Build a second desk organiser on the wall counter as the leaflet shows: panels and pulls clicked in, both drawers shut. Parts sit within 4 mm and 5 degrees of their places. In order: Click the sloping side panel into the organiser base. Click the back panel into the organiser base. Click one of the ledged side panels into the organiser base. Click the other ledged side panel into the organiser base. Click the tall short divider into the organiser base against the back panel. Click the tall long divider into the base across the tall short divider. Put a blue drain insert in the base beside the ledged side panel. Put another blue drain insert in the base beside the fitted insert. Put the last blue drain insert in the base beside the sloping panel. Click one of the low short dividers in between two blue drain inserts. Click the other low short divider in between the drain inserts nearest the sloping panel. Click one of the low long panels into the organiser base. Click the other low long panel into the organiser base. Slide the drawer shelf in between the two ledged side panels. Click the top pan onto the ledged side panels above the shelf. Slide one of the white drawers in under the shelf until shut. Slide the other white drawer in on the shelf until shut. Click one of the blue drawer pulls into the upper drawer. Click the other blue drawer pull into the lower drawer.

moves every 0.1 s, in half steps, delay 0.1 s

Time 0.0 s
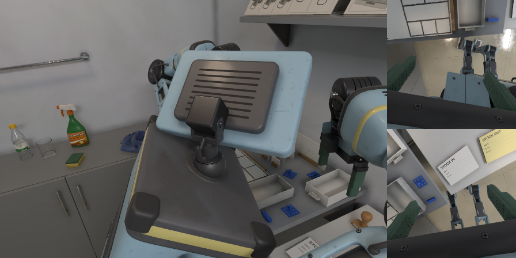C527 R581602371500600500508500400110e566561296 L522589434500600500507500400110e468556483

hold
R500502500
Re500496498 L500502500e500496502
Re500492498 Le499490504
R502502500e500486498 Le499482506
Re500484498 L502502500e500478508
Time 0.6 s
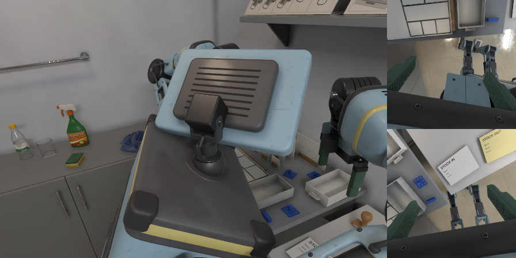C527 R581602372500600500508500400110e566560296 L522589434500600500507500400110e468555484

Re499478496 Le500472508
R500504500e499476498 Le498468508
Re497474497 L500502500e496464507
Re494474499 Le496462507
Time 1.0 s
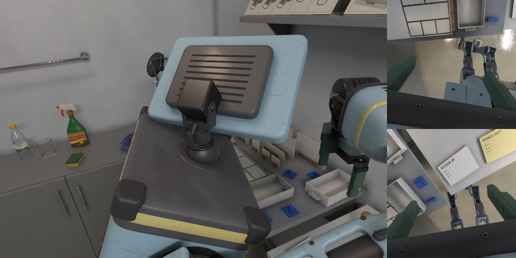C527 R581602372500600500508500400110e566554295 L522589434500600500507500400110e467547486

Re492472500 Le497458505
Re489472502 Le497454503
Re487472503 L500500502e496450501
Re485474504 Le496452499
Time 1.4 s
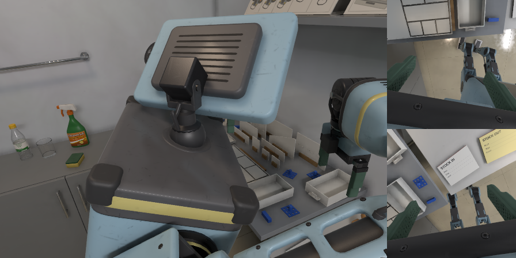C527 R581602372500600500508500400110e564549296 L522589434500600500507500400110e467540486

R500500500e483476504 Le497454497
R500500498e485482504 L498500500e497462495
Re485484504 Le497470495
R500498500 L500498500e497478497
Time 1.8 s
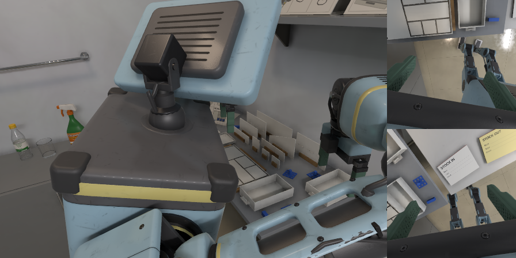C527 R581602371500600500508500400110e560543297 L522589434500600500507500400110e466528485

Le497486497
hold
hold
hold
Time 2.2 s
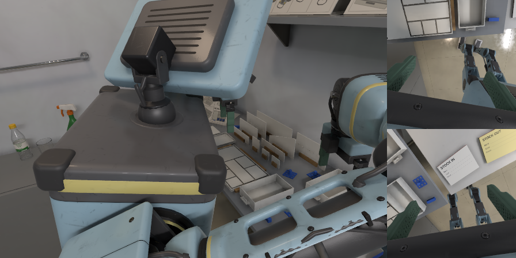C527 R581602372500600500508500400110e559542297 L522589434499600500507500400110e465526485

hold
hold
hold
B500502501
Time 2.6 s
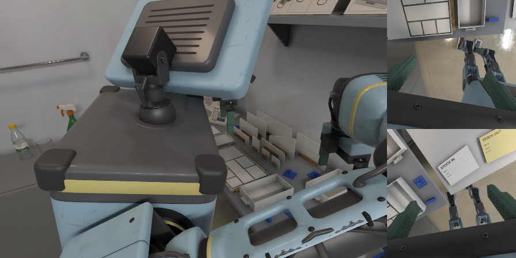C527 R581602372500600500508500400110e559542297 L522589434500600500507500400110e465527485

B500506503
B501509505
B501513506
R500500502 B501516508
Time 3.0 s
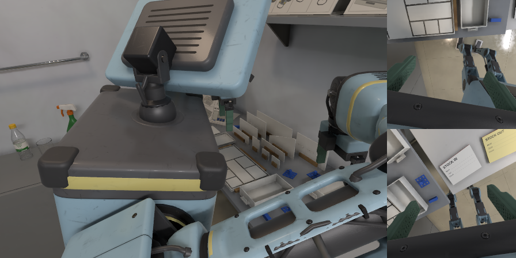C527 R581602375500600500509500400110e559542300 L521589437500600500509500400110e464527487

B501519510
B501522511
B501525512
B501528514
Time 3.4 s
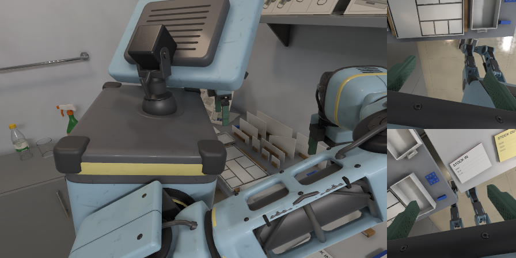C527 R580602389500600500512500401110e561542313 L518589448500600500512500401110e459527497

B502531515
B502533516
B501534517
B501535518
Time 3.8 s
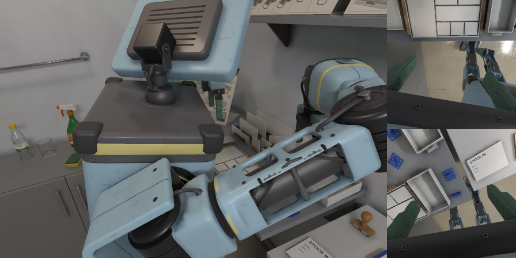C527 R578602405500600500516500401110e562542327 L514589462500600500516500401110e454527507

B502537519
B502538519
B502539519
B502539519
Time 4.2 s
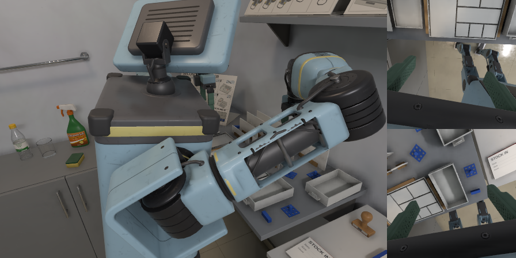C527 R574602430500600500523500403110e563542353 L506589483500600500522500403110e442527525

B502540520
B501539520
B501539519
B502538519
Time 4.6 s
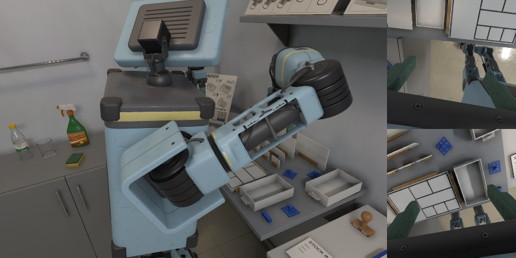C527 R569602450500600500528500404110e563542370 L499589499500600500527500404110e434527536

B502536518
B502534517
B501533516
B501532516
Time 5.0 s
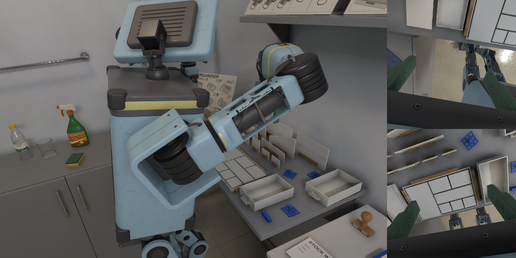C527 R563602473500600500533500406110e560542395 L489589517500600500533500406110e421527553

B501529515
B502526513
B501523511
B501520510
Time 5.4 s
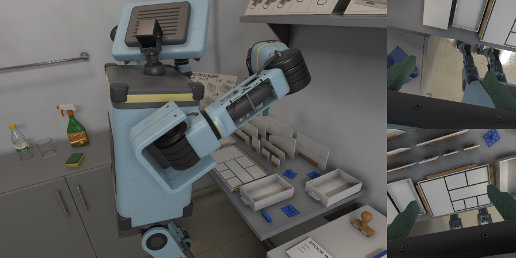C527 R558602487500600500537500407110e559542407 L483589529500600500536500407110e415527560

B501517509
B501514507
B501511505
B500507504
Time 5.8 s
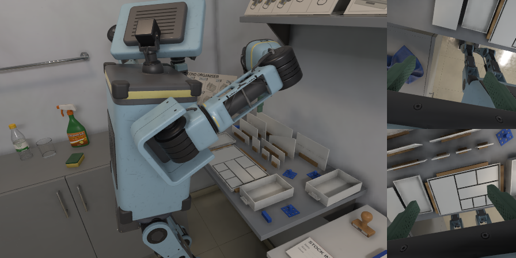C527 R554602495500600500539500408110e557542417 L478589536500600500539500408110e409527566

B500504502
hold
hold
hold
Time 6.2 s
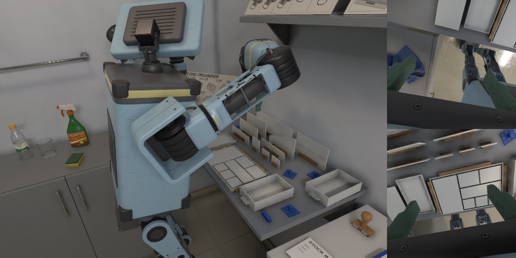C527 R553602497500600500539500408110e557542419 L477589537500600500539500408110e407527568

hold
hold
hold
L501500502500498498500
L504498509499496496500
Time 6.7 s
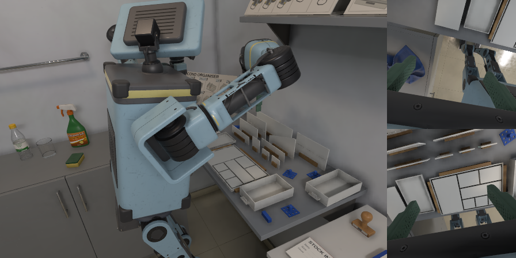C527 R554602497500600500539500408110e557542419 L478589537500600500539500408110e407527567

L508496516498492493500
L512496526495488488500
L516496535493484486500e482550524
L521496542494480484500e483562529
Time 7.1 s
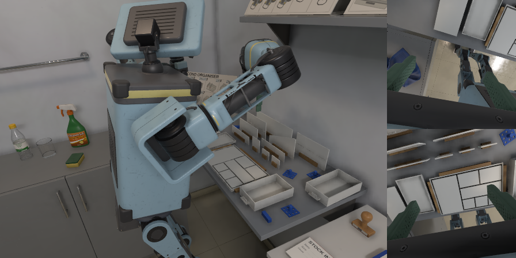C527 R554602497500600500539500408110e557542419 L480588542508600497547493412110e404534571

L524500545492478484500e486570532
L528504548490478483500e492578533
L531506549488478483500e498584533
L536514548487478485500e510592535
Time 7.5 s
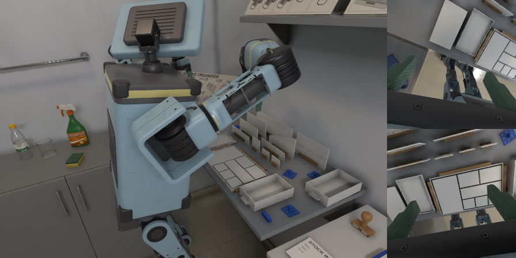C527 R554601497500600500540500408110e557542419 L485588551520598492558482420110e402546576

L543518545487478485500e525592533
L548520538489480487500e534590531
L555526530490482491500
L559526520489484493500e558576524
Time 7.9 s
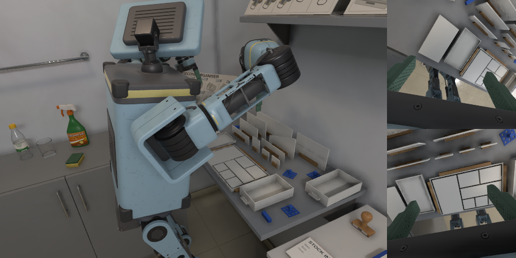C527 R553601497500600500539500408110e557542419 L495593560531594486566469432110e406566583

L563526513491488496500e563564519
L565520505495490497500e568556516
L562518499497492497500e569544511
L557516493499494498500e567534506
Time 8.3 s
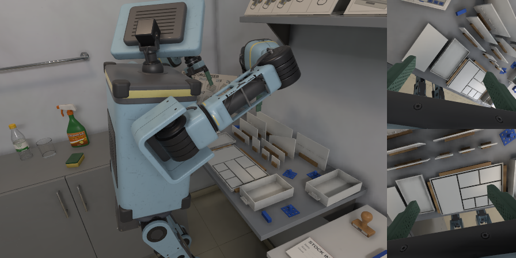C527 R554601497500600500539500408110e557542419 L510598562535592484571463441110e424583588

L552512490500496500500e561524504
L546508488e553518503
L535506490500498500500
L522504493502498499500
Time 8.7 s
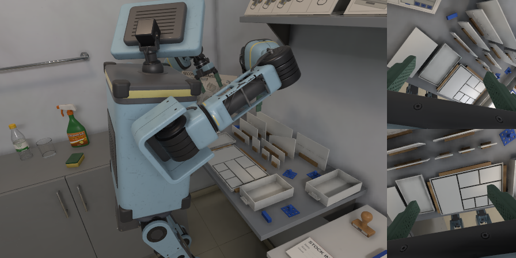C527 R554602497500600500539500408110e557542419 L519600560535592484572463442110e434587589

L511502497
L504500499500500500500
hold
L500500500
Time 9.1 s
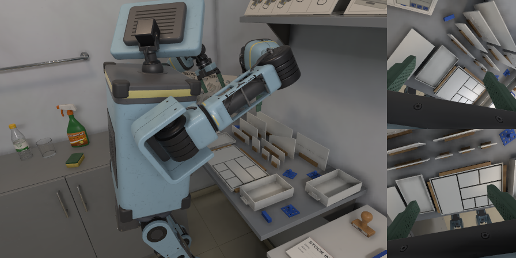C527 R553602497500600500539500408110e557542419 L522600559535592485573463442110e438588589

hold
R502500500500502500460 L500500500500498500460
R506504499500506500460 L505504497500494502460
R512510501500512500460 L512512495499490506460
R520518501500522500460 L522520493496482509460
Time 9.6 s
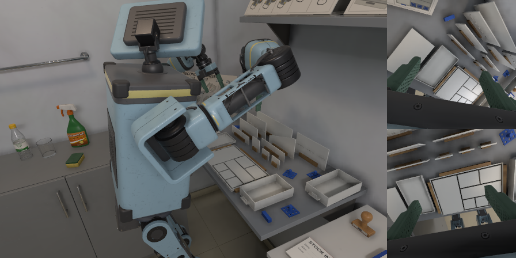C527 R554602497500600500538500407095e557542419 L522601559535593486574463444088e439588589

R529522501500532500460 L531526491495476511460
R535526500500536500460 L535530490495472513471
R535528500500538500468 L536532488495470513500
R535528500500538500500 L536532488497468514500
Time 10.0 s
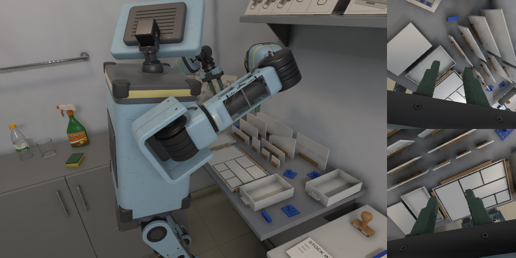C527 R561607497500600500514500401031e558546420 L529607556529595489587469461031e451592587

R535526500500538500500 L536532488497468514500
R536526503500538498500 L536532488497468512500e544500490
R534528502500538498500 L536532488497470512500e537490490
R533528500500536500500 L535530490499470512500e540494487
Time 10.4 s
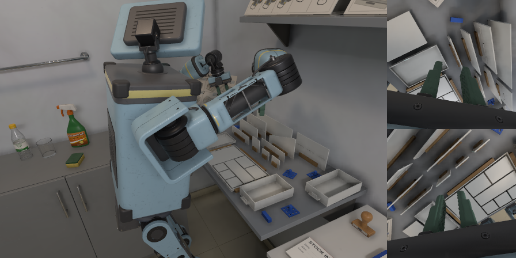C527 R567612497500600500489500401020e559548421 L536613554522597492595477480031e458594585

R535526500500538500500 L536530488499468512500e543496486
R537530501500538500500 L536534488499468512500e542496488
R537528501500538500500 L535532490500468510500e543498484
R535526500500538498500 L536530488502468511500e544502480
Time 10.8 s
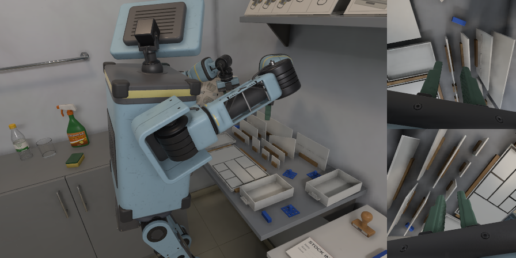C527 R575619498499600500461500408020e559552423 L543620552514599496599486503031e468592582

R533526502500538498500 L534530488502468509500e542498479
R535530500500538500500 L532530487502470509500e540492481
R536526503500538500500 L531526491502472509500e538494480
R535528500500538500500 L524520494502478507500
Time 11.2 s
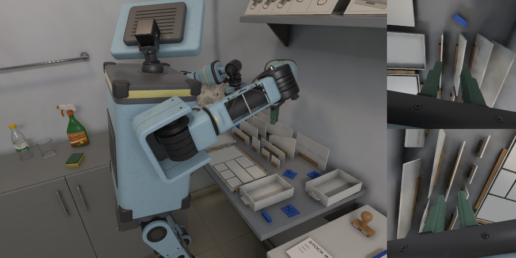C527 R583625498500600500434500425020e559557426 L552627549507600501595494529031e479591577

R533528502500536498500 L515514496501486504500
R533528502500536498500
R531534501500536500500
R523550499500534500500
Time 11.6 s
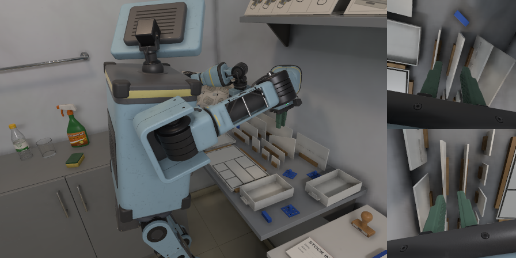C527 R590630498500600500418500443020e559561428 L554629548504600502593496537031e482592575

R516558500500528498500 L500502500
R508560500500518498500
R502552500500508500500
R500536500
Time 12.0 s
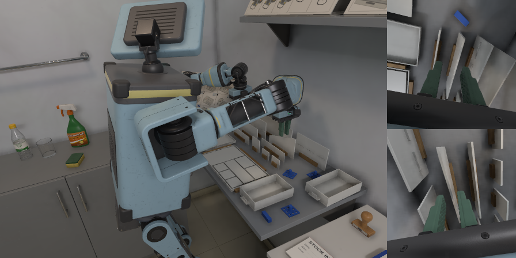C527 R594642498500600500408500461020e558569431 L554629548504600502593496537031e481592575

R500522500
R500510500
hold
hold
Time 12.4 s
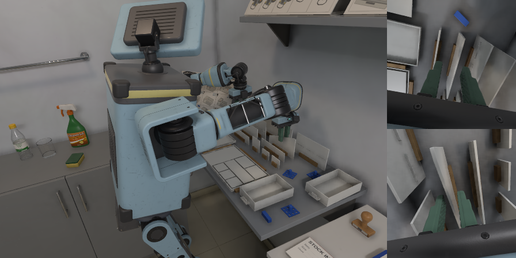C527 R593648498500600500408500462020e558573432 L554629548504600502593496537031e481592575

R500498500500500500480
hold
R500500500
hold
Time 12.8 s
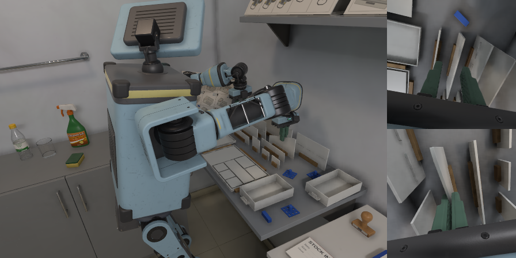C527 R593647498500600500408500462003e558573432 L554629548504600502593496537031e481592575

hold
R500494500
R500484500
R499464498
R495442495500496500500e503454486
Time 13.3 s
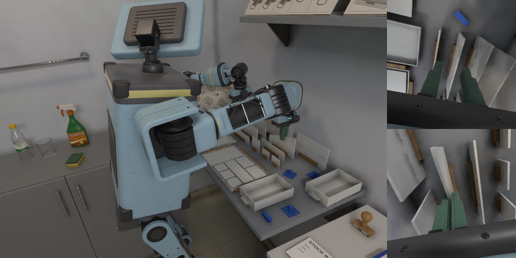C527 R593646498500600500408500462003e558572432 L554629548504600502593496537031e481592575

R487428487500488500500
R477428476500480500500
R470442464500472502500 L507500496
R465458459500466502500 L521502491
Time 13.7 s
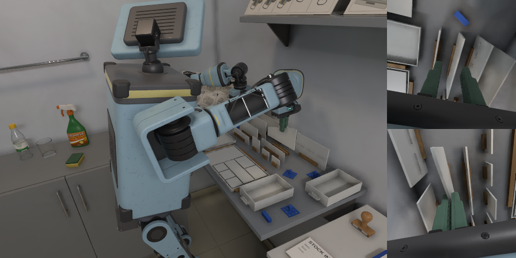C527 R591632495501600500411501454003e560560426 L554629548504600502593496537031e481592575

R461476456498462501500 L543504484
R461486456498462500500 L566506475
R461496456500462502500 L582506468
R461502456500462502500 L587508463
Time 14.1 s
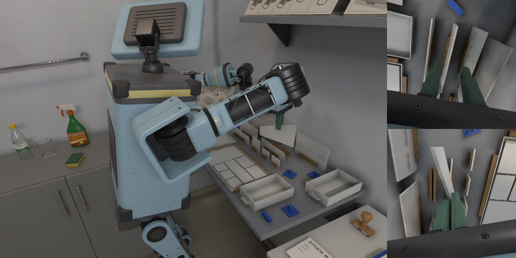C527 R583626486501600499426500432003e563552414 L563630545504600502593496537031e489591570

R460508453500462502500 L589508464
R461510456500464500500e504486451 L589510466
R461512456500464500500e503488455 L579514470
R461514456500462500500e502494457 L563522476
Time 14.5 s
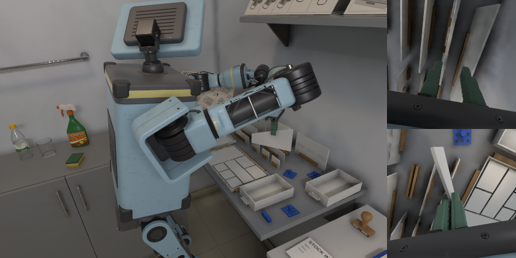C527 R574627476500600500448500414003e564550403 L581632537503600502593497537031e505588554

R459516455500462502500 L541532485
R461512456500464502500 L522536495
R459514455500464502500 L508536502
R459512455500462500500 L504524501
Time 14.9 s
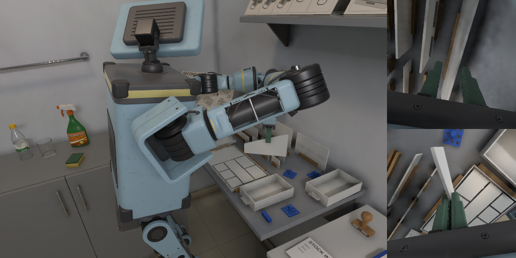C527 R566630467500600500474500403003e565549393 L591638533503600502593496537031e512587540

R461512456500462500500 L502510500
R461512456498462500500
R459514455498462500500e497498468
R461512456500464500500e496496466
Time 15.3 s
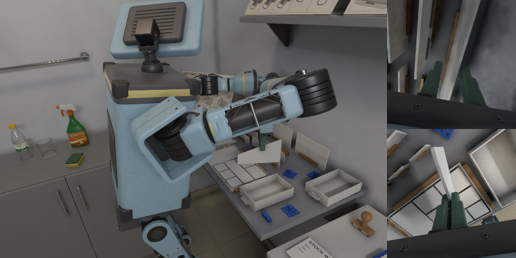C527 R558633457501600500502500400003e565550385 L591641533504600502593496537031e512588540

R461514458500464502500
R463516458500466502500 L500500500
R471522466500472500500
R481532477500480500500
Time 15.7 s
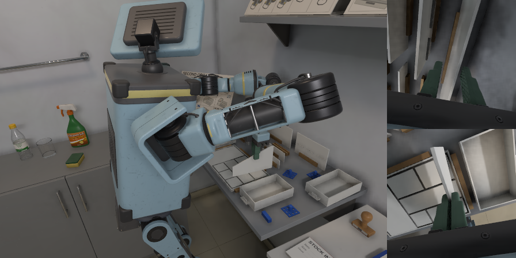C527 R549636448500600500529500404003e565550378 L591641533504600502593496537031e512588540

R489532487
R495526497500496500500
R498516500
hold
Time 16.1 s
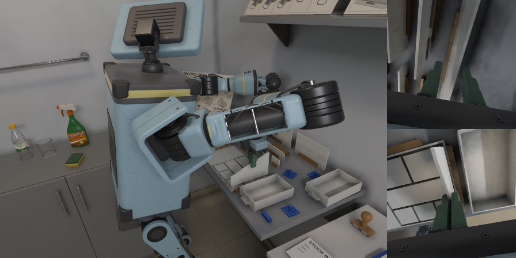C527 R546642444500600500538500408003e565554376 L592641533504600502593496537031e512588540

hold
hold
R503500503
R505500503
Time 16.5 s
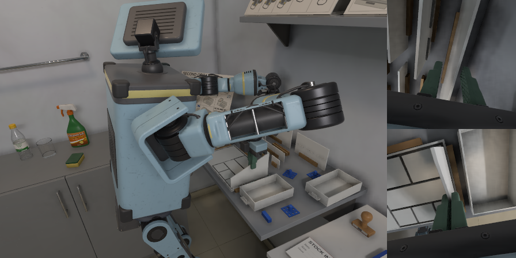C527 R546643444501600500538500408003e566554377 L591641533504600502593496537031e512588540

R504504501
R502508500
R502516500
R500522500
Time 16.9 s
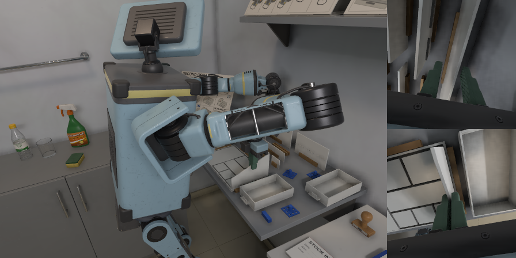C527 R547644445500600500538500408003e566555377 L591641533504600502593496537031e512588540

R500524500e503508511
R500520500
R500510500
R500500500
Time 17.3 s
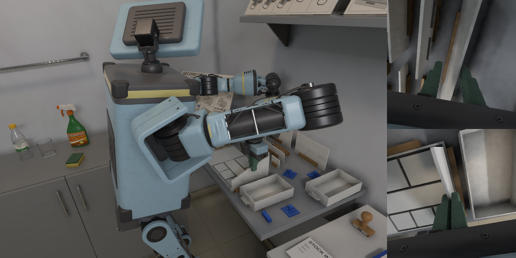C527 R547646444501600500538500408003e566555378 L591641533504600502593496537031e512588540

R500498500
hold
hold
hold
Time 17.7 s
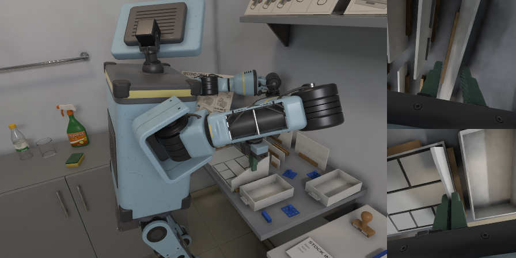C527 R547646444501600500538500408003e566556378 L592641533504600502593496537031e512588540

R500498500498500500528 L500502500500500500469
L500502500
hold
hold
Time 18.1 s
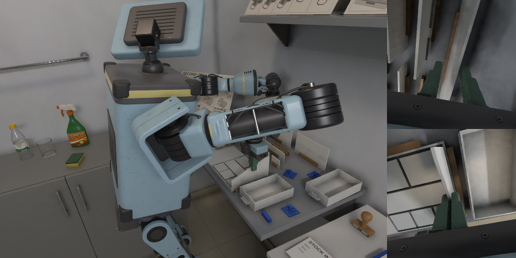C527 R547646445501600500538500408003e566555378 L592641533504600502593496537031e512588540

hold
hold
hold
hold
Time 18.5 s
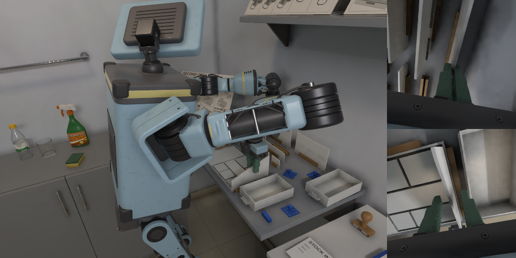C527 R547646444501600500538499408031e566555378 L591641533504600502593496537003e512588540

R500498500
R500492500
R500480500500502500500
R504462501500508500500
R508448500500514500500
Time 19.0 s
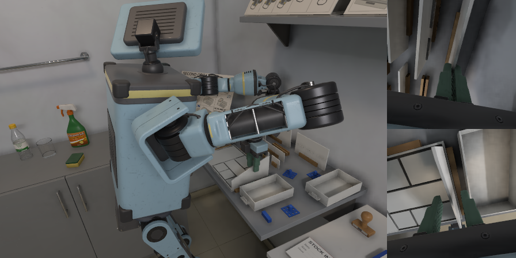C527 R547644444501600499538499407031e566554378 L591641533503600502593496537003e512588540

R517448498500524500500
R528458496500532500500
R538474495500534500500e490484481
R542486496502534500500 L500500500
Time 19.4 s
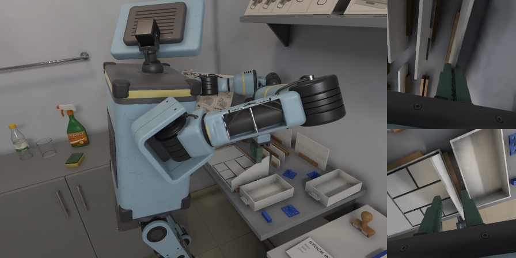C527 R551633444501600499522499402031e564550373 L591641533504600502593496537003e512588540

R544494496502536499500 L500490500
R543498494500536498500 L500478500
R543498494500536498500 L499452498
R542496496500536498500 L495430495
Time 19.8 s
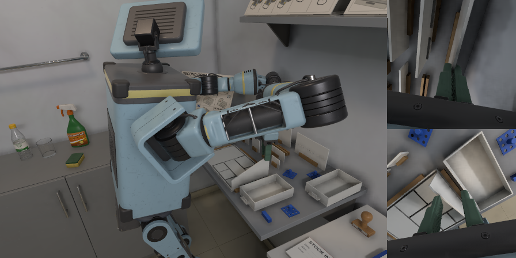C527 R561631443502600500493500400031e562549370 L591638533504600502593496537003e512586541

R542498496500536500500 L489412487
R542498496500536500500e500498500 L483406477
R542498496502536499500e499496498 L476412463
R542496496502536499500 L467426451500500502500
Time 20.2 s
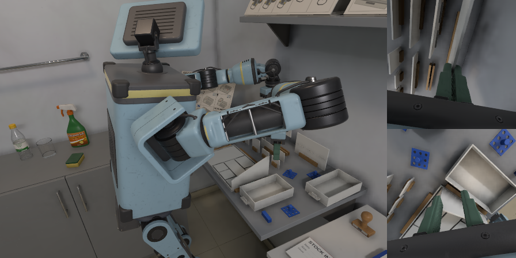C527 R570631442502600500466501406031e562549369 L589619530504600502593495537003e511578544

R543496494500536498500 L456450436
R543498494500536498500 L448478424499500504500e489488520
R542500496502534499500 L442504416e489480522
R544498496502534500500 L439518413497500503500e489486518
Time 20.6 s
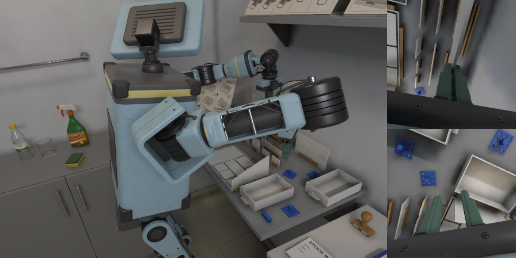C527 R578630441503600500445502417031e562549369 L580611518503600502593496537003e510576547

R542496496502536500500 L439530413497500503500e494506507
R542498496502536499500 L441536414
R542496496502536499500 L444542418497500503500
R543498494500536498500 L447550423
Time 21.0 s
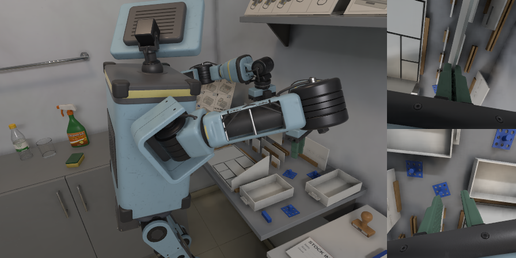C527 R589630440503600501423503437031e563550370 L566617497502600502593498537003e509578548

R542498496500534498500 L453560437499500504500
R538498497502530500500 L460564451
R528498496502524500500 L467560467
R519498498500516500500 L472550479
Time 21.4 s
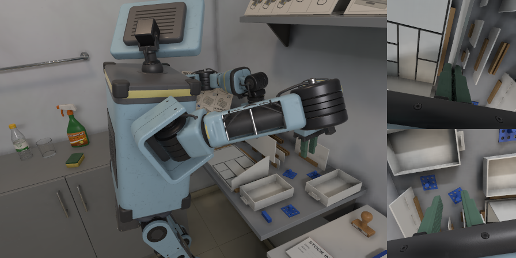C527 R597629439504600502411504455031e563551371 L557628486500600501593499537003e509584546

R508498500500508498500 L480534489
L487520495
L494510499
hold
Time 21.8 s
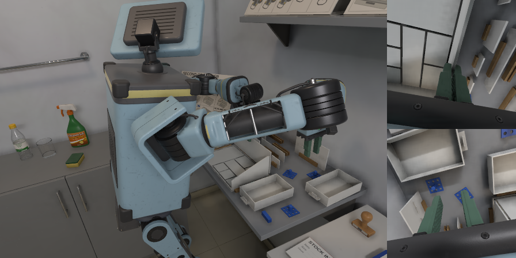C527 R599629439504600502407505463031e564551371 L553636483500600501593499537003e509589547

hold
hold
L498500500
L498502500
L498506500
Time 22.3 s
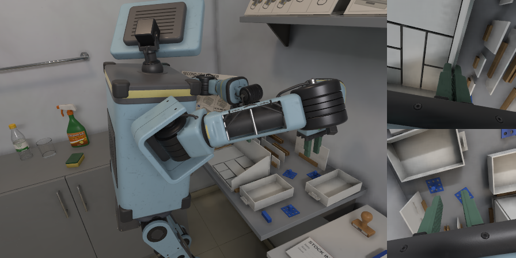C527 R599629439504600502407505462031e564551371 L552637483500600501593499537003e508589547

L500510500
L500516500
L500520500
L500522500
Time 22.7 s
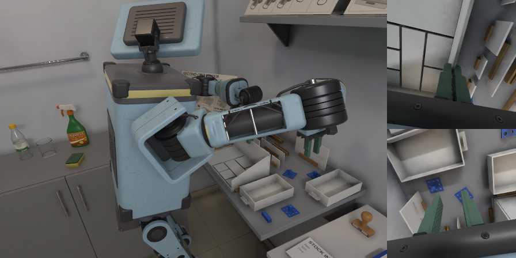C527 R599629439504600502407505462031e564551371 L552640483500600501593499537003e508591547

L500520500
L500512500
L500500500
L500498500
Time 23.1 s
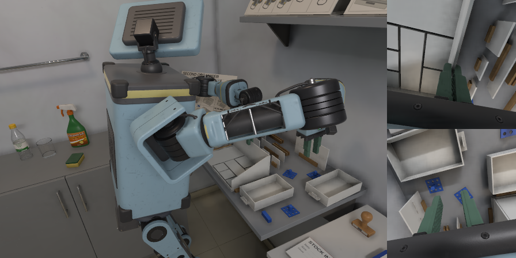C527 R599629439504600502407505462031e564551372 L552640483500600501593499537003e508591547

R502496500500500500500
hold
hold
L500498500500500500519
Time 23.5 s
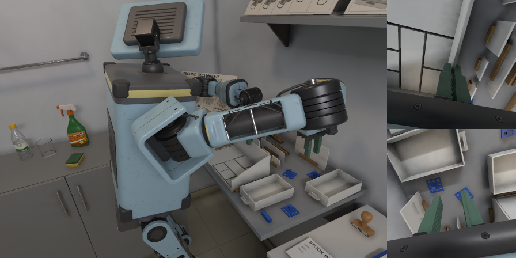C527 R599629439504600502407504462031e564551372 L552640483500600501593499537003e508591547

hold
hold
hold
L500500500
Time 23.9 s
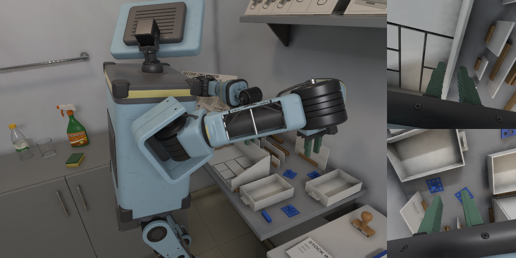C527 R599629439504600502407504462031e564551372 L552640483500600501593499537022e508591547

R505502512 L500492500
R512504528 L500482500
R522506553e513504559 L501464504
R532508572e513510581 L503452511
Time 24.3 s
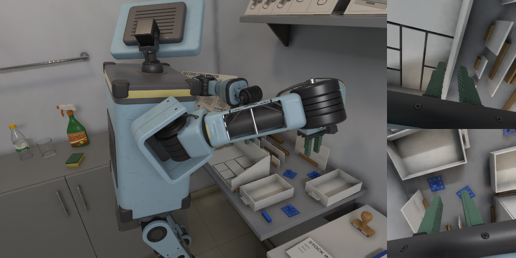C527 R600629442504600502407504462031e564552374 L552638483500600501593499537022e508590547

R538510583e513520592 L510452533
R539508588e508526596 L519460556
R537516587 L527482576
R539510588 L532490590
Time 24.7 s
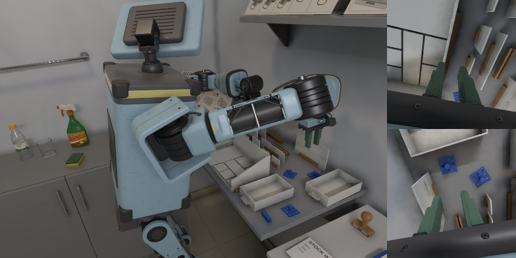C527 R608631458503600501407504462031e567556394 L554629489500600501593500537022e507585550

R532518572 L532500596
R524526553 L532502596
R518532529 L535500595
R509536513 L535502593
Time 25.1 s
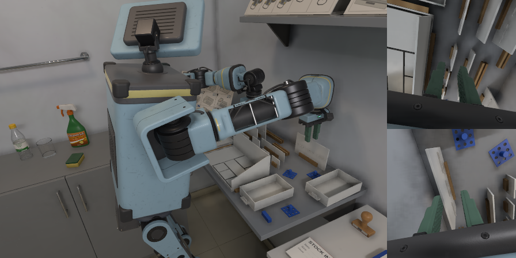C527 R614636475503600502407504462031e565567416 L562628512499600500593500537022e501583559

R505528503 L533502594
R502518500 L532504596
R500508500 L531508594502500499500
R500504500 L530514588
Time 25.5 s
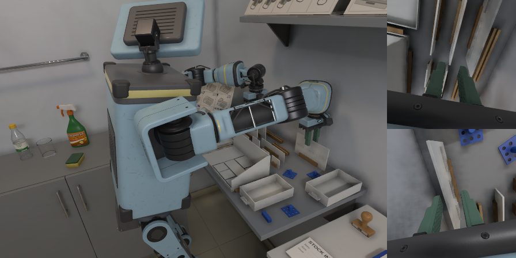C527 R615641476504600502407504462031e565570417 L570628532499600500593501537022e498582562

L523526565
L516538543
L507546522
L502542507
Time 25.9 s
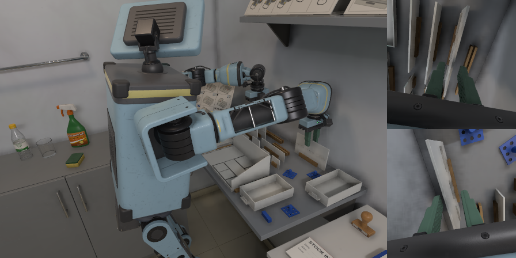C527 R615641476504600502407504462031e565570417 L574633544499600501593500537022e498583562

L500532500
L500520498
L500510500
L500504500
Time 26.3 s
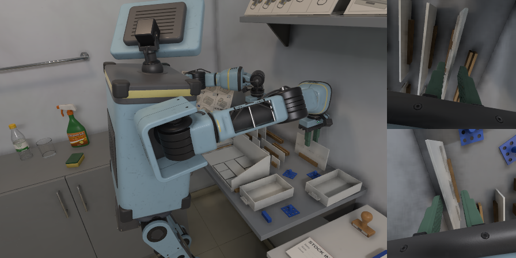C527 R615641476504600502407504462031e565570417 L574640545500600501593500537022e498586562

hold
hold
R500500500500500500469
hold
hold
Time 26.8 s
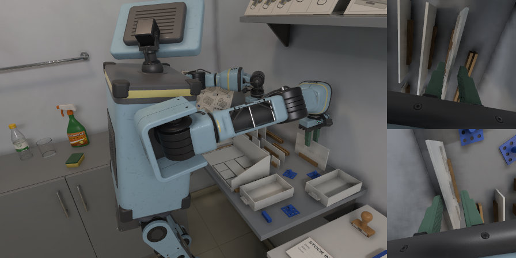C527 R615641476504600502407504462023e565570417 L574641545500600501593500537022e498587562

hold
hold
hold
R500496500
R500486500
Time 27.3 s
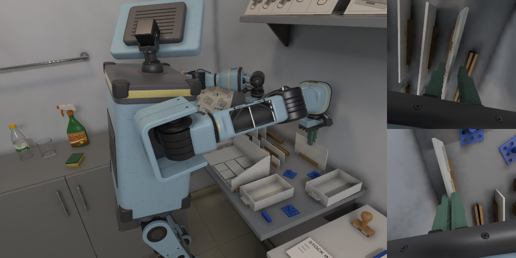C527 R615641476504600502408504462003e565570417 L574641545500600501593500537022e498587562

R496468499500500500500
R490448500500496500500
R473438500500490500500
R452438501498482501500
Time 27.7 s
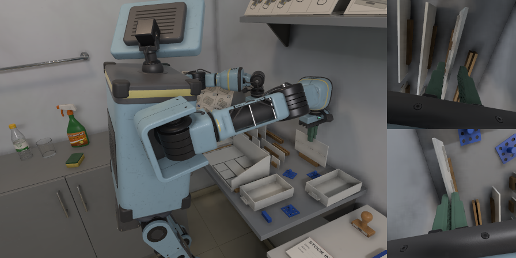C527 R615635476504600502408505461003e565566415 L574641545500600501593500537022e498586562

R434442502498474501500
R420446505498468501500e494442466
R414450506498464501500e491444469
R414450506498464501500
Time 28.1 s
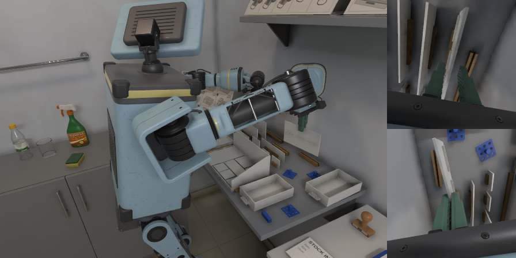C527 R599621477504600501418504442003e564551406 L574641545500600501593500537022e498586562

R415452504500464502500
R414452506500464502500
R413460504498464501500
R412468506498464501500
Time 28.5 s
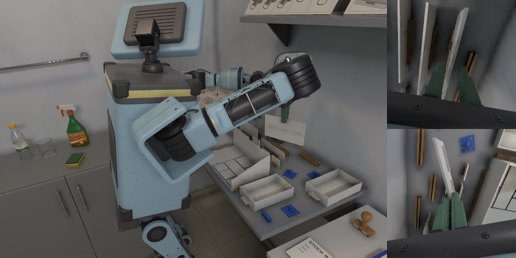C527 R583612477503600501434503425003e562544402 L574641545500600501593500537022e498587562

R414480506498464501500e488474497
R414492506498464501500e489478502
R414498506500464502500
R415502504500464502500
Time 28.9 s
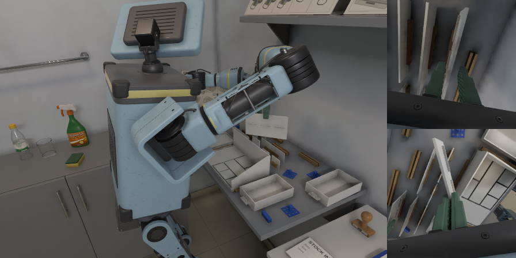C527 R562607478503600500460501408003e560538402 L574641545500600501593500537022e498587562

R415500504498464501500
R414500506498464501500
R414502506500464502500e491490520
R415502504500464502500e488488526
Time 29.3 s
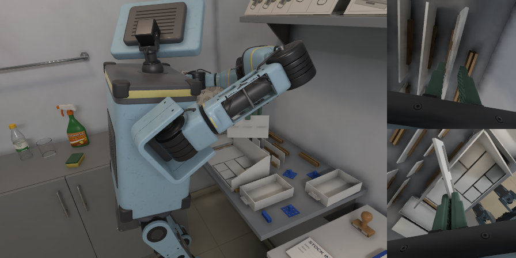C527 R546608479502600500483500401003e559537404 L574641545500600501593500537022e498587562

R419508505500464502500
R427518505500466502500
R444540503500466502500
R467566502500464502500
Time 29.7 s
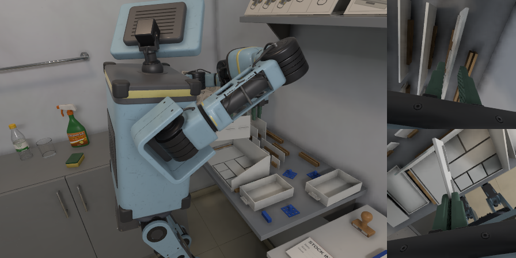C527 R528610480501600500510500400003e557536410 L574641545500600501593500537022e498587562

R487582501498466501500e511542530
R501586502500472500500e510544525
R509578504500480500500e510542519
R517562506500488500500
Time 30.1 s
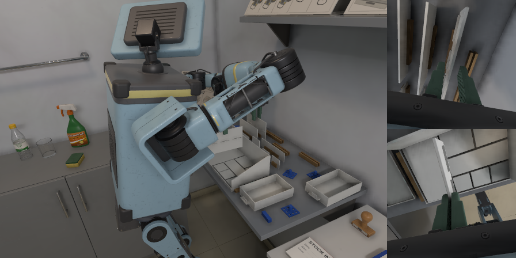C527 R524626481500600499533499406003e559545417 L574641545500600501593500537022e498587562

R519546507
R513528505
R507514504
hold
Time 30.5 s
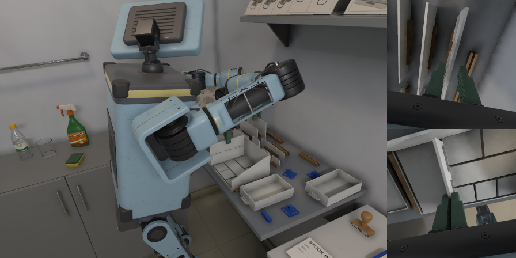C527 R527637482500600499538499408003e561552419 L574641545500600501593500537022e498586562

hold
hold
R505500503502500500500
R507502504
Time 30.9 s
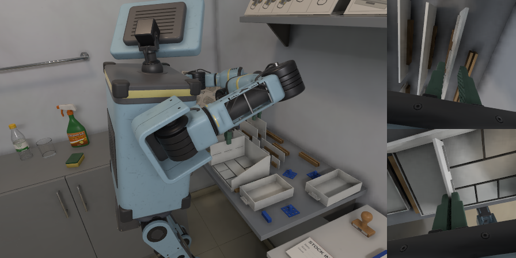C527 R528637482500600500538500408003e561552419 L574641545500600501593500537022e498586562

R505506503501498502500
R502510500
R500516500500500500500
R500520500
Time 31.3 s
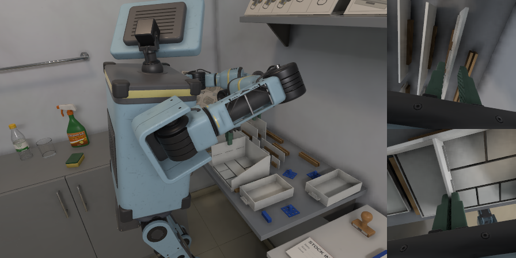C527 R529639483499600501539501408003e561553418 L574641545500600501593500537022e498586562

R500522500
R500520500
R500510500
R500500500
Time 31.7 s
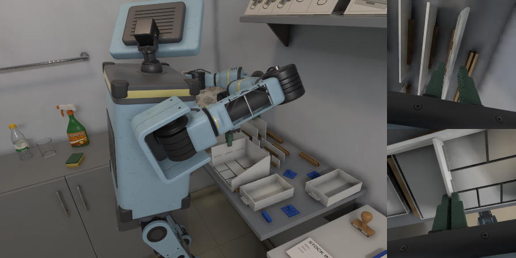C527 R529640483500600501539501408003e561554419 L574641545500600501593500537022e498587562

R500498500
hold
hold
hold
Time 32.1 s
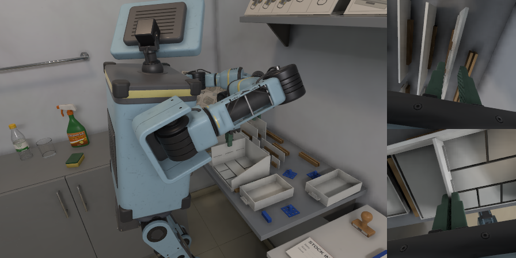C527 R529640483500600500539501408003e561554419 L574641545500600501593500537022e498587562

R500498500500500500515 L500500500500500500478
hold
hold
L500502500
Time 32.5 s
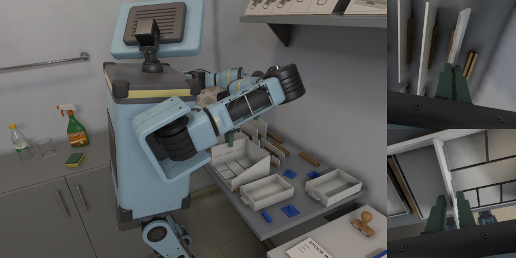C527 R529640483500600500539501408018e561554419 L574641545500600501593500537003e498586562

R500498500 L500500500
R500492500 L500492500
R500482500 L500478500
R505470497500504500500 L500450498
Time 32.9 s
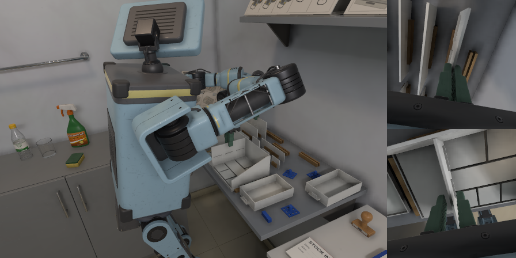C527 R529639483500600500539501408018e561554419 L574640545500600501593500537003e498586562

R512462493500510500500 L497426497500498500500
R524468487500520500500e502476474 L491410494500494500500
R535482482500528500500e503482470 L484406490500490500500
R542494479500534500500 L472422481500482502500
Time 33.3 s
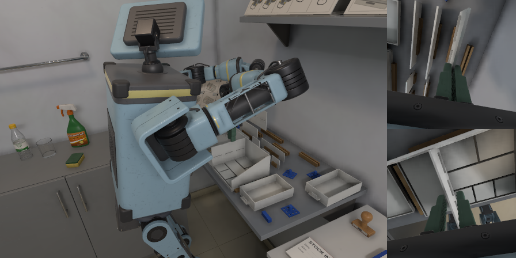C527 R532632481500600501529501404018e561549415 L573623544500600501592499540003e498580563

R546496480500536500500 L461440472500474500500
R544502478500538502500 L449470463500468502500
R544502478498538500500 L442480459500464502500e473482528
R544500478498536500500 L440486459500462502500e471480528
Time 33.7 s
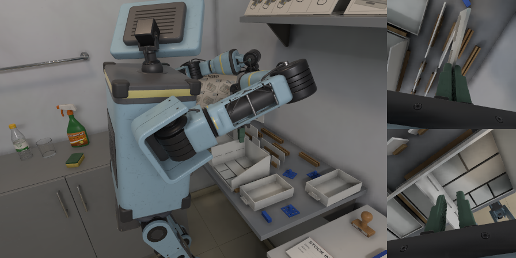C527 R542631476499600500502500400018e563549407 L564613538500600502582499558003e494575567

R544500478500536500500 L438488458498462500500e474490523
R546500478500536498500 L439486456498462500500e475496517
R544500478500536498500 L439486456500462502500e478484515
R544502478500538500500 L439490456500462502500e480472514
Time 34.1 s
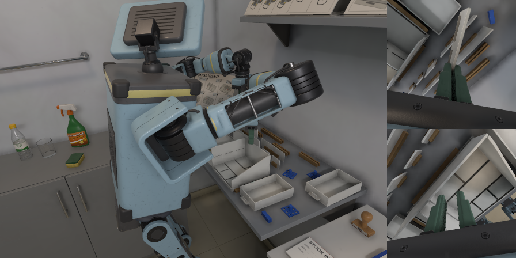C527 R552631472500600500475500403018e564548401 L550610529500600502562498578003e488572572

R544502478500538500500 L440492457500460502500e483478512
R546498478500536500500 L440488459500460502500e486486509
R544500478500536500500 L439492456500462502500e488490507
R544502478500536500500 L439496456500462500500
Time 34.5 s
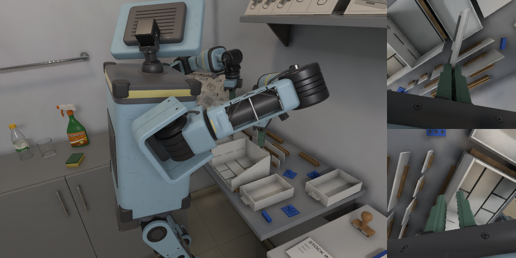C527 R562631467500600500449500414018e565548395 L537608520499600502537498593003e485567574

R544502478500536500500 L440498459500460500500
R546500478500536500500 L440498459498460501500
R544502478498536500500e499498485 L440500459498462501500
R544504478498538500500e499496487 L444506460500462500500
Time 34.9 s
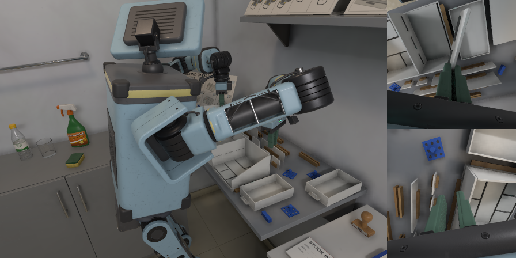C527 R571632462500600500428500431018e565549390 L524607511500600502509498600003e483566575

R544504480500536498500 L449518463500462500500
R542506479500534500500 L461546472500460502500
R540506481500532500500 L477572484500462502500
R530506485500526500500 L493588494500466502500
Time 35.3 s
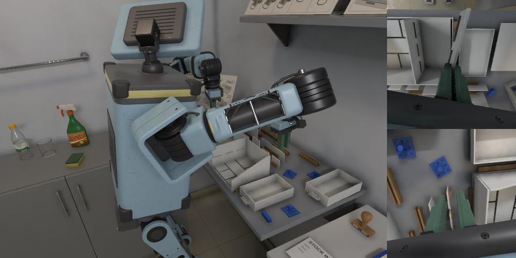C527 R581633458500600500412500452018e565550387 L515614504500600502480498598003e484566575

R519504490500516500500 L504590501500470500500e500544502
R509500496500508500500 L513578505500480500500e500538502
L518560509500490500500e500530500
L517542508
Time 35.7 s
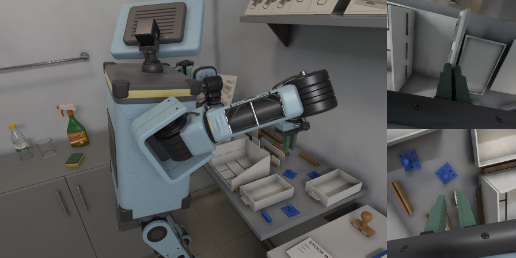C527 R584633456500600500407499462018e565550386 L516632505499600502463498593003e484575575

L513522505500500498500
L506510501
hold
hold
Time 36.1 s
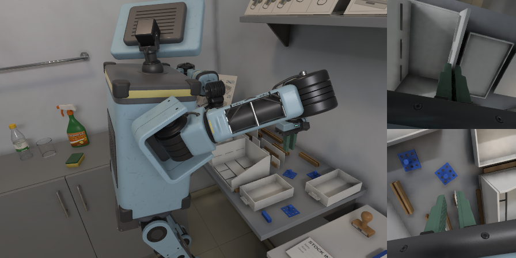C527 R584633456500600500407500462018e566551386 L518637505500600502462498593003e484579575

hold
L505502503
L509506504
L507508504
L504510501500500498500
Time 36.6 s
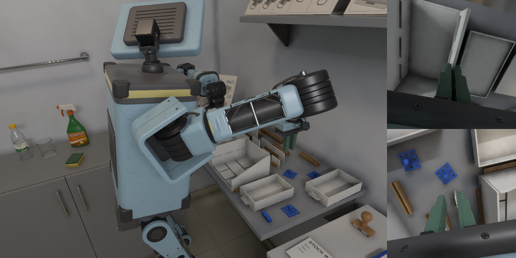C527 R584633456500600500408500462018e566551386 L519638506499600502462498593003e484579575

L500516500
L500522500
L500522500
L502526500
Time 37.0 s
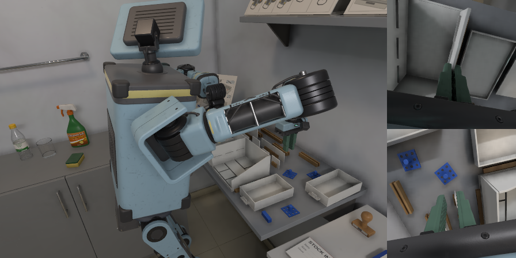C527 R584633456500600500408500462018e565550386 L519640506500600502463498593003e484580575

L502516500
L502506500
L500504500
hold
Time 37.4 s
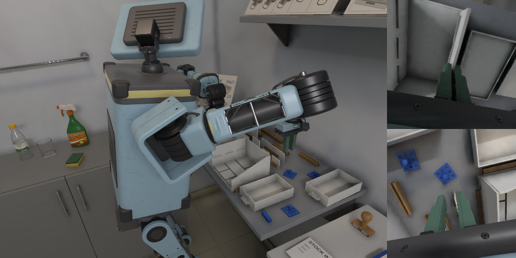C527 R584634456499600500408499462018e566551386 L519640506500600502463498593003e484581575

R500498500
hold
L500500500
hold
hold
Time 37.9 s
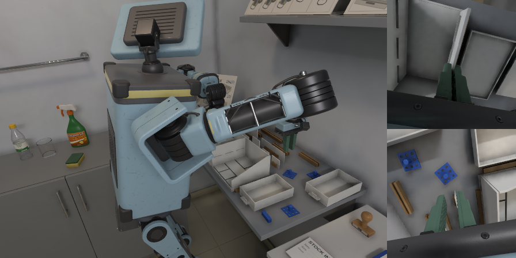C527 R584633456500600500408500462018e566551386 L519640506500600502463498593003e484581575

hold
L500500500500500500515
hold
hold
hold
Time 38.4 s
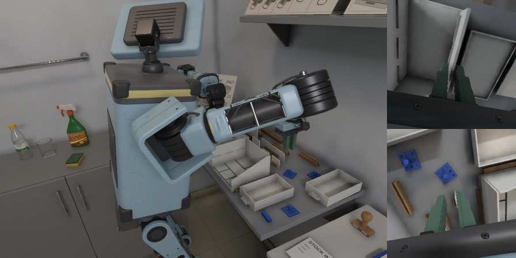C527 R584633456500600500408500462018e566551386 L519640506500600502463498593018e484581575

hold
R495502511 L500496500
R490506524 L502488500
R480508549 L501470504
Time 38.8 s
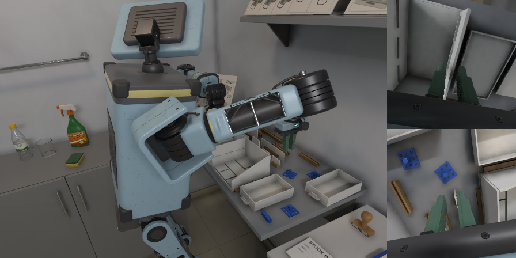C527 R584634458500600500408500462018e566551387 L519639506500600502463498593018e484580575

R472512572 L499452512
R465514586 L495448536
R461516591 L494456560
R461516593e487510587 L490466582
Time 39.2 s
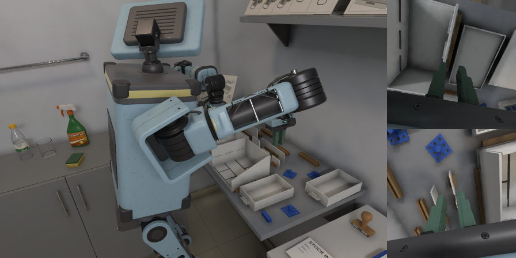C527 R577636473499600500408499462018e566553399 L519630511500600502462498593018e481576577

R461516593 L490474594
R461514591 L488478600
R462514590 L490478600
R469520579 L491478597e425488519
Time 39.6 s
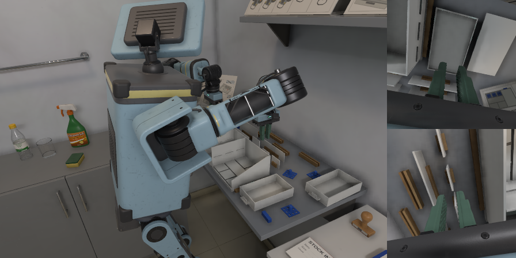C527 R569639493499600500408499462018e562556418 L517624531500600501462499593018e464574585

R475528562 L491480590500500502500
R485532537 L493484572
R494538517 L495492548
R499532506 L499494522
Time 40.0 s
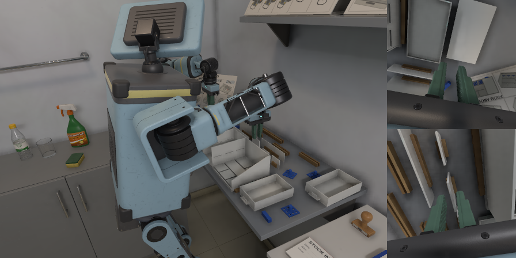C527 R564647505499600500408499462018e557564432 L515620550499600501463499593018e448572589

R500522500 L501498506
hold
R500504500
L500500500
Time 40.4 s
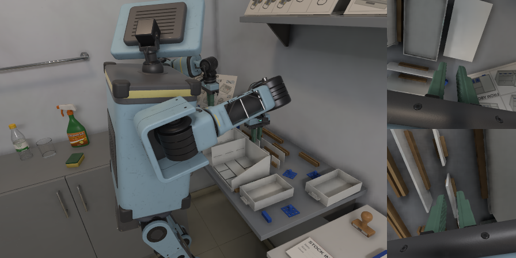C527 R564650505499600500408499462018e557566433 L515619551499600501462499593018e448572589

hold
R500500498500500500482
hold
hold
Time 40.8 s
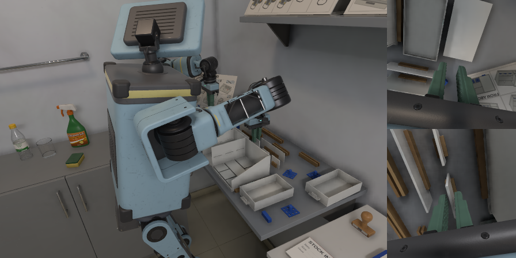C527 R563650505499600500408499462005e557566433 L515619551499600501462499593018e448572589

hold
hold
R500492500 L504502499500504500500
R500482500 L511504498500510500500
R500460498500498500500 L521508497500520500500
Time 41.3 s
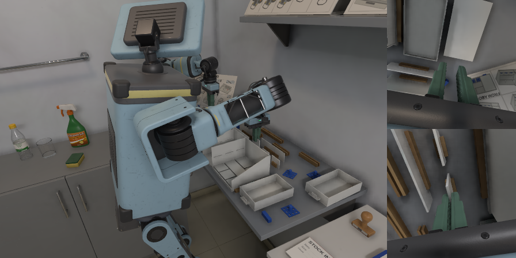C527 R563649505499600500408499462002e557566433 L515620550499600501465499593018e448572589

R499440496500494500500 L530514497500530500500
R495428488500486500500 L536516496500534500500
R490430481500476500500 L538516495500536500500
R488436474500470500500 L538516495500538498500
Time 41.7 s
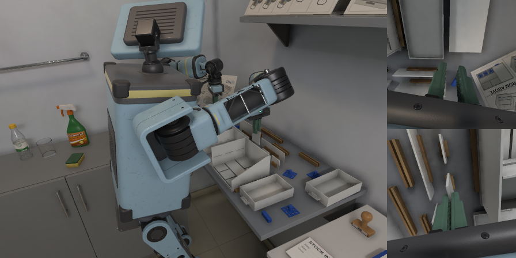C527 R563636503500600500411500455002e558559429 L522622550498600501486499599018e454573588

R487444470500466500500e506462468 L538516495500538498500
R485450470498464501500e502462467 L538516495500538500500
R483454469498464501500 L540516495500538500500
R483460469500464502500 L540516495500538498500
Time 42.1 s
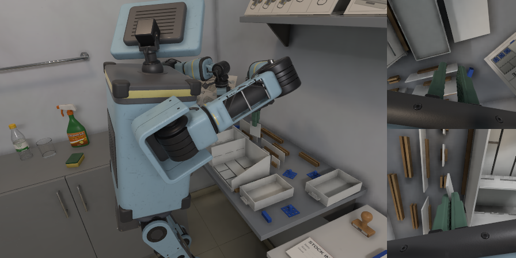C527 R560624496500600500425500434002e559550422 L530626548499600501514499599018e462575586

R485468470500464500500 L538516495500538498500e531500489
R485478470500464500500 L538516495500538500500
R485488470500464500500 L538516497500538500500
R485496470500464500500 L538516495500538500500
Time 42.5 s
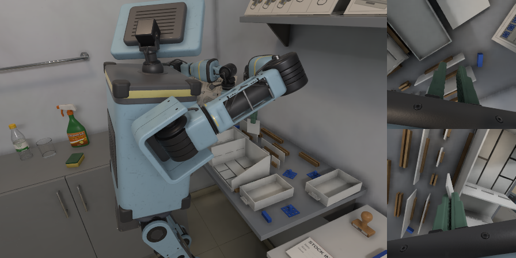C527 R556618490500600500446500416002e560546415 L539629547499600501542499591018e469576583

R485500470500464500500 L538516495500536498500
R485500470500464502500 L540516495500536498500
R485500470498464501500 L540516497500538500500
R485500470498464500500 L538516495500538500500
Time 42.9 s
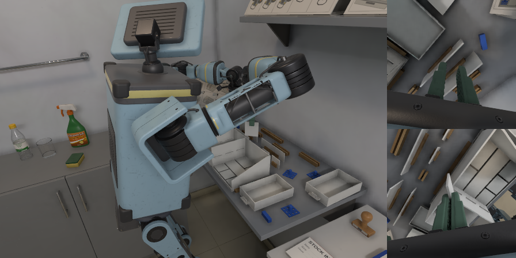C527 R553617483500600500470500405002e562546408 L547633546499600501565500576018e476577580

R485500470500464500500e505498472 L538516495500538500500
R485500470500464500500e503496472 L538516495500538498500
R483500469500464500500e503498472 L538516495500538498500
R483500469500464500500e505500472 L534520496500534500500
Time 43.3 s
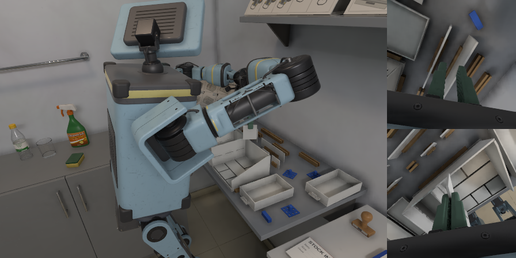C527 R549617476501600500501500400002e563545401 L556637545499600501586500551018e485579575

R485502470500464502500e507504473 L530528497500528500500
R484508472500464502500e506506477 L521536499500518500500
R486514472500466500500 L512536501500510498500
R487540476498472500500 L502532499
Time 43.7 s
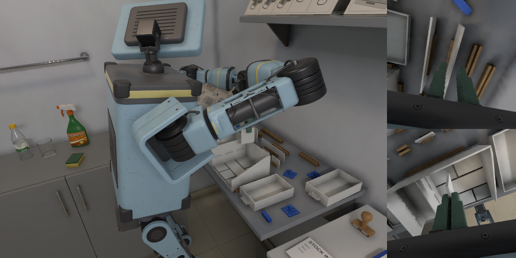C527 R546619469500600500527500404002e564546396 L561644545499600501593500538018e489583572

R492566482498480500500 L500524500
R498580491500488500500 L500512500
R503584497502492500500
R510576502 L500500500
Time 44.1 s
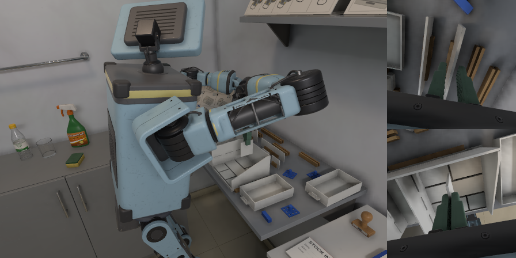C527 R545635467500600500538500407002e567555396 L561647544499600501593500537018e489584571

R515560506500498500500e505530514
R517540506
R513524505
R506514501
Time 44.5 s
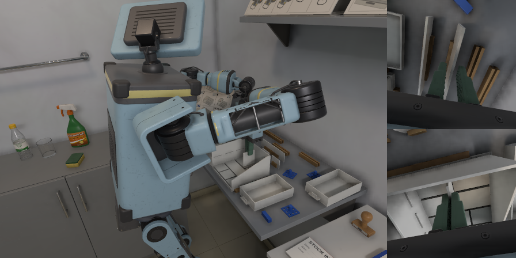C527 R548644468500600500538500408002e568560398 L561647545500600501593500537018e489584571

hold
hold
hold
R505502503
R509504504502498499500
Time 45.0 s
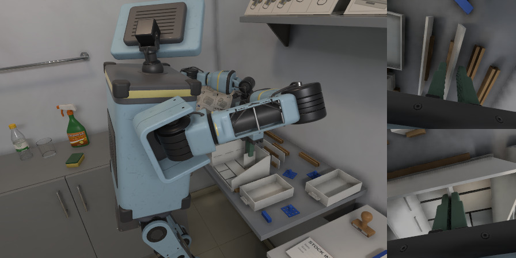C527 R549645468500600500538500408002e568561398 L561647544499600501593500537018e489584571

R507508504
R502512500500500500500
R500516500
R500520500
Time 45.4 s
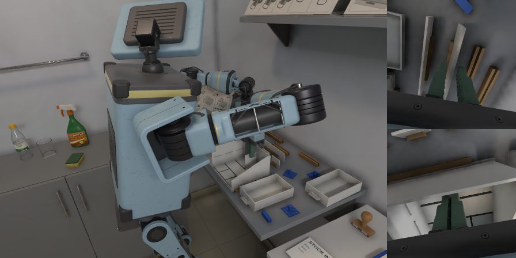C527 R550647469500600501539500408002e568562399 L561647544499600501593500537018e489584571

R500522500
R500522500
R500512500
R500500500
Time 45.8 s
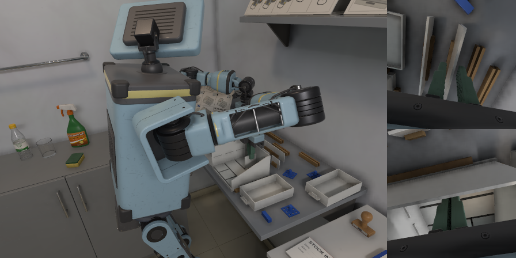C527 R550649469500600500539500408002e568564399 L561647544500600501593500537018e488584571

R500498500
hold
hold
hold
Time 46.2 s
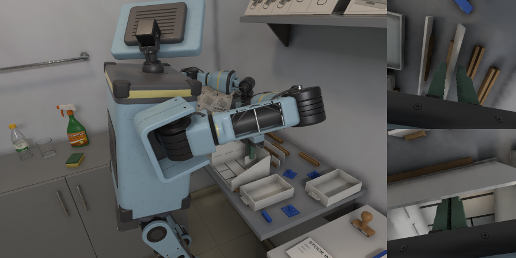C527 R550649469500600500539500408002e568564399 L561647544500600501593500537018e489584571

R500498500500500500526 L500500500500500500482
hold
hold
hold
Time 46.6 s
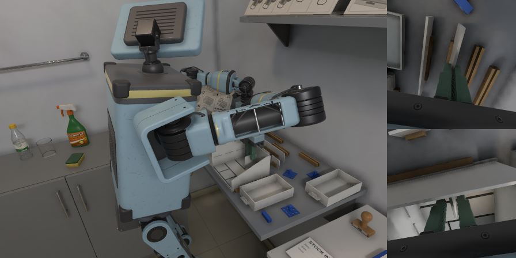C527 R550648469500600500539500408025e568564399 L561647544500600501593500537003e489584571

hold
R500492500
R500478500
R502454500500504500500
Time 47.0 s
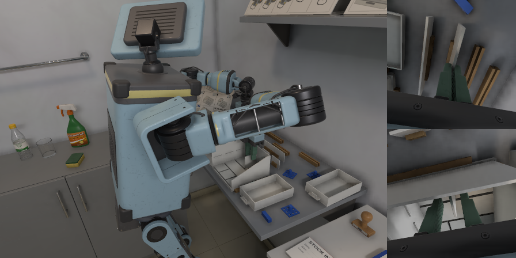C527 R550647469500600500539500408028e568563399 L561647544499600501593500537003e489584571

R502436499500510500500e493460486
R510434494500518500500e492458482
R520444493500524500500 L500500500
R534468488500532500500 L500492500
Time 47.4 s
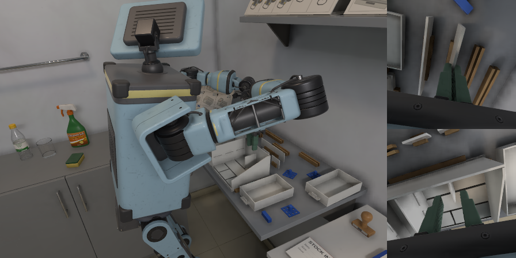C527 R551634468500600501530501405028e567556396 L561647544500600501593500537003e488584571

R541486485500536500500 L500478500
R545496482500538500500 L501454496
R547500483500538500500 L498434489500502500500
R546500480500538500500 L492422473500504500500
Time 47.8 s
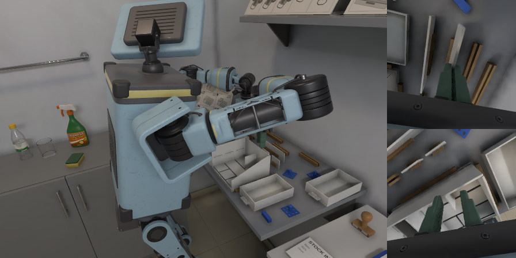C527 R560631465500600501504501400028e567554391 L561640544500600501593500537003e488582572

R545502482500538500500 L487422454500506502500
R545502482500538500500e499496485 L481428434500508502500
R545504482500538500500 L479438419500510500500e515464487
R547516483500538500500 L475446409500510500500
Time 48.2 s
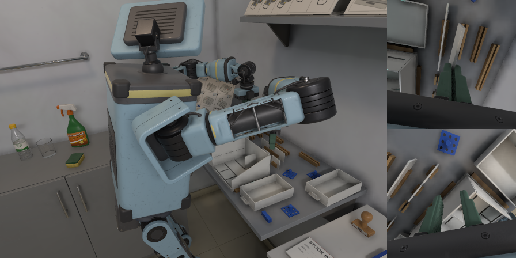C527 R570632461500600500475501403028e567555387 L558624533499600501595500533003e490575571

R547532483500538500500 L476448406500512500500
R546554480500538500500 L474462405500512502500
R545568482500538500500 L474470403500512502500
R543574484500536500500 L473484399500512500500
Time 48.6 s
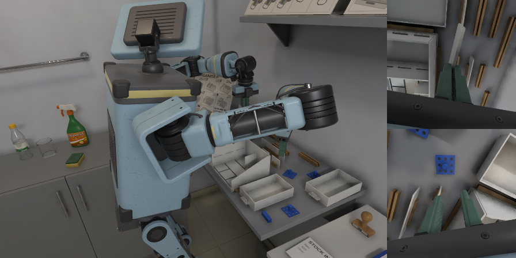C527 R582642457500600500445500416028e568561385 L551614510500600502597500523003e497568564

R539574485500530498500 L472494396498512500500
R527566490500522498500 L470498396498512500500
R515556496500514500500 L470500396500514500500
R507540498 L472500396500514500500
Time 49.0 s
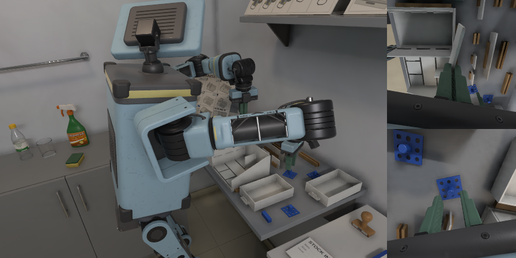C527 R588655455500600500432500426028e569567386 L546613491500600502599499515003e503567557

R502524499 L472502396500512502500
R500510500 L474512405500512502500
L476524422498510500500
L480546454498506500500
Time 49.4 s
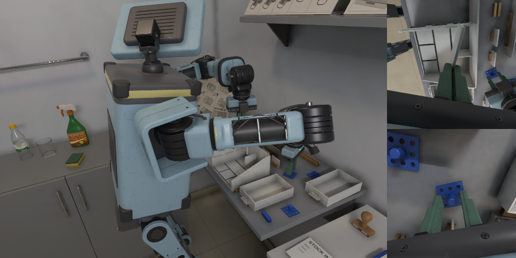C527 R588660454500600500431500427028e569571387 L540615470500600503600500506003e511566543

L488564483
L493572502500496500500
L500570508500488500500
L506562510500478500500e496526507
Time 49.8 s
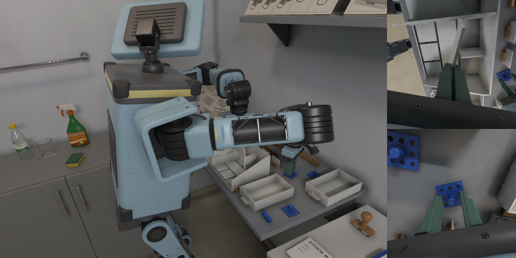C527 R588660455500600500431500427028e569571387 L537628466500600502600500507003e514573539

L510552509500472500500
L513542507500468500500
L513538507500468500500
L511528505500474500500
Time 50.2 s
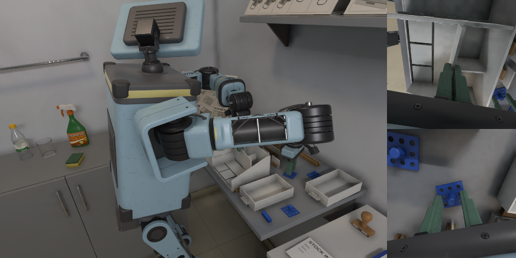C527 R588660454500600500431500427028e569571387 L540639468500600502596500528003e513578540

L505518503500484500500
hold
L502502500
hold
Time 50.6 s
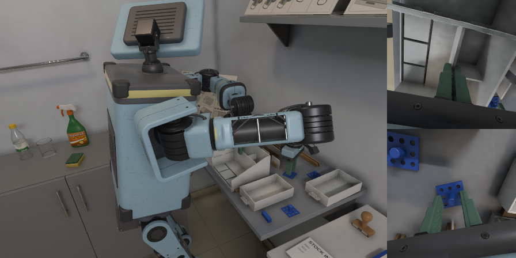C527 R588660455500600500431500427028e569571387 L541643468500600502593499537003e513581540

L500500500
hold
L502500500498498500500
L506502501
L506506501
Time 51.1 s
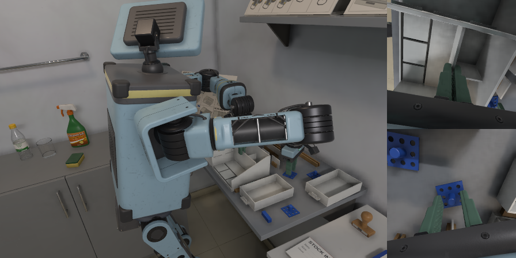C527 R588660455500600500431500427028e569571387 L541643469500600501593499538003e513581540

L502510500
L500516500
L500522500
L500524500
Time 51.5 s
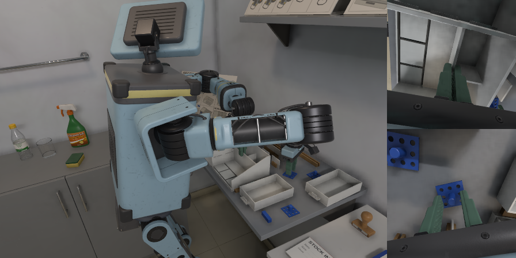C527 R588660455500600500431500427028e569571387 L542646469500600501593499538003e513583540

L500520500
L502510499
L502500500500500500500
L500496500
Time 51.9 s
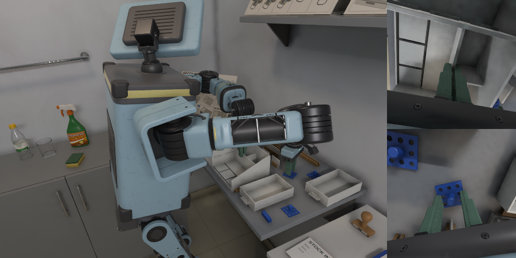C527 R588660455500600500431500427028e569571387 L541646469500600502593499538003e513583540

hold
hold
hold
L500500500
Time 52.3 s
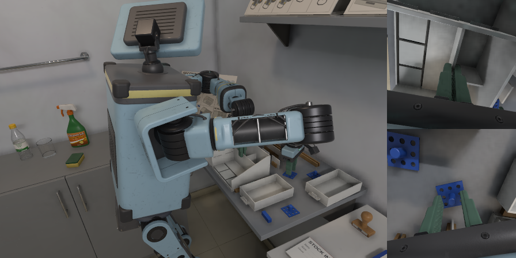C527 R588659455500600500431500427028e569571387 L541646469500600502593499538003e513583540

hold
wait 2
R500500500500500500471 L500500500500500500515
hold
hold
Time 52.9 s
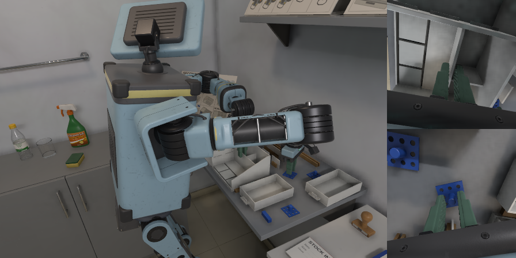C527 R588660455500600500431500427013e569571387 L541646469500600502593499538017e513583540

hold
hold
L500492500
L502480500
L503464511
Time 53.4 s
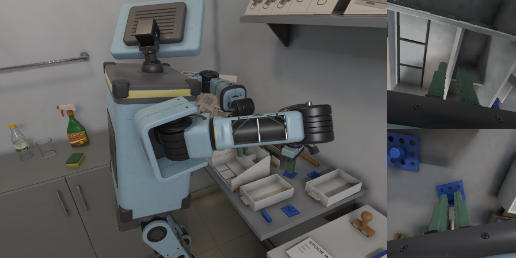C527 R588660455500600500431500427010e569571387 L542644469500600502593499538018e513582540

L505450524
L509446549
L511454573
R500494500 L517468593
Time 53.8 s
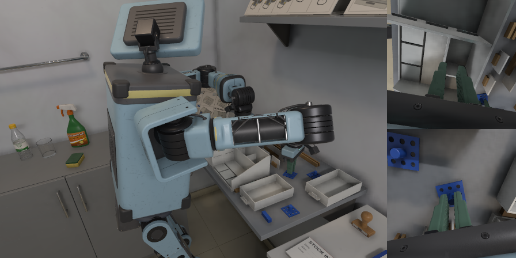C527 R588659454500600500431500427010e569571387 L543635476500600502593499538018e511577545

R500482502 L518484603
R493456502500502500500 L520494606
R487432501 L521498608
R479414503500504500500 L520500606
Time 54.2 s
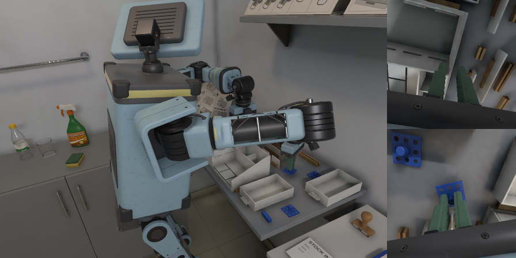C527 R587653455500600500431501428010e569568386 L547631498500600501593500538018e502575559

R468408505500506500500 L520504606
R455412506500508500500 L518508603
R444422509500508502500e489448495 L517510599
R429444512500512502500 L514510578502502500500
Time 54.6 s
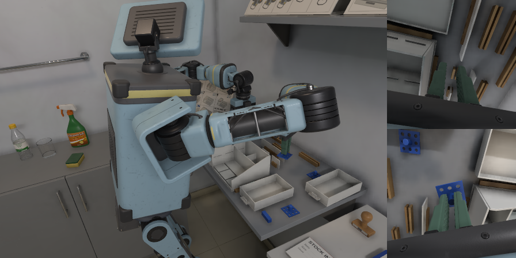C527 R580634456501600501427501431010e567558382 L551632521499600501593500538018e492576569

R414466514500516502500 L510506552
R406486514500516500500 L506502526
R400496515500518500500 L502500509500500498500
R399508517500518500500e495482536
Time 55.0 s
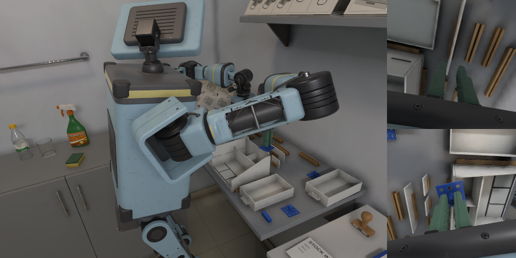C527 R558628459501600501419501441010e565550385 L553633530499600501593500537018e488577572

R399518517500518502500e495482544 L500500498
R402528515500518502500e497494553
R404536516500518502500e500504562
R407542517502516500500e498510569
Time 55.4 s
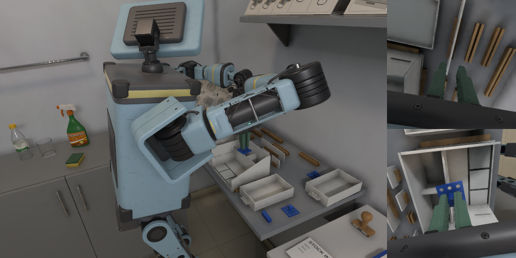C527 R539632462500600500413500451010e565547393 L553633530500600501593500537018e488576572

R414548516502516500500e495516573
R430552518502512500500e493524572
R447556522500508500500
R468560523500506502500
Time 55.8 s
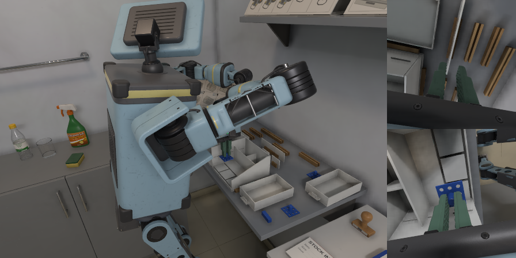C527 R522643465500600501408500460010e564550408 L553633530500600502593500537018e488576572

R484556523
R492548517
R495536511
R499524506
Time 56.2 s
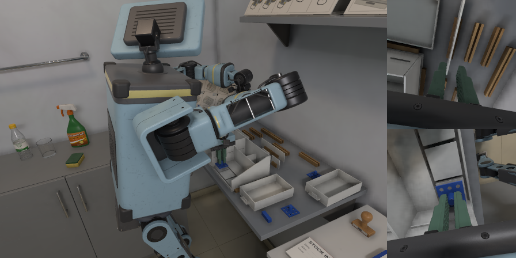C527 R518654470499600500408499462010e563559418 L553633530500600502593500537018e488576572

R500514502
hold
hold
R500500500500500500518
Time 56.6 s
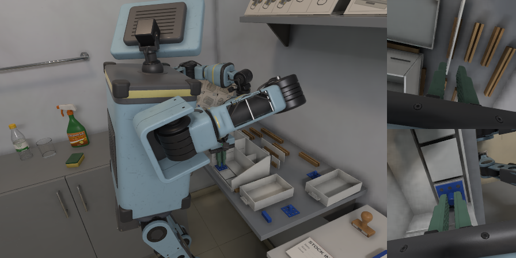C527 R518656470499600501408500462010e563562420 L553633530500600502593500537018e488576572

hold
hold
hold
hold
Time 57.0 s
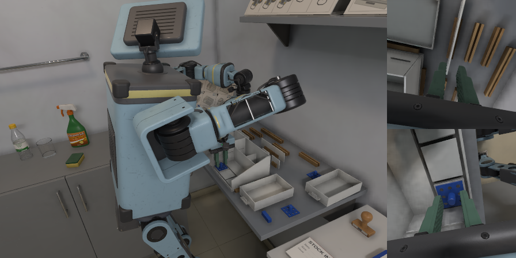C527 R518657470499600501408500462028e563562420 L553633530500600502593500537018e488576572

R500492500
R500482498
R503458497
R503434497e496450481
R505416497e492438473
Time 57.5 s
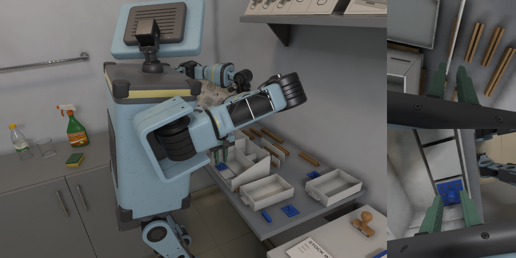C527 R518652470499600501408500462028e563559418 L553633530500600502593500537018e488576572

R509408496
R528420494
R552446488
R580472482
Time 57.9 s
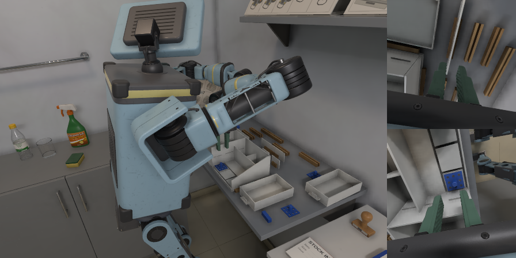C527 R521634469500600501408500462028e562547410 L553633530500600502593500537018e488576572

R600486479500498500500
R605496476
R607500476
R607500476e504510450
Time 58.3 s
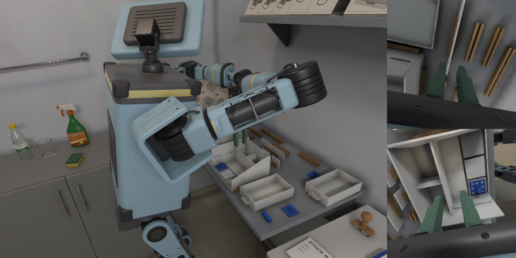C527 R541630465499600501408500461028e565548395 L553633530500600502593500537018e488576572

R607500476
R607502476
R605506476
R602512477499498498500
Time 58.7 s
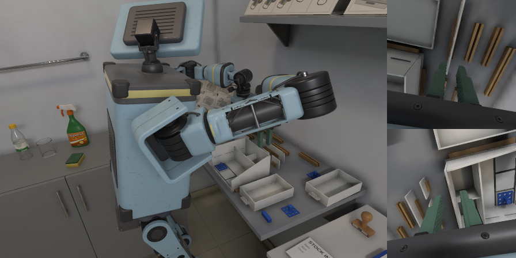C527 R567630459499600501408499461028e566553384 L553633530500600502593500537018e488576572

R600524477
R598538478
R593548479e509534506
R591554481e509536514
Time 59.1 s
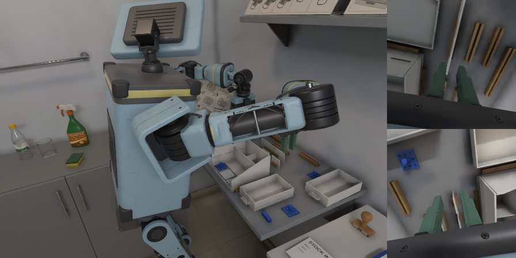C527 R586635455500600500408500460028e567558383 L553633530500600502593500537018e488576572

R591556481e508542518
R582556483e507544522
R569562486
R547560491
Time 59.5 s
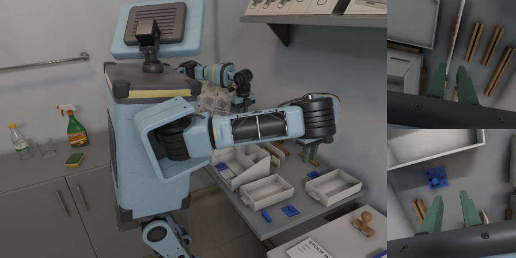C527 R607648451500600500408500460028e569570388 L553633530500600502593500537018e488577572

R526554496
R508540500
R500526500
R500512502
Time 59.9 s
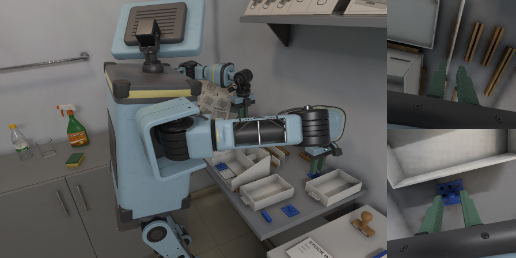C527 R612658450500600500408500460028e570575390 L553633530500600502593500537018e488577572

hold
hold
hold
R500500500500498500472
hold
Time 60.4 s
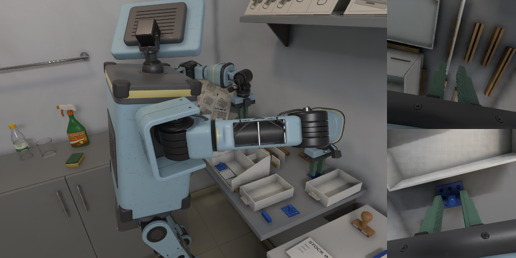C527 R612660450500600500408500460028e570576391 L553633530500600502593500537018e488577572

hold
hold
R500496500
R498488500
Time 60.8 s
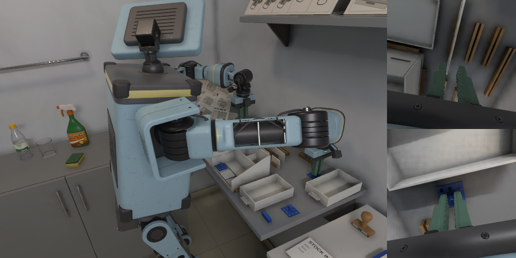C527 R612660450500600500409500459010e570576391 L553633530500600502593500537018e488577572

R487472501
R468454503
R450442504500502500500
R433436506
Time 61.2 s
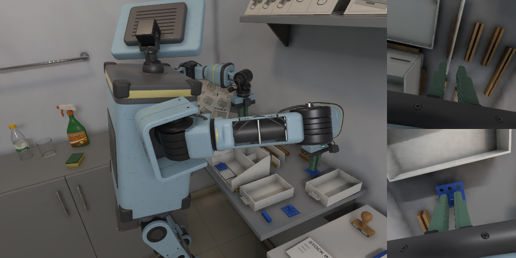C527 R607652450501600500409501459010e569572388 L553633530500600502593500537018e488577572

R420434505e491444471
R416432506
R414434508
R412442507498502501500
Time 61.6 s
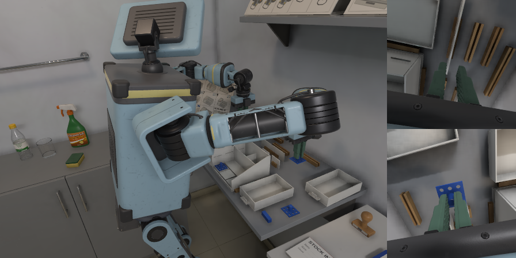C527 R590638451501600500408501460010e567560381 L553633530500600502593500537018e488576572

R409448509
R403462509
R397480510e493470504
R395492510
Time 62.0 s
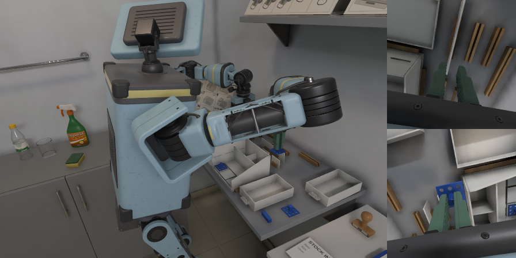C527 R570628453501600499408501461010e565553379 L553633530500600502593500537018e488576572

R392500511
R395510510500502502500
R401524511
R405542510e503502556
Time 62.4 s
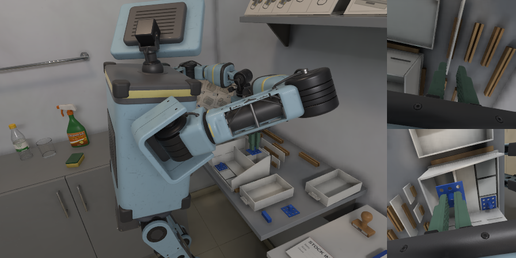C527 R547629455501600499408500461010e565549383 L553633530500600502593500537018e488576572

R411556509
R420566507500500500500
R435570505
R454570503
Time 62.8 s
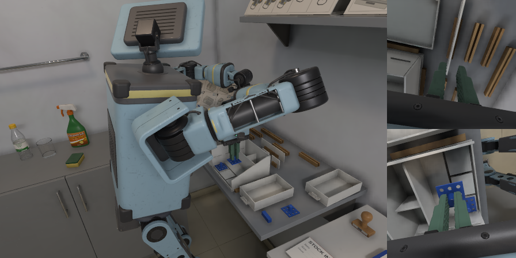C527 R529642457501600499408500461010e566551397 L553633530500600502593500537018e488577572

R473564502
R487554501
R498540501e500522516
R500522500
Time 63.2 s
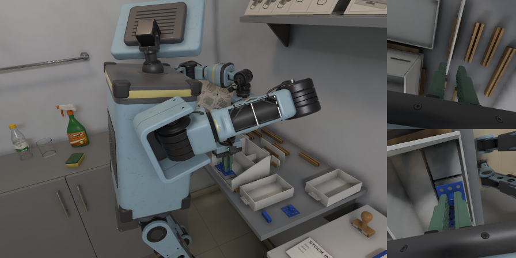C527 R523655457500600499408500462010e567561405 L553633530500600502593500537018e488577572

R500510500
hold
hold
R502502500498500500518
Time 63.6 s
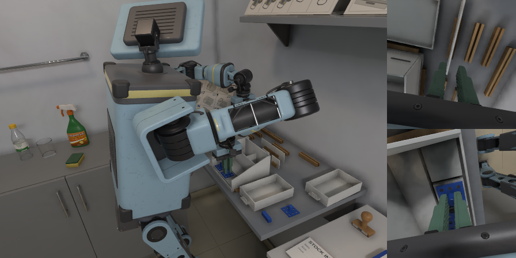C527 R523657457500600499408500461010e567562406 L553633530500600502593500537018e488576572

hold
R500500500
hold
hold
R500492500 L505504489
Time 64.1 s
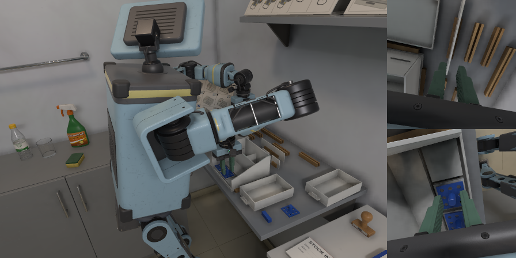C527 R524657457501600498408500462028e567562407 L553633530500600502593500537018e488576572

R500484498 L510510474
R506464491 L521518447
R514446485 L532524426e553506453
R527434472 L539530409
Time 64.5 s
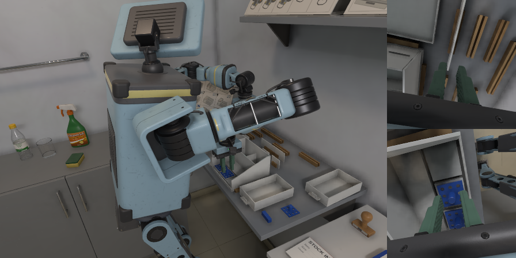C527 R524651456501600498408500461028e566557402 L556636522500600502593500537018e495578566

R539432458 L540532403
R548440446502502500500 L541532399
R556454439e486472390 L540534401
R562474433e481488391 L536536410
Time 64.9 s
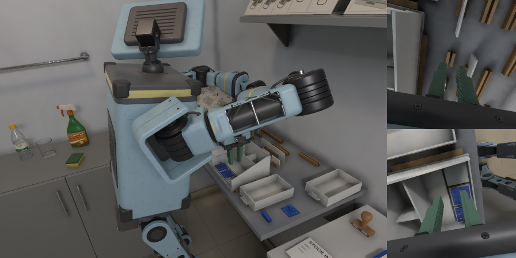C527 R532639448501600499408500462028e566551387 L564642504500600502593500537018e505581554

R564492429e481508392 L531536423
R565510427e479522398 L521540447
R567524428500502500500e476538402 L511544472
R566530430e473552407 L506530491
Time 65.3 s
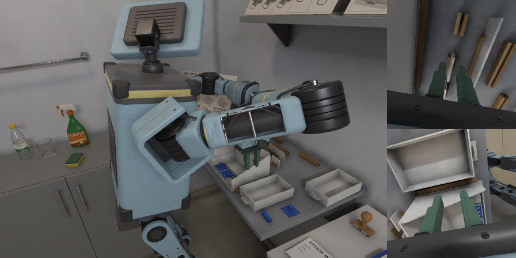C527 R548637431500600500407500462028e560554358 L571651487500600502593500537018e514587537

R564538429e471560417 L502522499
R564540429e469560425 L500516500
R562540431
R556544437e471544450
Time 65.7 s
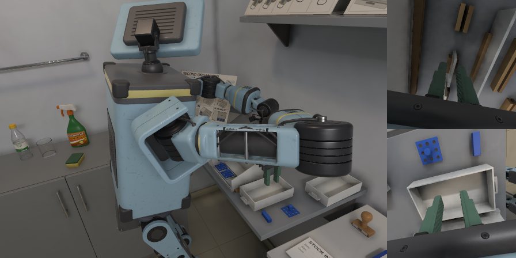C527 R560644418500600500407500463028e555563345 L571655486500600502593499537018e514588537

R551546444500502500500e476540463 L500496500
R536548461
R522548478
R508536492
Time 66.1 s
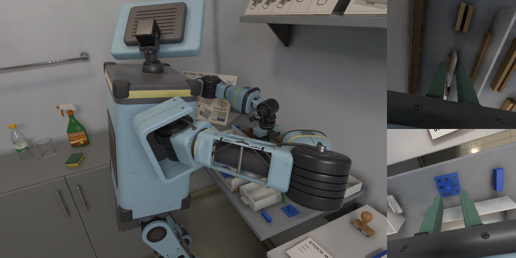C527 R571654406500600500407500464028e550571337 L571655486500600502593499537018e514589537

R502524499
R500510502
hold
hold
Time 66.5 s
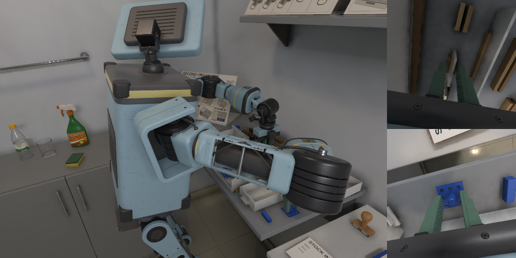C527 R572660405500600500407500464028e551573337 L571655486500600502593499537018e514588537

hold
R500500500500500500472
hold
hold
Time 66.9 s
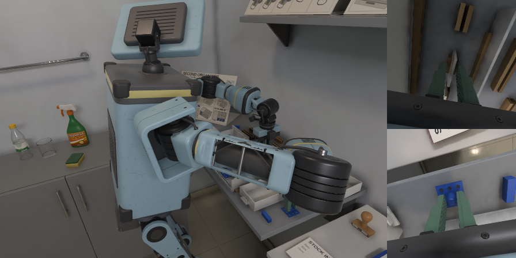C527 R572660405500600500407500464012e551573337 L571655486500600502593499537018e514588537

hold
R500496500
R500486500
R500468502
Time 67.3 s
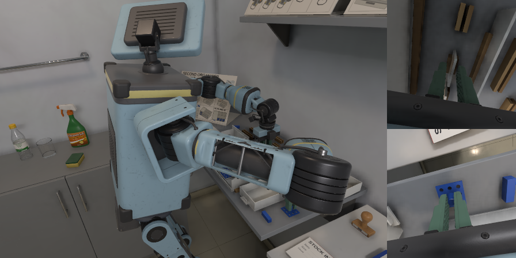C527 R572659405500600500407500464010e551573337 L571655486500600502593499537018e514588537

R494444507
R484428517
R468426529500498500500e502470509
R454434544
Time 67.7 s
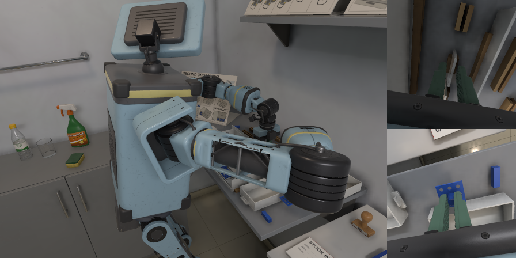C527 R569647408500600500407500464010e549570336 L571655486500600502593499537018e514588537

R440444560
R433456566
R430458569
R429462571500498500500e538460573
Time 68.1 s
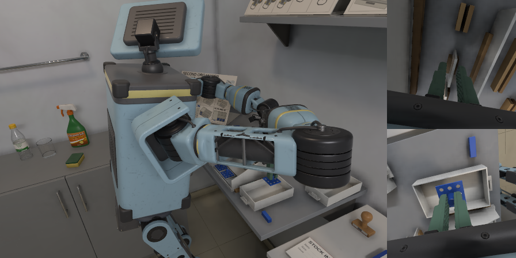C527 R556635420501600500407500463010e554564343 L571655486500600502593499537018e513588537

R427470571e537460585
R427482571e535468595
R425496572e532476606
R430516569501498502500
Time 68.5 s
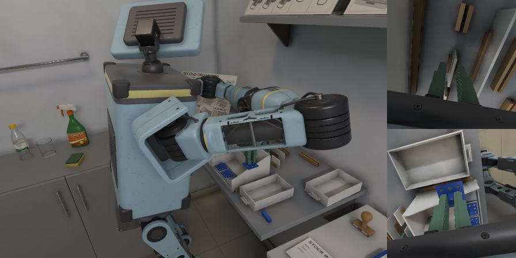C527 R540629436501600499407501462010e562556361 L571655486500600502593499537018e514588537

R440536560
R457554543
R477570519500500500500
R494576501
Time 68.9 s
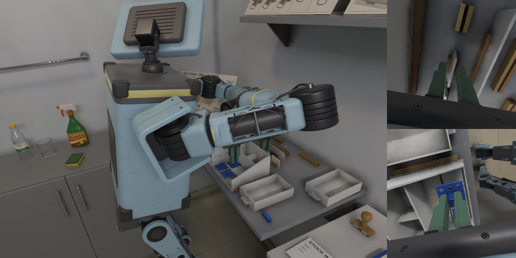C527 R529638447500600499408500461010e567558383 L571655486500600502593499537018e514588537

R503572488e507542504
R506560485e505532497
R505546489
R504532493
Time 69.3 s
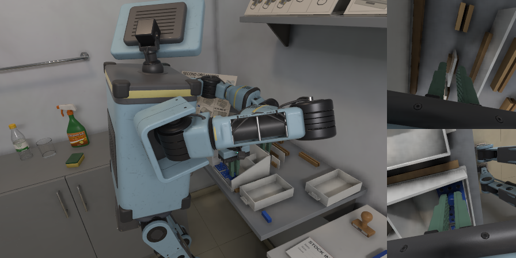C527 R529653445500600499408499461010e569567386 L571655486500600502593499537018e514588537

R503518497
R500510498
hold
hold
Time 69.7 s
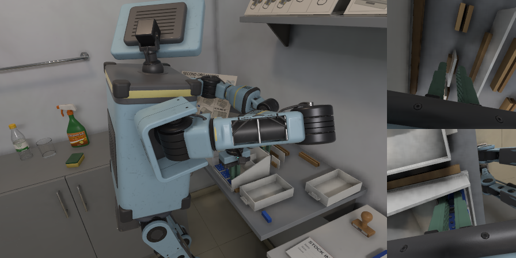C527 R529657444500600500408500461010e569570385 L571655486500600502593499537018e514588537

R500500500500500500510 L500500500500500500482
R500500500500500500506
hold
hold
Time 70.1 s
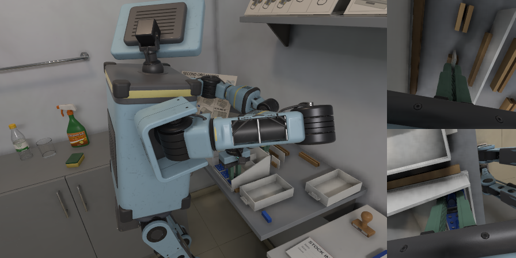C527 R529657444500600500408500461016e569570385 L571655486500600502593499537003e514588537

hold
R500492500
R500484500
R500462500
R500440498
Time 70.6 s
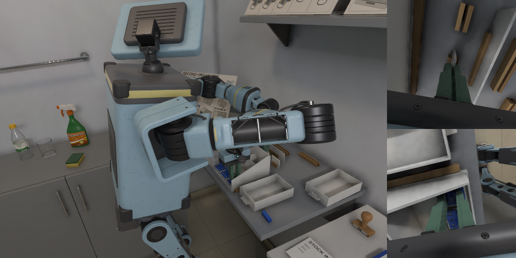C527 R529654444500600500408500461016e569569385 L571655486500600502593499537003e514588537

R508426494 L500492500
R520426484e486446455 L498482500
R539438468 L496458499500502500500
R556452454 L491436496500508500500
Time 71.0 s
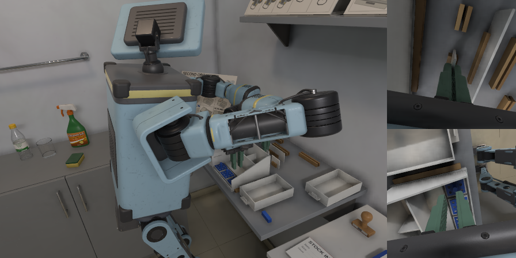C527 R532639442500600500408500461016e567560379 L571652486500600502593499537003e514587537

R567462442500500500500 L482416489500516502500
R572466439 L472406487500524502500
R575470438e460500410 L465408483500532500500
R574470440e459502422 L461418482500536500500
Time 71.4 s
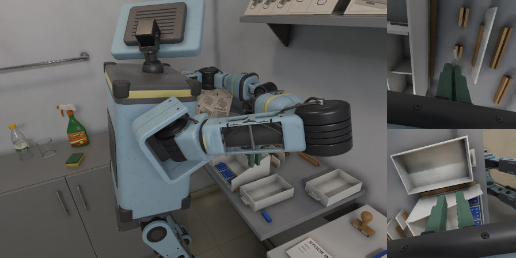C527 R549630428500600500408500461016e558557353 L565632484501600502598499520003e513576541

R574470440e460508429 L459442482500536500500
R575470438e461510439 L459466482500536502500
R572472439e467510451 L459488482501538502500
R569470445e471510458 L459494482502538500500
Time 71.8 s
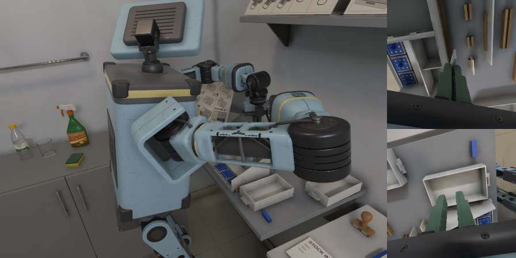C527 R565623415500600500408500461016e550559339 L557623480500600502600500492003e512571543

R554478457e480506473 L457500481500538500500
R536484472 L459502482500538500500
R518492486 L460504480500536500500
R507498496 L458508479500536502500
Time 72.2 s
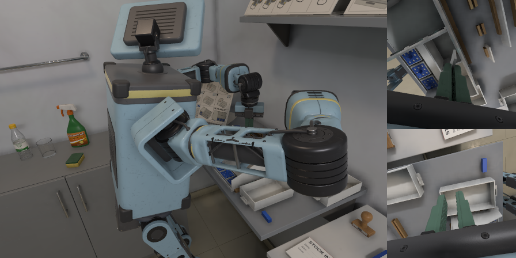C527 R574620408500600500408500461016e547560335 L548624476501600502594500465003e511572544

R502500500500500500500 L458510479500538502500
L459514482500538500500
L459516482500538500500
L459514482500536502500
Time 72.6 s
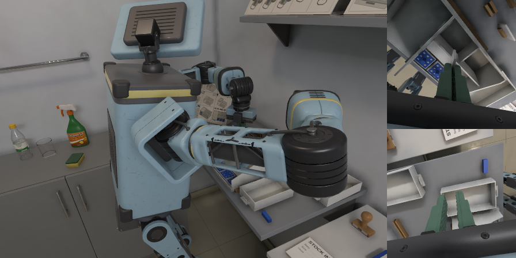C527 R574619408500600500408500461016e547560335 L539626472501600502580500440003e511573544

L460516480500536502500
L458518479500538500500
L458526479500538500500
L459538482500536500500
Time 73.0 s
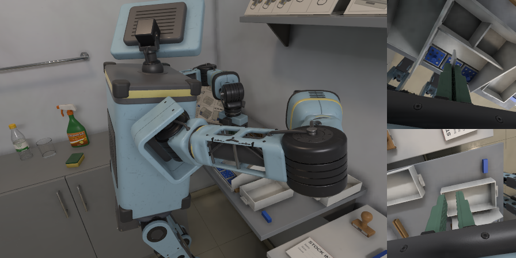C527 R574620408500600500408500461016e547560335 L531630468501600502563501422003e512575543

L461556482500534500500
L465568483500532502500
L474568488500524500500
L485560494500514500500
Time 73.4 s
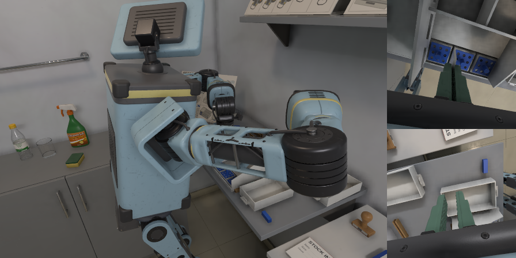C527 R574620408500600500408500461016e547560335 L523644464501600502540501409003e513583541

L492546498500508500500
L496530499
L500514500
hold
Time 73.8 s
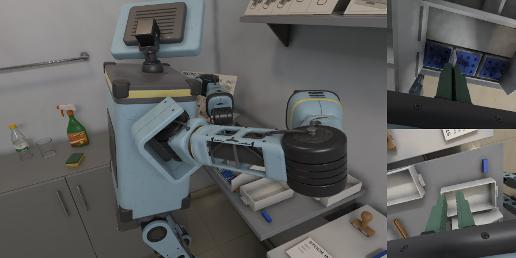C527 R574619408500600500408500461016e547560335 L522651464501600502537501407003e512587540

hold
L500502498
L500504498500498502500
L500506500
L500510500
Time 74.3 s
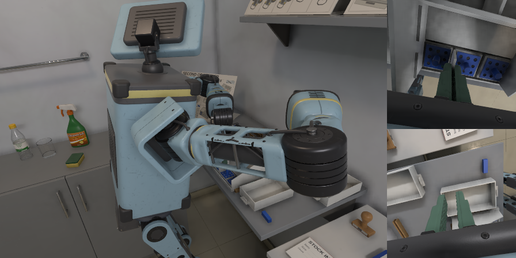C527 R574619408500600500408500461016e547560335 L522652464500600502538501407003e512588540

L500516500
L500520500
L500522500
L500520500
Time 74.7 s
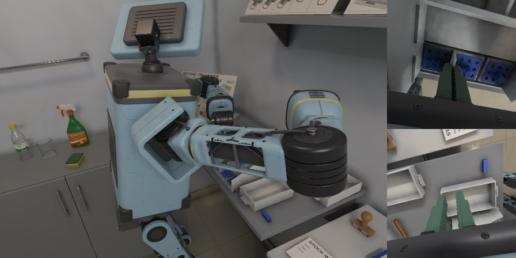C527 R574619408500600500408500461016e547560335 L522654464500600502538502407003e512589540

L500510500
L500500500
L500498500
hold
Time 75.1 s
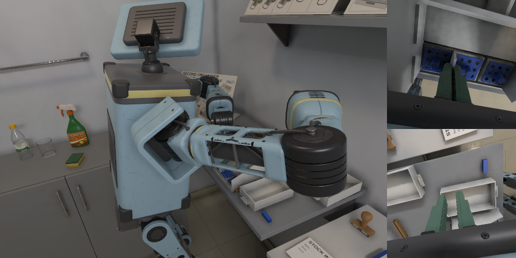C527 R574620408500600500408500461016e547560335 L522654464500600502538501407003e512590540

hold
hold
L500498500500500502513
hold
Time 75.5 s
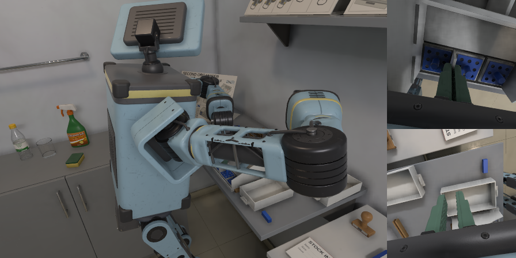C527 R574619408500600500408500461016e547560335 L522654464500600502538501407003e512589540

L500498500
L500500500500500500500
R500500502 L500498500
R501506515 L498490500
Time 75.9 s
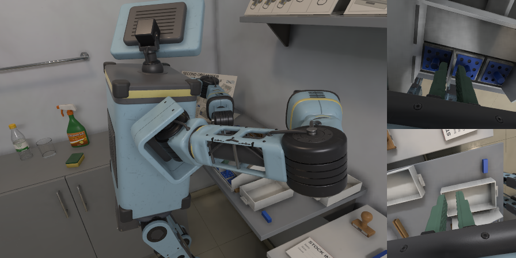C527 R574619408500600500408500461016e547560335 L522654464500600502538502407016e512589540

R503512532 L500478500
R505522557 L501456502
R505530580 L500434508
R506536594e552488584 L498420518
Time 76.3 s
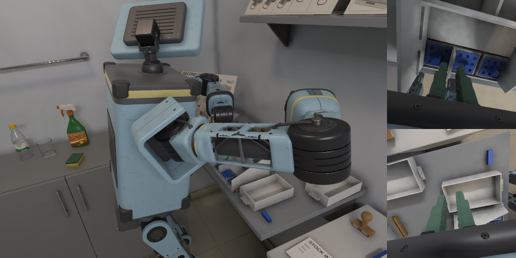C527 R575623417500600500408500461016e551559341 L522647464500600502538502407016e512586540

R507538598e549492594 L496418532
R507538600e544500597 L497434557
R507538600e538506598 L493456581
R507540600 L491472597
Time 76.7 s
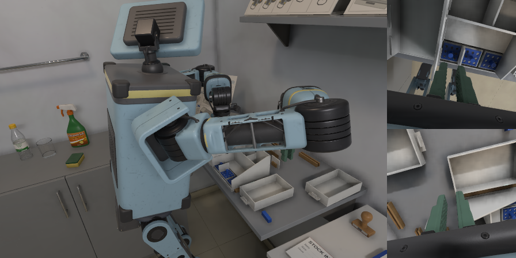C527 R576632441500600500408500461016e564558367 L521631476500600502538501408016e507576552

R507540598 L491480605e431484590
R506544596 L492484609e421486588
R505550590 L492486609e414490582
R505552580 L491486607500500500500e410494573
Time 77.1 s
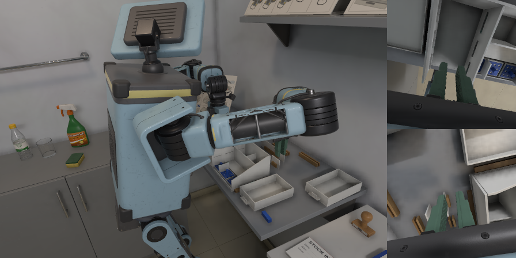C527 R577642462499600500408499461016e569563388 L519627499499600501538501407016e490573571

R505552563 L493484607e406494564
R503550540 L493484607e404496555
R502544519 L491486607e407496545
R501534504 L491486607
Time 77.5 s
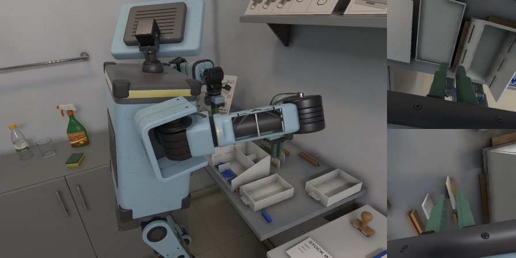C527 R577651471500600500408500461016e569569398 L517624519499600501538501407016e474572581

R500522500 L493486607
R500508500 L494484603
L493488597
L495490573
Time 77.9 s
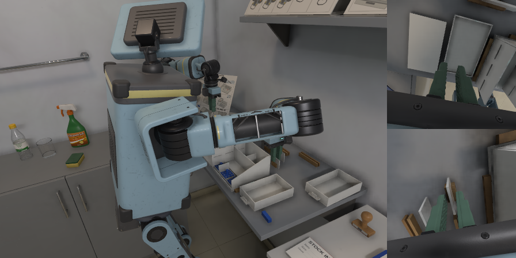C527 R577656472500600500408500461016e569572400 L516621542499600500538501407016e456572588

L497494547
L499496522
hold
hold
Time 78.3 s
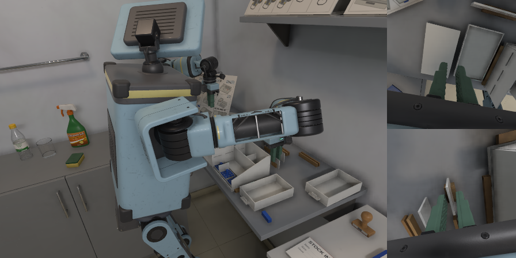C527 R577656471500600500408500461016e569572400 L515619551499600501538501407016e448573589

hold
R500500500500500500484
hold
hold
hold
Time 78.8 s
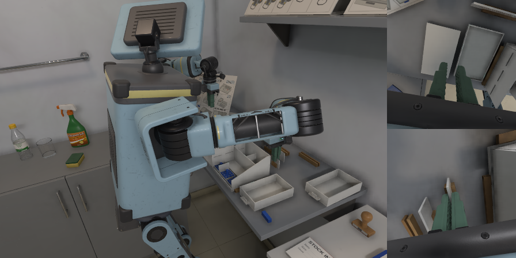C527 R577656472500600500408500461003e569572400 L515619551499600501538501407016e448573589

R500494500 L502502499500498500500
R500484500 L507506498500492500500
R498466500500498500500 L514512495500484500500
R493444496500494500500 L520516493500474500500
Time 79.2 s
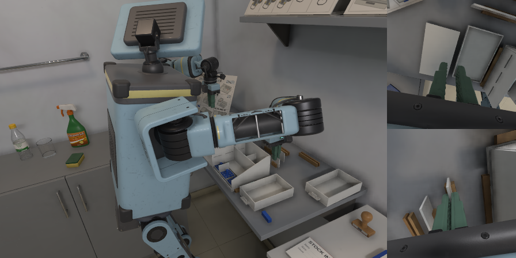C527 R577653471500600500408500461002e569571399 L516620550499600501542501409016e449573589

R482424491500486500500 L527520490500466500500e526498496
R472410487500476500500 L530522487500464500500
R464408485500468500500 L530522487500462498500
R461416484500464500500e492450475 L530524489500462498500
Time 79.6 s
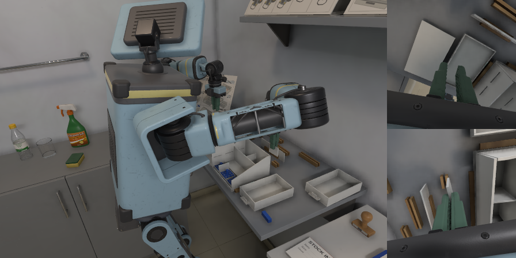C527 R573636469500600501414501449002e568563395 L522625548499600501562501422016e455573588

R459436484498464500500 L530524489500462500500
R459460484498464501500 L530522489500464500500
R459482484500462502500 L531522489500464500500
R459492484500462500500 L532522487500462500500
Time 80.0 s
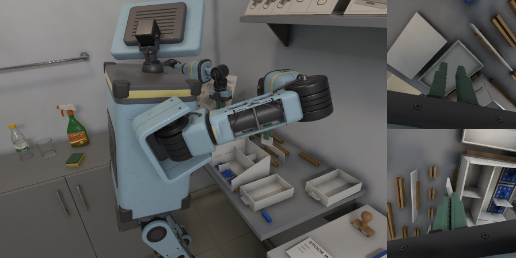C527 R564625466500600500431500428002e567554390 L528630545499600501582501442016e461575586

R459498484500462500500 L530524487500462500500
R456500485500464500500 L530522489500462500500
R456504485500464500500 L530522489500462500500
R457506483500462500500 L530524487500462498500
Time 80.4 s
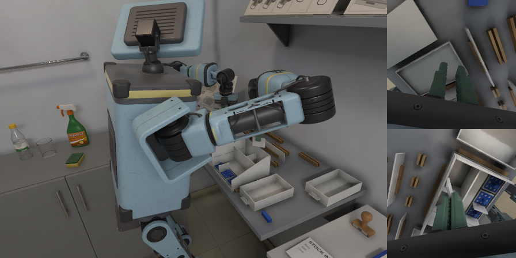C527 R555624462501600501453501411002e567554387 L535634543499600501595501468016e468578584

R459508484500462502500e499498494 L530524489500464498500
R459510484500464502500 L530522489500464500500
R457514483498464500500 L530522489500462500500
R457516483500462500500 L530524489500462500500e529506482
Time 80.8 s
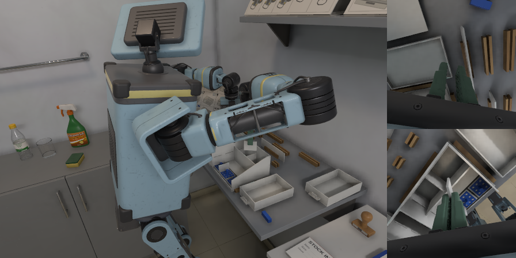C527 R546626459500600500480500402002e567554385 L541639540499600501600501495016e474580581

R457516483500462500500 L530524487500462500500
R457516483500462500500 L532522487500462500500
R457526483500464500500 L528526488500466500500
R459536484500464500500 L525526492500470498500
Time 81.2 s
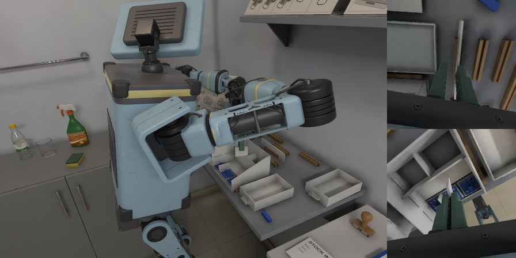C527 R536630455501600501508501400002e567556386 L548645537499600501597501524016e481582577

R459550484498464500500 L518532492500478498500
R461564484500466500500 L511538497500486500500
R470568489500474500500e507536522 L504536499
R482564491500484500500e505534520 L502526500
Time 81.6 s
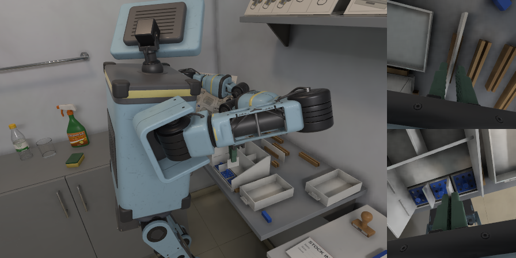C527 R528641452501600501533500406002e568562389 L551652536499600501593501538016e484586574

R490548498500490500500 L500514500
R496534499
R500518500
hold
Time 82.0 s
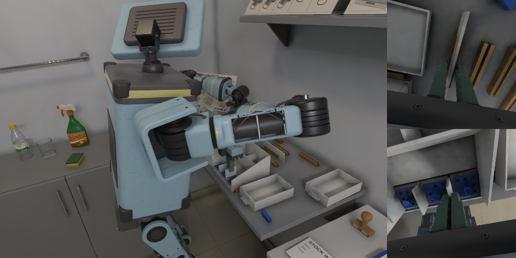C527 R526651451501600500539500408002e569568392 L551655536499600501593500537016e484588574

R500500500
R500500500
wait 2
R500500500500502502500
R500504500
R500508500500500502500
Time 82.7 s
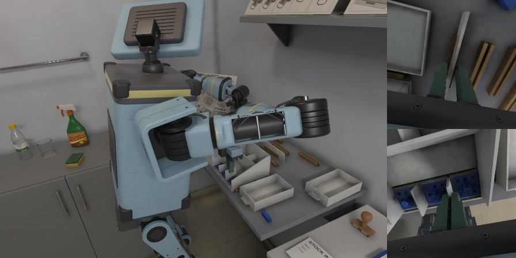C527 R526651451500600500538500408002e569569392 L551655536499600501593500537016e484588574

R500514500
R500520500
R500522500
R500522500
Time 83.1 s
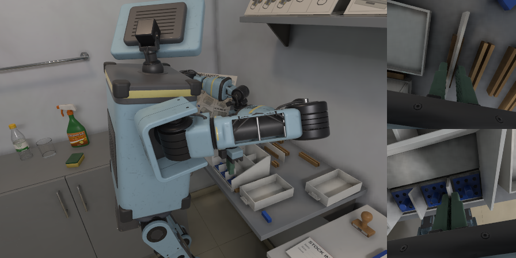C527 R526654451499600500538501408002e569571392 L551655536499600501593500537016e484588574

R500516500
R500504500
R500498500
hold
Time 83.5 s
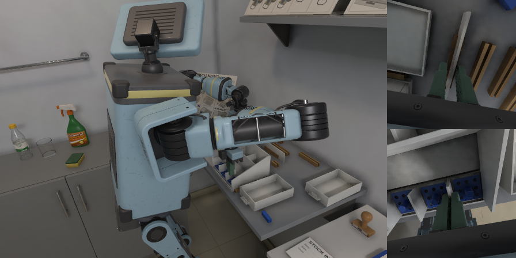C527 R526655451499600500538500408002e569572393 L551655536499600501593501537016e484588574

hold
hold
hold
R500498500500500500513 L500502500500500500484
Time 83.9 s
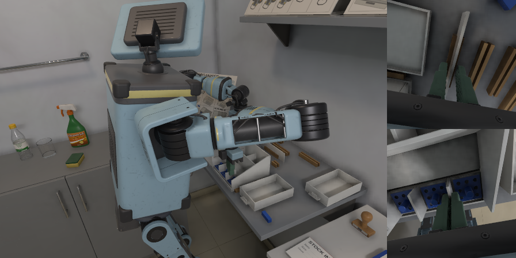C527 R526655451500600500538500408002e569572393 L551654536499600501593500537016e484588574

hold
hold
hold
R500496500
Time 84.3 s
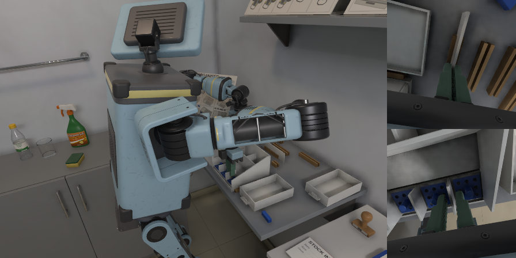C527 R526654451500600500538500408015e569571392 L551655536499600501593500537003e484588574

R500486500
R504472499500502500500
R513456499500508500500
R525446500500516500500e495458476
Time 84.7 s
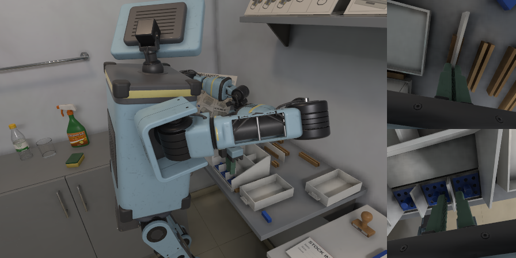C527 R527650451500600500537500407015e569568390 L551655536499600501593500537003e484588574

R537442499500526500500
R548446499500532500500 L500496500
R554456499500536500500 L500486500
R556466499500536500500 L499466498
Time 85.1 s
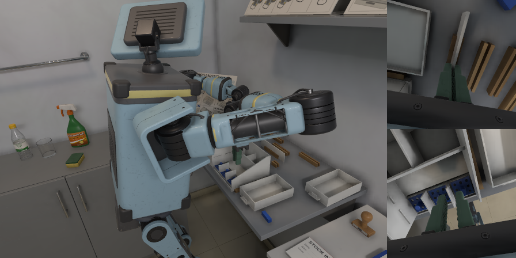C527 R534639451500600500521500402015e568561385 L551654536499600501593500537003e484588574

R554476499498536500500 L498444493
R554482499498536500500 L492426484
R556486499500536500500 L485414468
R556488497500536500500e494492482 L480412454
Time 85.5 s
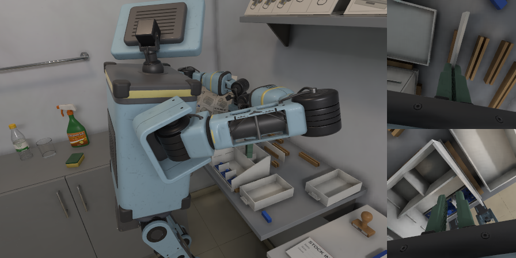C527 R546633451500600500494500400015e567559379 L550643534500600501593500537003e484583575

R554492497500536500500 L476414445
R554494499500536498500 L472426436500502500500
R554500499500536500500 L466446426
R556500499500536500500 L462464417500502502500e527474480
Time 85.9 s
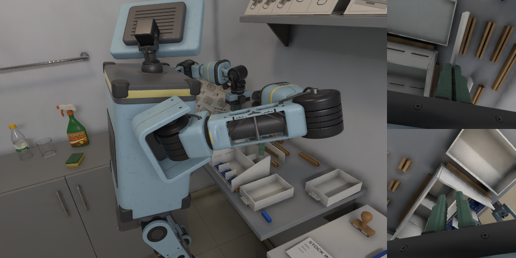C527 R558631450500600500468500405015e566558375 L545626523500600501593499537003e486575573

R556500499500536498500 L458482410500502502500
R556500499500536498500 L456494403
R556500499500536500500 L454498400500502500500
R554502499500536500500 L454500400
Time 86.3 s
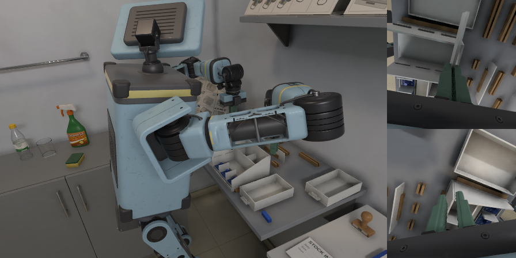C527 R570631450500600500443500418015e566559374 L536621504500600502593499536003e493571568

R554504499500536498500e501498504 L456500401500502500500
R554504499500536498500 L456500401
R554504499500536500500 L454500400500502502500
R554506499500536500500 L454500402500504502500
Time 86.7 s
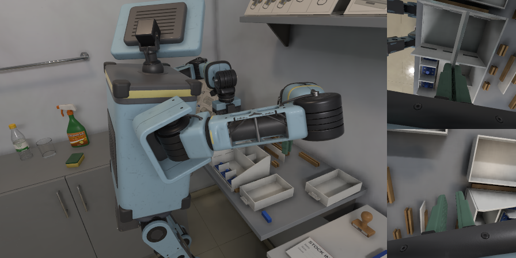C527 R582632450500600500423500436015e567560375 L527621483501600503594499535003e504570556

R552506498500534500500 L456500403
R544506498500528498500 L457506405498502500500
R529504499500520498500 L461514412
R516502500500512500500 L469536431
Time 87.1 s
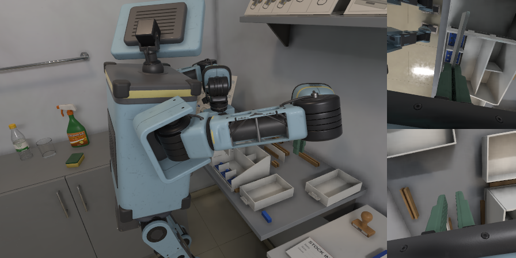C527 R593633450500600500409500458015e568562378 L516622459501600502595499533003e515570534

L479564458
L493584480
L501590496500502500500
L511584505e498538501
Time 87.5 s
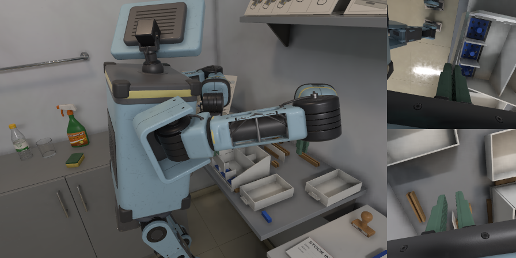C527 R594634450500600500408500462015e568562378 L513636451501600502595499532003e518579528

L518568509
L520546509
L517528508
L511514505
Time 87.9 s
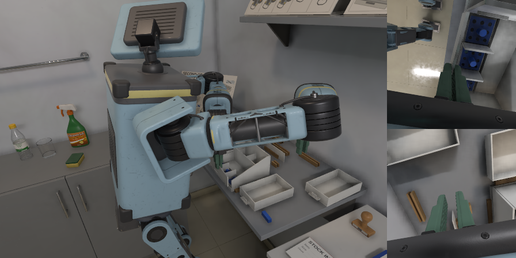C527 R594633450500600500408500462015e568562378 L515648453500600502595499532003e517583529

hold
hold
hold
L499500504
L500502508500498500500
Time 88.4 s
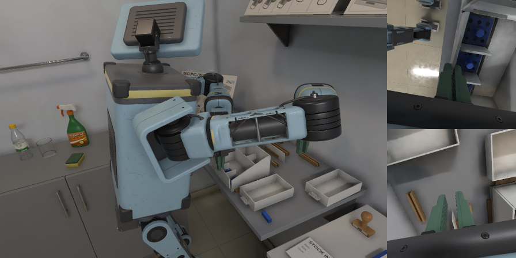C527 R594633450500600500408500461015e568562378 L517650453501600502595499532003e517584529

L504502507500492500500
L507504506500488500500
L506506501
L502510500
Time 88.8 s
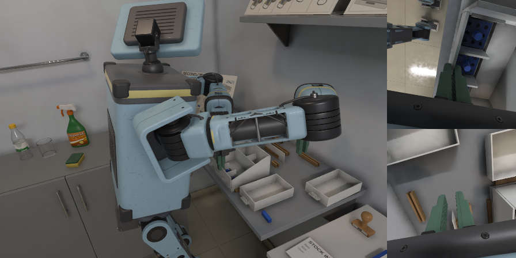C527 R594633450500600500408500461015e568562378 L518651455501600502593499537003e516585531

L500516498
L500522498
L500522498
L500520498
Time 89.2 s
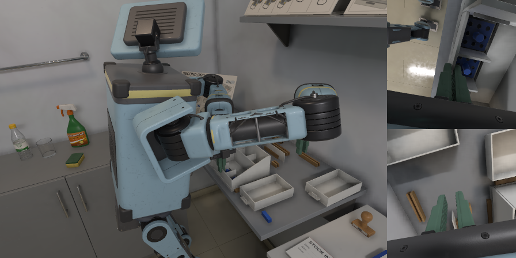C527 R594633450500600500408500461015e568562378 L518654455501600502593498537003e516586530

L502510500
L502500500
L500498500
L500496498500498500500
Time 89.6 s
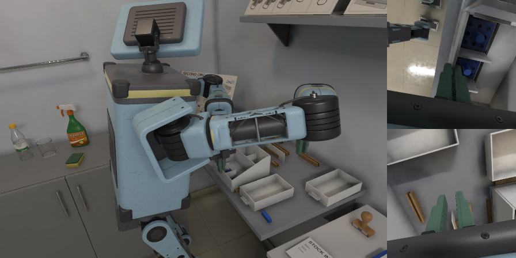C527 R594634450500600500408500461015e568562378 L518654455501600502593499537003e516586531

hold
hold
L502498500500500500500
L500500500
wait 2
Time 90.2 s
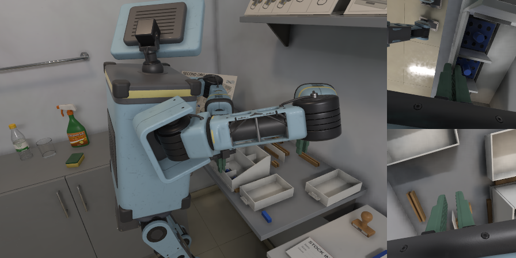C527 R594633450500600500408500461015e567562378 L518654454501600502593499537003e516586531

hold
L500500500500500500513
hold
hold
hold
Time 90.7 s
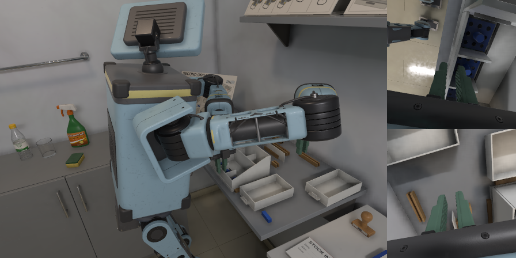C527 R594633450500600500408500461015e568562378 L518654454501600502593499537016e516586531

hold
R497504512 L500492500
R493508529 L500480502
R484516556 L502460511
R477524579 L501442523
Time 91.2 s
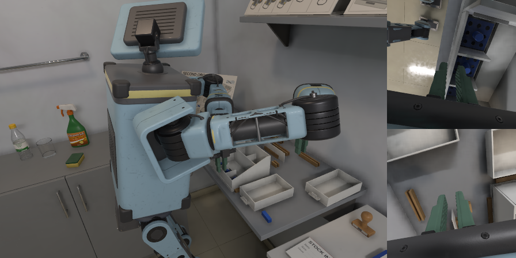C527 R594634452500600500408500461015e568562381 L518652454501600502593499537016e516585531

R473530596 L498430543
R471530604 L497426563
R469532604 L497434582
R471532602 L496448592
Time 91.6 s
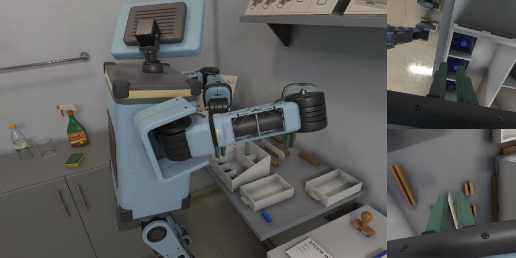C527 R587641474499600500408499461015e568568404 L518636465501600502593499538016e511575545

R473534594 L496466602
R476534581e476522581 L496478608
R484538556 L496484610
R492538531502500499500 L496484610
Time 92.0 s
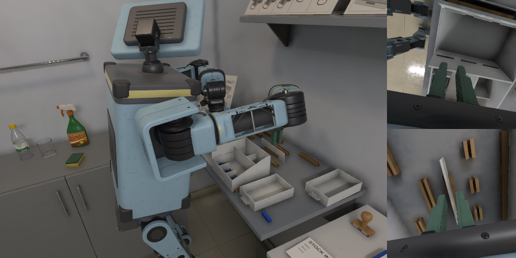C527 R581648493499600500408499461015e563574421 L517629488500600501593499538016e496572565

R498534510 L496484610
R500524502 L496484610e403490569
R500514500 L496486610e401490558
L496486612
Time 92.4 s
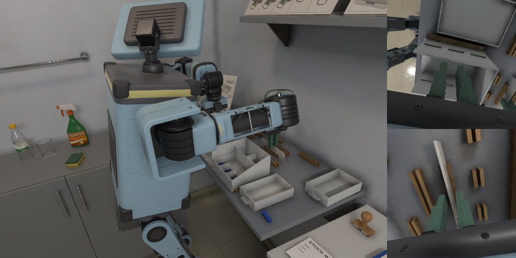C527 R581655496500600501408500462015e563577423 L516625511500600501593500538016e475570580

L496484612
L496484610
L497484606
L498486602
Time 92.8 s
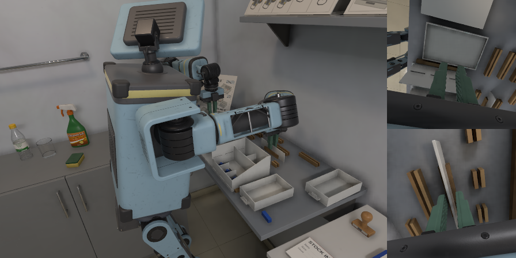C527 R581655496500600501408500461015e563577423 L515622532499600501593500538016e460571586

L499490580
L497494553
L500496527
hold
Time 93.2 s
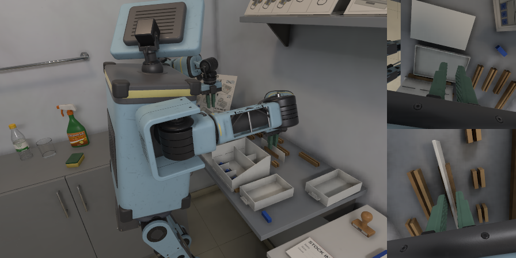C527 R581655496500600501408500461015e563577423 L515620550499600501593501538016e448572589

hold
hold
R500500500500500500484 L500500500
hold
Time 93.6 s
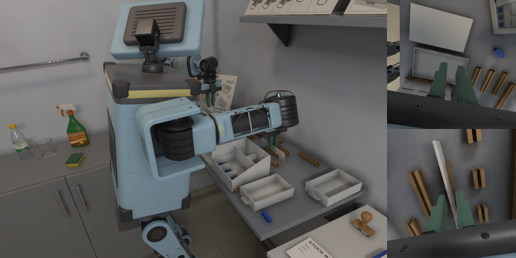C527 R581655496500600501408500462015e563577423 L515620551499600501593501538016e448572589

hold
hold
R500498500
R500492500
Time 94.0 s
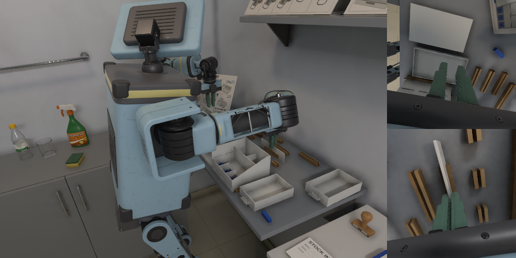C527 R581655496500600501408500461002e563577423 L515620551499600501593500538016e448572589

R500482500
R495464495
R486444488500498500500
R469432476500494502500
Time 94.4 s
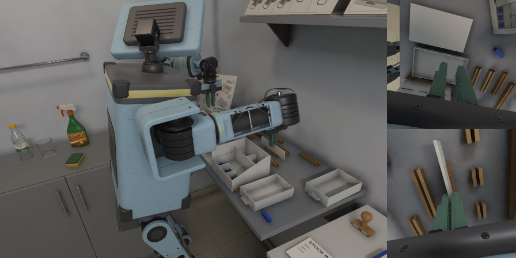C527 R581651495500600501408501461002e563575422 L515620551499600501593501538016e448572589

R455426464500492502500
R446426458500490502500
R443428453498488500500
R438434448498488500500
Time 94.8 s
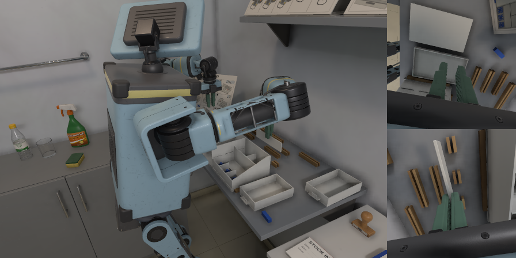C527 R572636489500600501410500456002e566564412 L515620551499600501593500538016e448571589

R433444445500488502500
R426464441500486502500e501464447
R420480438500484502500e500470449
R419492435500484502500e500480451 Le498492500
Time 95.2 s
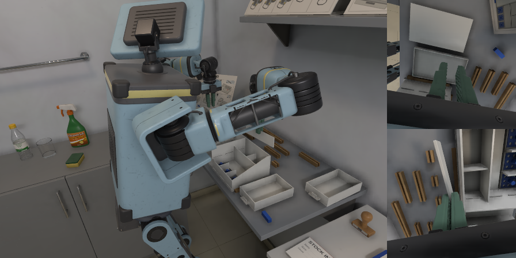C527 R558624477500600501415501448002e566554400 L515620551499600501593501538016e448572589

R419498435500484502500
R425510443500486502500
R438528458498490501500
R460548480498494501500
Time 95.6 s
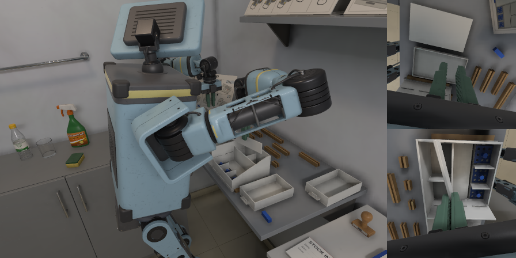C527 R540624462499600501422500438002e566552391 L515620551499600501593500538016e448571589

R475562500500496500500
R488568507500500500500e508532527
R493566504500504500500e507530522
R492560500500512500500
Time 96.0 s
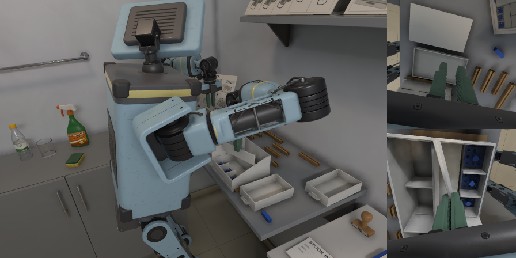C527 R535635461500600500423500436002e567557394 L515620551499600501593500538016e448571589

R488548497502522500500
R485538494500528500500
R483532492500532500500
R487524495500526500500
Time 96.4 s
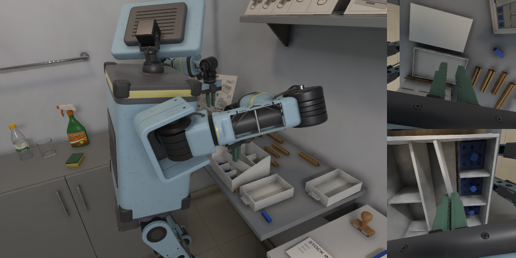C527 R533647461499600500415499448002e568563397 L515619551499600501593500538016e448571589

R491516496500518500500
R497508497500510500500
hold
R500500498
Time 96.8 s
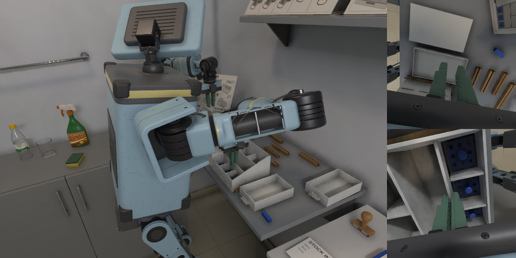C527 R530650460499600501408500461002e569566398 L515620551499600501593500538016e448571589

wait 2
R499502498
R497504497498498500500
R497508497
R500510498
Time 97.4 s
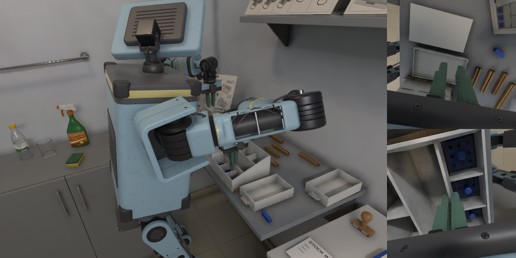C527 R530651460499600501408500461002e569566398 L515620551499600501593500538016e448571589

R500516498
R500522498
R500524498
R500522498
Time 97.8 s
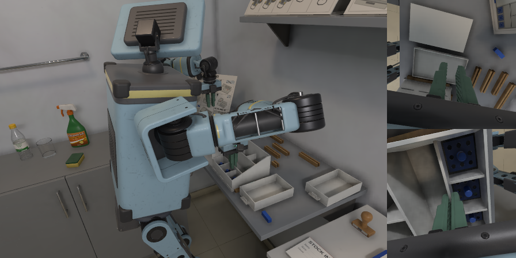C527 R530654460499600501408500461002e569569399 L515620551499600501593500538016e448571589

R500514498
R500502498e499492506
R500498498
hold
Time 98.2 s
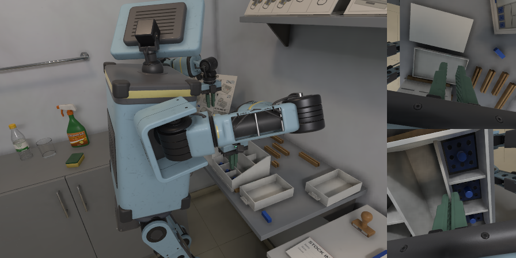C527 R530654460499600501408500461002e569568399 L515620551499600501593501538016e448571589

hold
R500498498
R500500500500500500500
hold
hold
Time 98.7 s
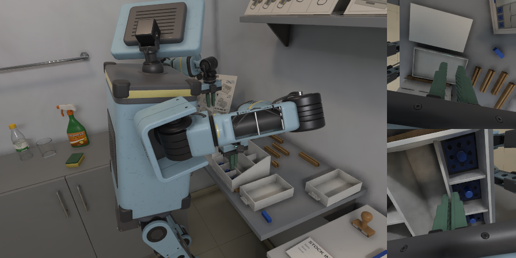C527 R530654460499600501408500461002e569568399 L515619551499600501593500538016e448571589

hold
R500500500500500500513
hold
hold
hold
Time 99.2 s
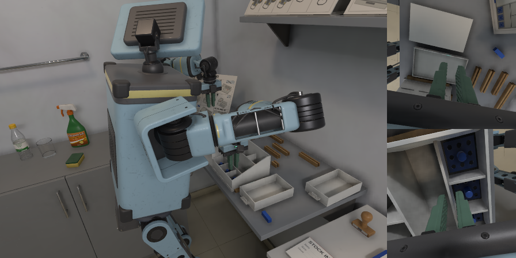C527 R530654460499600501408500461015e569568399 L515620551499600501593500538016e448571589

hold
R500496500
R500488498498500500500
R502474492
R503460486
R507452471
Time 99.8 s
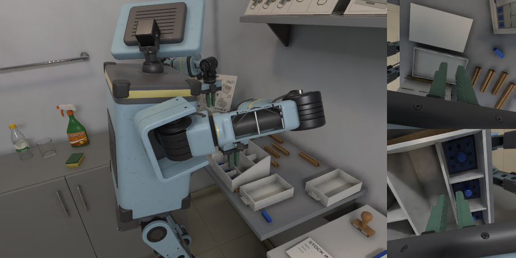C527 R530651459499600500408500461015e569566398 L515620551499600501593500538016e448571589

R512450451
R516454434
R520460425e488470405
R521466423
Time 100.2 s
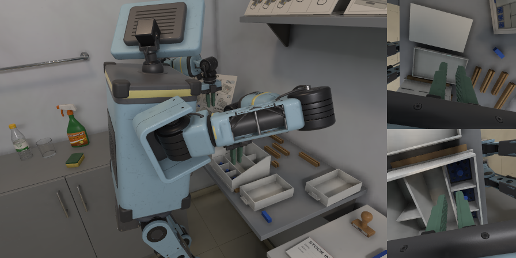C527 R533640448499600501408500461015e567558380 L515620551499600501593500538016e448571589

R518472424
R516478436
R511486453
R508494477
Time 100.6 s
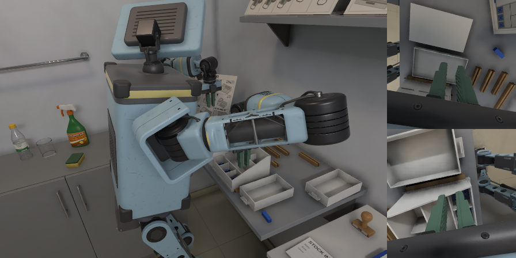C527 R537634434499600501408500461015e563557364 L515619551499600501593500538016e448571589

R502498492
hold
R500500500
hold
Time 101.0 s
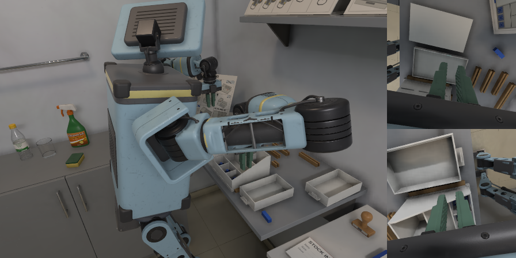C527 R538633431500600500408500461015e562557360 L515620551499600501593501538016e448571589

B496500500
B486499500
B473499500
B460498500
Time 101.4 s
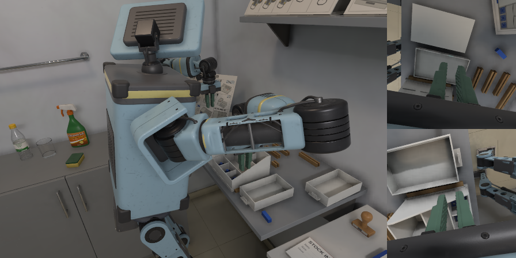C527 R535634430499600500408499461015e560557359 L513620550498600501593501538016e446571588

B449497499
B442497499
B438497499
B437497500
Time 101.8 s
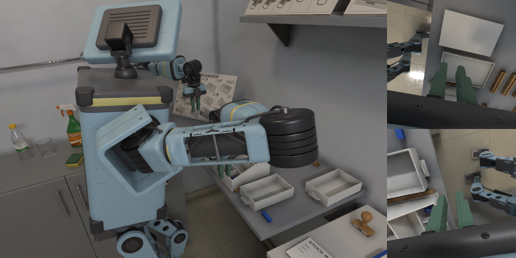C527 R511633418499600500408500461015e535557347 L489620538499600501593501537016e422571576

B440497500
B446497499
B455498499
R506502501500500500500 B466498500
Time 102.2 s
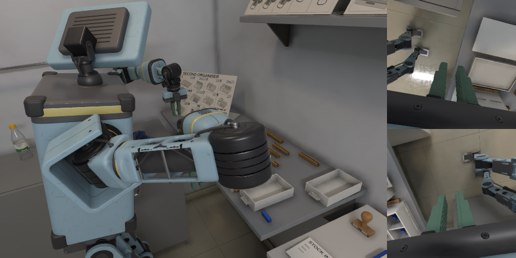C527 R491633408500600500408500461015e518557339 L468619528499600501593500537016e405571568

B479499500
hold
hold
hold
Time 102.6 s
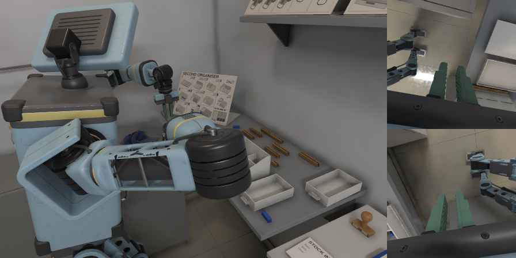C527 R484633405500600501408500461015e508557334 L462619525499600501593500537016e395571564

hold
R496498499
hold
hold
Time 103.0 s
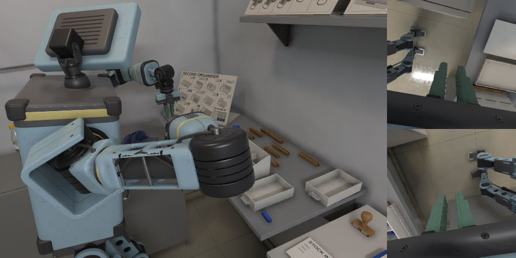C527 R485633405500600500408500461015e509557334 L462619525499600501593500537016e396571564

hold
L503504503500504500540
L505508505500512498540
L508516508503520497540
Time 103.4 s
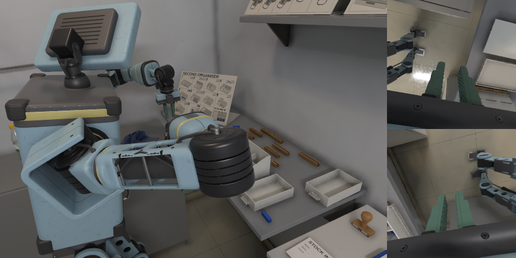C527 R485633405500600500408500461015e509557334 L463620526499600501594500535030e396571564

L511522513503526495540
L515524516504532493540
L517526516504534493540
L517526516504534493500
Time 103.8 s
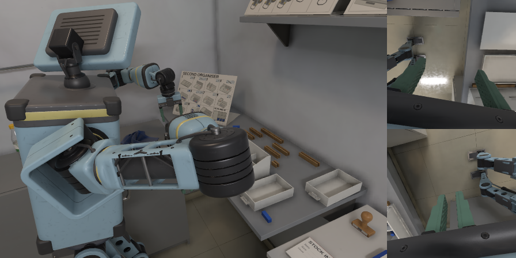C527 R485633405500600500408500461015e509557334 L466625529504600503599495512095e395573564

L517526516506534493500
L515526516506534493500
L515526516507534496500
L517526516507534496500
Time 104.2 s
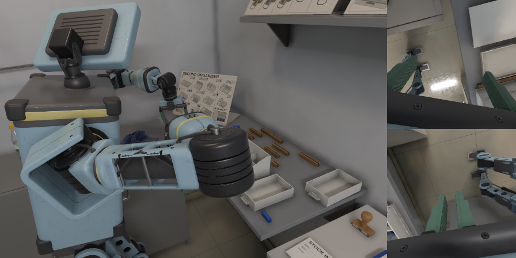C527 R485633405500600500408500461015e509557334 L469631532509599505599491486106e394576564

L517526516508534494500
L517526516508532494500
L515526516507532496500
L515526516507534496500
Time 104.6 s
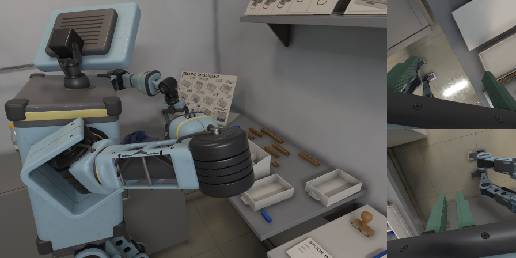C527 R485633405500600500408500461015e509557334 L473637536515599508592489461106e394578564

L515526516509534496500e500502500
L517526516510532494500
L517524514510532494500
L515526516509532496500
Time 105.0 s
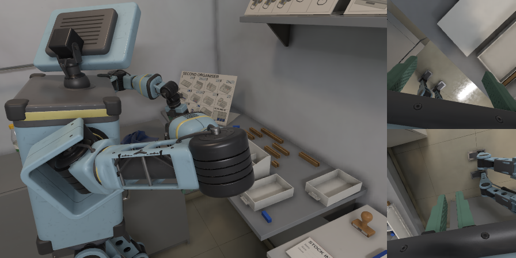C527 R485633405500600500408500461015e509557334 L476642538519598509580490441106e394578564

L517526516511534497500
L517526516511534497500
L517526514511532497500
L517526516512532495500
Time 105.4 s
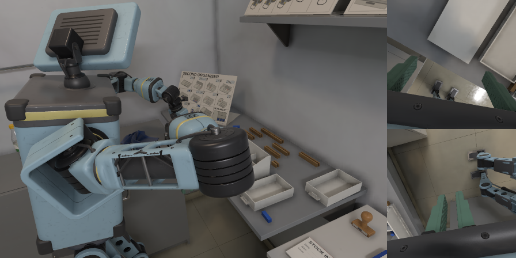C527 R485633405500600500408500461015e509557334 L480648542524596511563493423106e395580564

L515526514511532497500
L513526515511528497500
L513526513511524497500
L508522508507516498500
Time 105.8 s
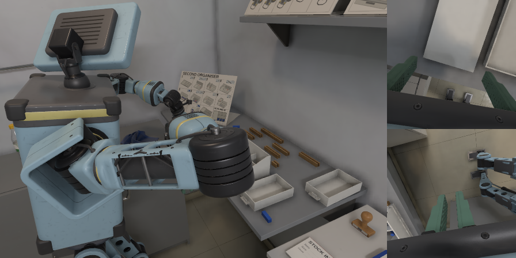C527 R485633405500600500408500461015e509557334 L483654545530595513542499409106e395583564

L505516503504510499500
hold
hold
L500500500
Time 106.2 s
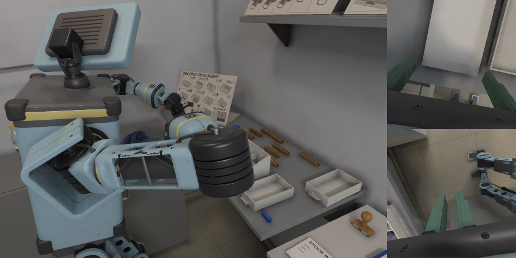C527 R485633405500600500408500461015e509557334 L484656546531594514538501408106e396584563

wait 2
L502506500
L504512501
L504520501
L503526503e511502498
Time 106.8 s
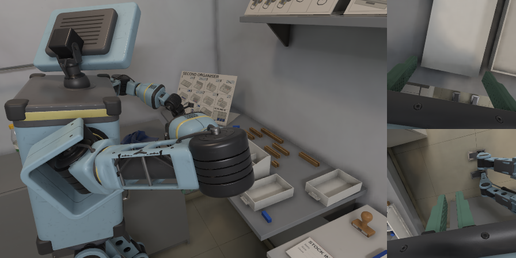C527 R485633405500600500408500461015e509557334 L484658546531594514538501408106e396584563

L503524503
L504516501500502500500
hold
hold
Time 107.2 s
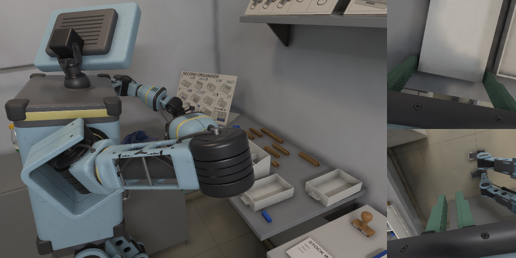C527 R485633405500600500408500461015e509557334 L485662546531594514537501407106e398585563

hold
L500502500500500500460
L500502500500500500460
L500502500500500500460
L500502500500500500490
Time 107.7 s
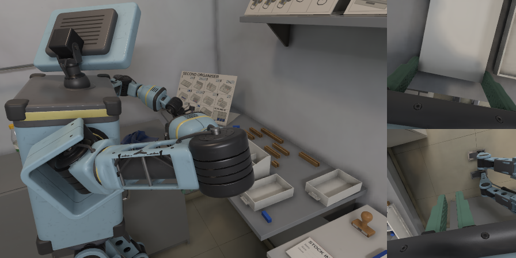C527 R485633405500600500408500461015e509557334 L485662546531594514537501407098e398585563

L500496500500500500490
L500486500500500500490
L503466497498500500500
L504442491
L509426473497500497500
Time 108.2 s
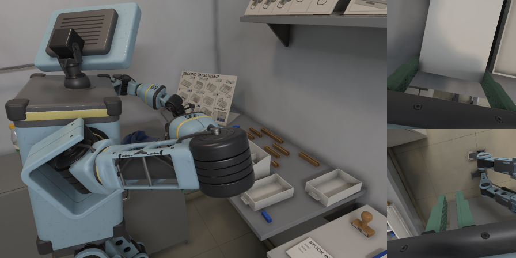C527 R485633405500600500408500461015e509557334 L485657546531594513538501407098e398584563

L514424452491500496500
L518428434487500495500
L521432423487500495500
L523438415485500494500
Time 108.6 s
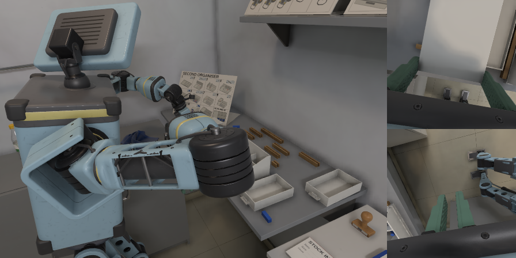C527 R485633405500600500408500461015e509557334 L488641535533594507538493408098e398580563

L526444412483500492500e535482492
L526452408483500492500e539484491
L525462403482500491500e544490488
L526472399481500493500
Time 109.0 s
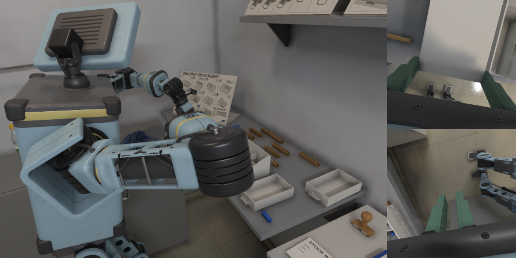C527 R485633405500600500408500461015e509557334 L493630515538592496537481409098e406576562

L529470398482500491500
L526476399482500491500
L525486403482500491500
L521502421485500494500
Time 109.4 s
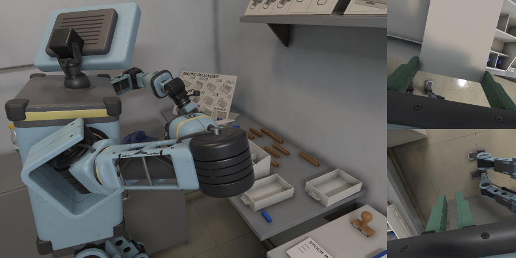C527 R485633405500600500408500461015e509557334 L500625491544588482536465414098e420577557

L518522445489502495500
L511532472
L504528491496500499500
L502516499
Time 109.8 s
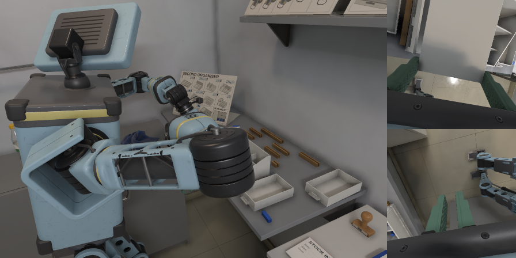C527 R485633405500600500408500461015e509557334 L502629483545586477535460415098e425580554

hold
hold
hold
L500508500502500499500
L500518500
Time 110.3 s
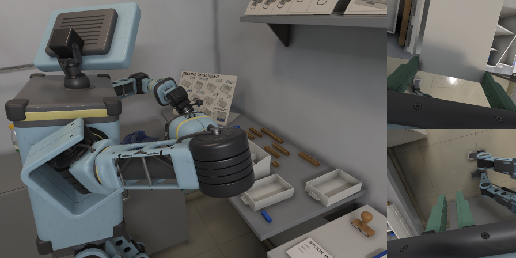C527 R485633405500600500408500461015e509557334 L502631483545586477535459416098e425582554

L500534500502498499500e502510499
L500546500e503514497
L500548500506500501500
L500544502511500505500
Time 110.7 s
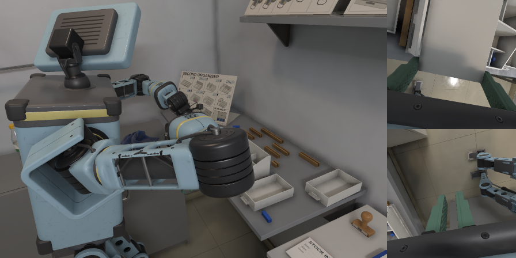C527 R485633405500600500408500461015e509557334 L502638483546586478535460415098e425584554

L500534502519500507500
L498524500526500510500
L500514502530500511500
L500514502532500514500
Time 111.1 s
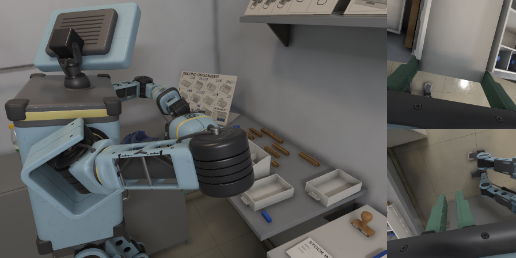C527 R485633405500600500408500461015e509557334 L502645484541591493537476410098e434585548

L500514502530500513500
L500514502528500511500
L500512502519500507500
L500512502509500504500
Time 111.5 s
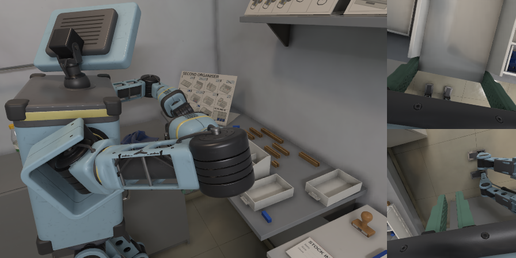C527 R485633405500600500408500461015e509557334 L502648484533594513539499408098e442583541

L500510500503500503500
L498508500
hold
hold
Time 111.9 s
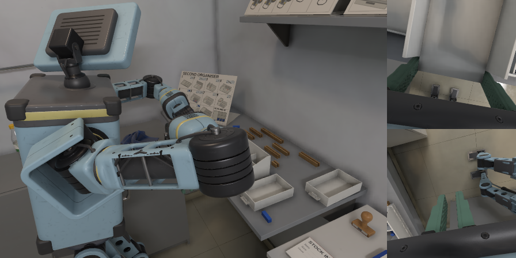C527 R485633405500600500408500461015e509557334 L502650484531594515539502408098e443583540

hold
L500500500500500500512
hold
hold
hold
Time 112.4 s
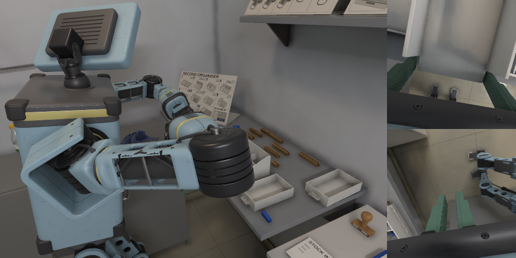C527 R485633405500600500408500461015e509557334 L502650484531594515539502408110e443583540

L493500496
L478500490
L470500489
L473500493
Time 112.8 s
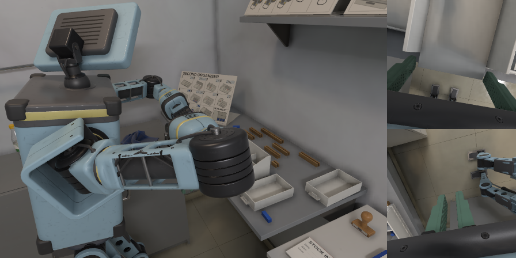C527 R485633405500600500408500461015e509557334 L499650483531594515539502408110e443584541

L478500507
L479500528
L491500537
L513500532500502500500
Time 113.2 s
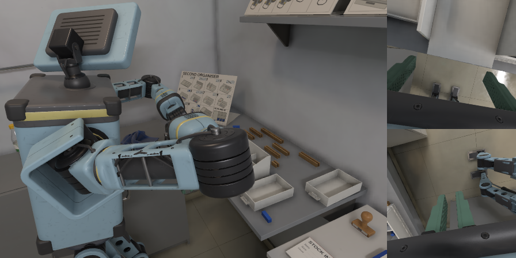C527 R485633405500600500408500461015e509557334 L495650485531594515539502408110e440583543

L528500521
L528500511
L523500508
L517498506
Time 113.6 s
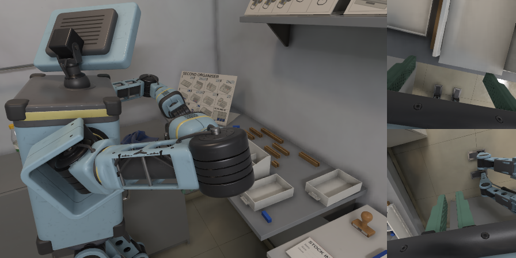C527 R485633405500600500408500461015e509557334 L499650490531594515538502407110e438583545

L509498504
hold
L496500499
L485500494
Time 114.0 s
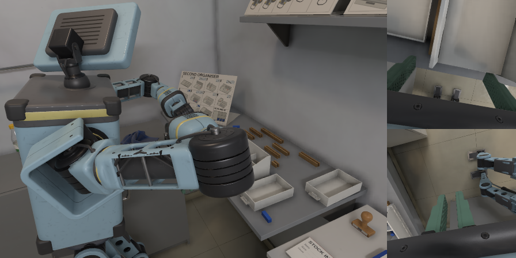C527 R485633405500600500408500461015e509557334 L501650491531594515538502407110e439583545

L476502490
L472502489
L480500491
L491500496
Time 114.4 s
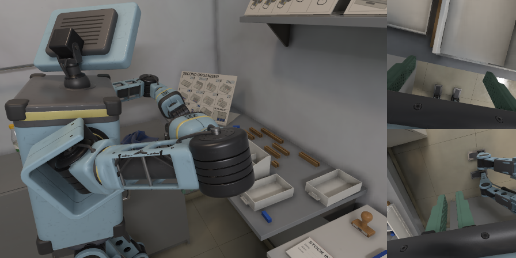C527 R485633405500600500408500461015e509557334 L497650489532594515538502408110e438583545

hold
hold
R506500501500496498540 L498486500500500500460
R512502503501490496540 L496468501500500500460
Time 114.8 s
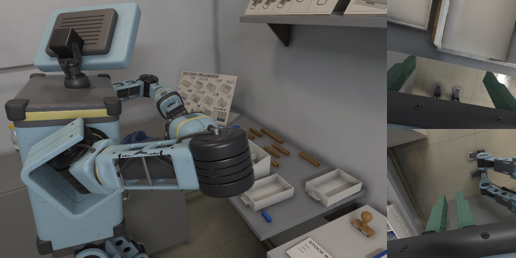C527 R485633405500600500408500461015e509557334 L495650489531594515538502408110e438583545

R519504505501482494540 L498444508500500502460
R527508507502476490540 L504426519497500503460
R533508508503472488540 L513428538496500507460
R535508508503468488540 L521444557495500511460
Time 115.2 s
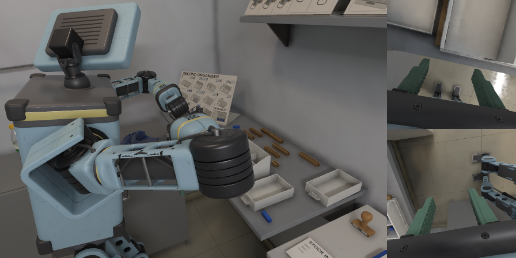C527 R490634406505600502415506448069e509558334 L495637491530594514538502407055e434575548

R535508508501468488534 L529468577494500515468
R535508508501468486500 L536484591494500517500e478486513
R535508508501468486500 L539496596494500517500e486492509
R535508508499470485500 L537500595492500517500
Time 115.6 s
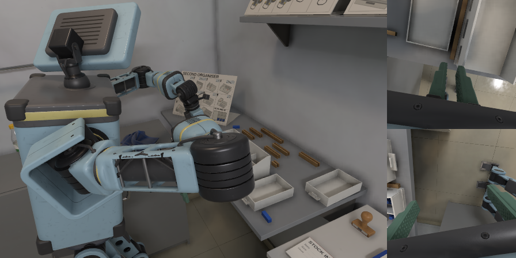C527 R496636408513599505429513431110e509559333 L501631506520598510538502407016e431573551

R535510508499470487500e501498502 L534518590494500517500
R535508508499470487500 L533532584495500513500
R535506508497470485500 L528556573495500511500
R533506508497470485500 L523572565495500511500
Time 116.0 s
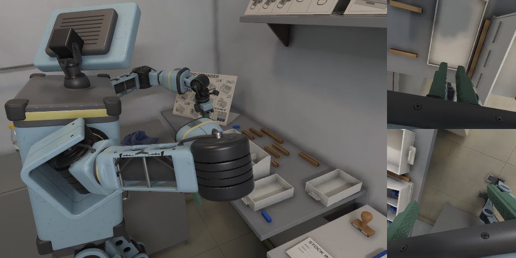C527 R504638410521597509448519417110e509559334 L508634525507600505538501407016e431574550

R533506508497472485500 L520580554498500510500
R532506506497474487500 L518574545498500508500
R523506506497480489500 L513554532
R514504503498488493500 L506532518500500502500
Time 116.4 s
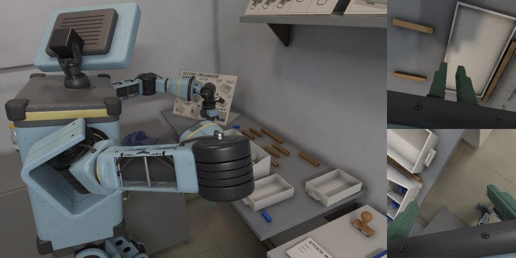C527 R511639412529595512469521407110e509560334 L513650537499600501538501407016e437583546

R506502501 L502514507
hold
R500500500500500500500
hold
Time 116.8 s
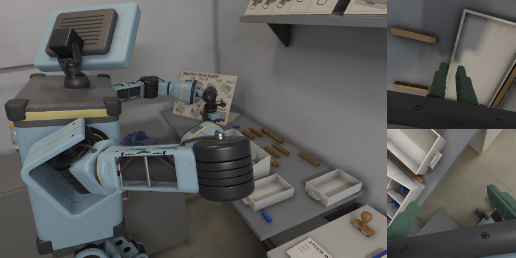C527 R513640412531594513475521406110e509560334 L514654539499600500537501407016e438585545

hold
L500506502
L498512501
L498522500
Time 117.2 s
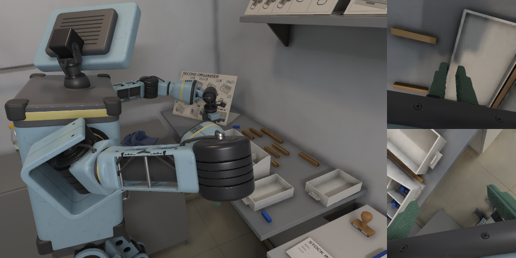C527 R513640412531594513475521406110e509560334 L514655539499600501538501407016e438585545

L498524500
L500522500
L500516500
L500508500
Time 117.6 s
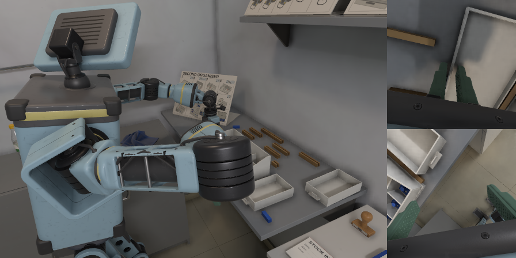C527 R513640412531594512475521406110e509560334 L513660539499600501537501407016e438588544

hold
hold
L500500500502500500484
hold
hold
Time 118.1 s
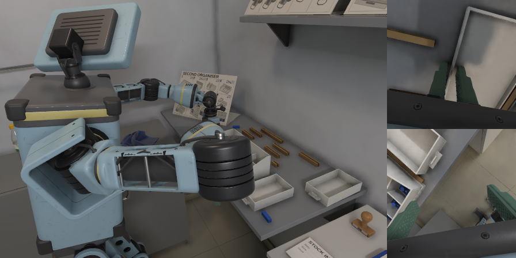C527 R513640412531594513475521406110e509560334 L513660539498600501537502407006e438588544

hold
R502500500500498498500 L500496500
R508502502499494496500 L500486500
R514504503498488493500 L500462498
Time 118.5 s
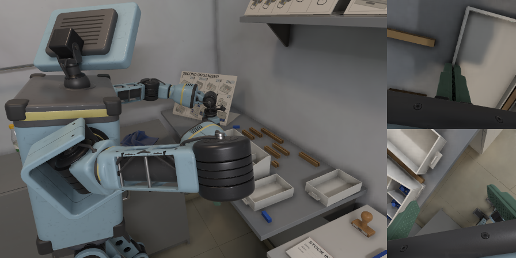C527 R513640412532594513475521405110e509560334 L513660539498600502537502407002e438588544

R521504505496480491500 L501434496
R530506505495474488500e500494502 L502412492498500500500
R532508506493474486500 L502400490
R533506508494474484500 L502404482
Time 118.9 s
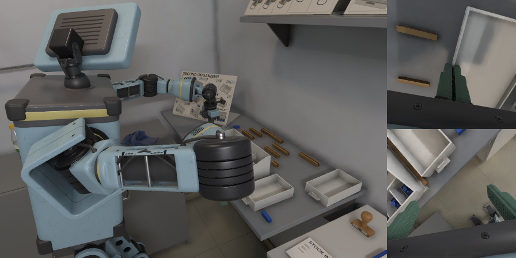C527 R518641413536592515490520402110e509560334 L514647539499600501537502407002e437582546

R533506508492474484500 L506418468
R533506508492472484500e502518499 L509440445
R531508508492474484500e503522497 L513466421
R532512506492474484500e504516501 L515486405
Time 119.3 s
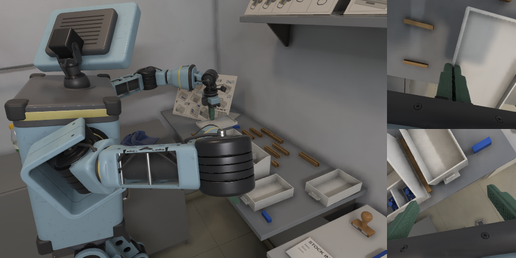C527 R525642415543588518512514402110e510561335 L514630532499600501538502407002e439574545

R529514507490474483500e505514505 L519496398e535490467
R525524506489476485500e506530501 L516504409
R521536505493480486500e505538503 L515508430
R516542504494486490500e506532508 L511518455
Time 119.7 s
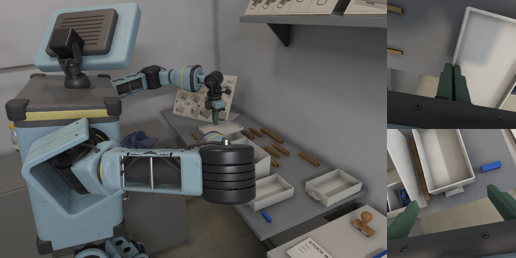C527 R531646417550584520531504405110e511565336 L518628512499600502538502407002e446572538

R511530505498492493500e505520512 L509516482
R507516504e502510507 L505510497
R502508500
R500502500500500500500 L500500500
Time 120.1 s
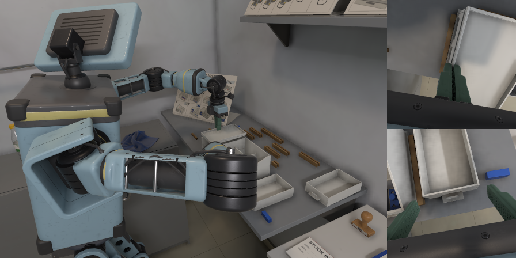C527 R534653417553582522538500408110e512570338 L520632506498600502538502407002e449573535

hold
hold
L500502500
L500506500
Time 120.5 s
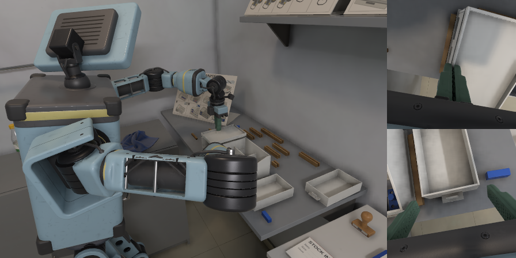C527 R534653417553582522538500408110e512570338 L520632506499600502537502407002e449573535

L500508500
L500508500
L500508500
L500508500
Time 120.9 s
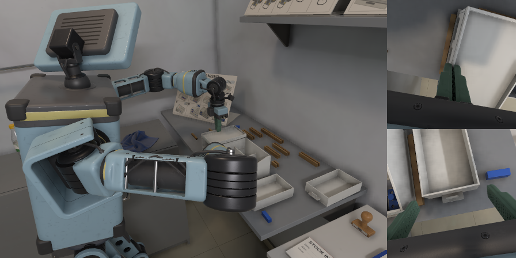C527 R534653417553582522538500408110e512570338 L520633506499600502538502407002e449574535

hold
hold
hold
R500500500
L500502500500500500514
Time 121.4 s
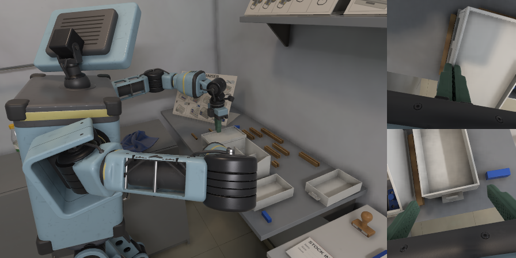C527 R534653417553582522538500408110e512570338 L520634506499600501537502407002e449575535

hold
hold
hold
L500494498
L500484498
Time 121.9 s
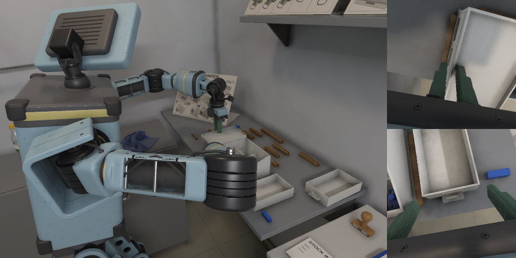C527 R533653417553582522538500408110e512570338 L520634506499600501538502407016e448575535

L504478491
L510482478
L515494463
L521506447
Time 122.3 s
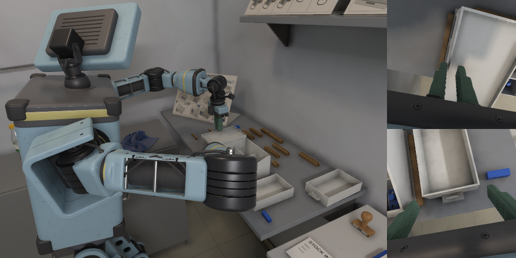C527 R534653417553582522538500408110e512570338 L521631503499600501538502407016e450573534

L520516451
L514522468
L508526485
L501526494
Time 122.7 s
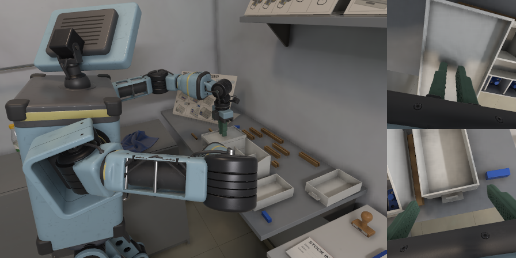C527 R534653417553582522538500408110e512570338 L524634494499600502538502407016e455575527

L500530498
L500538500
L500542500
hold
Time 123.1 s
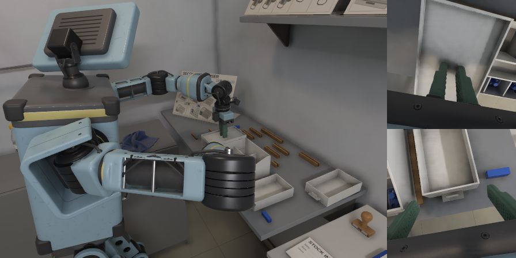C527 R533653417553582522538500408110e512570338 L525634494500600502538502407015e455575526

L500528498
L500510498
L500500498
L500498498
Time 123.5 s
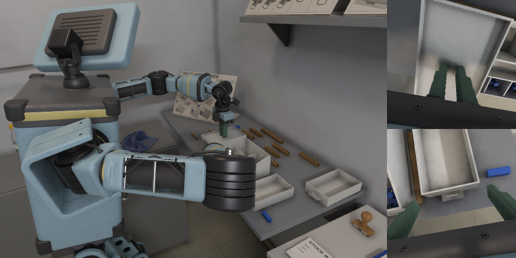C527 R533653417553582522538500408110e512571338 L524635494499600502538502407015e455576526

hold
hold
hold
R504506501
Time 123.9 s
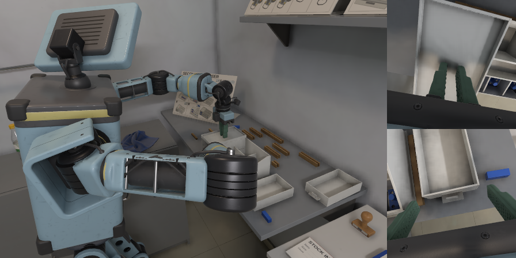C527 R534652417553582522538500408110e512570337 L525634493499600502537502407016e455575526

R509510504
R513516505
R515520508
R517522508
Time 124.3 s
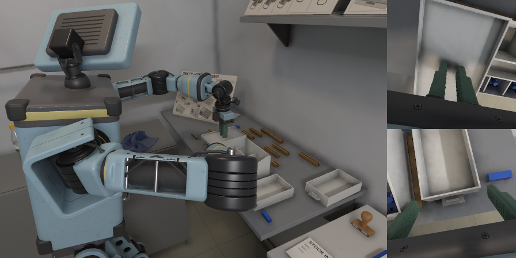C527 R536655418553582522538500408110e513572339 L525634494499600502537502407016e455575527

R517520508
R515516506
R512512503
R504508501
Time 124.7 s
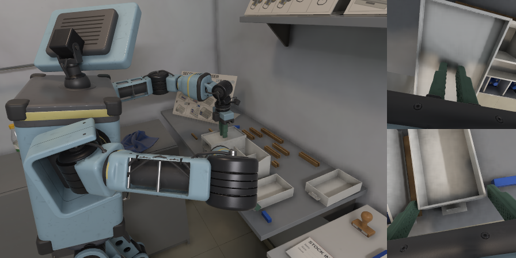C527 R539658420553582522538500408110e513573341 L525634494499600502537502407016e455575527

hold
hold
hold
R500502500500500500460
R500502500500500500460
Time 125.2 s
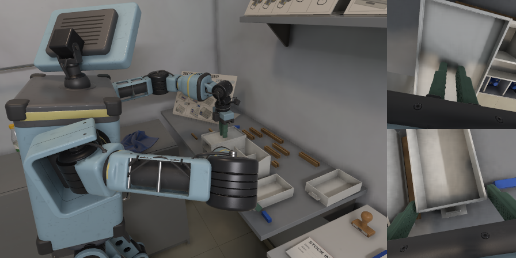C527 R539659420553582522538500408110e513574341 L525634494499600502537502407016e455575527

R500502500500500500460
R500502500500500500490
R500500500500500500490 L500500500
R500490500500500500490 L496490501
R500476500 L488480505
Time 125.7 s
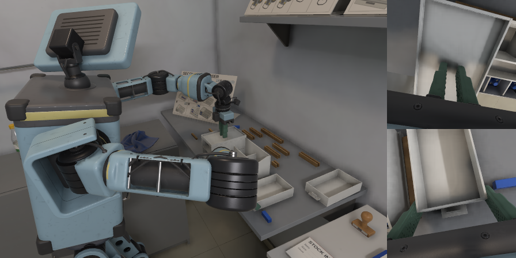C527 R539659420553582522538501408096e513574341 L525634494499600502537502407016e455575527

R500448502 L469468517
R498424501 L445466530
R495406503e487440485 L424470543
R490400506 L410482550
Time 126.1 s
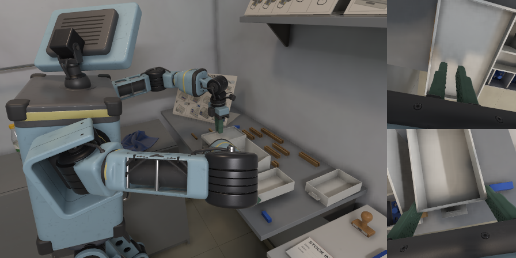C527 R539649420553582522538501407096e512568339 L518628497499600502537502407016e450572533

R480406514498500500500 L402484555
R464426522498498500500 L400488554
R442452535500496500500 L400486554
R425474548500496500500 L400488554
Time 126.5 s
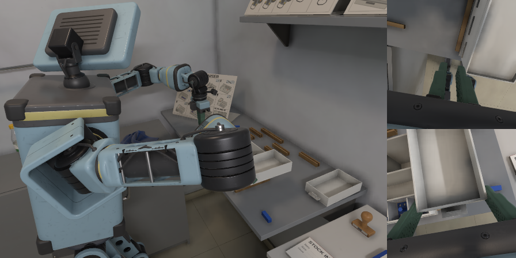C527 R535630423553582522539500408096e510557338 L498625508500600502538502407016e432570549

R413488553500496500500e514480571 L400488554e400492548
R410492556500496500500e513480583 L402486555
R408494556500496500500e509484591 L407486552
R406496556500496500500e505490598 L412490549
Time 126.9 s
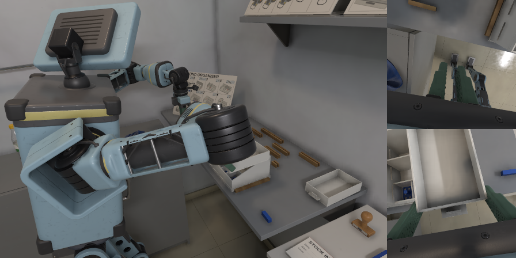C527 R514626435552582523541500409096e513552357 L474621522499600502538502407016e405569562

R408494556500494500500e498490600 L433490537
R408498556500494500500e493494605 L457496523
R408496556e486494608 L481498510
R409496554502496500500e476496607 L495498503
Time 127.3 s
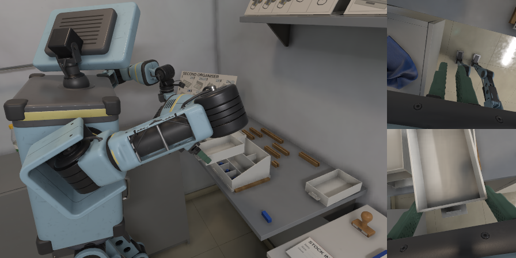C527 R496625445551582525544499410096e512550374 L462620528499600501538502407016e394570564

R408496556502494500500
R411500555500494500500
R416510550
R428526544500496500500
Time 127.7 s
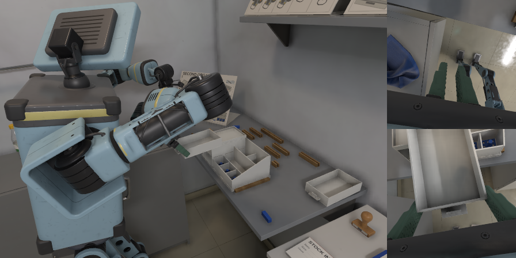C527 R477624457550582527547500412096e506550397 L462620529499600501537502407016e393570564

R449554533
R469580519
R483596510
R492598506502498500500
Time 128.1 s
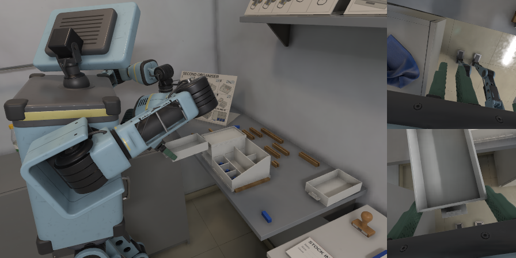C527 R464638464550582527549500413096e498562416 L462620529499600501538502407016e393570564

R501584506
R508564508
R512538509
R511518507
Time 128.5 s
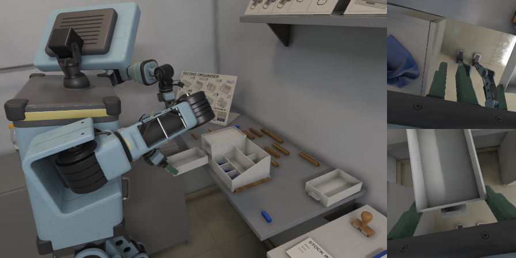C527 R464653466549582528549500413096e497569418 L462620529499600501538502407016e393570564

R507506504
hold
R500498500
hold
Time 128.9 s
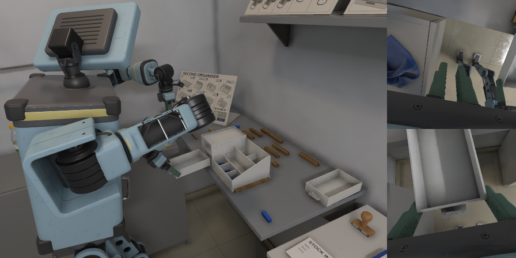C527 R466656467549582528549501413096e497571418 L462620529499600501538502407016e393570564

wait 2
R509500504500500498500
R517500508
R520502503
R518504494
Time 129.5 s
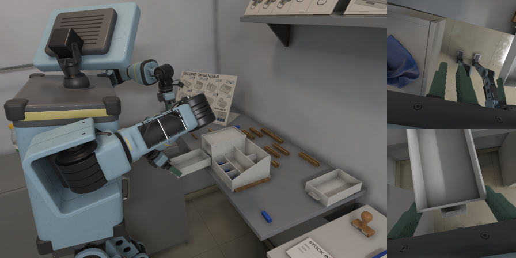C527 R468656468550582528549500413096e498570418 L462620529499600501538502407016e393570564

R518504502502504499500
R517502514500508498500
R521500524500510500500
R526500527500512500500
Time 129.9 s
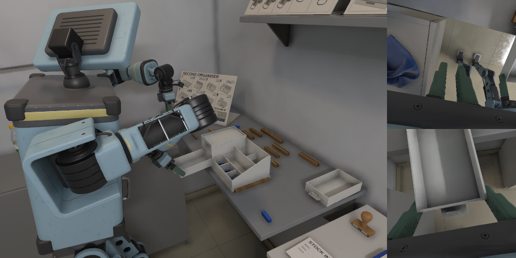C527 R472656469551582527547500412096e498571417 L462620529499600501538502407016e393570564

R534498529500510500500
R540498530500508500500
R550500531500506500500
R557500530
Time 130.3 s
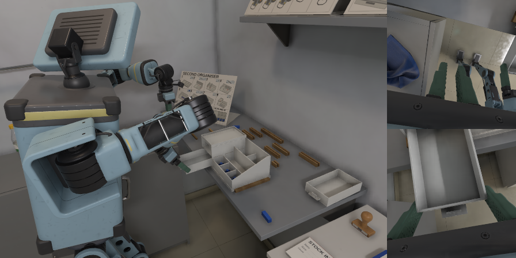C527 R478656475552582524541500409096e499571416 L462620529499600501538502407016e393570564

R559500527
R560500525500502500500
R560500525
R554500525
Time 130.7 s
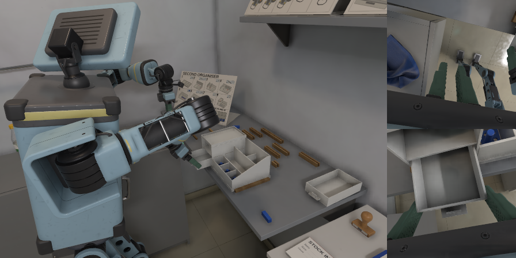C527 R493656482553582523539500408096e501571414 L462620529499600501538502407016e393570564

R541500518
R528500511
R515500506
hold
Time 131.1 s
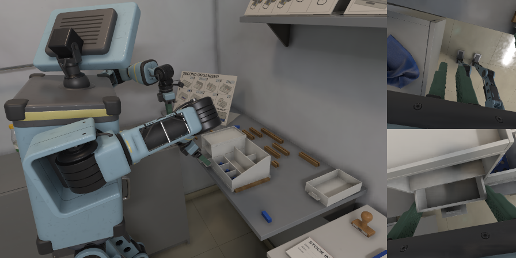C527 R500656485553582523539501408096e501571413 L462620529499600501538502407016e393570564

hold
hold
R500500500500500500514
hold
hold
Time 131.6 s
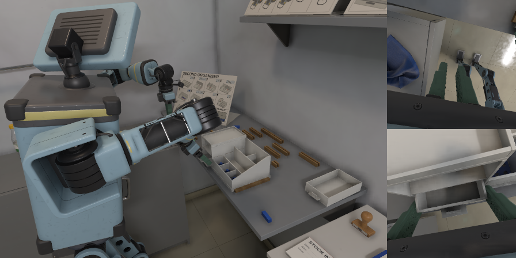C527 R501656486553582523539501408110e501572413 L462620529499600501538502407016e393570564

hold
R491500496
R476500490
R468500488
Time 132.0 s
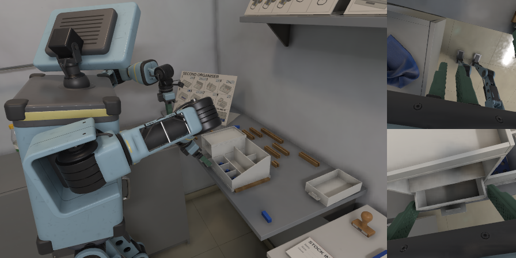C527 R498656484553582523539501408110e501571413 L462620529499600501538502407016e393570564

R471500491
R478500507
R480500530
R493500539
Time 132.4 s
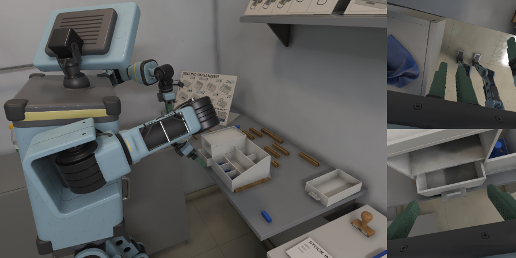C527 R494656485553582523539501408110e500571414 L462620529499600501538502407016e393570564

R519498533
R532500520
R530500511
R523500508
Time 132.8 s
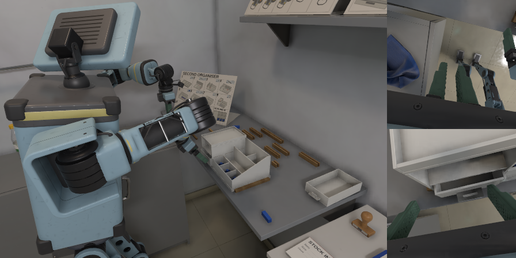C527 R497656491553582523539500408110e498573418 L462620529499600501538502407016e393570564

R517500506
R511500505
hold
R498500500
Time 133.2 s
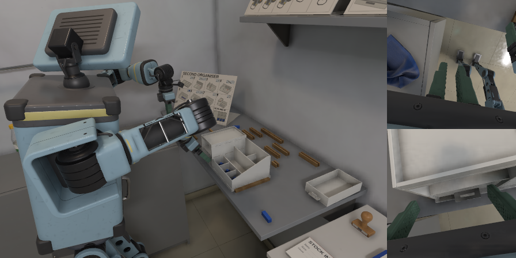C527 R500656492552582523539501408110e498573417 L462620529499600501538502407016e393570564

R487500495
R478500490
R474500490
R480500491
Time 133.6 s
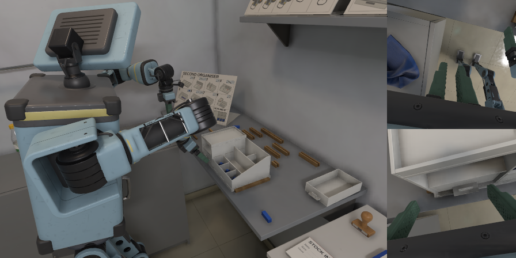C527 R497656491553582523539501408110e498573417 L462620529499600501538502407016e393570564

R489500495
hold
hold
R499486498
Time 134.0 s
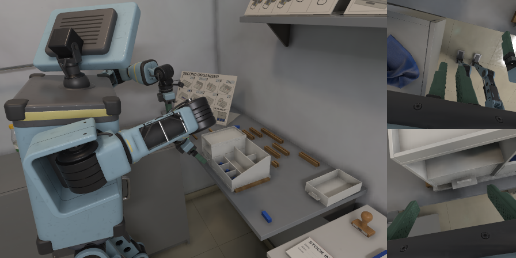C527 R495656490553582523539501408110e498573418 L462620529499600501538502407016e393570564

R497468495
R499440494
R504418493
R515406487
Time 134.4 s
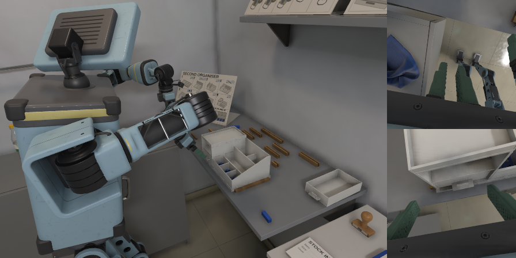C527 R494647489553582523539501408110e499568416 L462620529499600501538502407016e393570564

R527412480
R547432466
R567454452
R582474444
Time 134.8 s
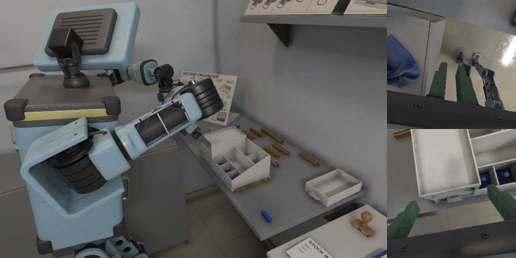C527 R502630483553582523539501408110e503556407 L462620529499600501538502407016e393570564

R587486437
R588494435
R588498435e523492421
R587498437500498500500
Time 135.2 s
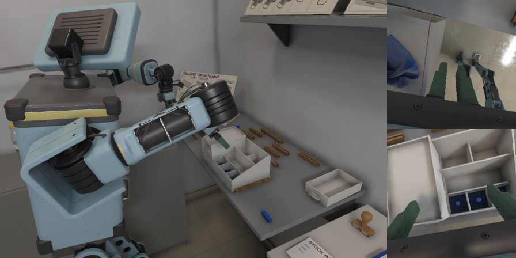C527 R523627468553582523539501408110e511553385 L462620529499600501538502407016e393570564

R587500437
R590502435
R590506435
R590506435
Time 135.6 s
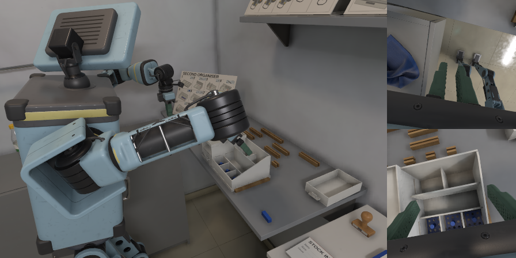C527 R540627456552582524540501409110e513554373 L462620529499600501538502407016e393570564

R588508435
R587506437
R587508437e499510454
R587512437500498500500e499512463
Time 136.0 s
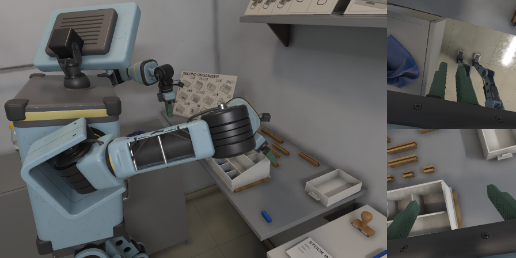C527 R559629443553582524540501408110e514557359 L462620529499600501538502407016e393570564

R585520438
R578536441
R575550446
R572560449
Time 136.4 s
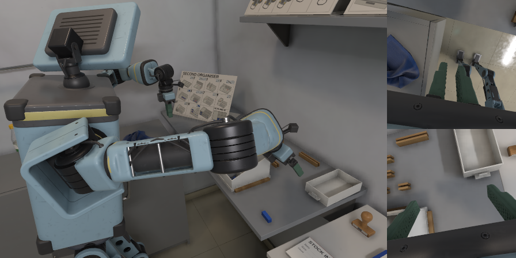C527 R577635430552582524541501409110e514561352 L462620529499600501538502407016e393570564

R567566452
R561562459
R555556468
R540540481
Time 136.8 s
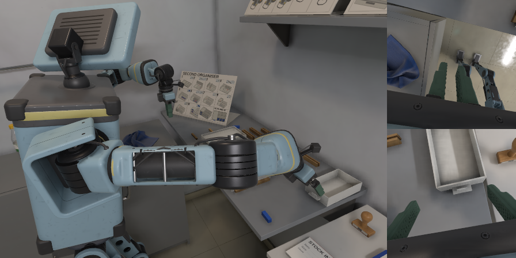C527 R592648420552582524541501409110e516571352 L462620529499600501538502407016e393570564

R523524491
R509508498
hold
hold
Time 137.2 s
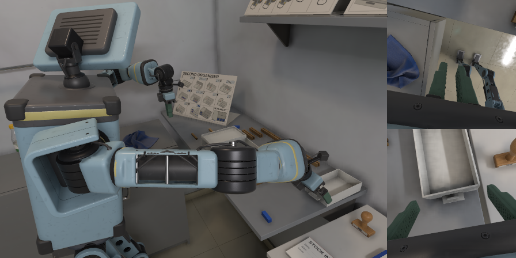C527 R596653418552582524541501409110e516577355 L462620529499600501538502407016e393569564

R505506503
R513514505498500500500
R518522509
R522526511
R518524509
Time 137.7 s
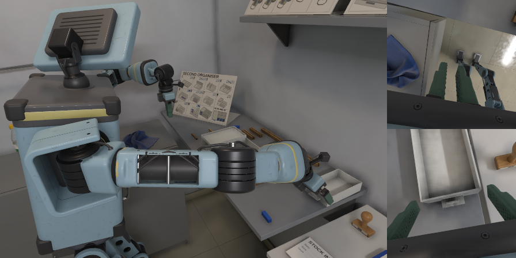C527 R599656420553582524541500409110e516581361 L462620529499600501538502407016e393570564

R513518505
R508508502
hold
hold
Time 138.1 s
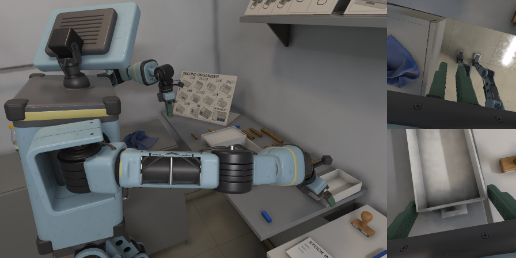C527 R601659421552582524541500409110e516584364 L462620529499600501538502407016e393570564

hold
R500500500500498500460
R500500500500498500460
R500500500500500500460
R500500500500502500490
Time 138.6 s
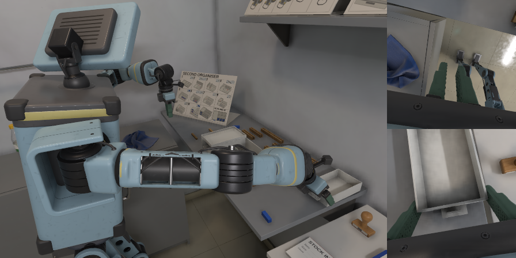C527 R601659421552582524542500409096e516584363 L462620529499600501538502407016e393570564

R500496500500500500490
R500486500500500500490
R491466502
R477446509
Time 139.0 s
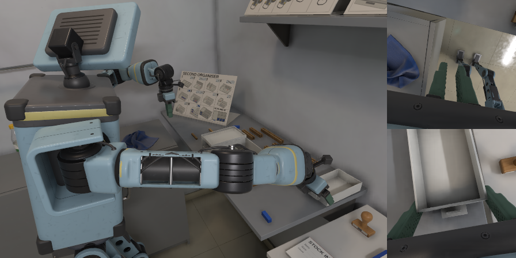C527 R601658421552582524542500409096e516583363 L462620529499600501538502407016e393570564

R457436516500498500500e500436467
R435434521
R422436524
R420434526
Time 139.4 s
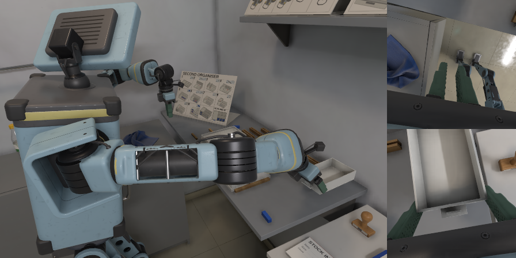C527 R592646424552582524542499409096e516571356 L462620529499600501538502407016e393570564

R417436527500498500500
R417438529
R415444529
R410456530500498502500
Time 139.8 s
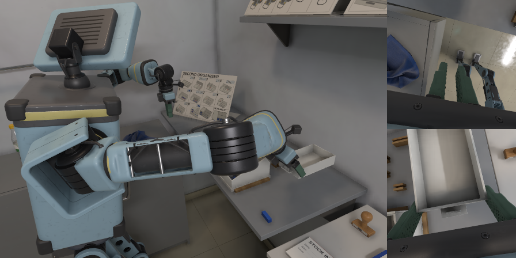C527 R575632429553582524543499410096e514560350 L462620529499600501538502407016e393570564

R406470533
R401484534e495474511
R399492535500498500500e496474516
R397494535500496500500
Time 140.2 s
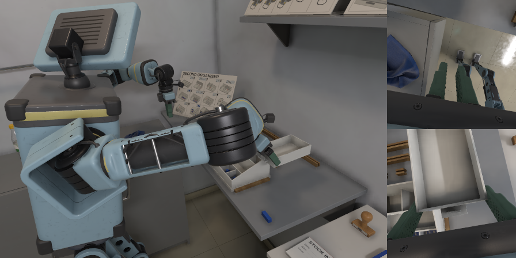C527 R555625436552582525543499410096e512553350 L462620529499600501538502407016e393570564

R397494535
R397494533
R397494535502498500500
R399494535
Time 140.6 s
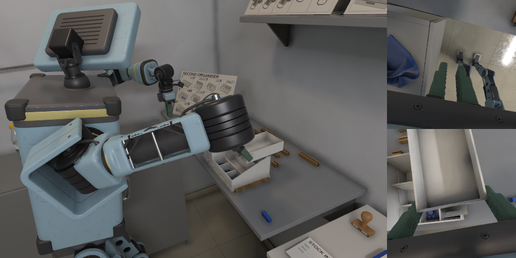C527 R532624443551582525545499411096e512550357 L462620529499600501538502407016e393570564

R399494535500496500500e495482563
R397496535e491480572
R397496535e487482579
R397498533500498500500
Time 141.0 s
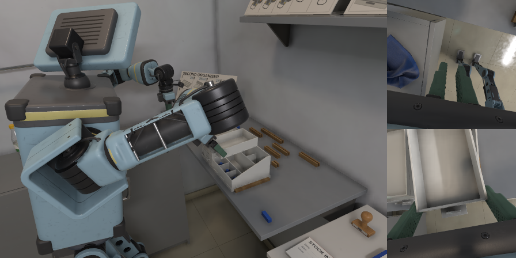C527 R510622450551582527547500412096e511546370 L462620529499600501538502407016e393570564

R397500533
R397500533
R397502535500498500500
R397502535500496500500
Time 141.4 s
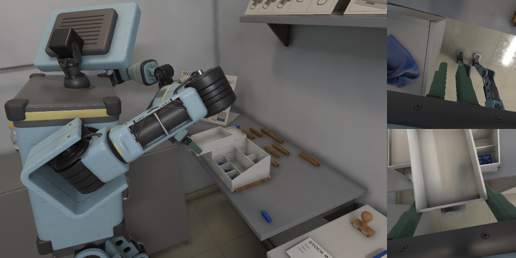C527 R488622457551582527547500412096e507545389 L462620529499600501538502407016e393570564

R406508531
R417520527502498500500
R440544520
R466570512
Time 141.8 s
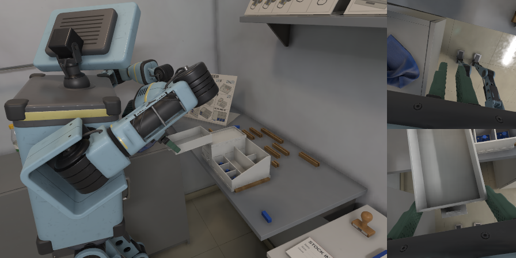C527 R468624463550582528549500413096e498546408 L462620529499600501538502407016e393570564

R492580508e489544536
R507572506e497538522
R513552507e502528511
R515528508
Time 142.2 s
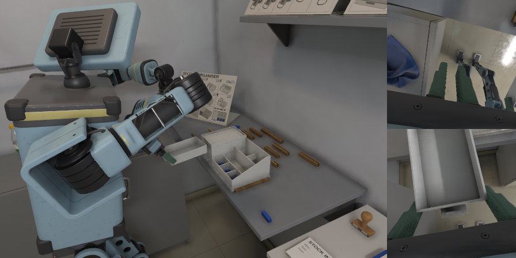C527 R464640466550582528549500413096e495555417 L462620529499600501538502407016e393570564

R511508505
hold
R500500500
hold
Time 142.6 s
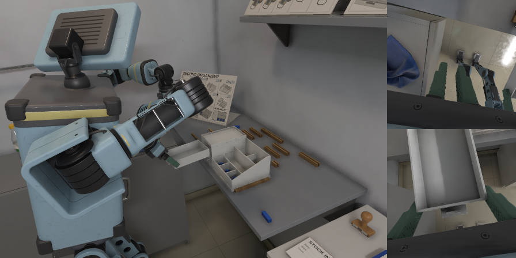C527 R466644467550582528549500413096e496558417 L462620529499600501538502407016e393570564

hold
R509498506500498500500
R517498508
R520502503
R520506495
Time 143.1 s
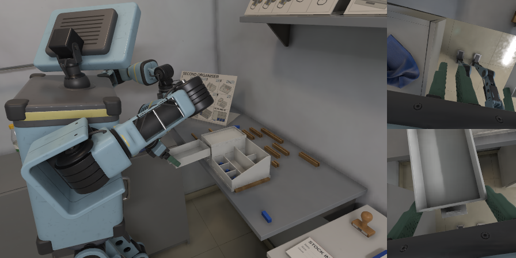C527 R468643468549582529550500413096e496557416 L462620529499600501538502407016e393570564

R518504502498504500500
R517502514498508500500
R521500524500510500500
R526500527500510500500
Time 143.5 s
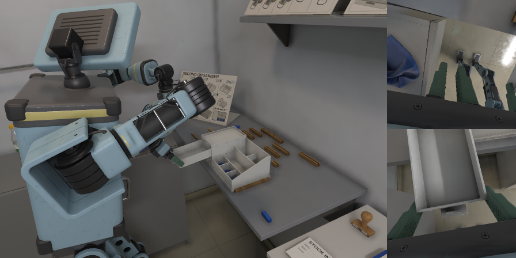C527 R472644470551582527547500412096e497558415 L462620529499600501538502407016e393570564

R534500529500510500500
R540500530500508500500
R548500530500506500500
R557500528
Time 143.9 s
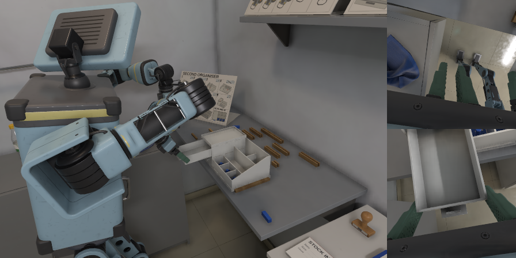C527 R478644475552582524542500409096e497559415 L462620529499600501538502407016e393570564

R561500527
R561500527500502500500
R557500526
R554500523
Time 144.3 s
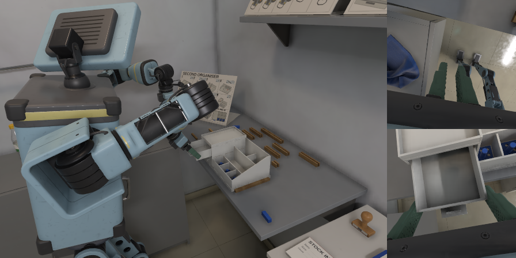C527 R491644481552582523540500409096e500560413 L462620529499600501538502407016e393570564

R543500517
R530500511
R515500506
hold
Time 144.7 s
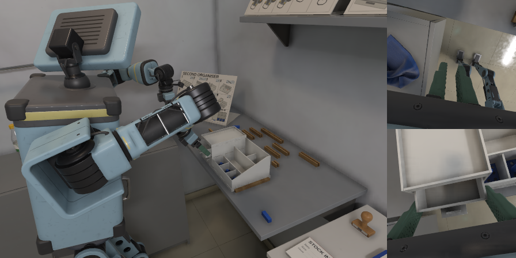C527 R501644486553582523540500408096e501561412 L462620529499600501538502407016e393570564

hold
R500500500500500500514
hold
hold
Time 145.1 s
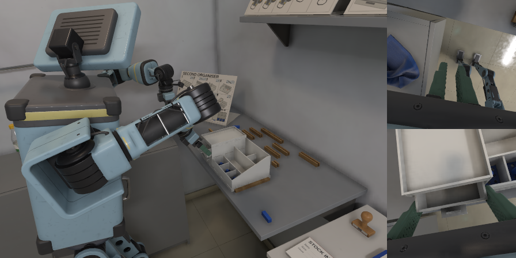C527 R501644486553582523540500408105e501561411 L462620529499600501538502407016e393570564

hold
R496500499
R483500494
R470500489
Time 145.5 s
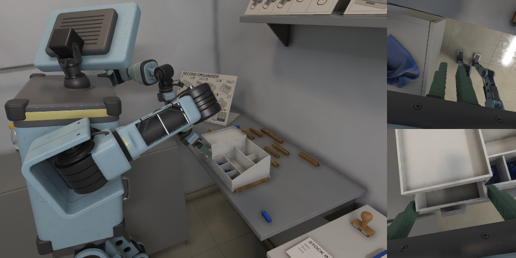C527 R500644485553582523540500408110e501561412 L462620529499600501538502407016e393570564

R469500491
R474500498
R479498518500502500500
R483498535
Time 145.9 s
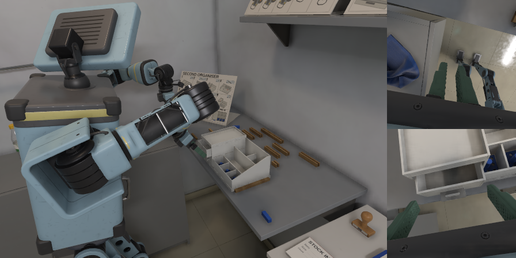C527 R494644484553582523540500408110e500561413 L462620529499600501538502407016e393570564

R506500536
R528500527
R533500516
R526500510
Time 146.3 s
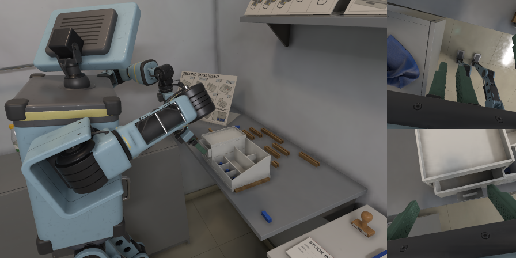C527 R496644491553582522539500408110e497562417 L462620529499600501538502407016e393570564

R519500507
R513500505
R507500504
R504498501
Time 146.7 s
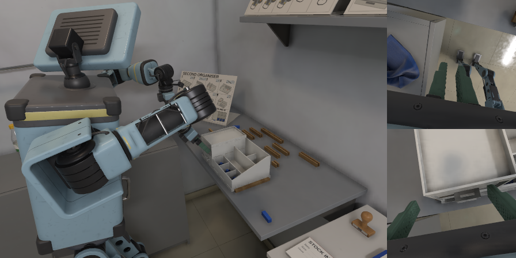C527 R500644492552582522539500408110e498563416 L462620529499600501538502407016e393570564

R495500497
R482500491
R474500490
R473500491
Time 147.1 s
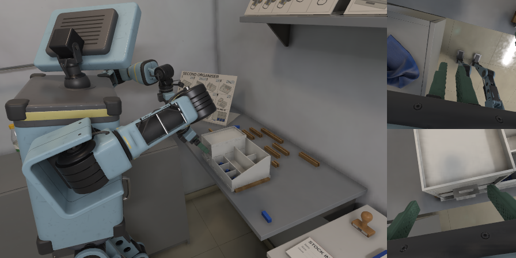C527 R497644491553582522539500408110e498563416 L462620529499600501538502407016e393570564

R483500494
hold
hold
hold
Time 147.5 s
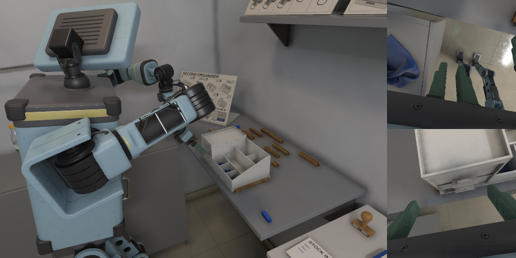C527 R494644490553582522539500408110e497562417 L462620529499600501538502407016e393570564

R500494490
R502490476
R510486451
R520484427
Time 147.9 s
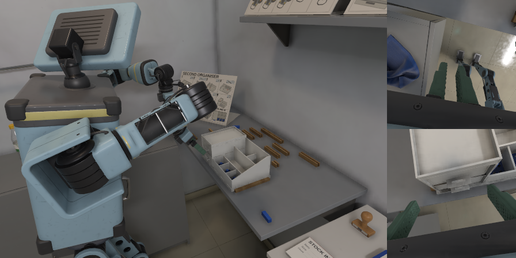C527 R495642486553582523539500408110e498561415 L462620529499600501538502407016e393570564

R528484410e536464428
R533486405e534464420
R534486403
R534484401
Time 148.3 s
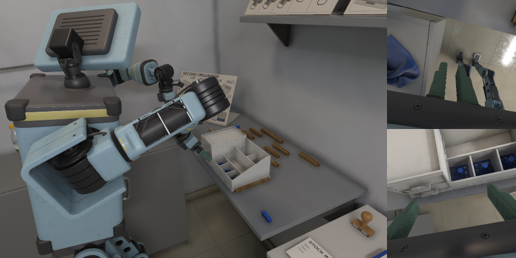C527 R501639467553582523540500408110e506554400 L462620529499600501538502407016e393570564

R532486401
R532486401
R534486401
R534486403e503478396
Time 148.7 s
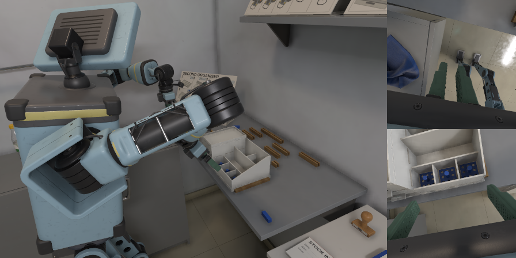C527 R508636446553582523540500408110e511549379 L462620529499600501538502407016e393570564

R531486407e497486392
R529488414e497512384
R522490433e496522404
R515496456e497522436
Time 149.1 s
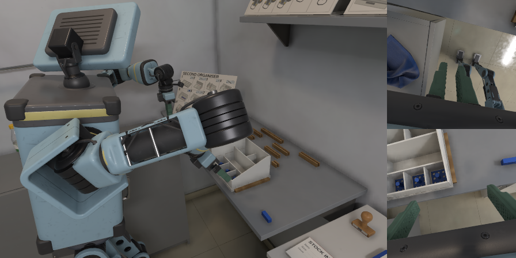C527 R516632425553582523540500408110e511549350 L462620529499600501538502407016e393570564

R507498479e497514468
Re498504491
hold
hold
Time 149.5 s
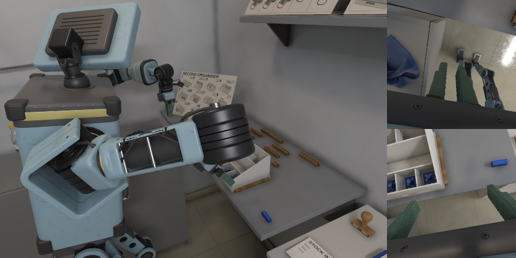C527 R516632423553582522539500408110e511551346 L462620529499600501538502407016e393570564

B501500500
B510500499
B525501499
R507502504 B539501498
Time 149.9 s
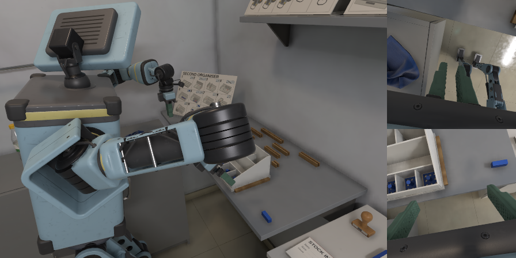C527 R518632423553581522539500408110e512551346 L463619529499600502537502407016e395570565

B548501497
B548501497
B539501498
B523501499
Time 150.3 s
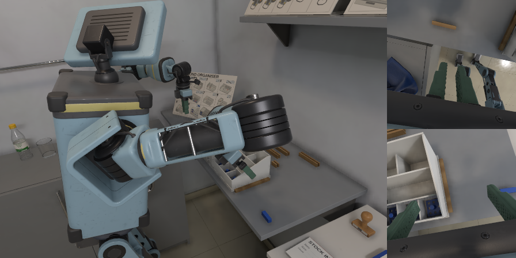C527 R538633431553582522539500408110e528551353 L484620538498600501537502407016e413570572

hold
hold
hold
hold
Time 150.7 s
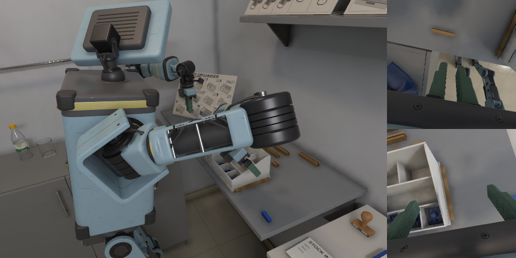C527 R540632432553582522538500408110e534551356 L486619539499600501537502407016e418570575

hold
hold
hold
hold
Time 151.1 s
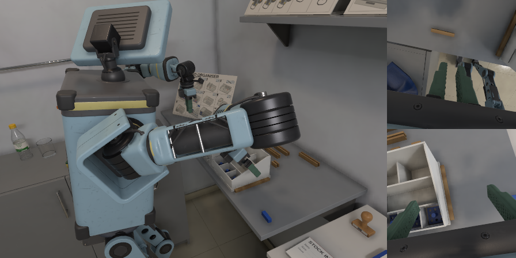C527 R540632432553582522538500408110e533551355 L486620539499600501537502407016e418570575

R501508488500500500460 L510506502502496500540
R504518474500502498460e501530469 L523512508504490499500
R507532454501502496460e498560442 L538520513506482499500
R509542436501504496466e489580417 L553526519509474498500
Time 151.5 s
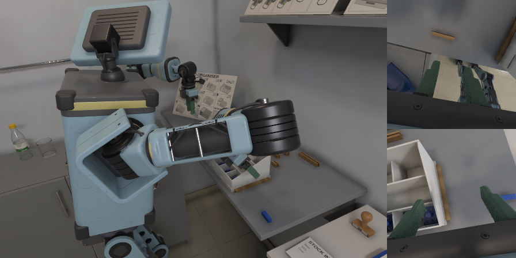C527 R541635429554581521538499407083e533553353 L489621540499600503541503409045e420570574

R514548425503504495500e474586403 L561532521511470497500
R516552424503504495500e460584402 L564536524513470497500
R516550424501504494500e449572405 L566534526514470495500
R513548423501504494500e439560413 L566532526512468493500
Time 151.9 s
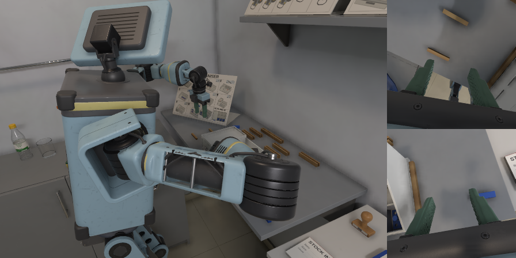C527 R544645413558579521535500406056e528571333 L503628545499599512560510421056e431571572

R505550429501504496500e442548426 L564536524512468495500
R501540445503502497500e446538442 L564532524512468493500
R502530467e458538461 L564534524512470493500
R502518484500502498500e473536477 L564534526513470491500
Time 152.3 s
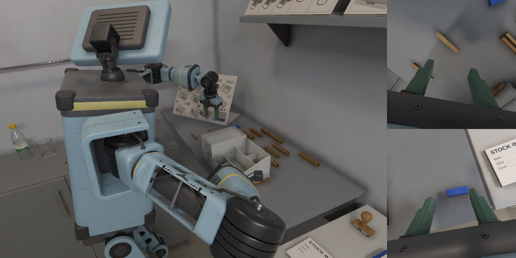C527 R545654399560577521533500406056e516582317 L517635550501598521578513438056e443573568

R502508492e484522488 L566534524513470491500
L566534524511470490500
L566532524511470488500
L564534526511470488500
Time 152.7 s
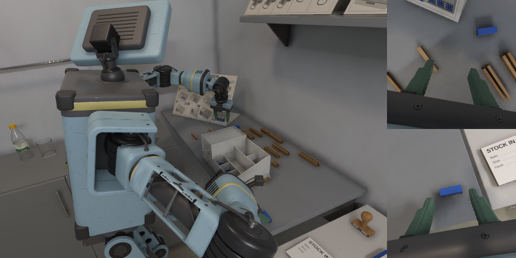C527 R545656398561577521532500405056e512586314 L533643555502595530592511461056e458578559

L564534524511470488500
L564532524512472486500
L560532523511474488500
L551530520509478490500
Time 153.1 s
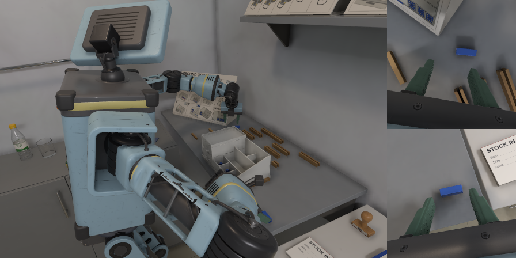C527 R545656398561577521532500405056e512586314 L545650560503593537598505480056e466582552

L534526514506486491500
L520516511503492495500
L507508506
L502502500
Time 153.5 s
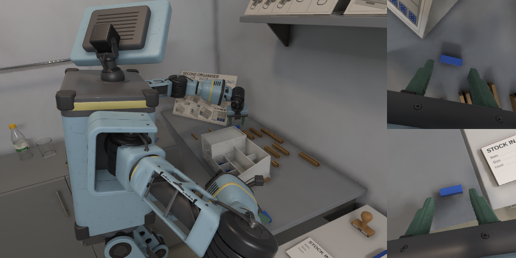C527 R545656398561577521532500405056e512586314 L551654563503591541600501490056e474586543

hold
hold
L499506504502500499500
L498512508
L498520510
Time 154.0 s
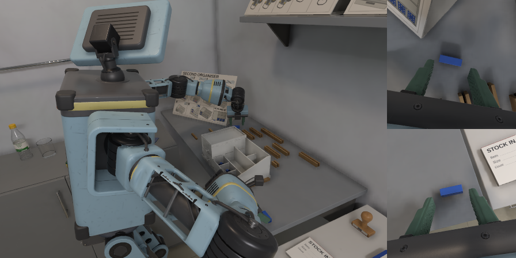C527 R545656398561577521532500405056e512586314 L551655563503591541600501490056e474587543

L499524512500502500500
L500524508
L500516508
L501506504
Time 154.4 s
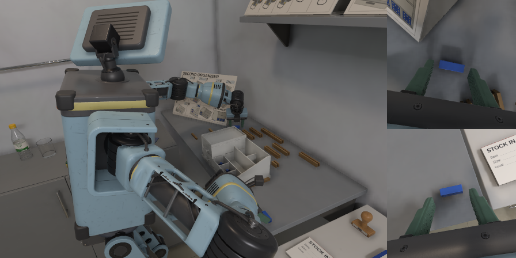C527 R545656398561577521532500405056e512586314 L551660565504591542599501489056e474589543

L500502500
hold
hold
L500500502500500500460
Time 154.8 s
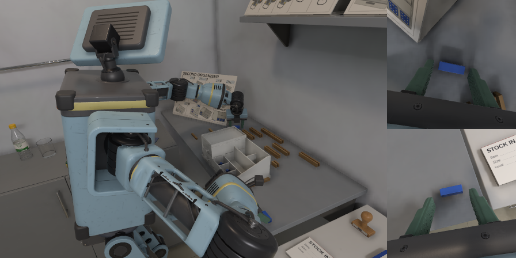C527 R545656398561577521532500405056e512586314 L551660565504591542599501489056e474590542

L500500500500500500460
L500500500500500500460
L500500500500500500490
L500498500500500500490
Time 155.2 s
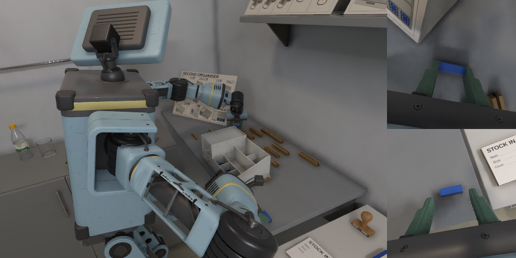C527 R545656398561577521532500405056e512586314 L551660566504591542599501489039e474590542

L500490500500500500490
L499476498
L489454485500504500500
L481436469498512501500
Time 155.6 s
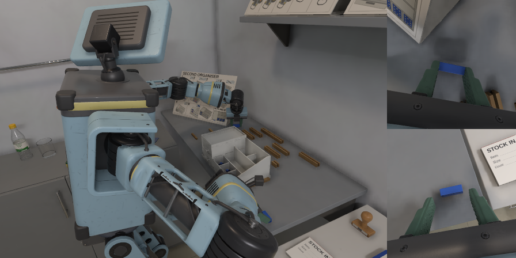C527 R545656398561577521532500405056e512586314 L551657565504591542599501489039e473589543

L469430449495518503500
L456432434495524503500
L449440422495528503500
L446446417495530503500
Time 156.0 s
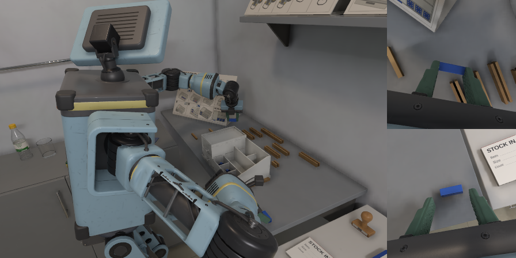C527 R545656398561577521532500405056e512586314 L543642554509592539597501474039e465580553

L445452413495532503500
L445454413495532503500
L445456413497532503500
L444456410497534503500
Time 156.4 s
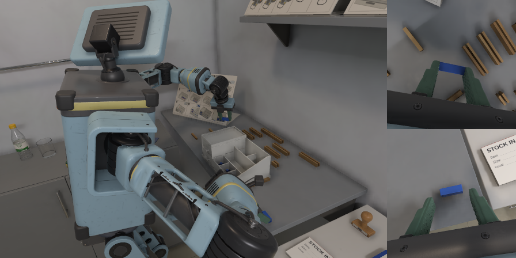C527 R545656398561577521532500405056e512586314 L531632536516593533588502452039e458573559

L444460410498534501500
L444468408498534500500e496476501
L442478408498534500500
L442488408500534500500
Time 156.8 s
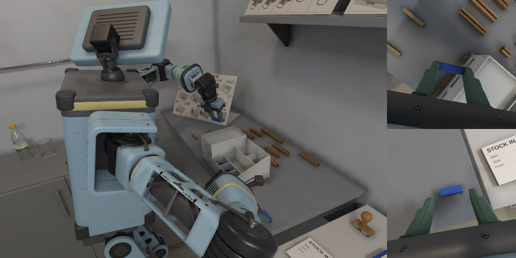C527 R545656398561577521532500405056e512586314 L519624517524593528573501432039e455568561

L442496408500534500500
L442500408500534498500
L442504408502532499500
L446510415502530499500
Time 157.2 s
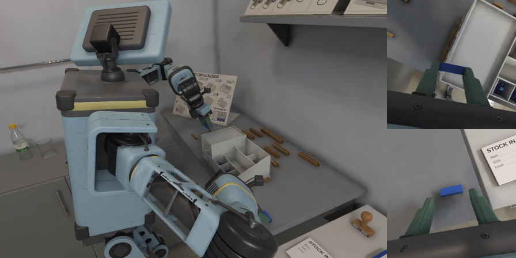C527 R545656398561577521532500405056e512586314 L505624495532592521552501414039e461567556

L459528432502526499500
L472548452500520498500
L493558478e518530486
L509554498500504500500
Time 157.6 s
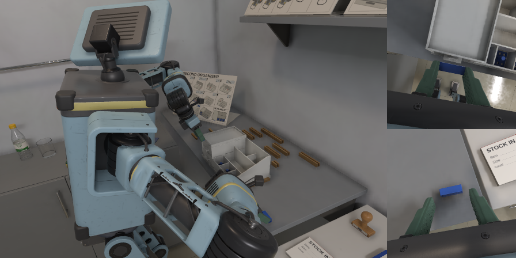C527 R545656398561577521532500405056e512587314 L499632484536592517539502408039e467571551

L515538506
L515522506
hold
L502502500
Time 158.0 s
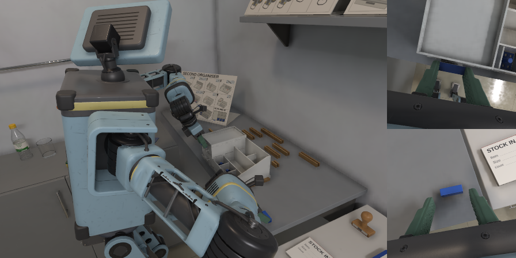C527 R545656398561577521532500405056e512586314 L502638485536592517538502408039e468574551

hold
hold
L504504501501498496500
L508506502502498492500
L506506501
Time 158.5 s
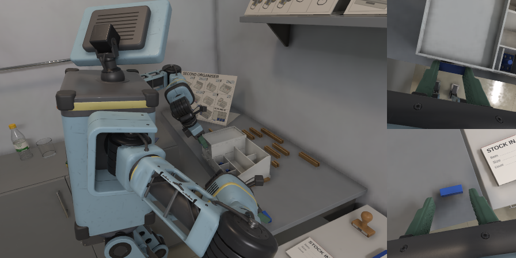C527 R545656398561577521532500405056e512586314 L502639485538591517539502408039e468575551

L502506500
L505504503
L509504504
L505506503
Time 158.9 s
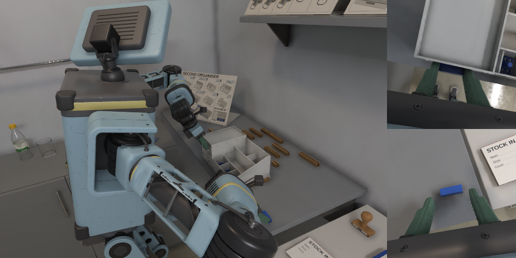C527 R545656398561577521532500405056e512586314 L503639486539590518539501408039e468576551

L500508500
L500514500
L500516500
L500514500
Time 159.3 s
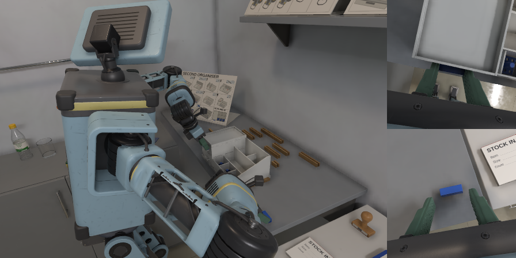C527 R545656398561577521532500405056e512587314 L503641485539590518539501408039e468577551

L500514500
L500506500
L500498500
L500496500
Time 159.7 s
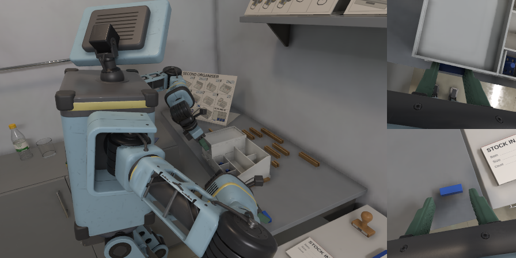C527 R545656398561577521532500405056e512586314 L503642485540590518539501408039e468577551

hold
hold
L500498500500500498500
hold
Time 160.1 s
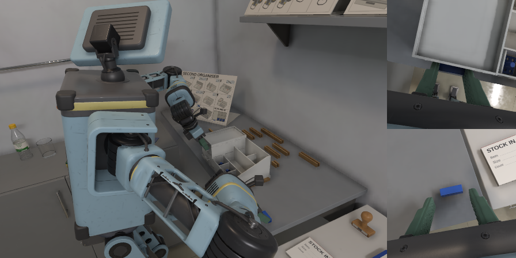C527 R545656398561577521532500405056e512586314 L503641485539590518539501408039e468577551

hold
R503506503e496514499
R507510504e489528495
R510514502e483540494
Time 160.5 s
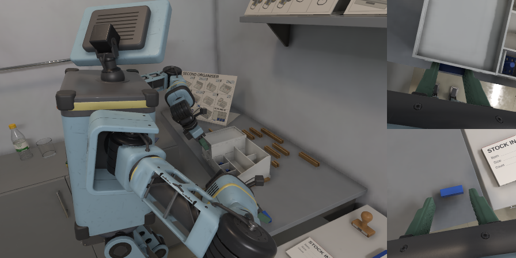C527 R546657399561577521532500405056e512588314 L503641485539590518539501408039e468577551

R512516503500498500500e479546493
R511518505e477550494
R511514505e474552498
R508510502e476544498
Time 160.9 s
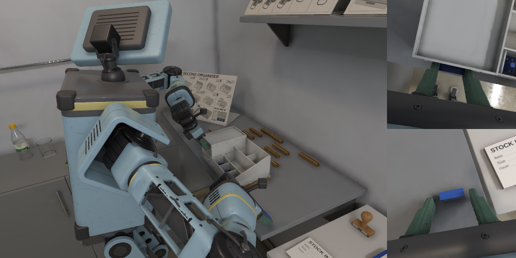C527 R548660400560577522533501406056e506600313 L503641485539590518539501408039e468577551

R504506501e486526499
hold
hold
hold
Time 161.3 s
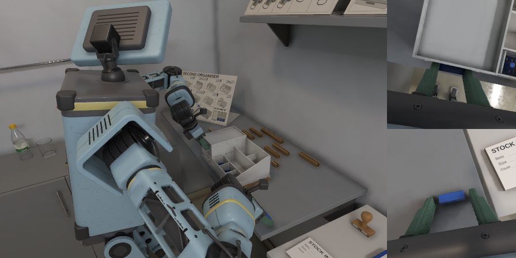C527 R549661400561577521533501405056e504603313 L503641485539590518539501408039e468577551

hold
R500500500500500500460 L500500500500500500517
R500500500500500500460
R500502500500500500460
R500502500500500500490
R500500500500500500490
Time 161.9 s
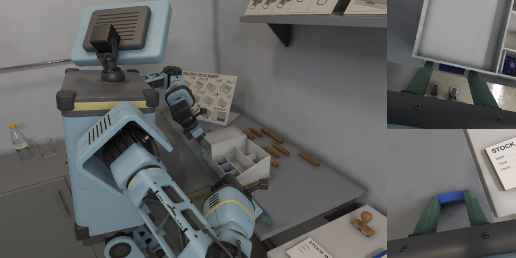C527 R549661400561576522533501405039e504603313 L503641485539590518539501408056e468577551

R498494501500500500490 L496496499
R497486503 L490492498
R492470517 L482478498
R481456535 L475462502500500502500
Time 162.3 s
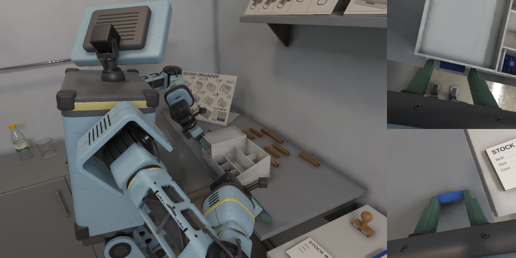C527 R549659400561577521533501405039e505603313 L502640485539590518539501408056e468576551

R475448560 L476452523496500507500
R473448578500498500500 L478450548495500511500
R472450590 L478460575494500517500
R472450592500498500500 L478472591491500520500
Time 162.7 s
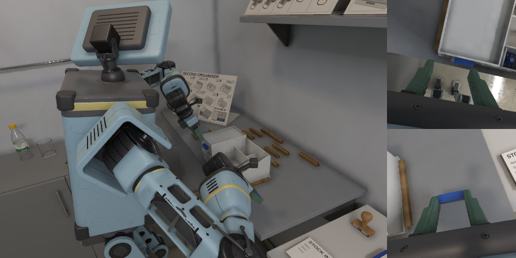C527 R543648414560576522534501406039e511609322 L497630492534593516539501408056e461571557

R464452588500498502500e553532612 L478478600491500520500e386486561
R455456586e561504615 L476478601491500520500
R441462580500498500500e562478618 L476478601493500521500
R432468576e557466621 L476480601492500523500
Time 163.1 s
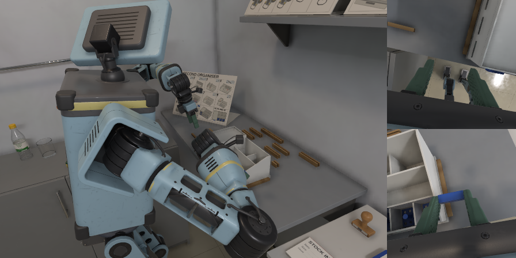C527 R534638433560577523535501406039e523615345 L491625513519598509539501408056e437567570

R427470571500498500500e548458627 L478480598493500521500
R427472571500498502500e540444631 L477480593493500519500
R431472574500498502500e531424635 L482484574494500515500
R436470579500498502500e517412634 L488490551495500511500
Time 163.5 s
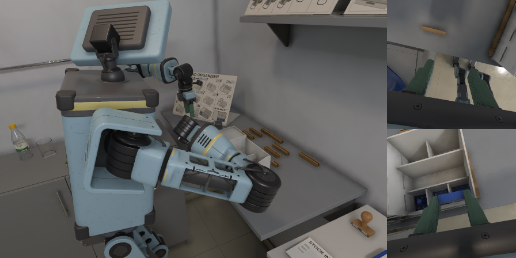C527 R519632448559577524536501407039e534606373 L486620534503600503539501408056e420568574

R441474582500498502500e500416628 L493496527
R442482585500496502500e487420620
R445500583e475428611
R445518583e465434603
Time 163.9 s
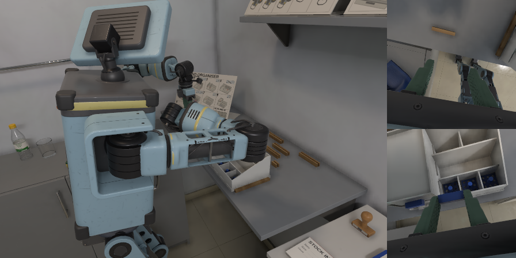C527 R506627466559577524538500408039e535588401 L485620539499600501539501408056e417568575

R451540575502498500500e458444589 L500498500500500500500
R460560562e457456576
R477576544e466488554
R491582527
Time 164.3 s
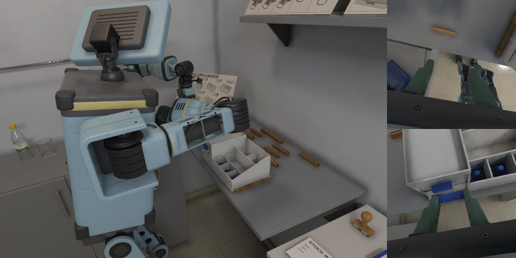C527 R496637481559577525538500408039e526576421 L485620539499600501539501408056e417568575

R508568518
R521546515
R524524512
R520510509
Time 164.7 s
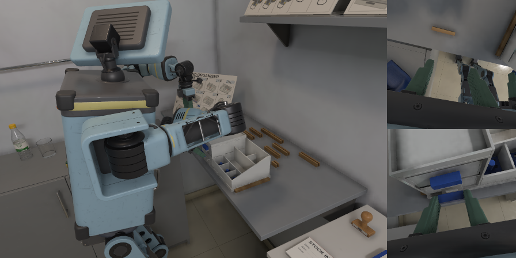C527 R498650485558577525539501408039e523581425 L485619539499600501539501408056e417568575

R513502505500498500500
hold
hold
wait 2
R502502500500500498500
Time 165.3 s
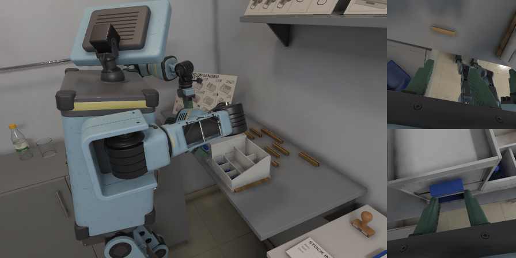C527 R500651486558577526539501408039e524581424 L485619539499600501539501408056e417568575

R504506501501500494500
R504506501
R502506500
R506504501
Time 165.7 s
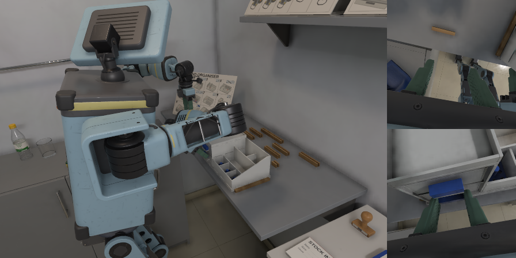C527 R501652486560576526539500408039e523581425 L485619539499600501539501408056e417568575

R510504502
R506506501
R498508500
R498514500
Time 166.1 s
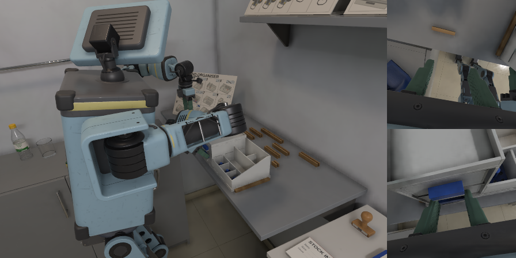C527 R502652486560576526539500408039e523582424 L485619538499600501539501408056e417568575

R498514500
R498514500 L500500500
R498516500
R500506500
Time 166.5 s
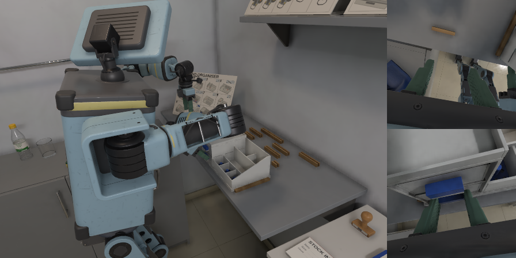C527 R501654486561575526539500408039e523583425 L485619538499600501539501408056e417568575

R500498500
R500496500
hold
hold
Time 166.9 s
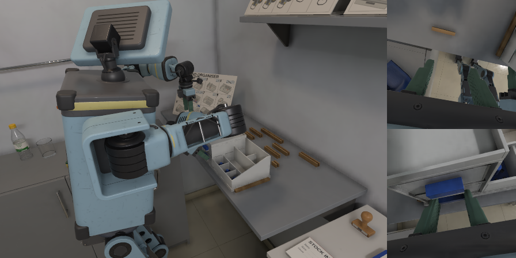C527 R502654486560576526539500408039e523582425 L485620539499600501539501408056e417568575

hold
hold
R500500500500500500517
hold
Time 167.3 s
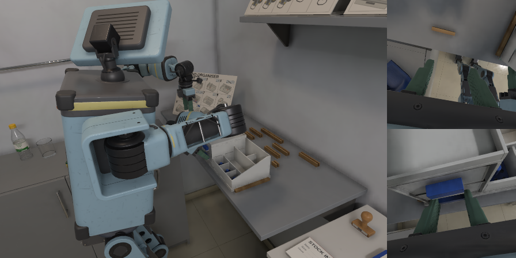C527 R502654486560576526539500408039e523582425 L485619539499600501539501408056e417568575

hold
hold
R498500500
R494496499
R489490495
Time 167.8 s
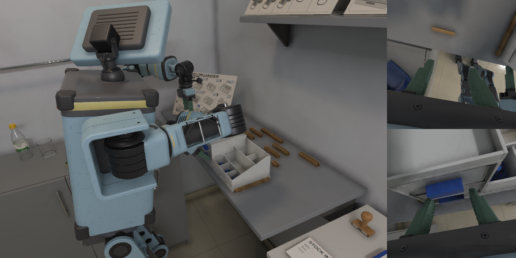C527 R501653486560576526539500408056e523582425 L485620539499600501539501408056e417568575

R483474494
R480458491
R483436494
R493422494
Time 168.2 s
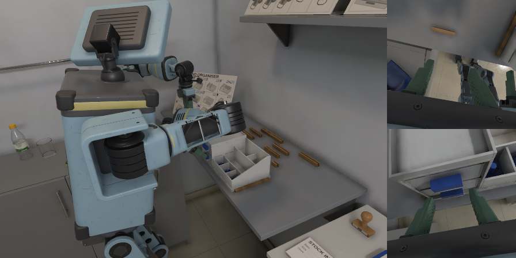C527 R498648485560576526540500408056e523580425 L485620539499600501539501408056e417568575

R504420484
R513426472e517442471
R522440450e523434456
R531454431e530446437
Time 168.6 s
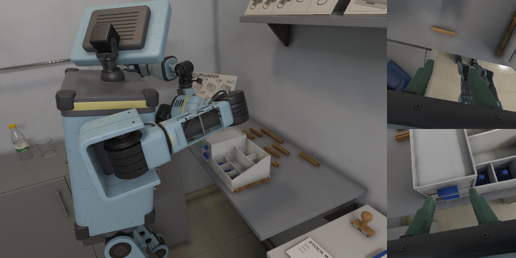C527 R498632481560576526540500408056e525569422 L485620539499600501539501408056e417568575

R536464420
R536468418
R536470420
R532470427
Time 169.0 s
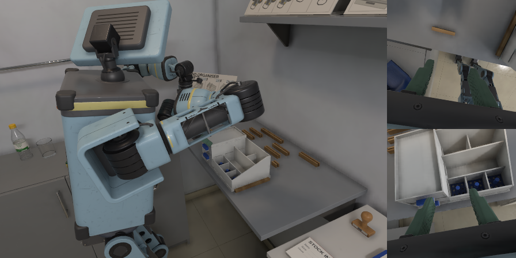C527 R505623465560576526540500408056e532559406 L485619539499600501539501408056e417568575

R524478444
R517486463
R508494483
R503498497
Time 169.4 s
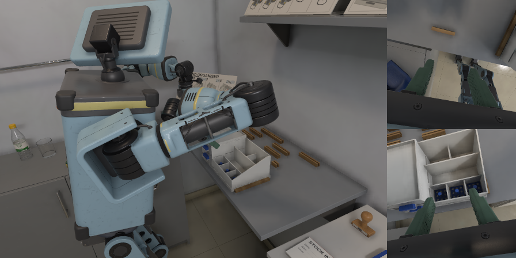C527 R511618453560576526540500408056e536556391 L485619538499600501539501408056e417568575

hold
hold
hold
hold
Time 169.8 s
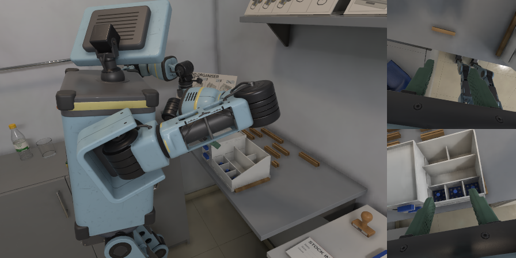C527 R511618452560576526540500408056e536555390 L485620539499600501539501408056e417568575

hold
hold
hold
hold
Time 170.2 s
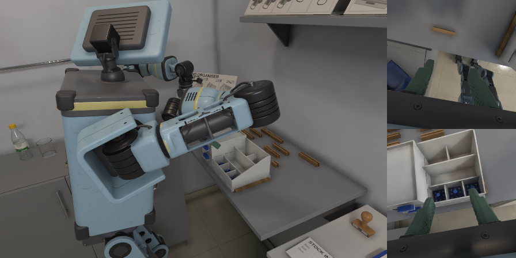C527 R511618452560576526539500408056e536555390 L485620539499600501539501408056e417568575

hold
hold
hold
hold
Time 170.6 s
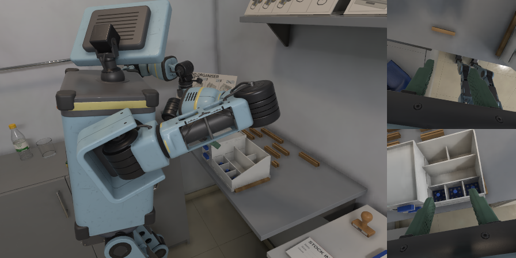C527 R511618452560576526539500408056e536555390 L485620539499600501539501408056e417568575

done
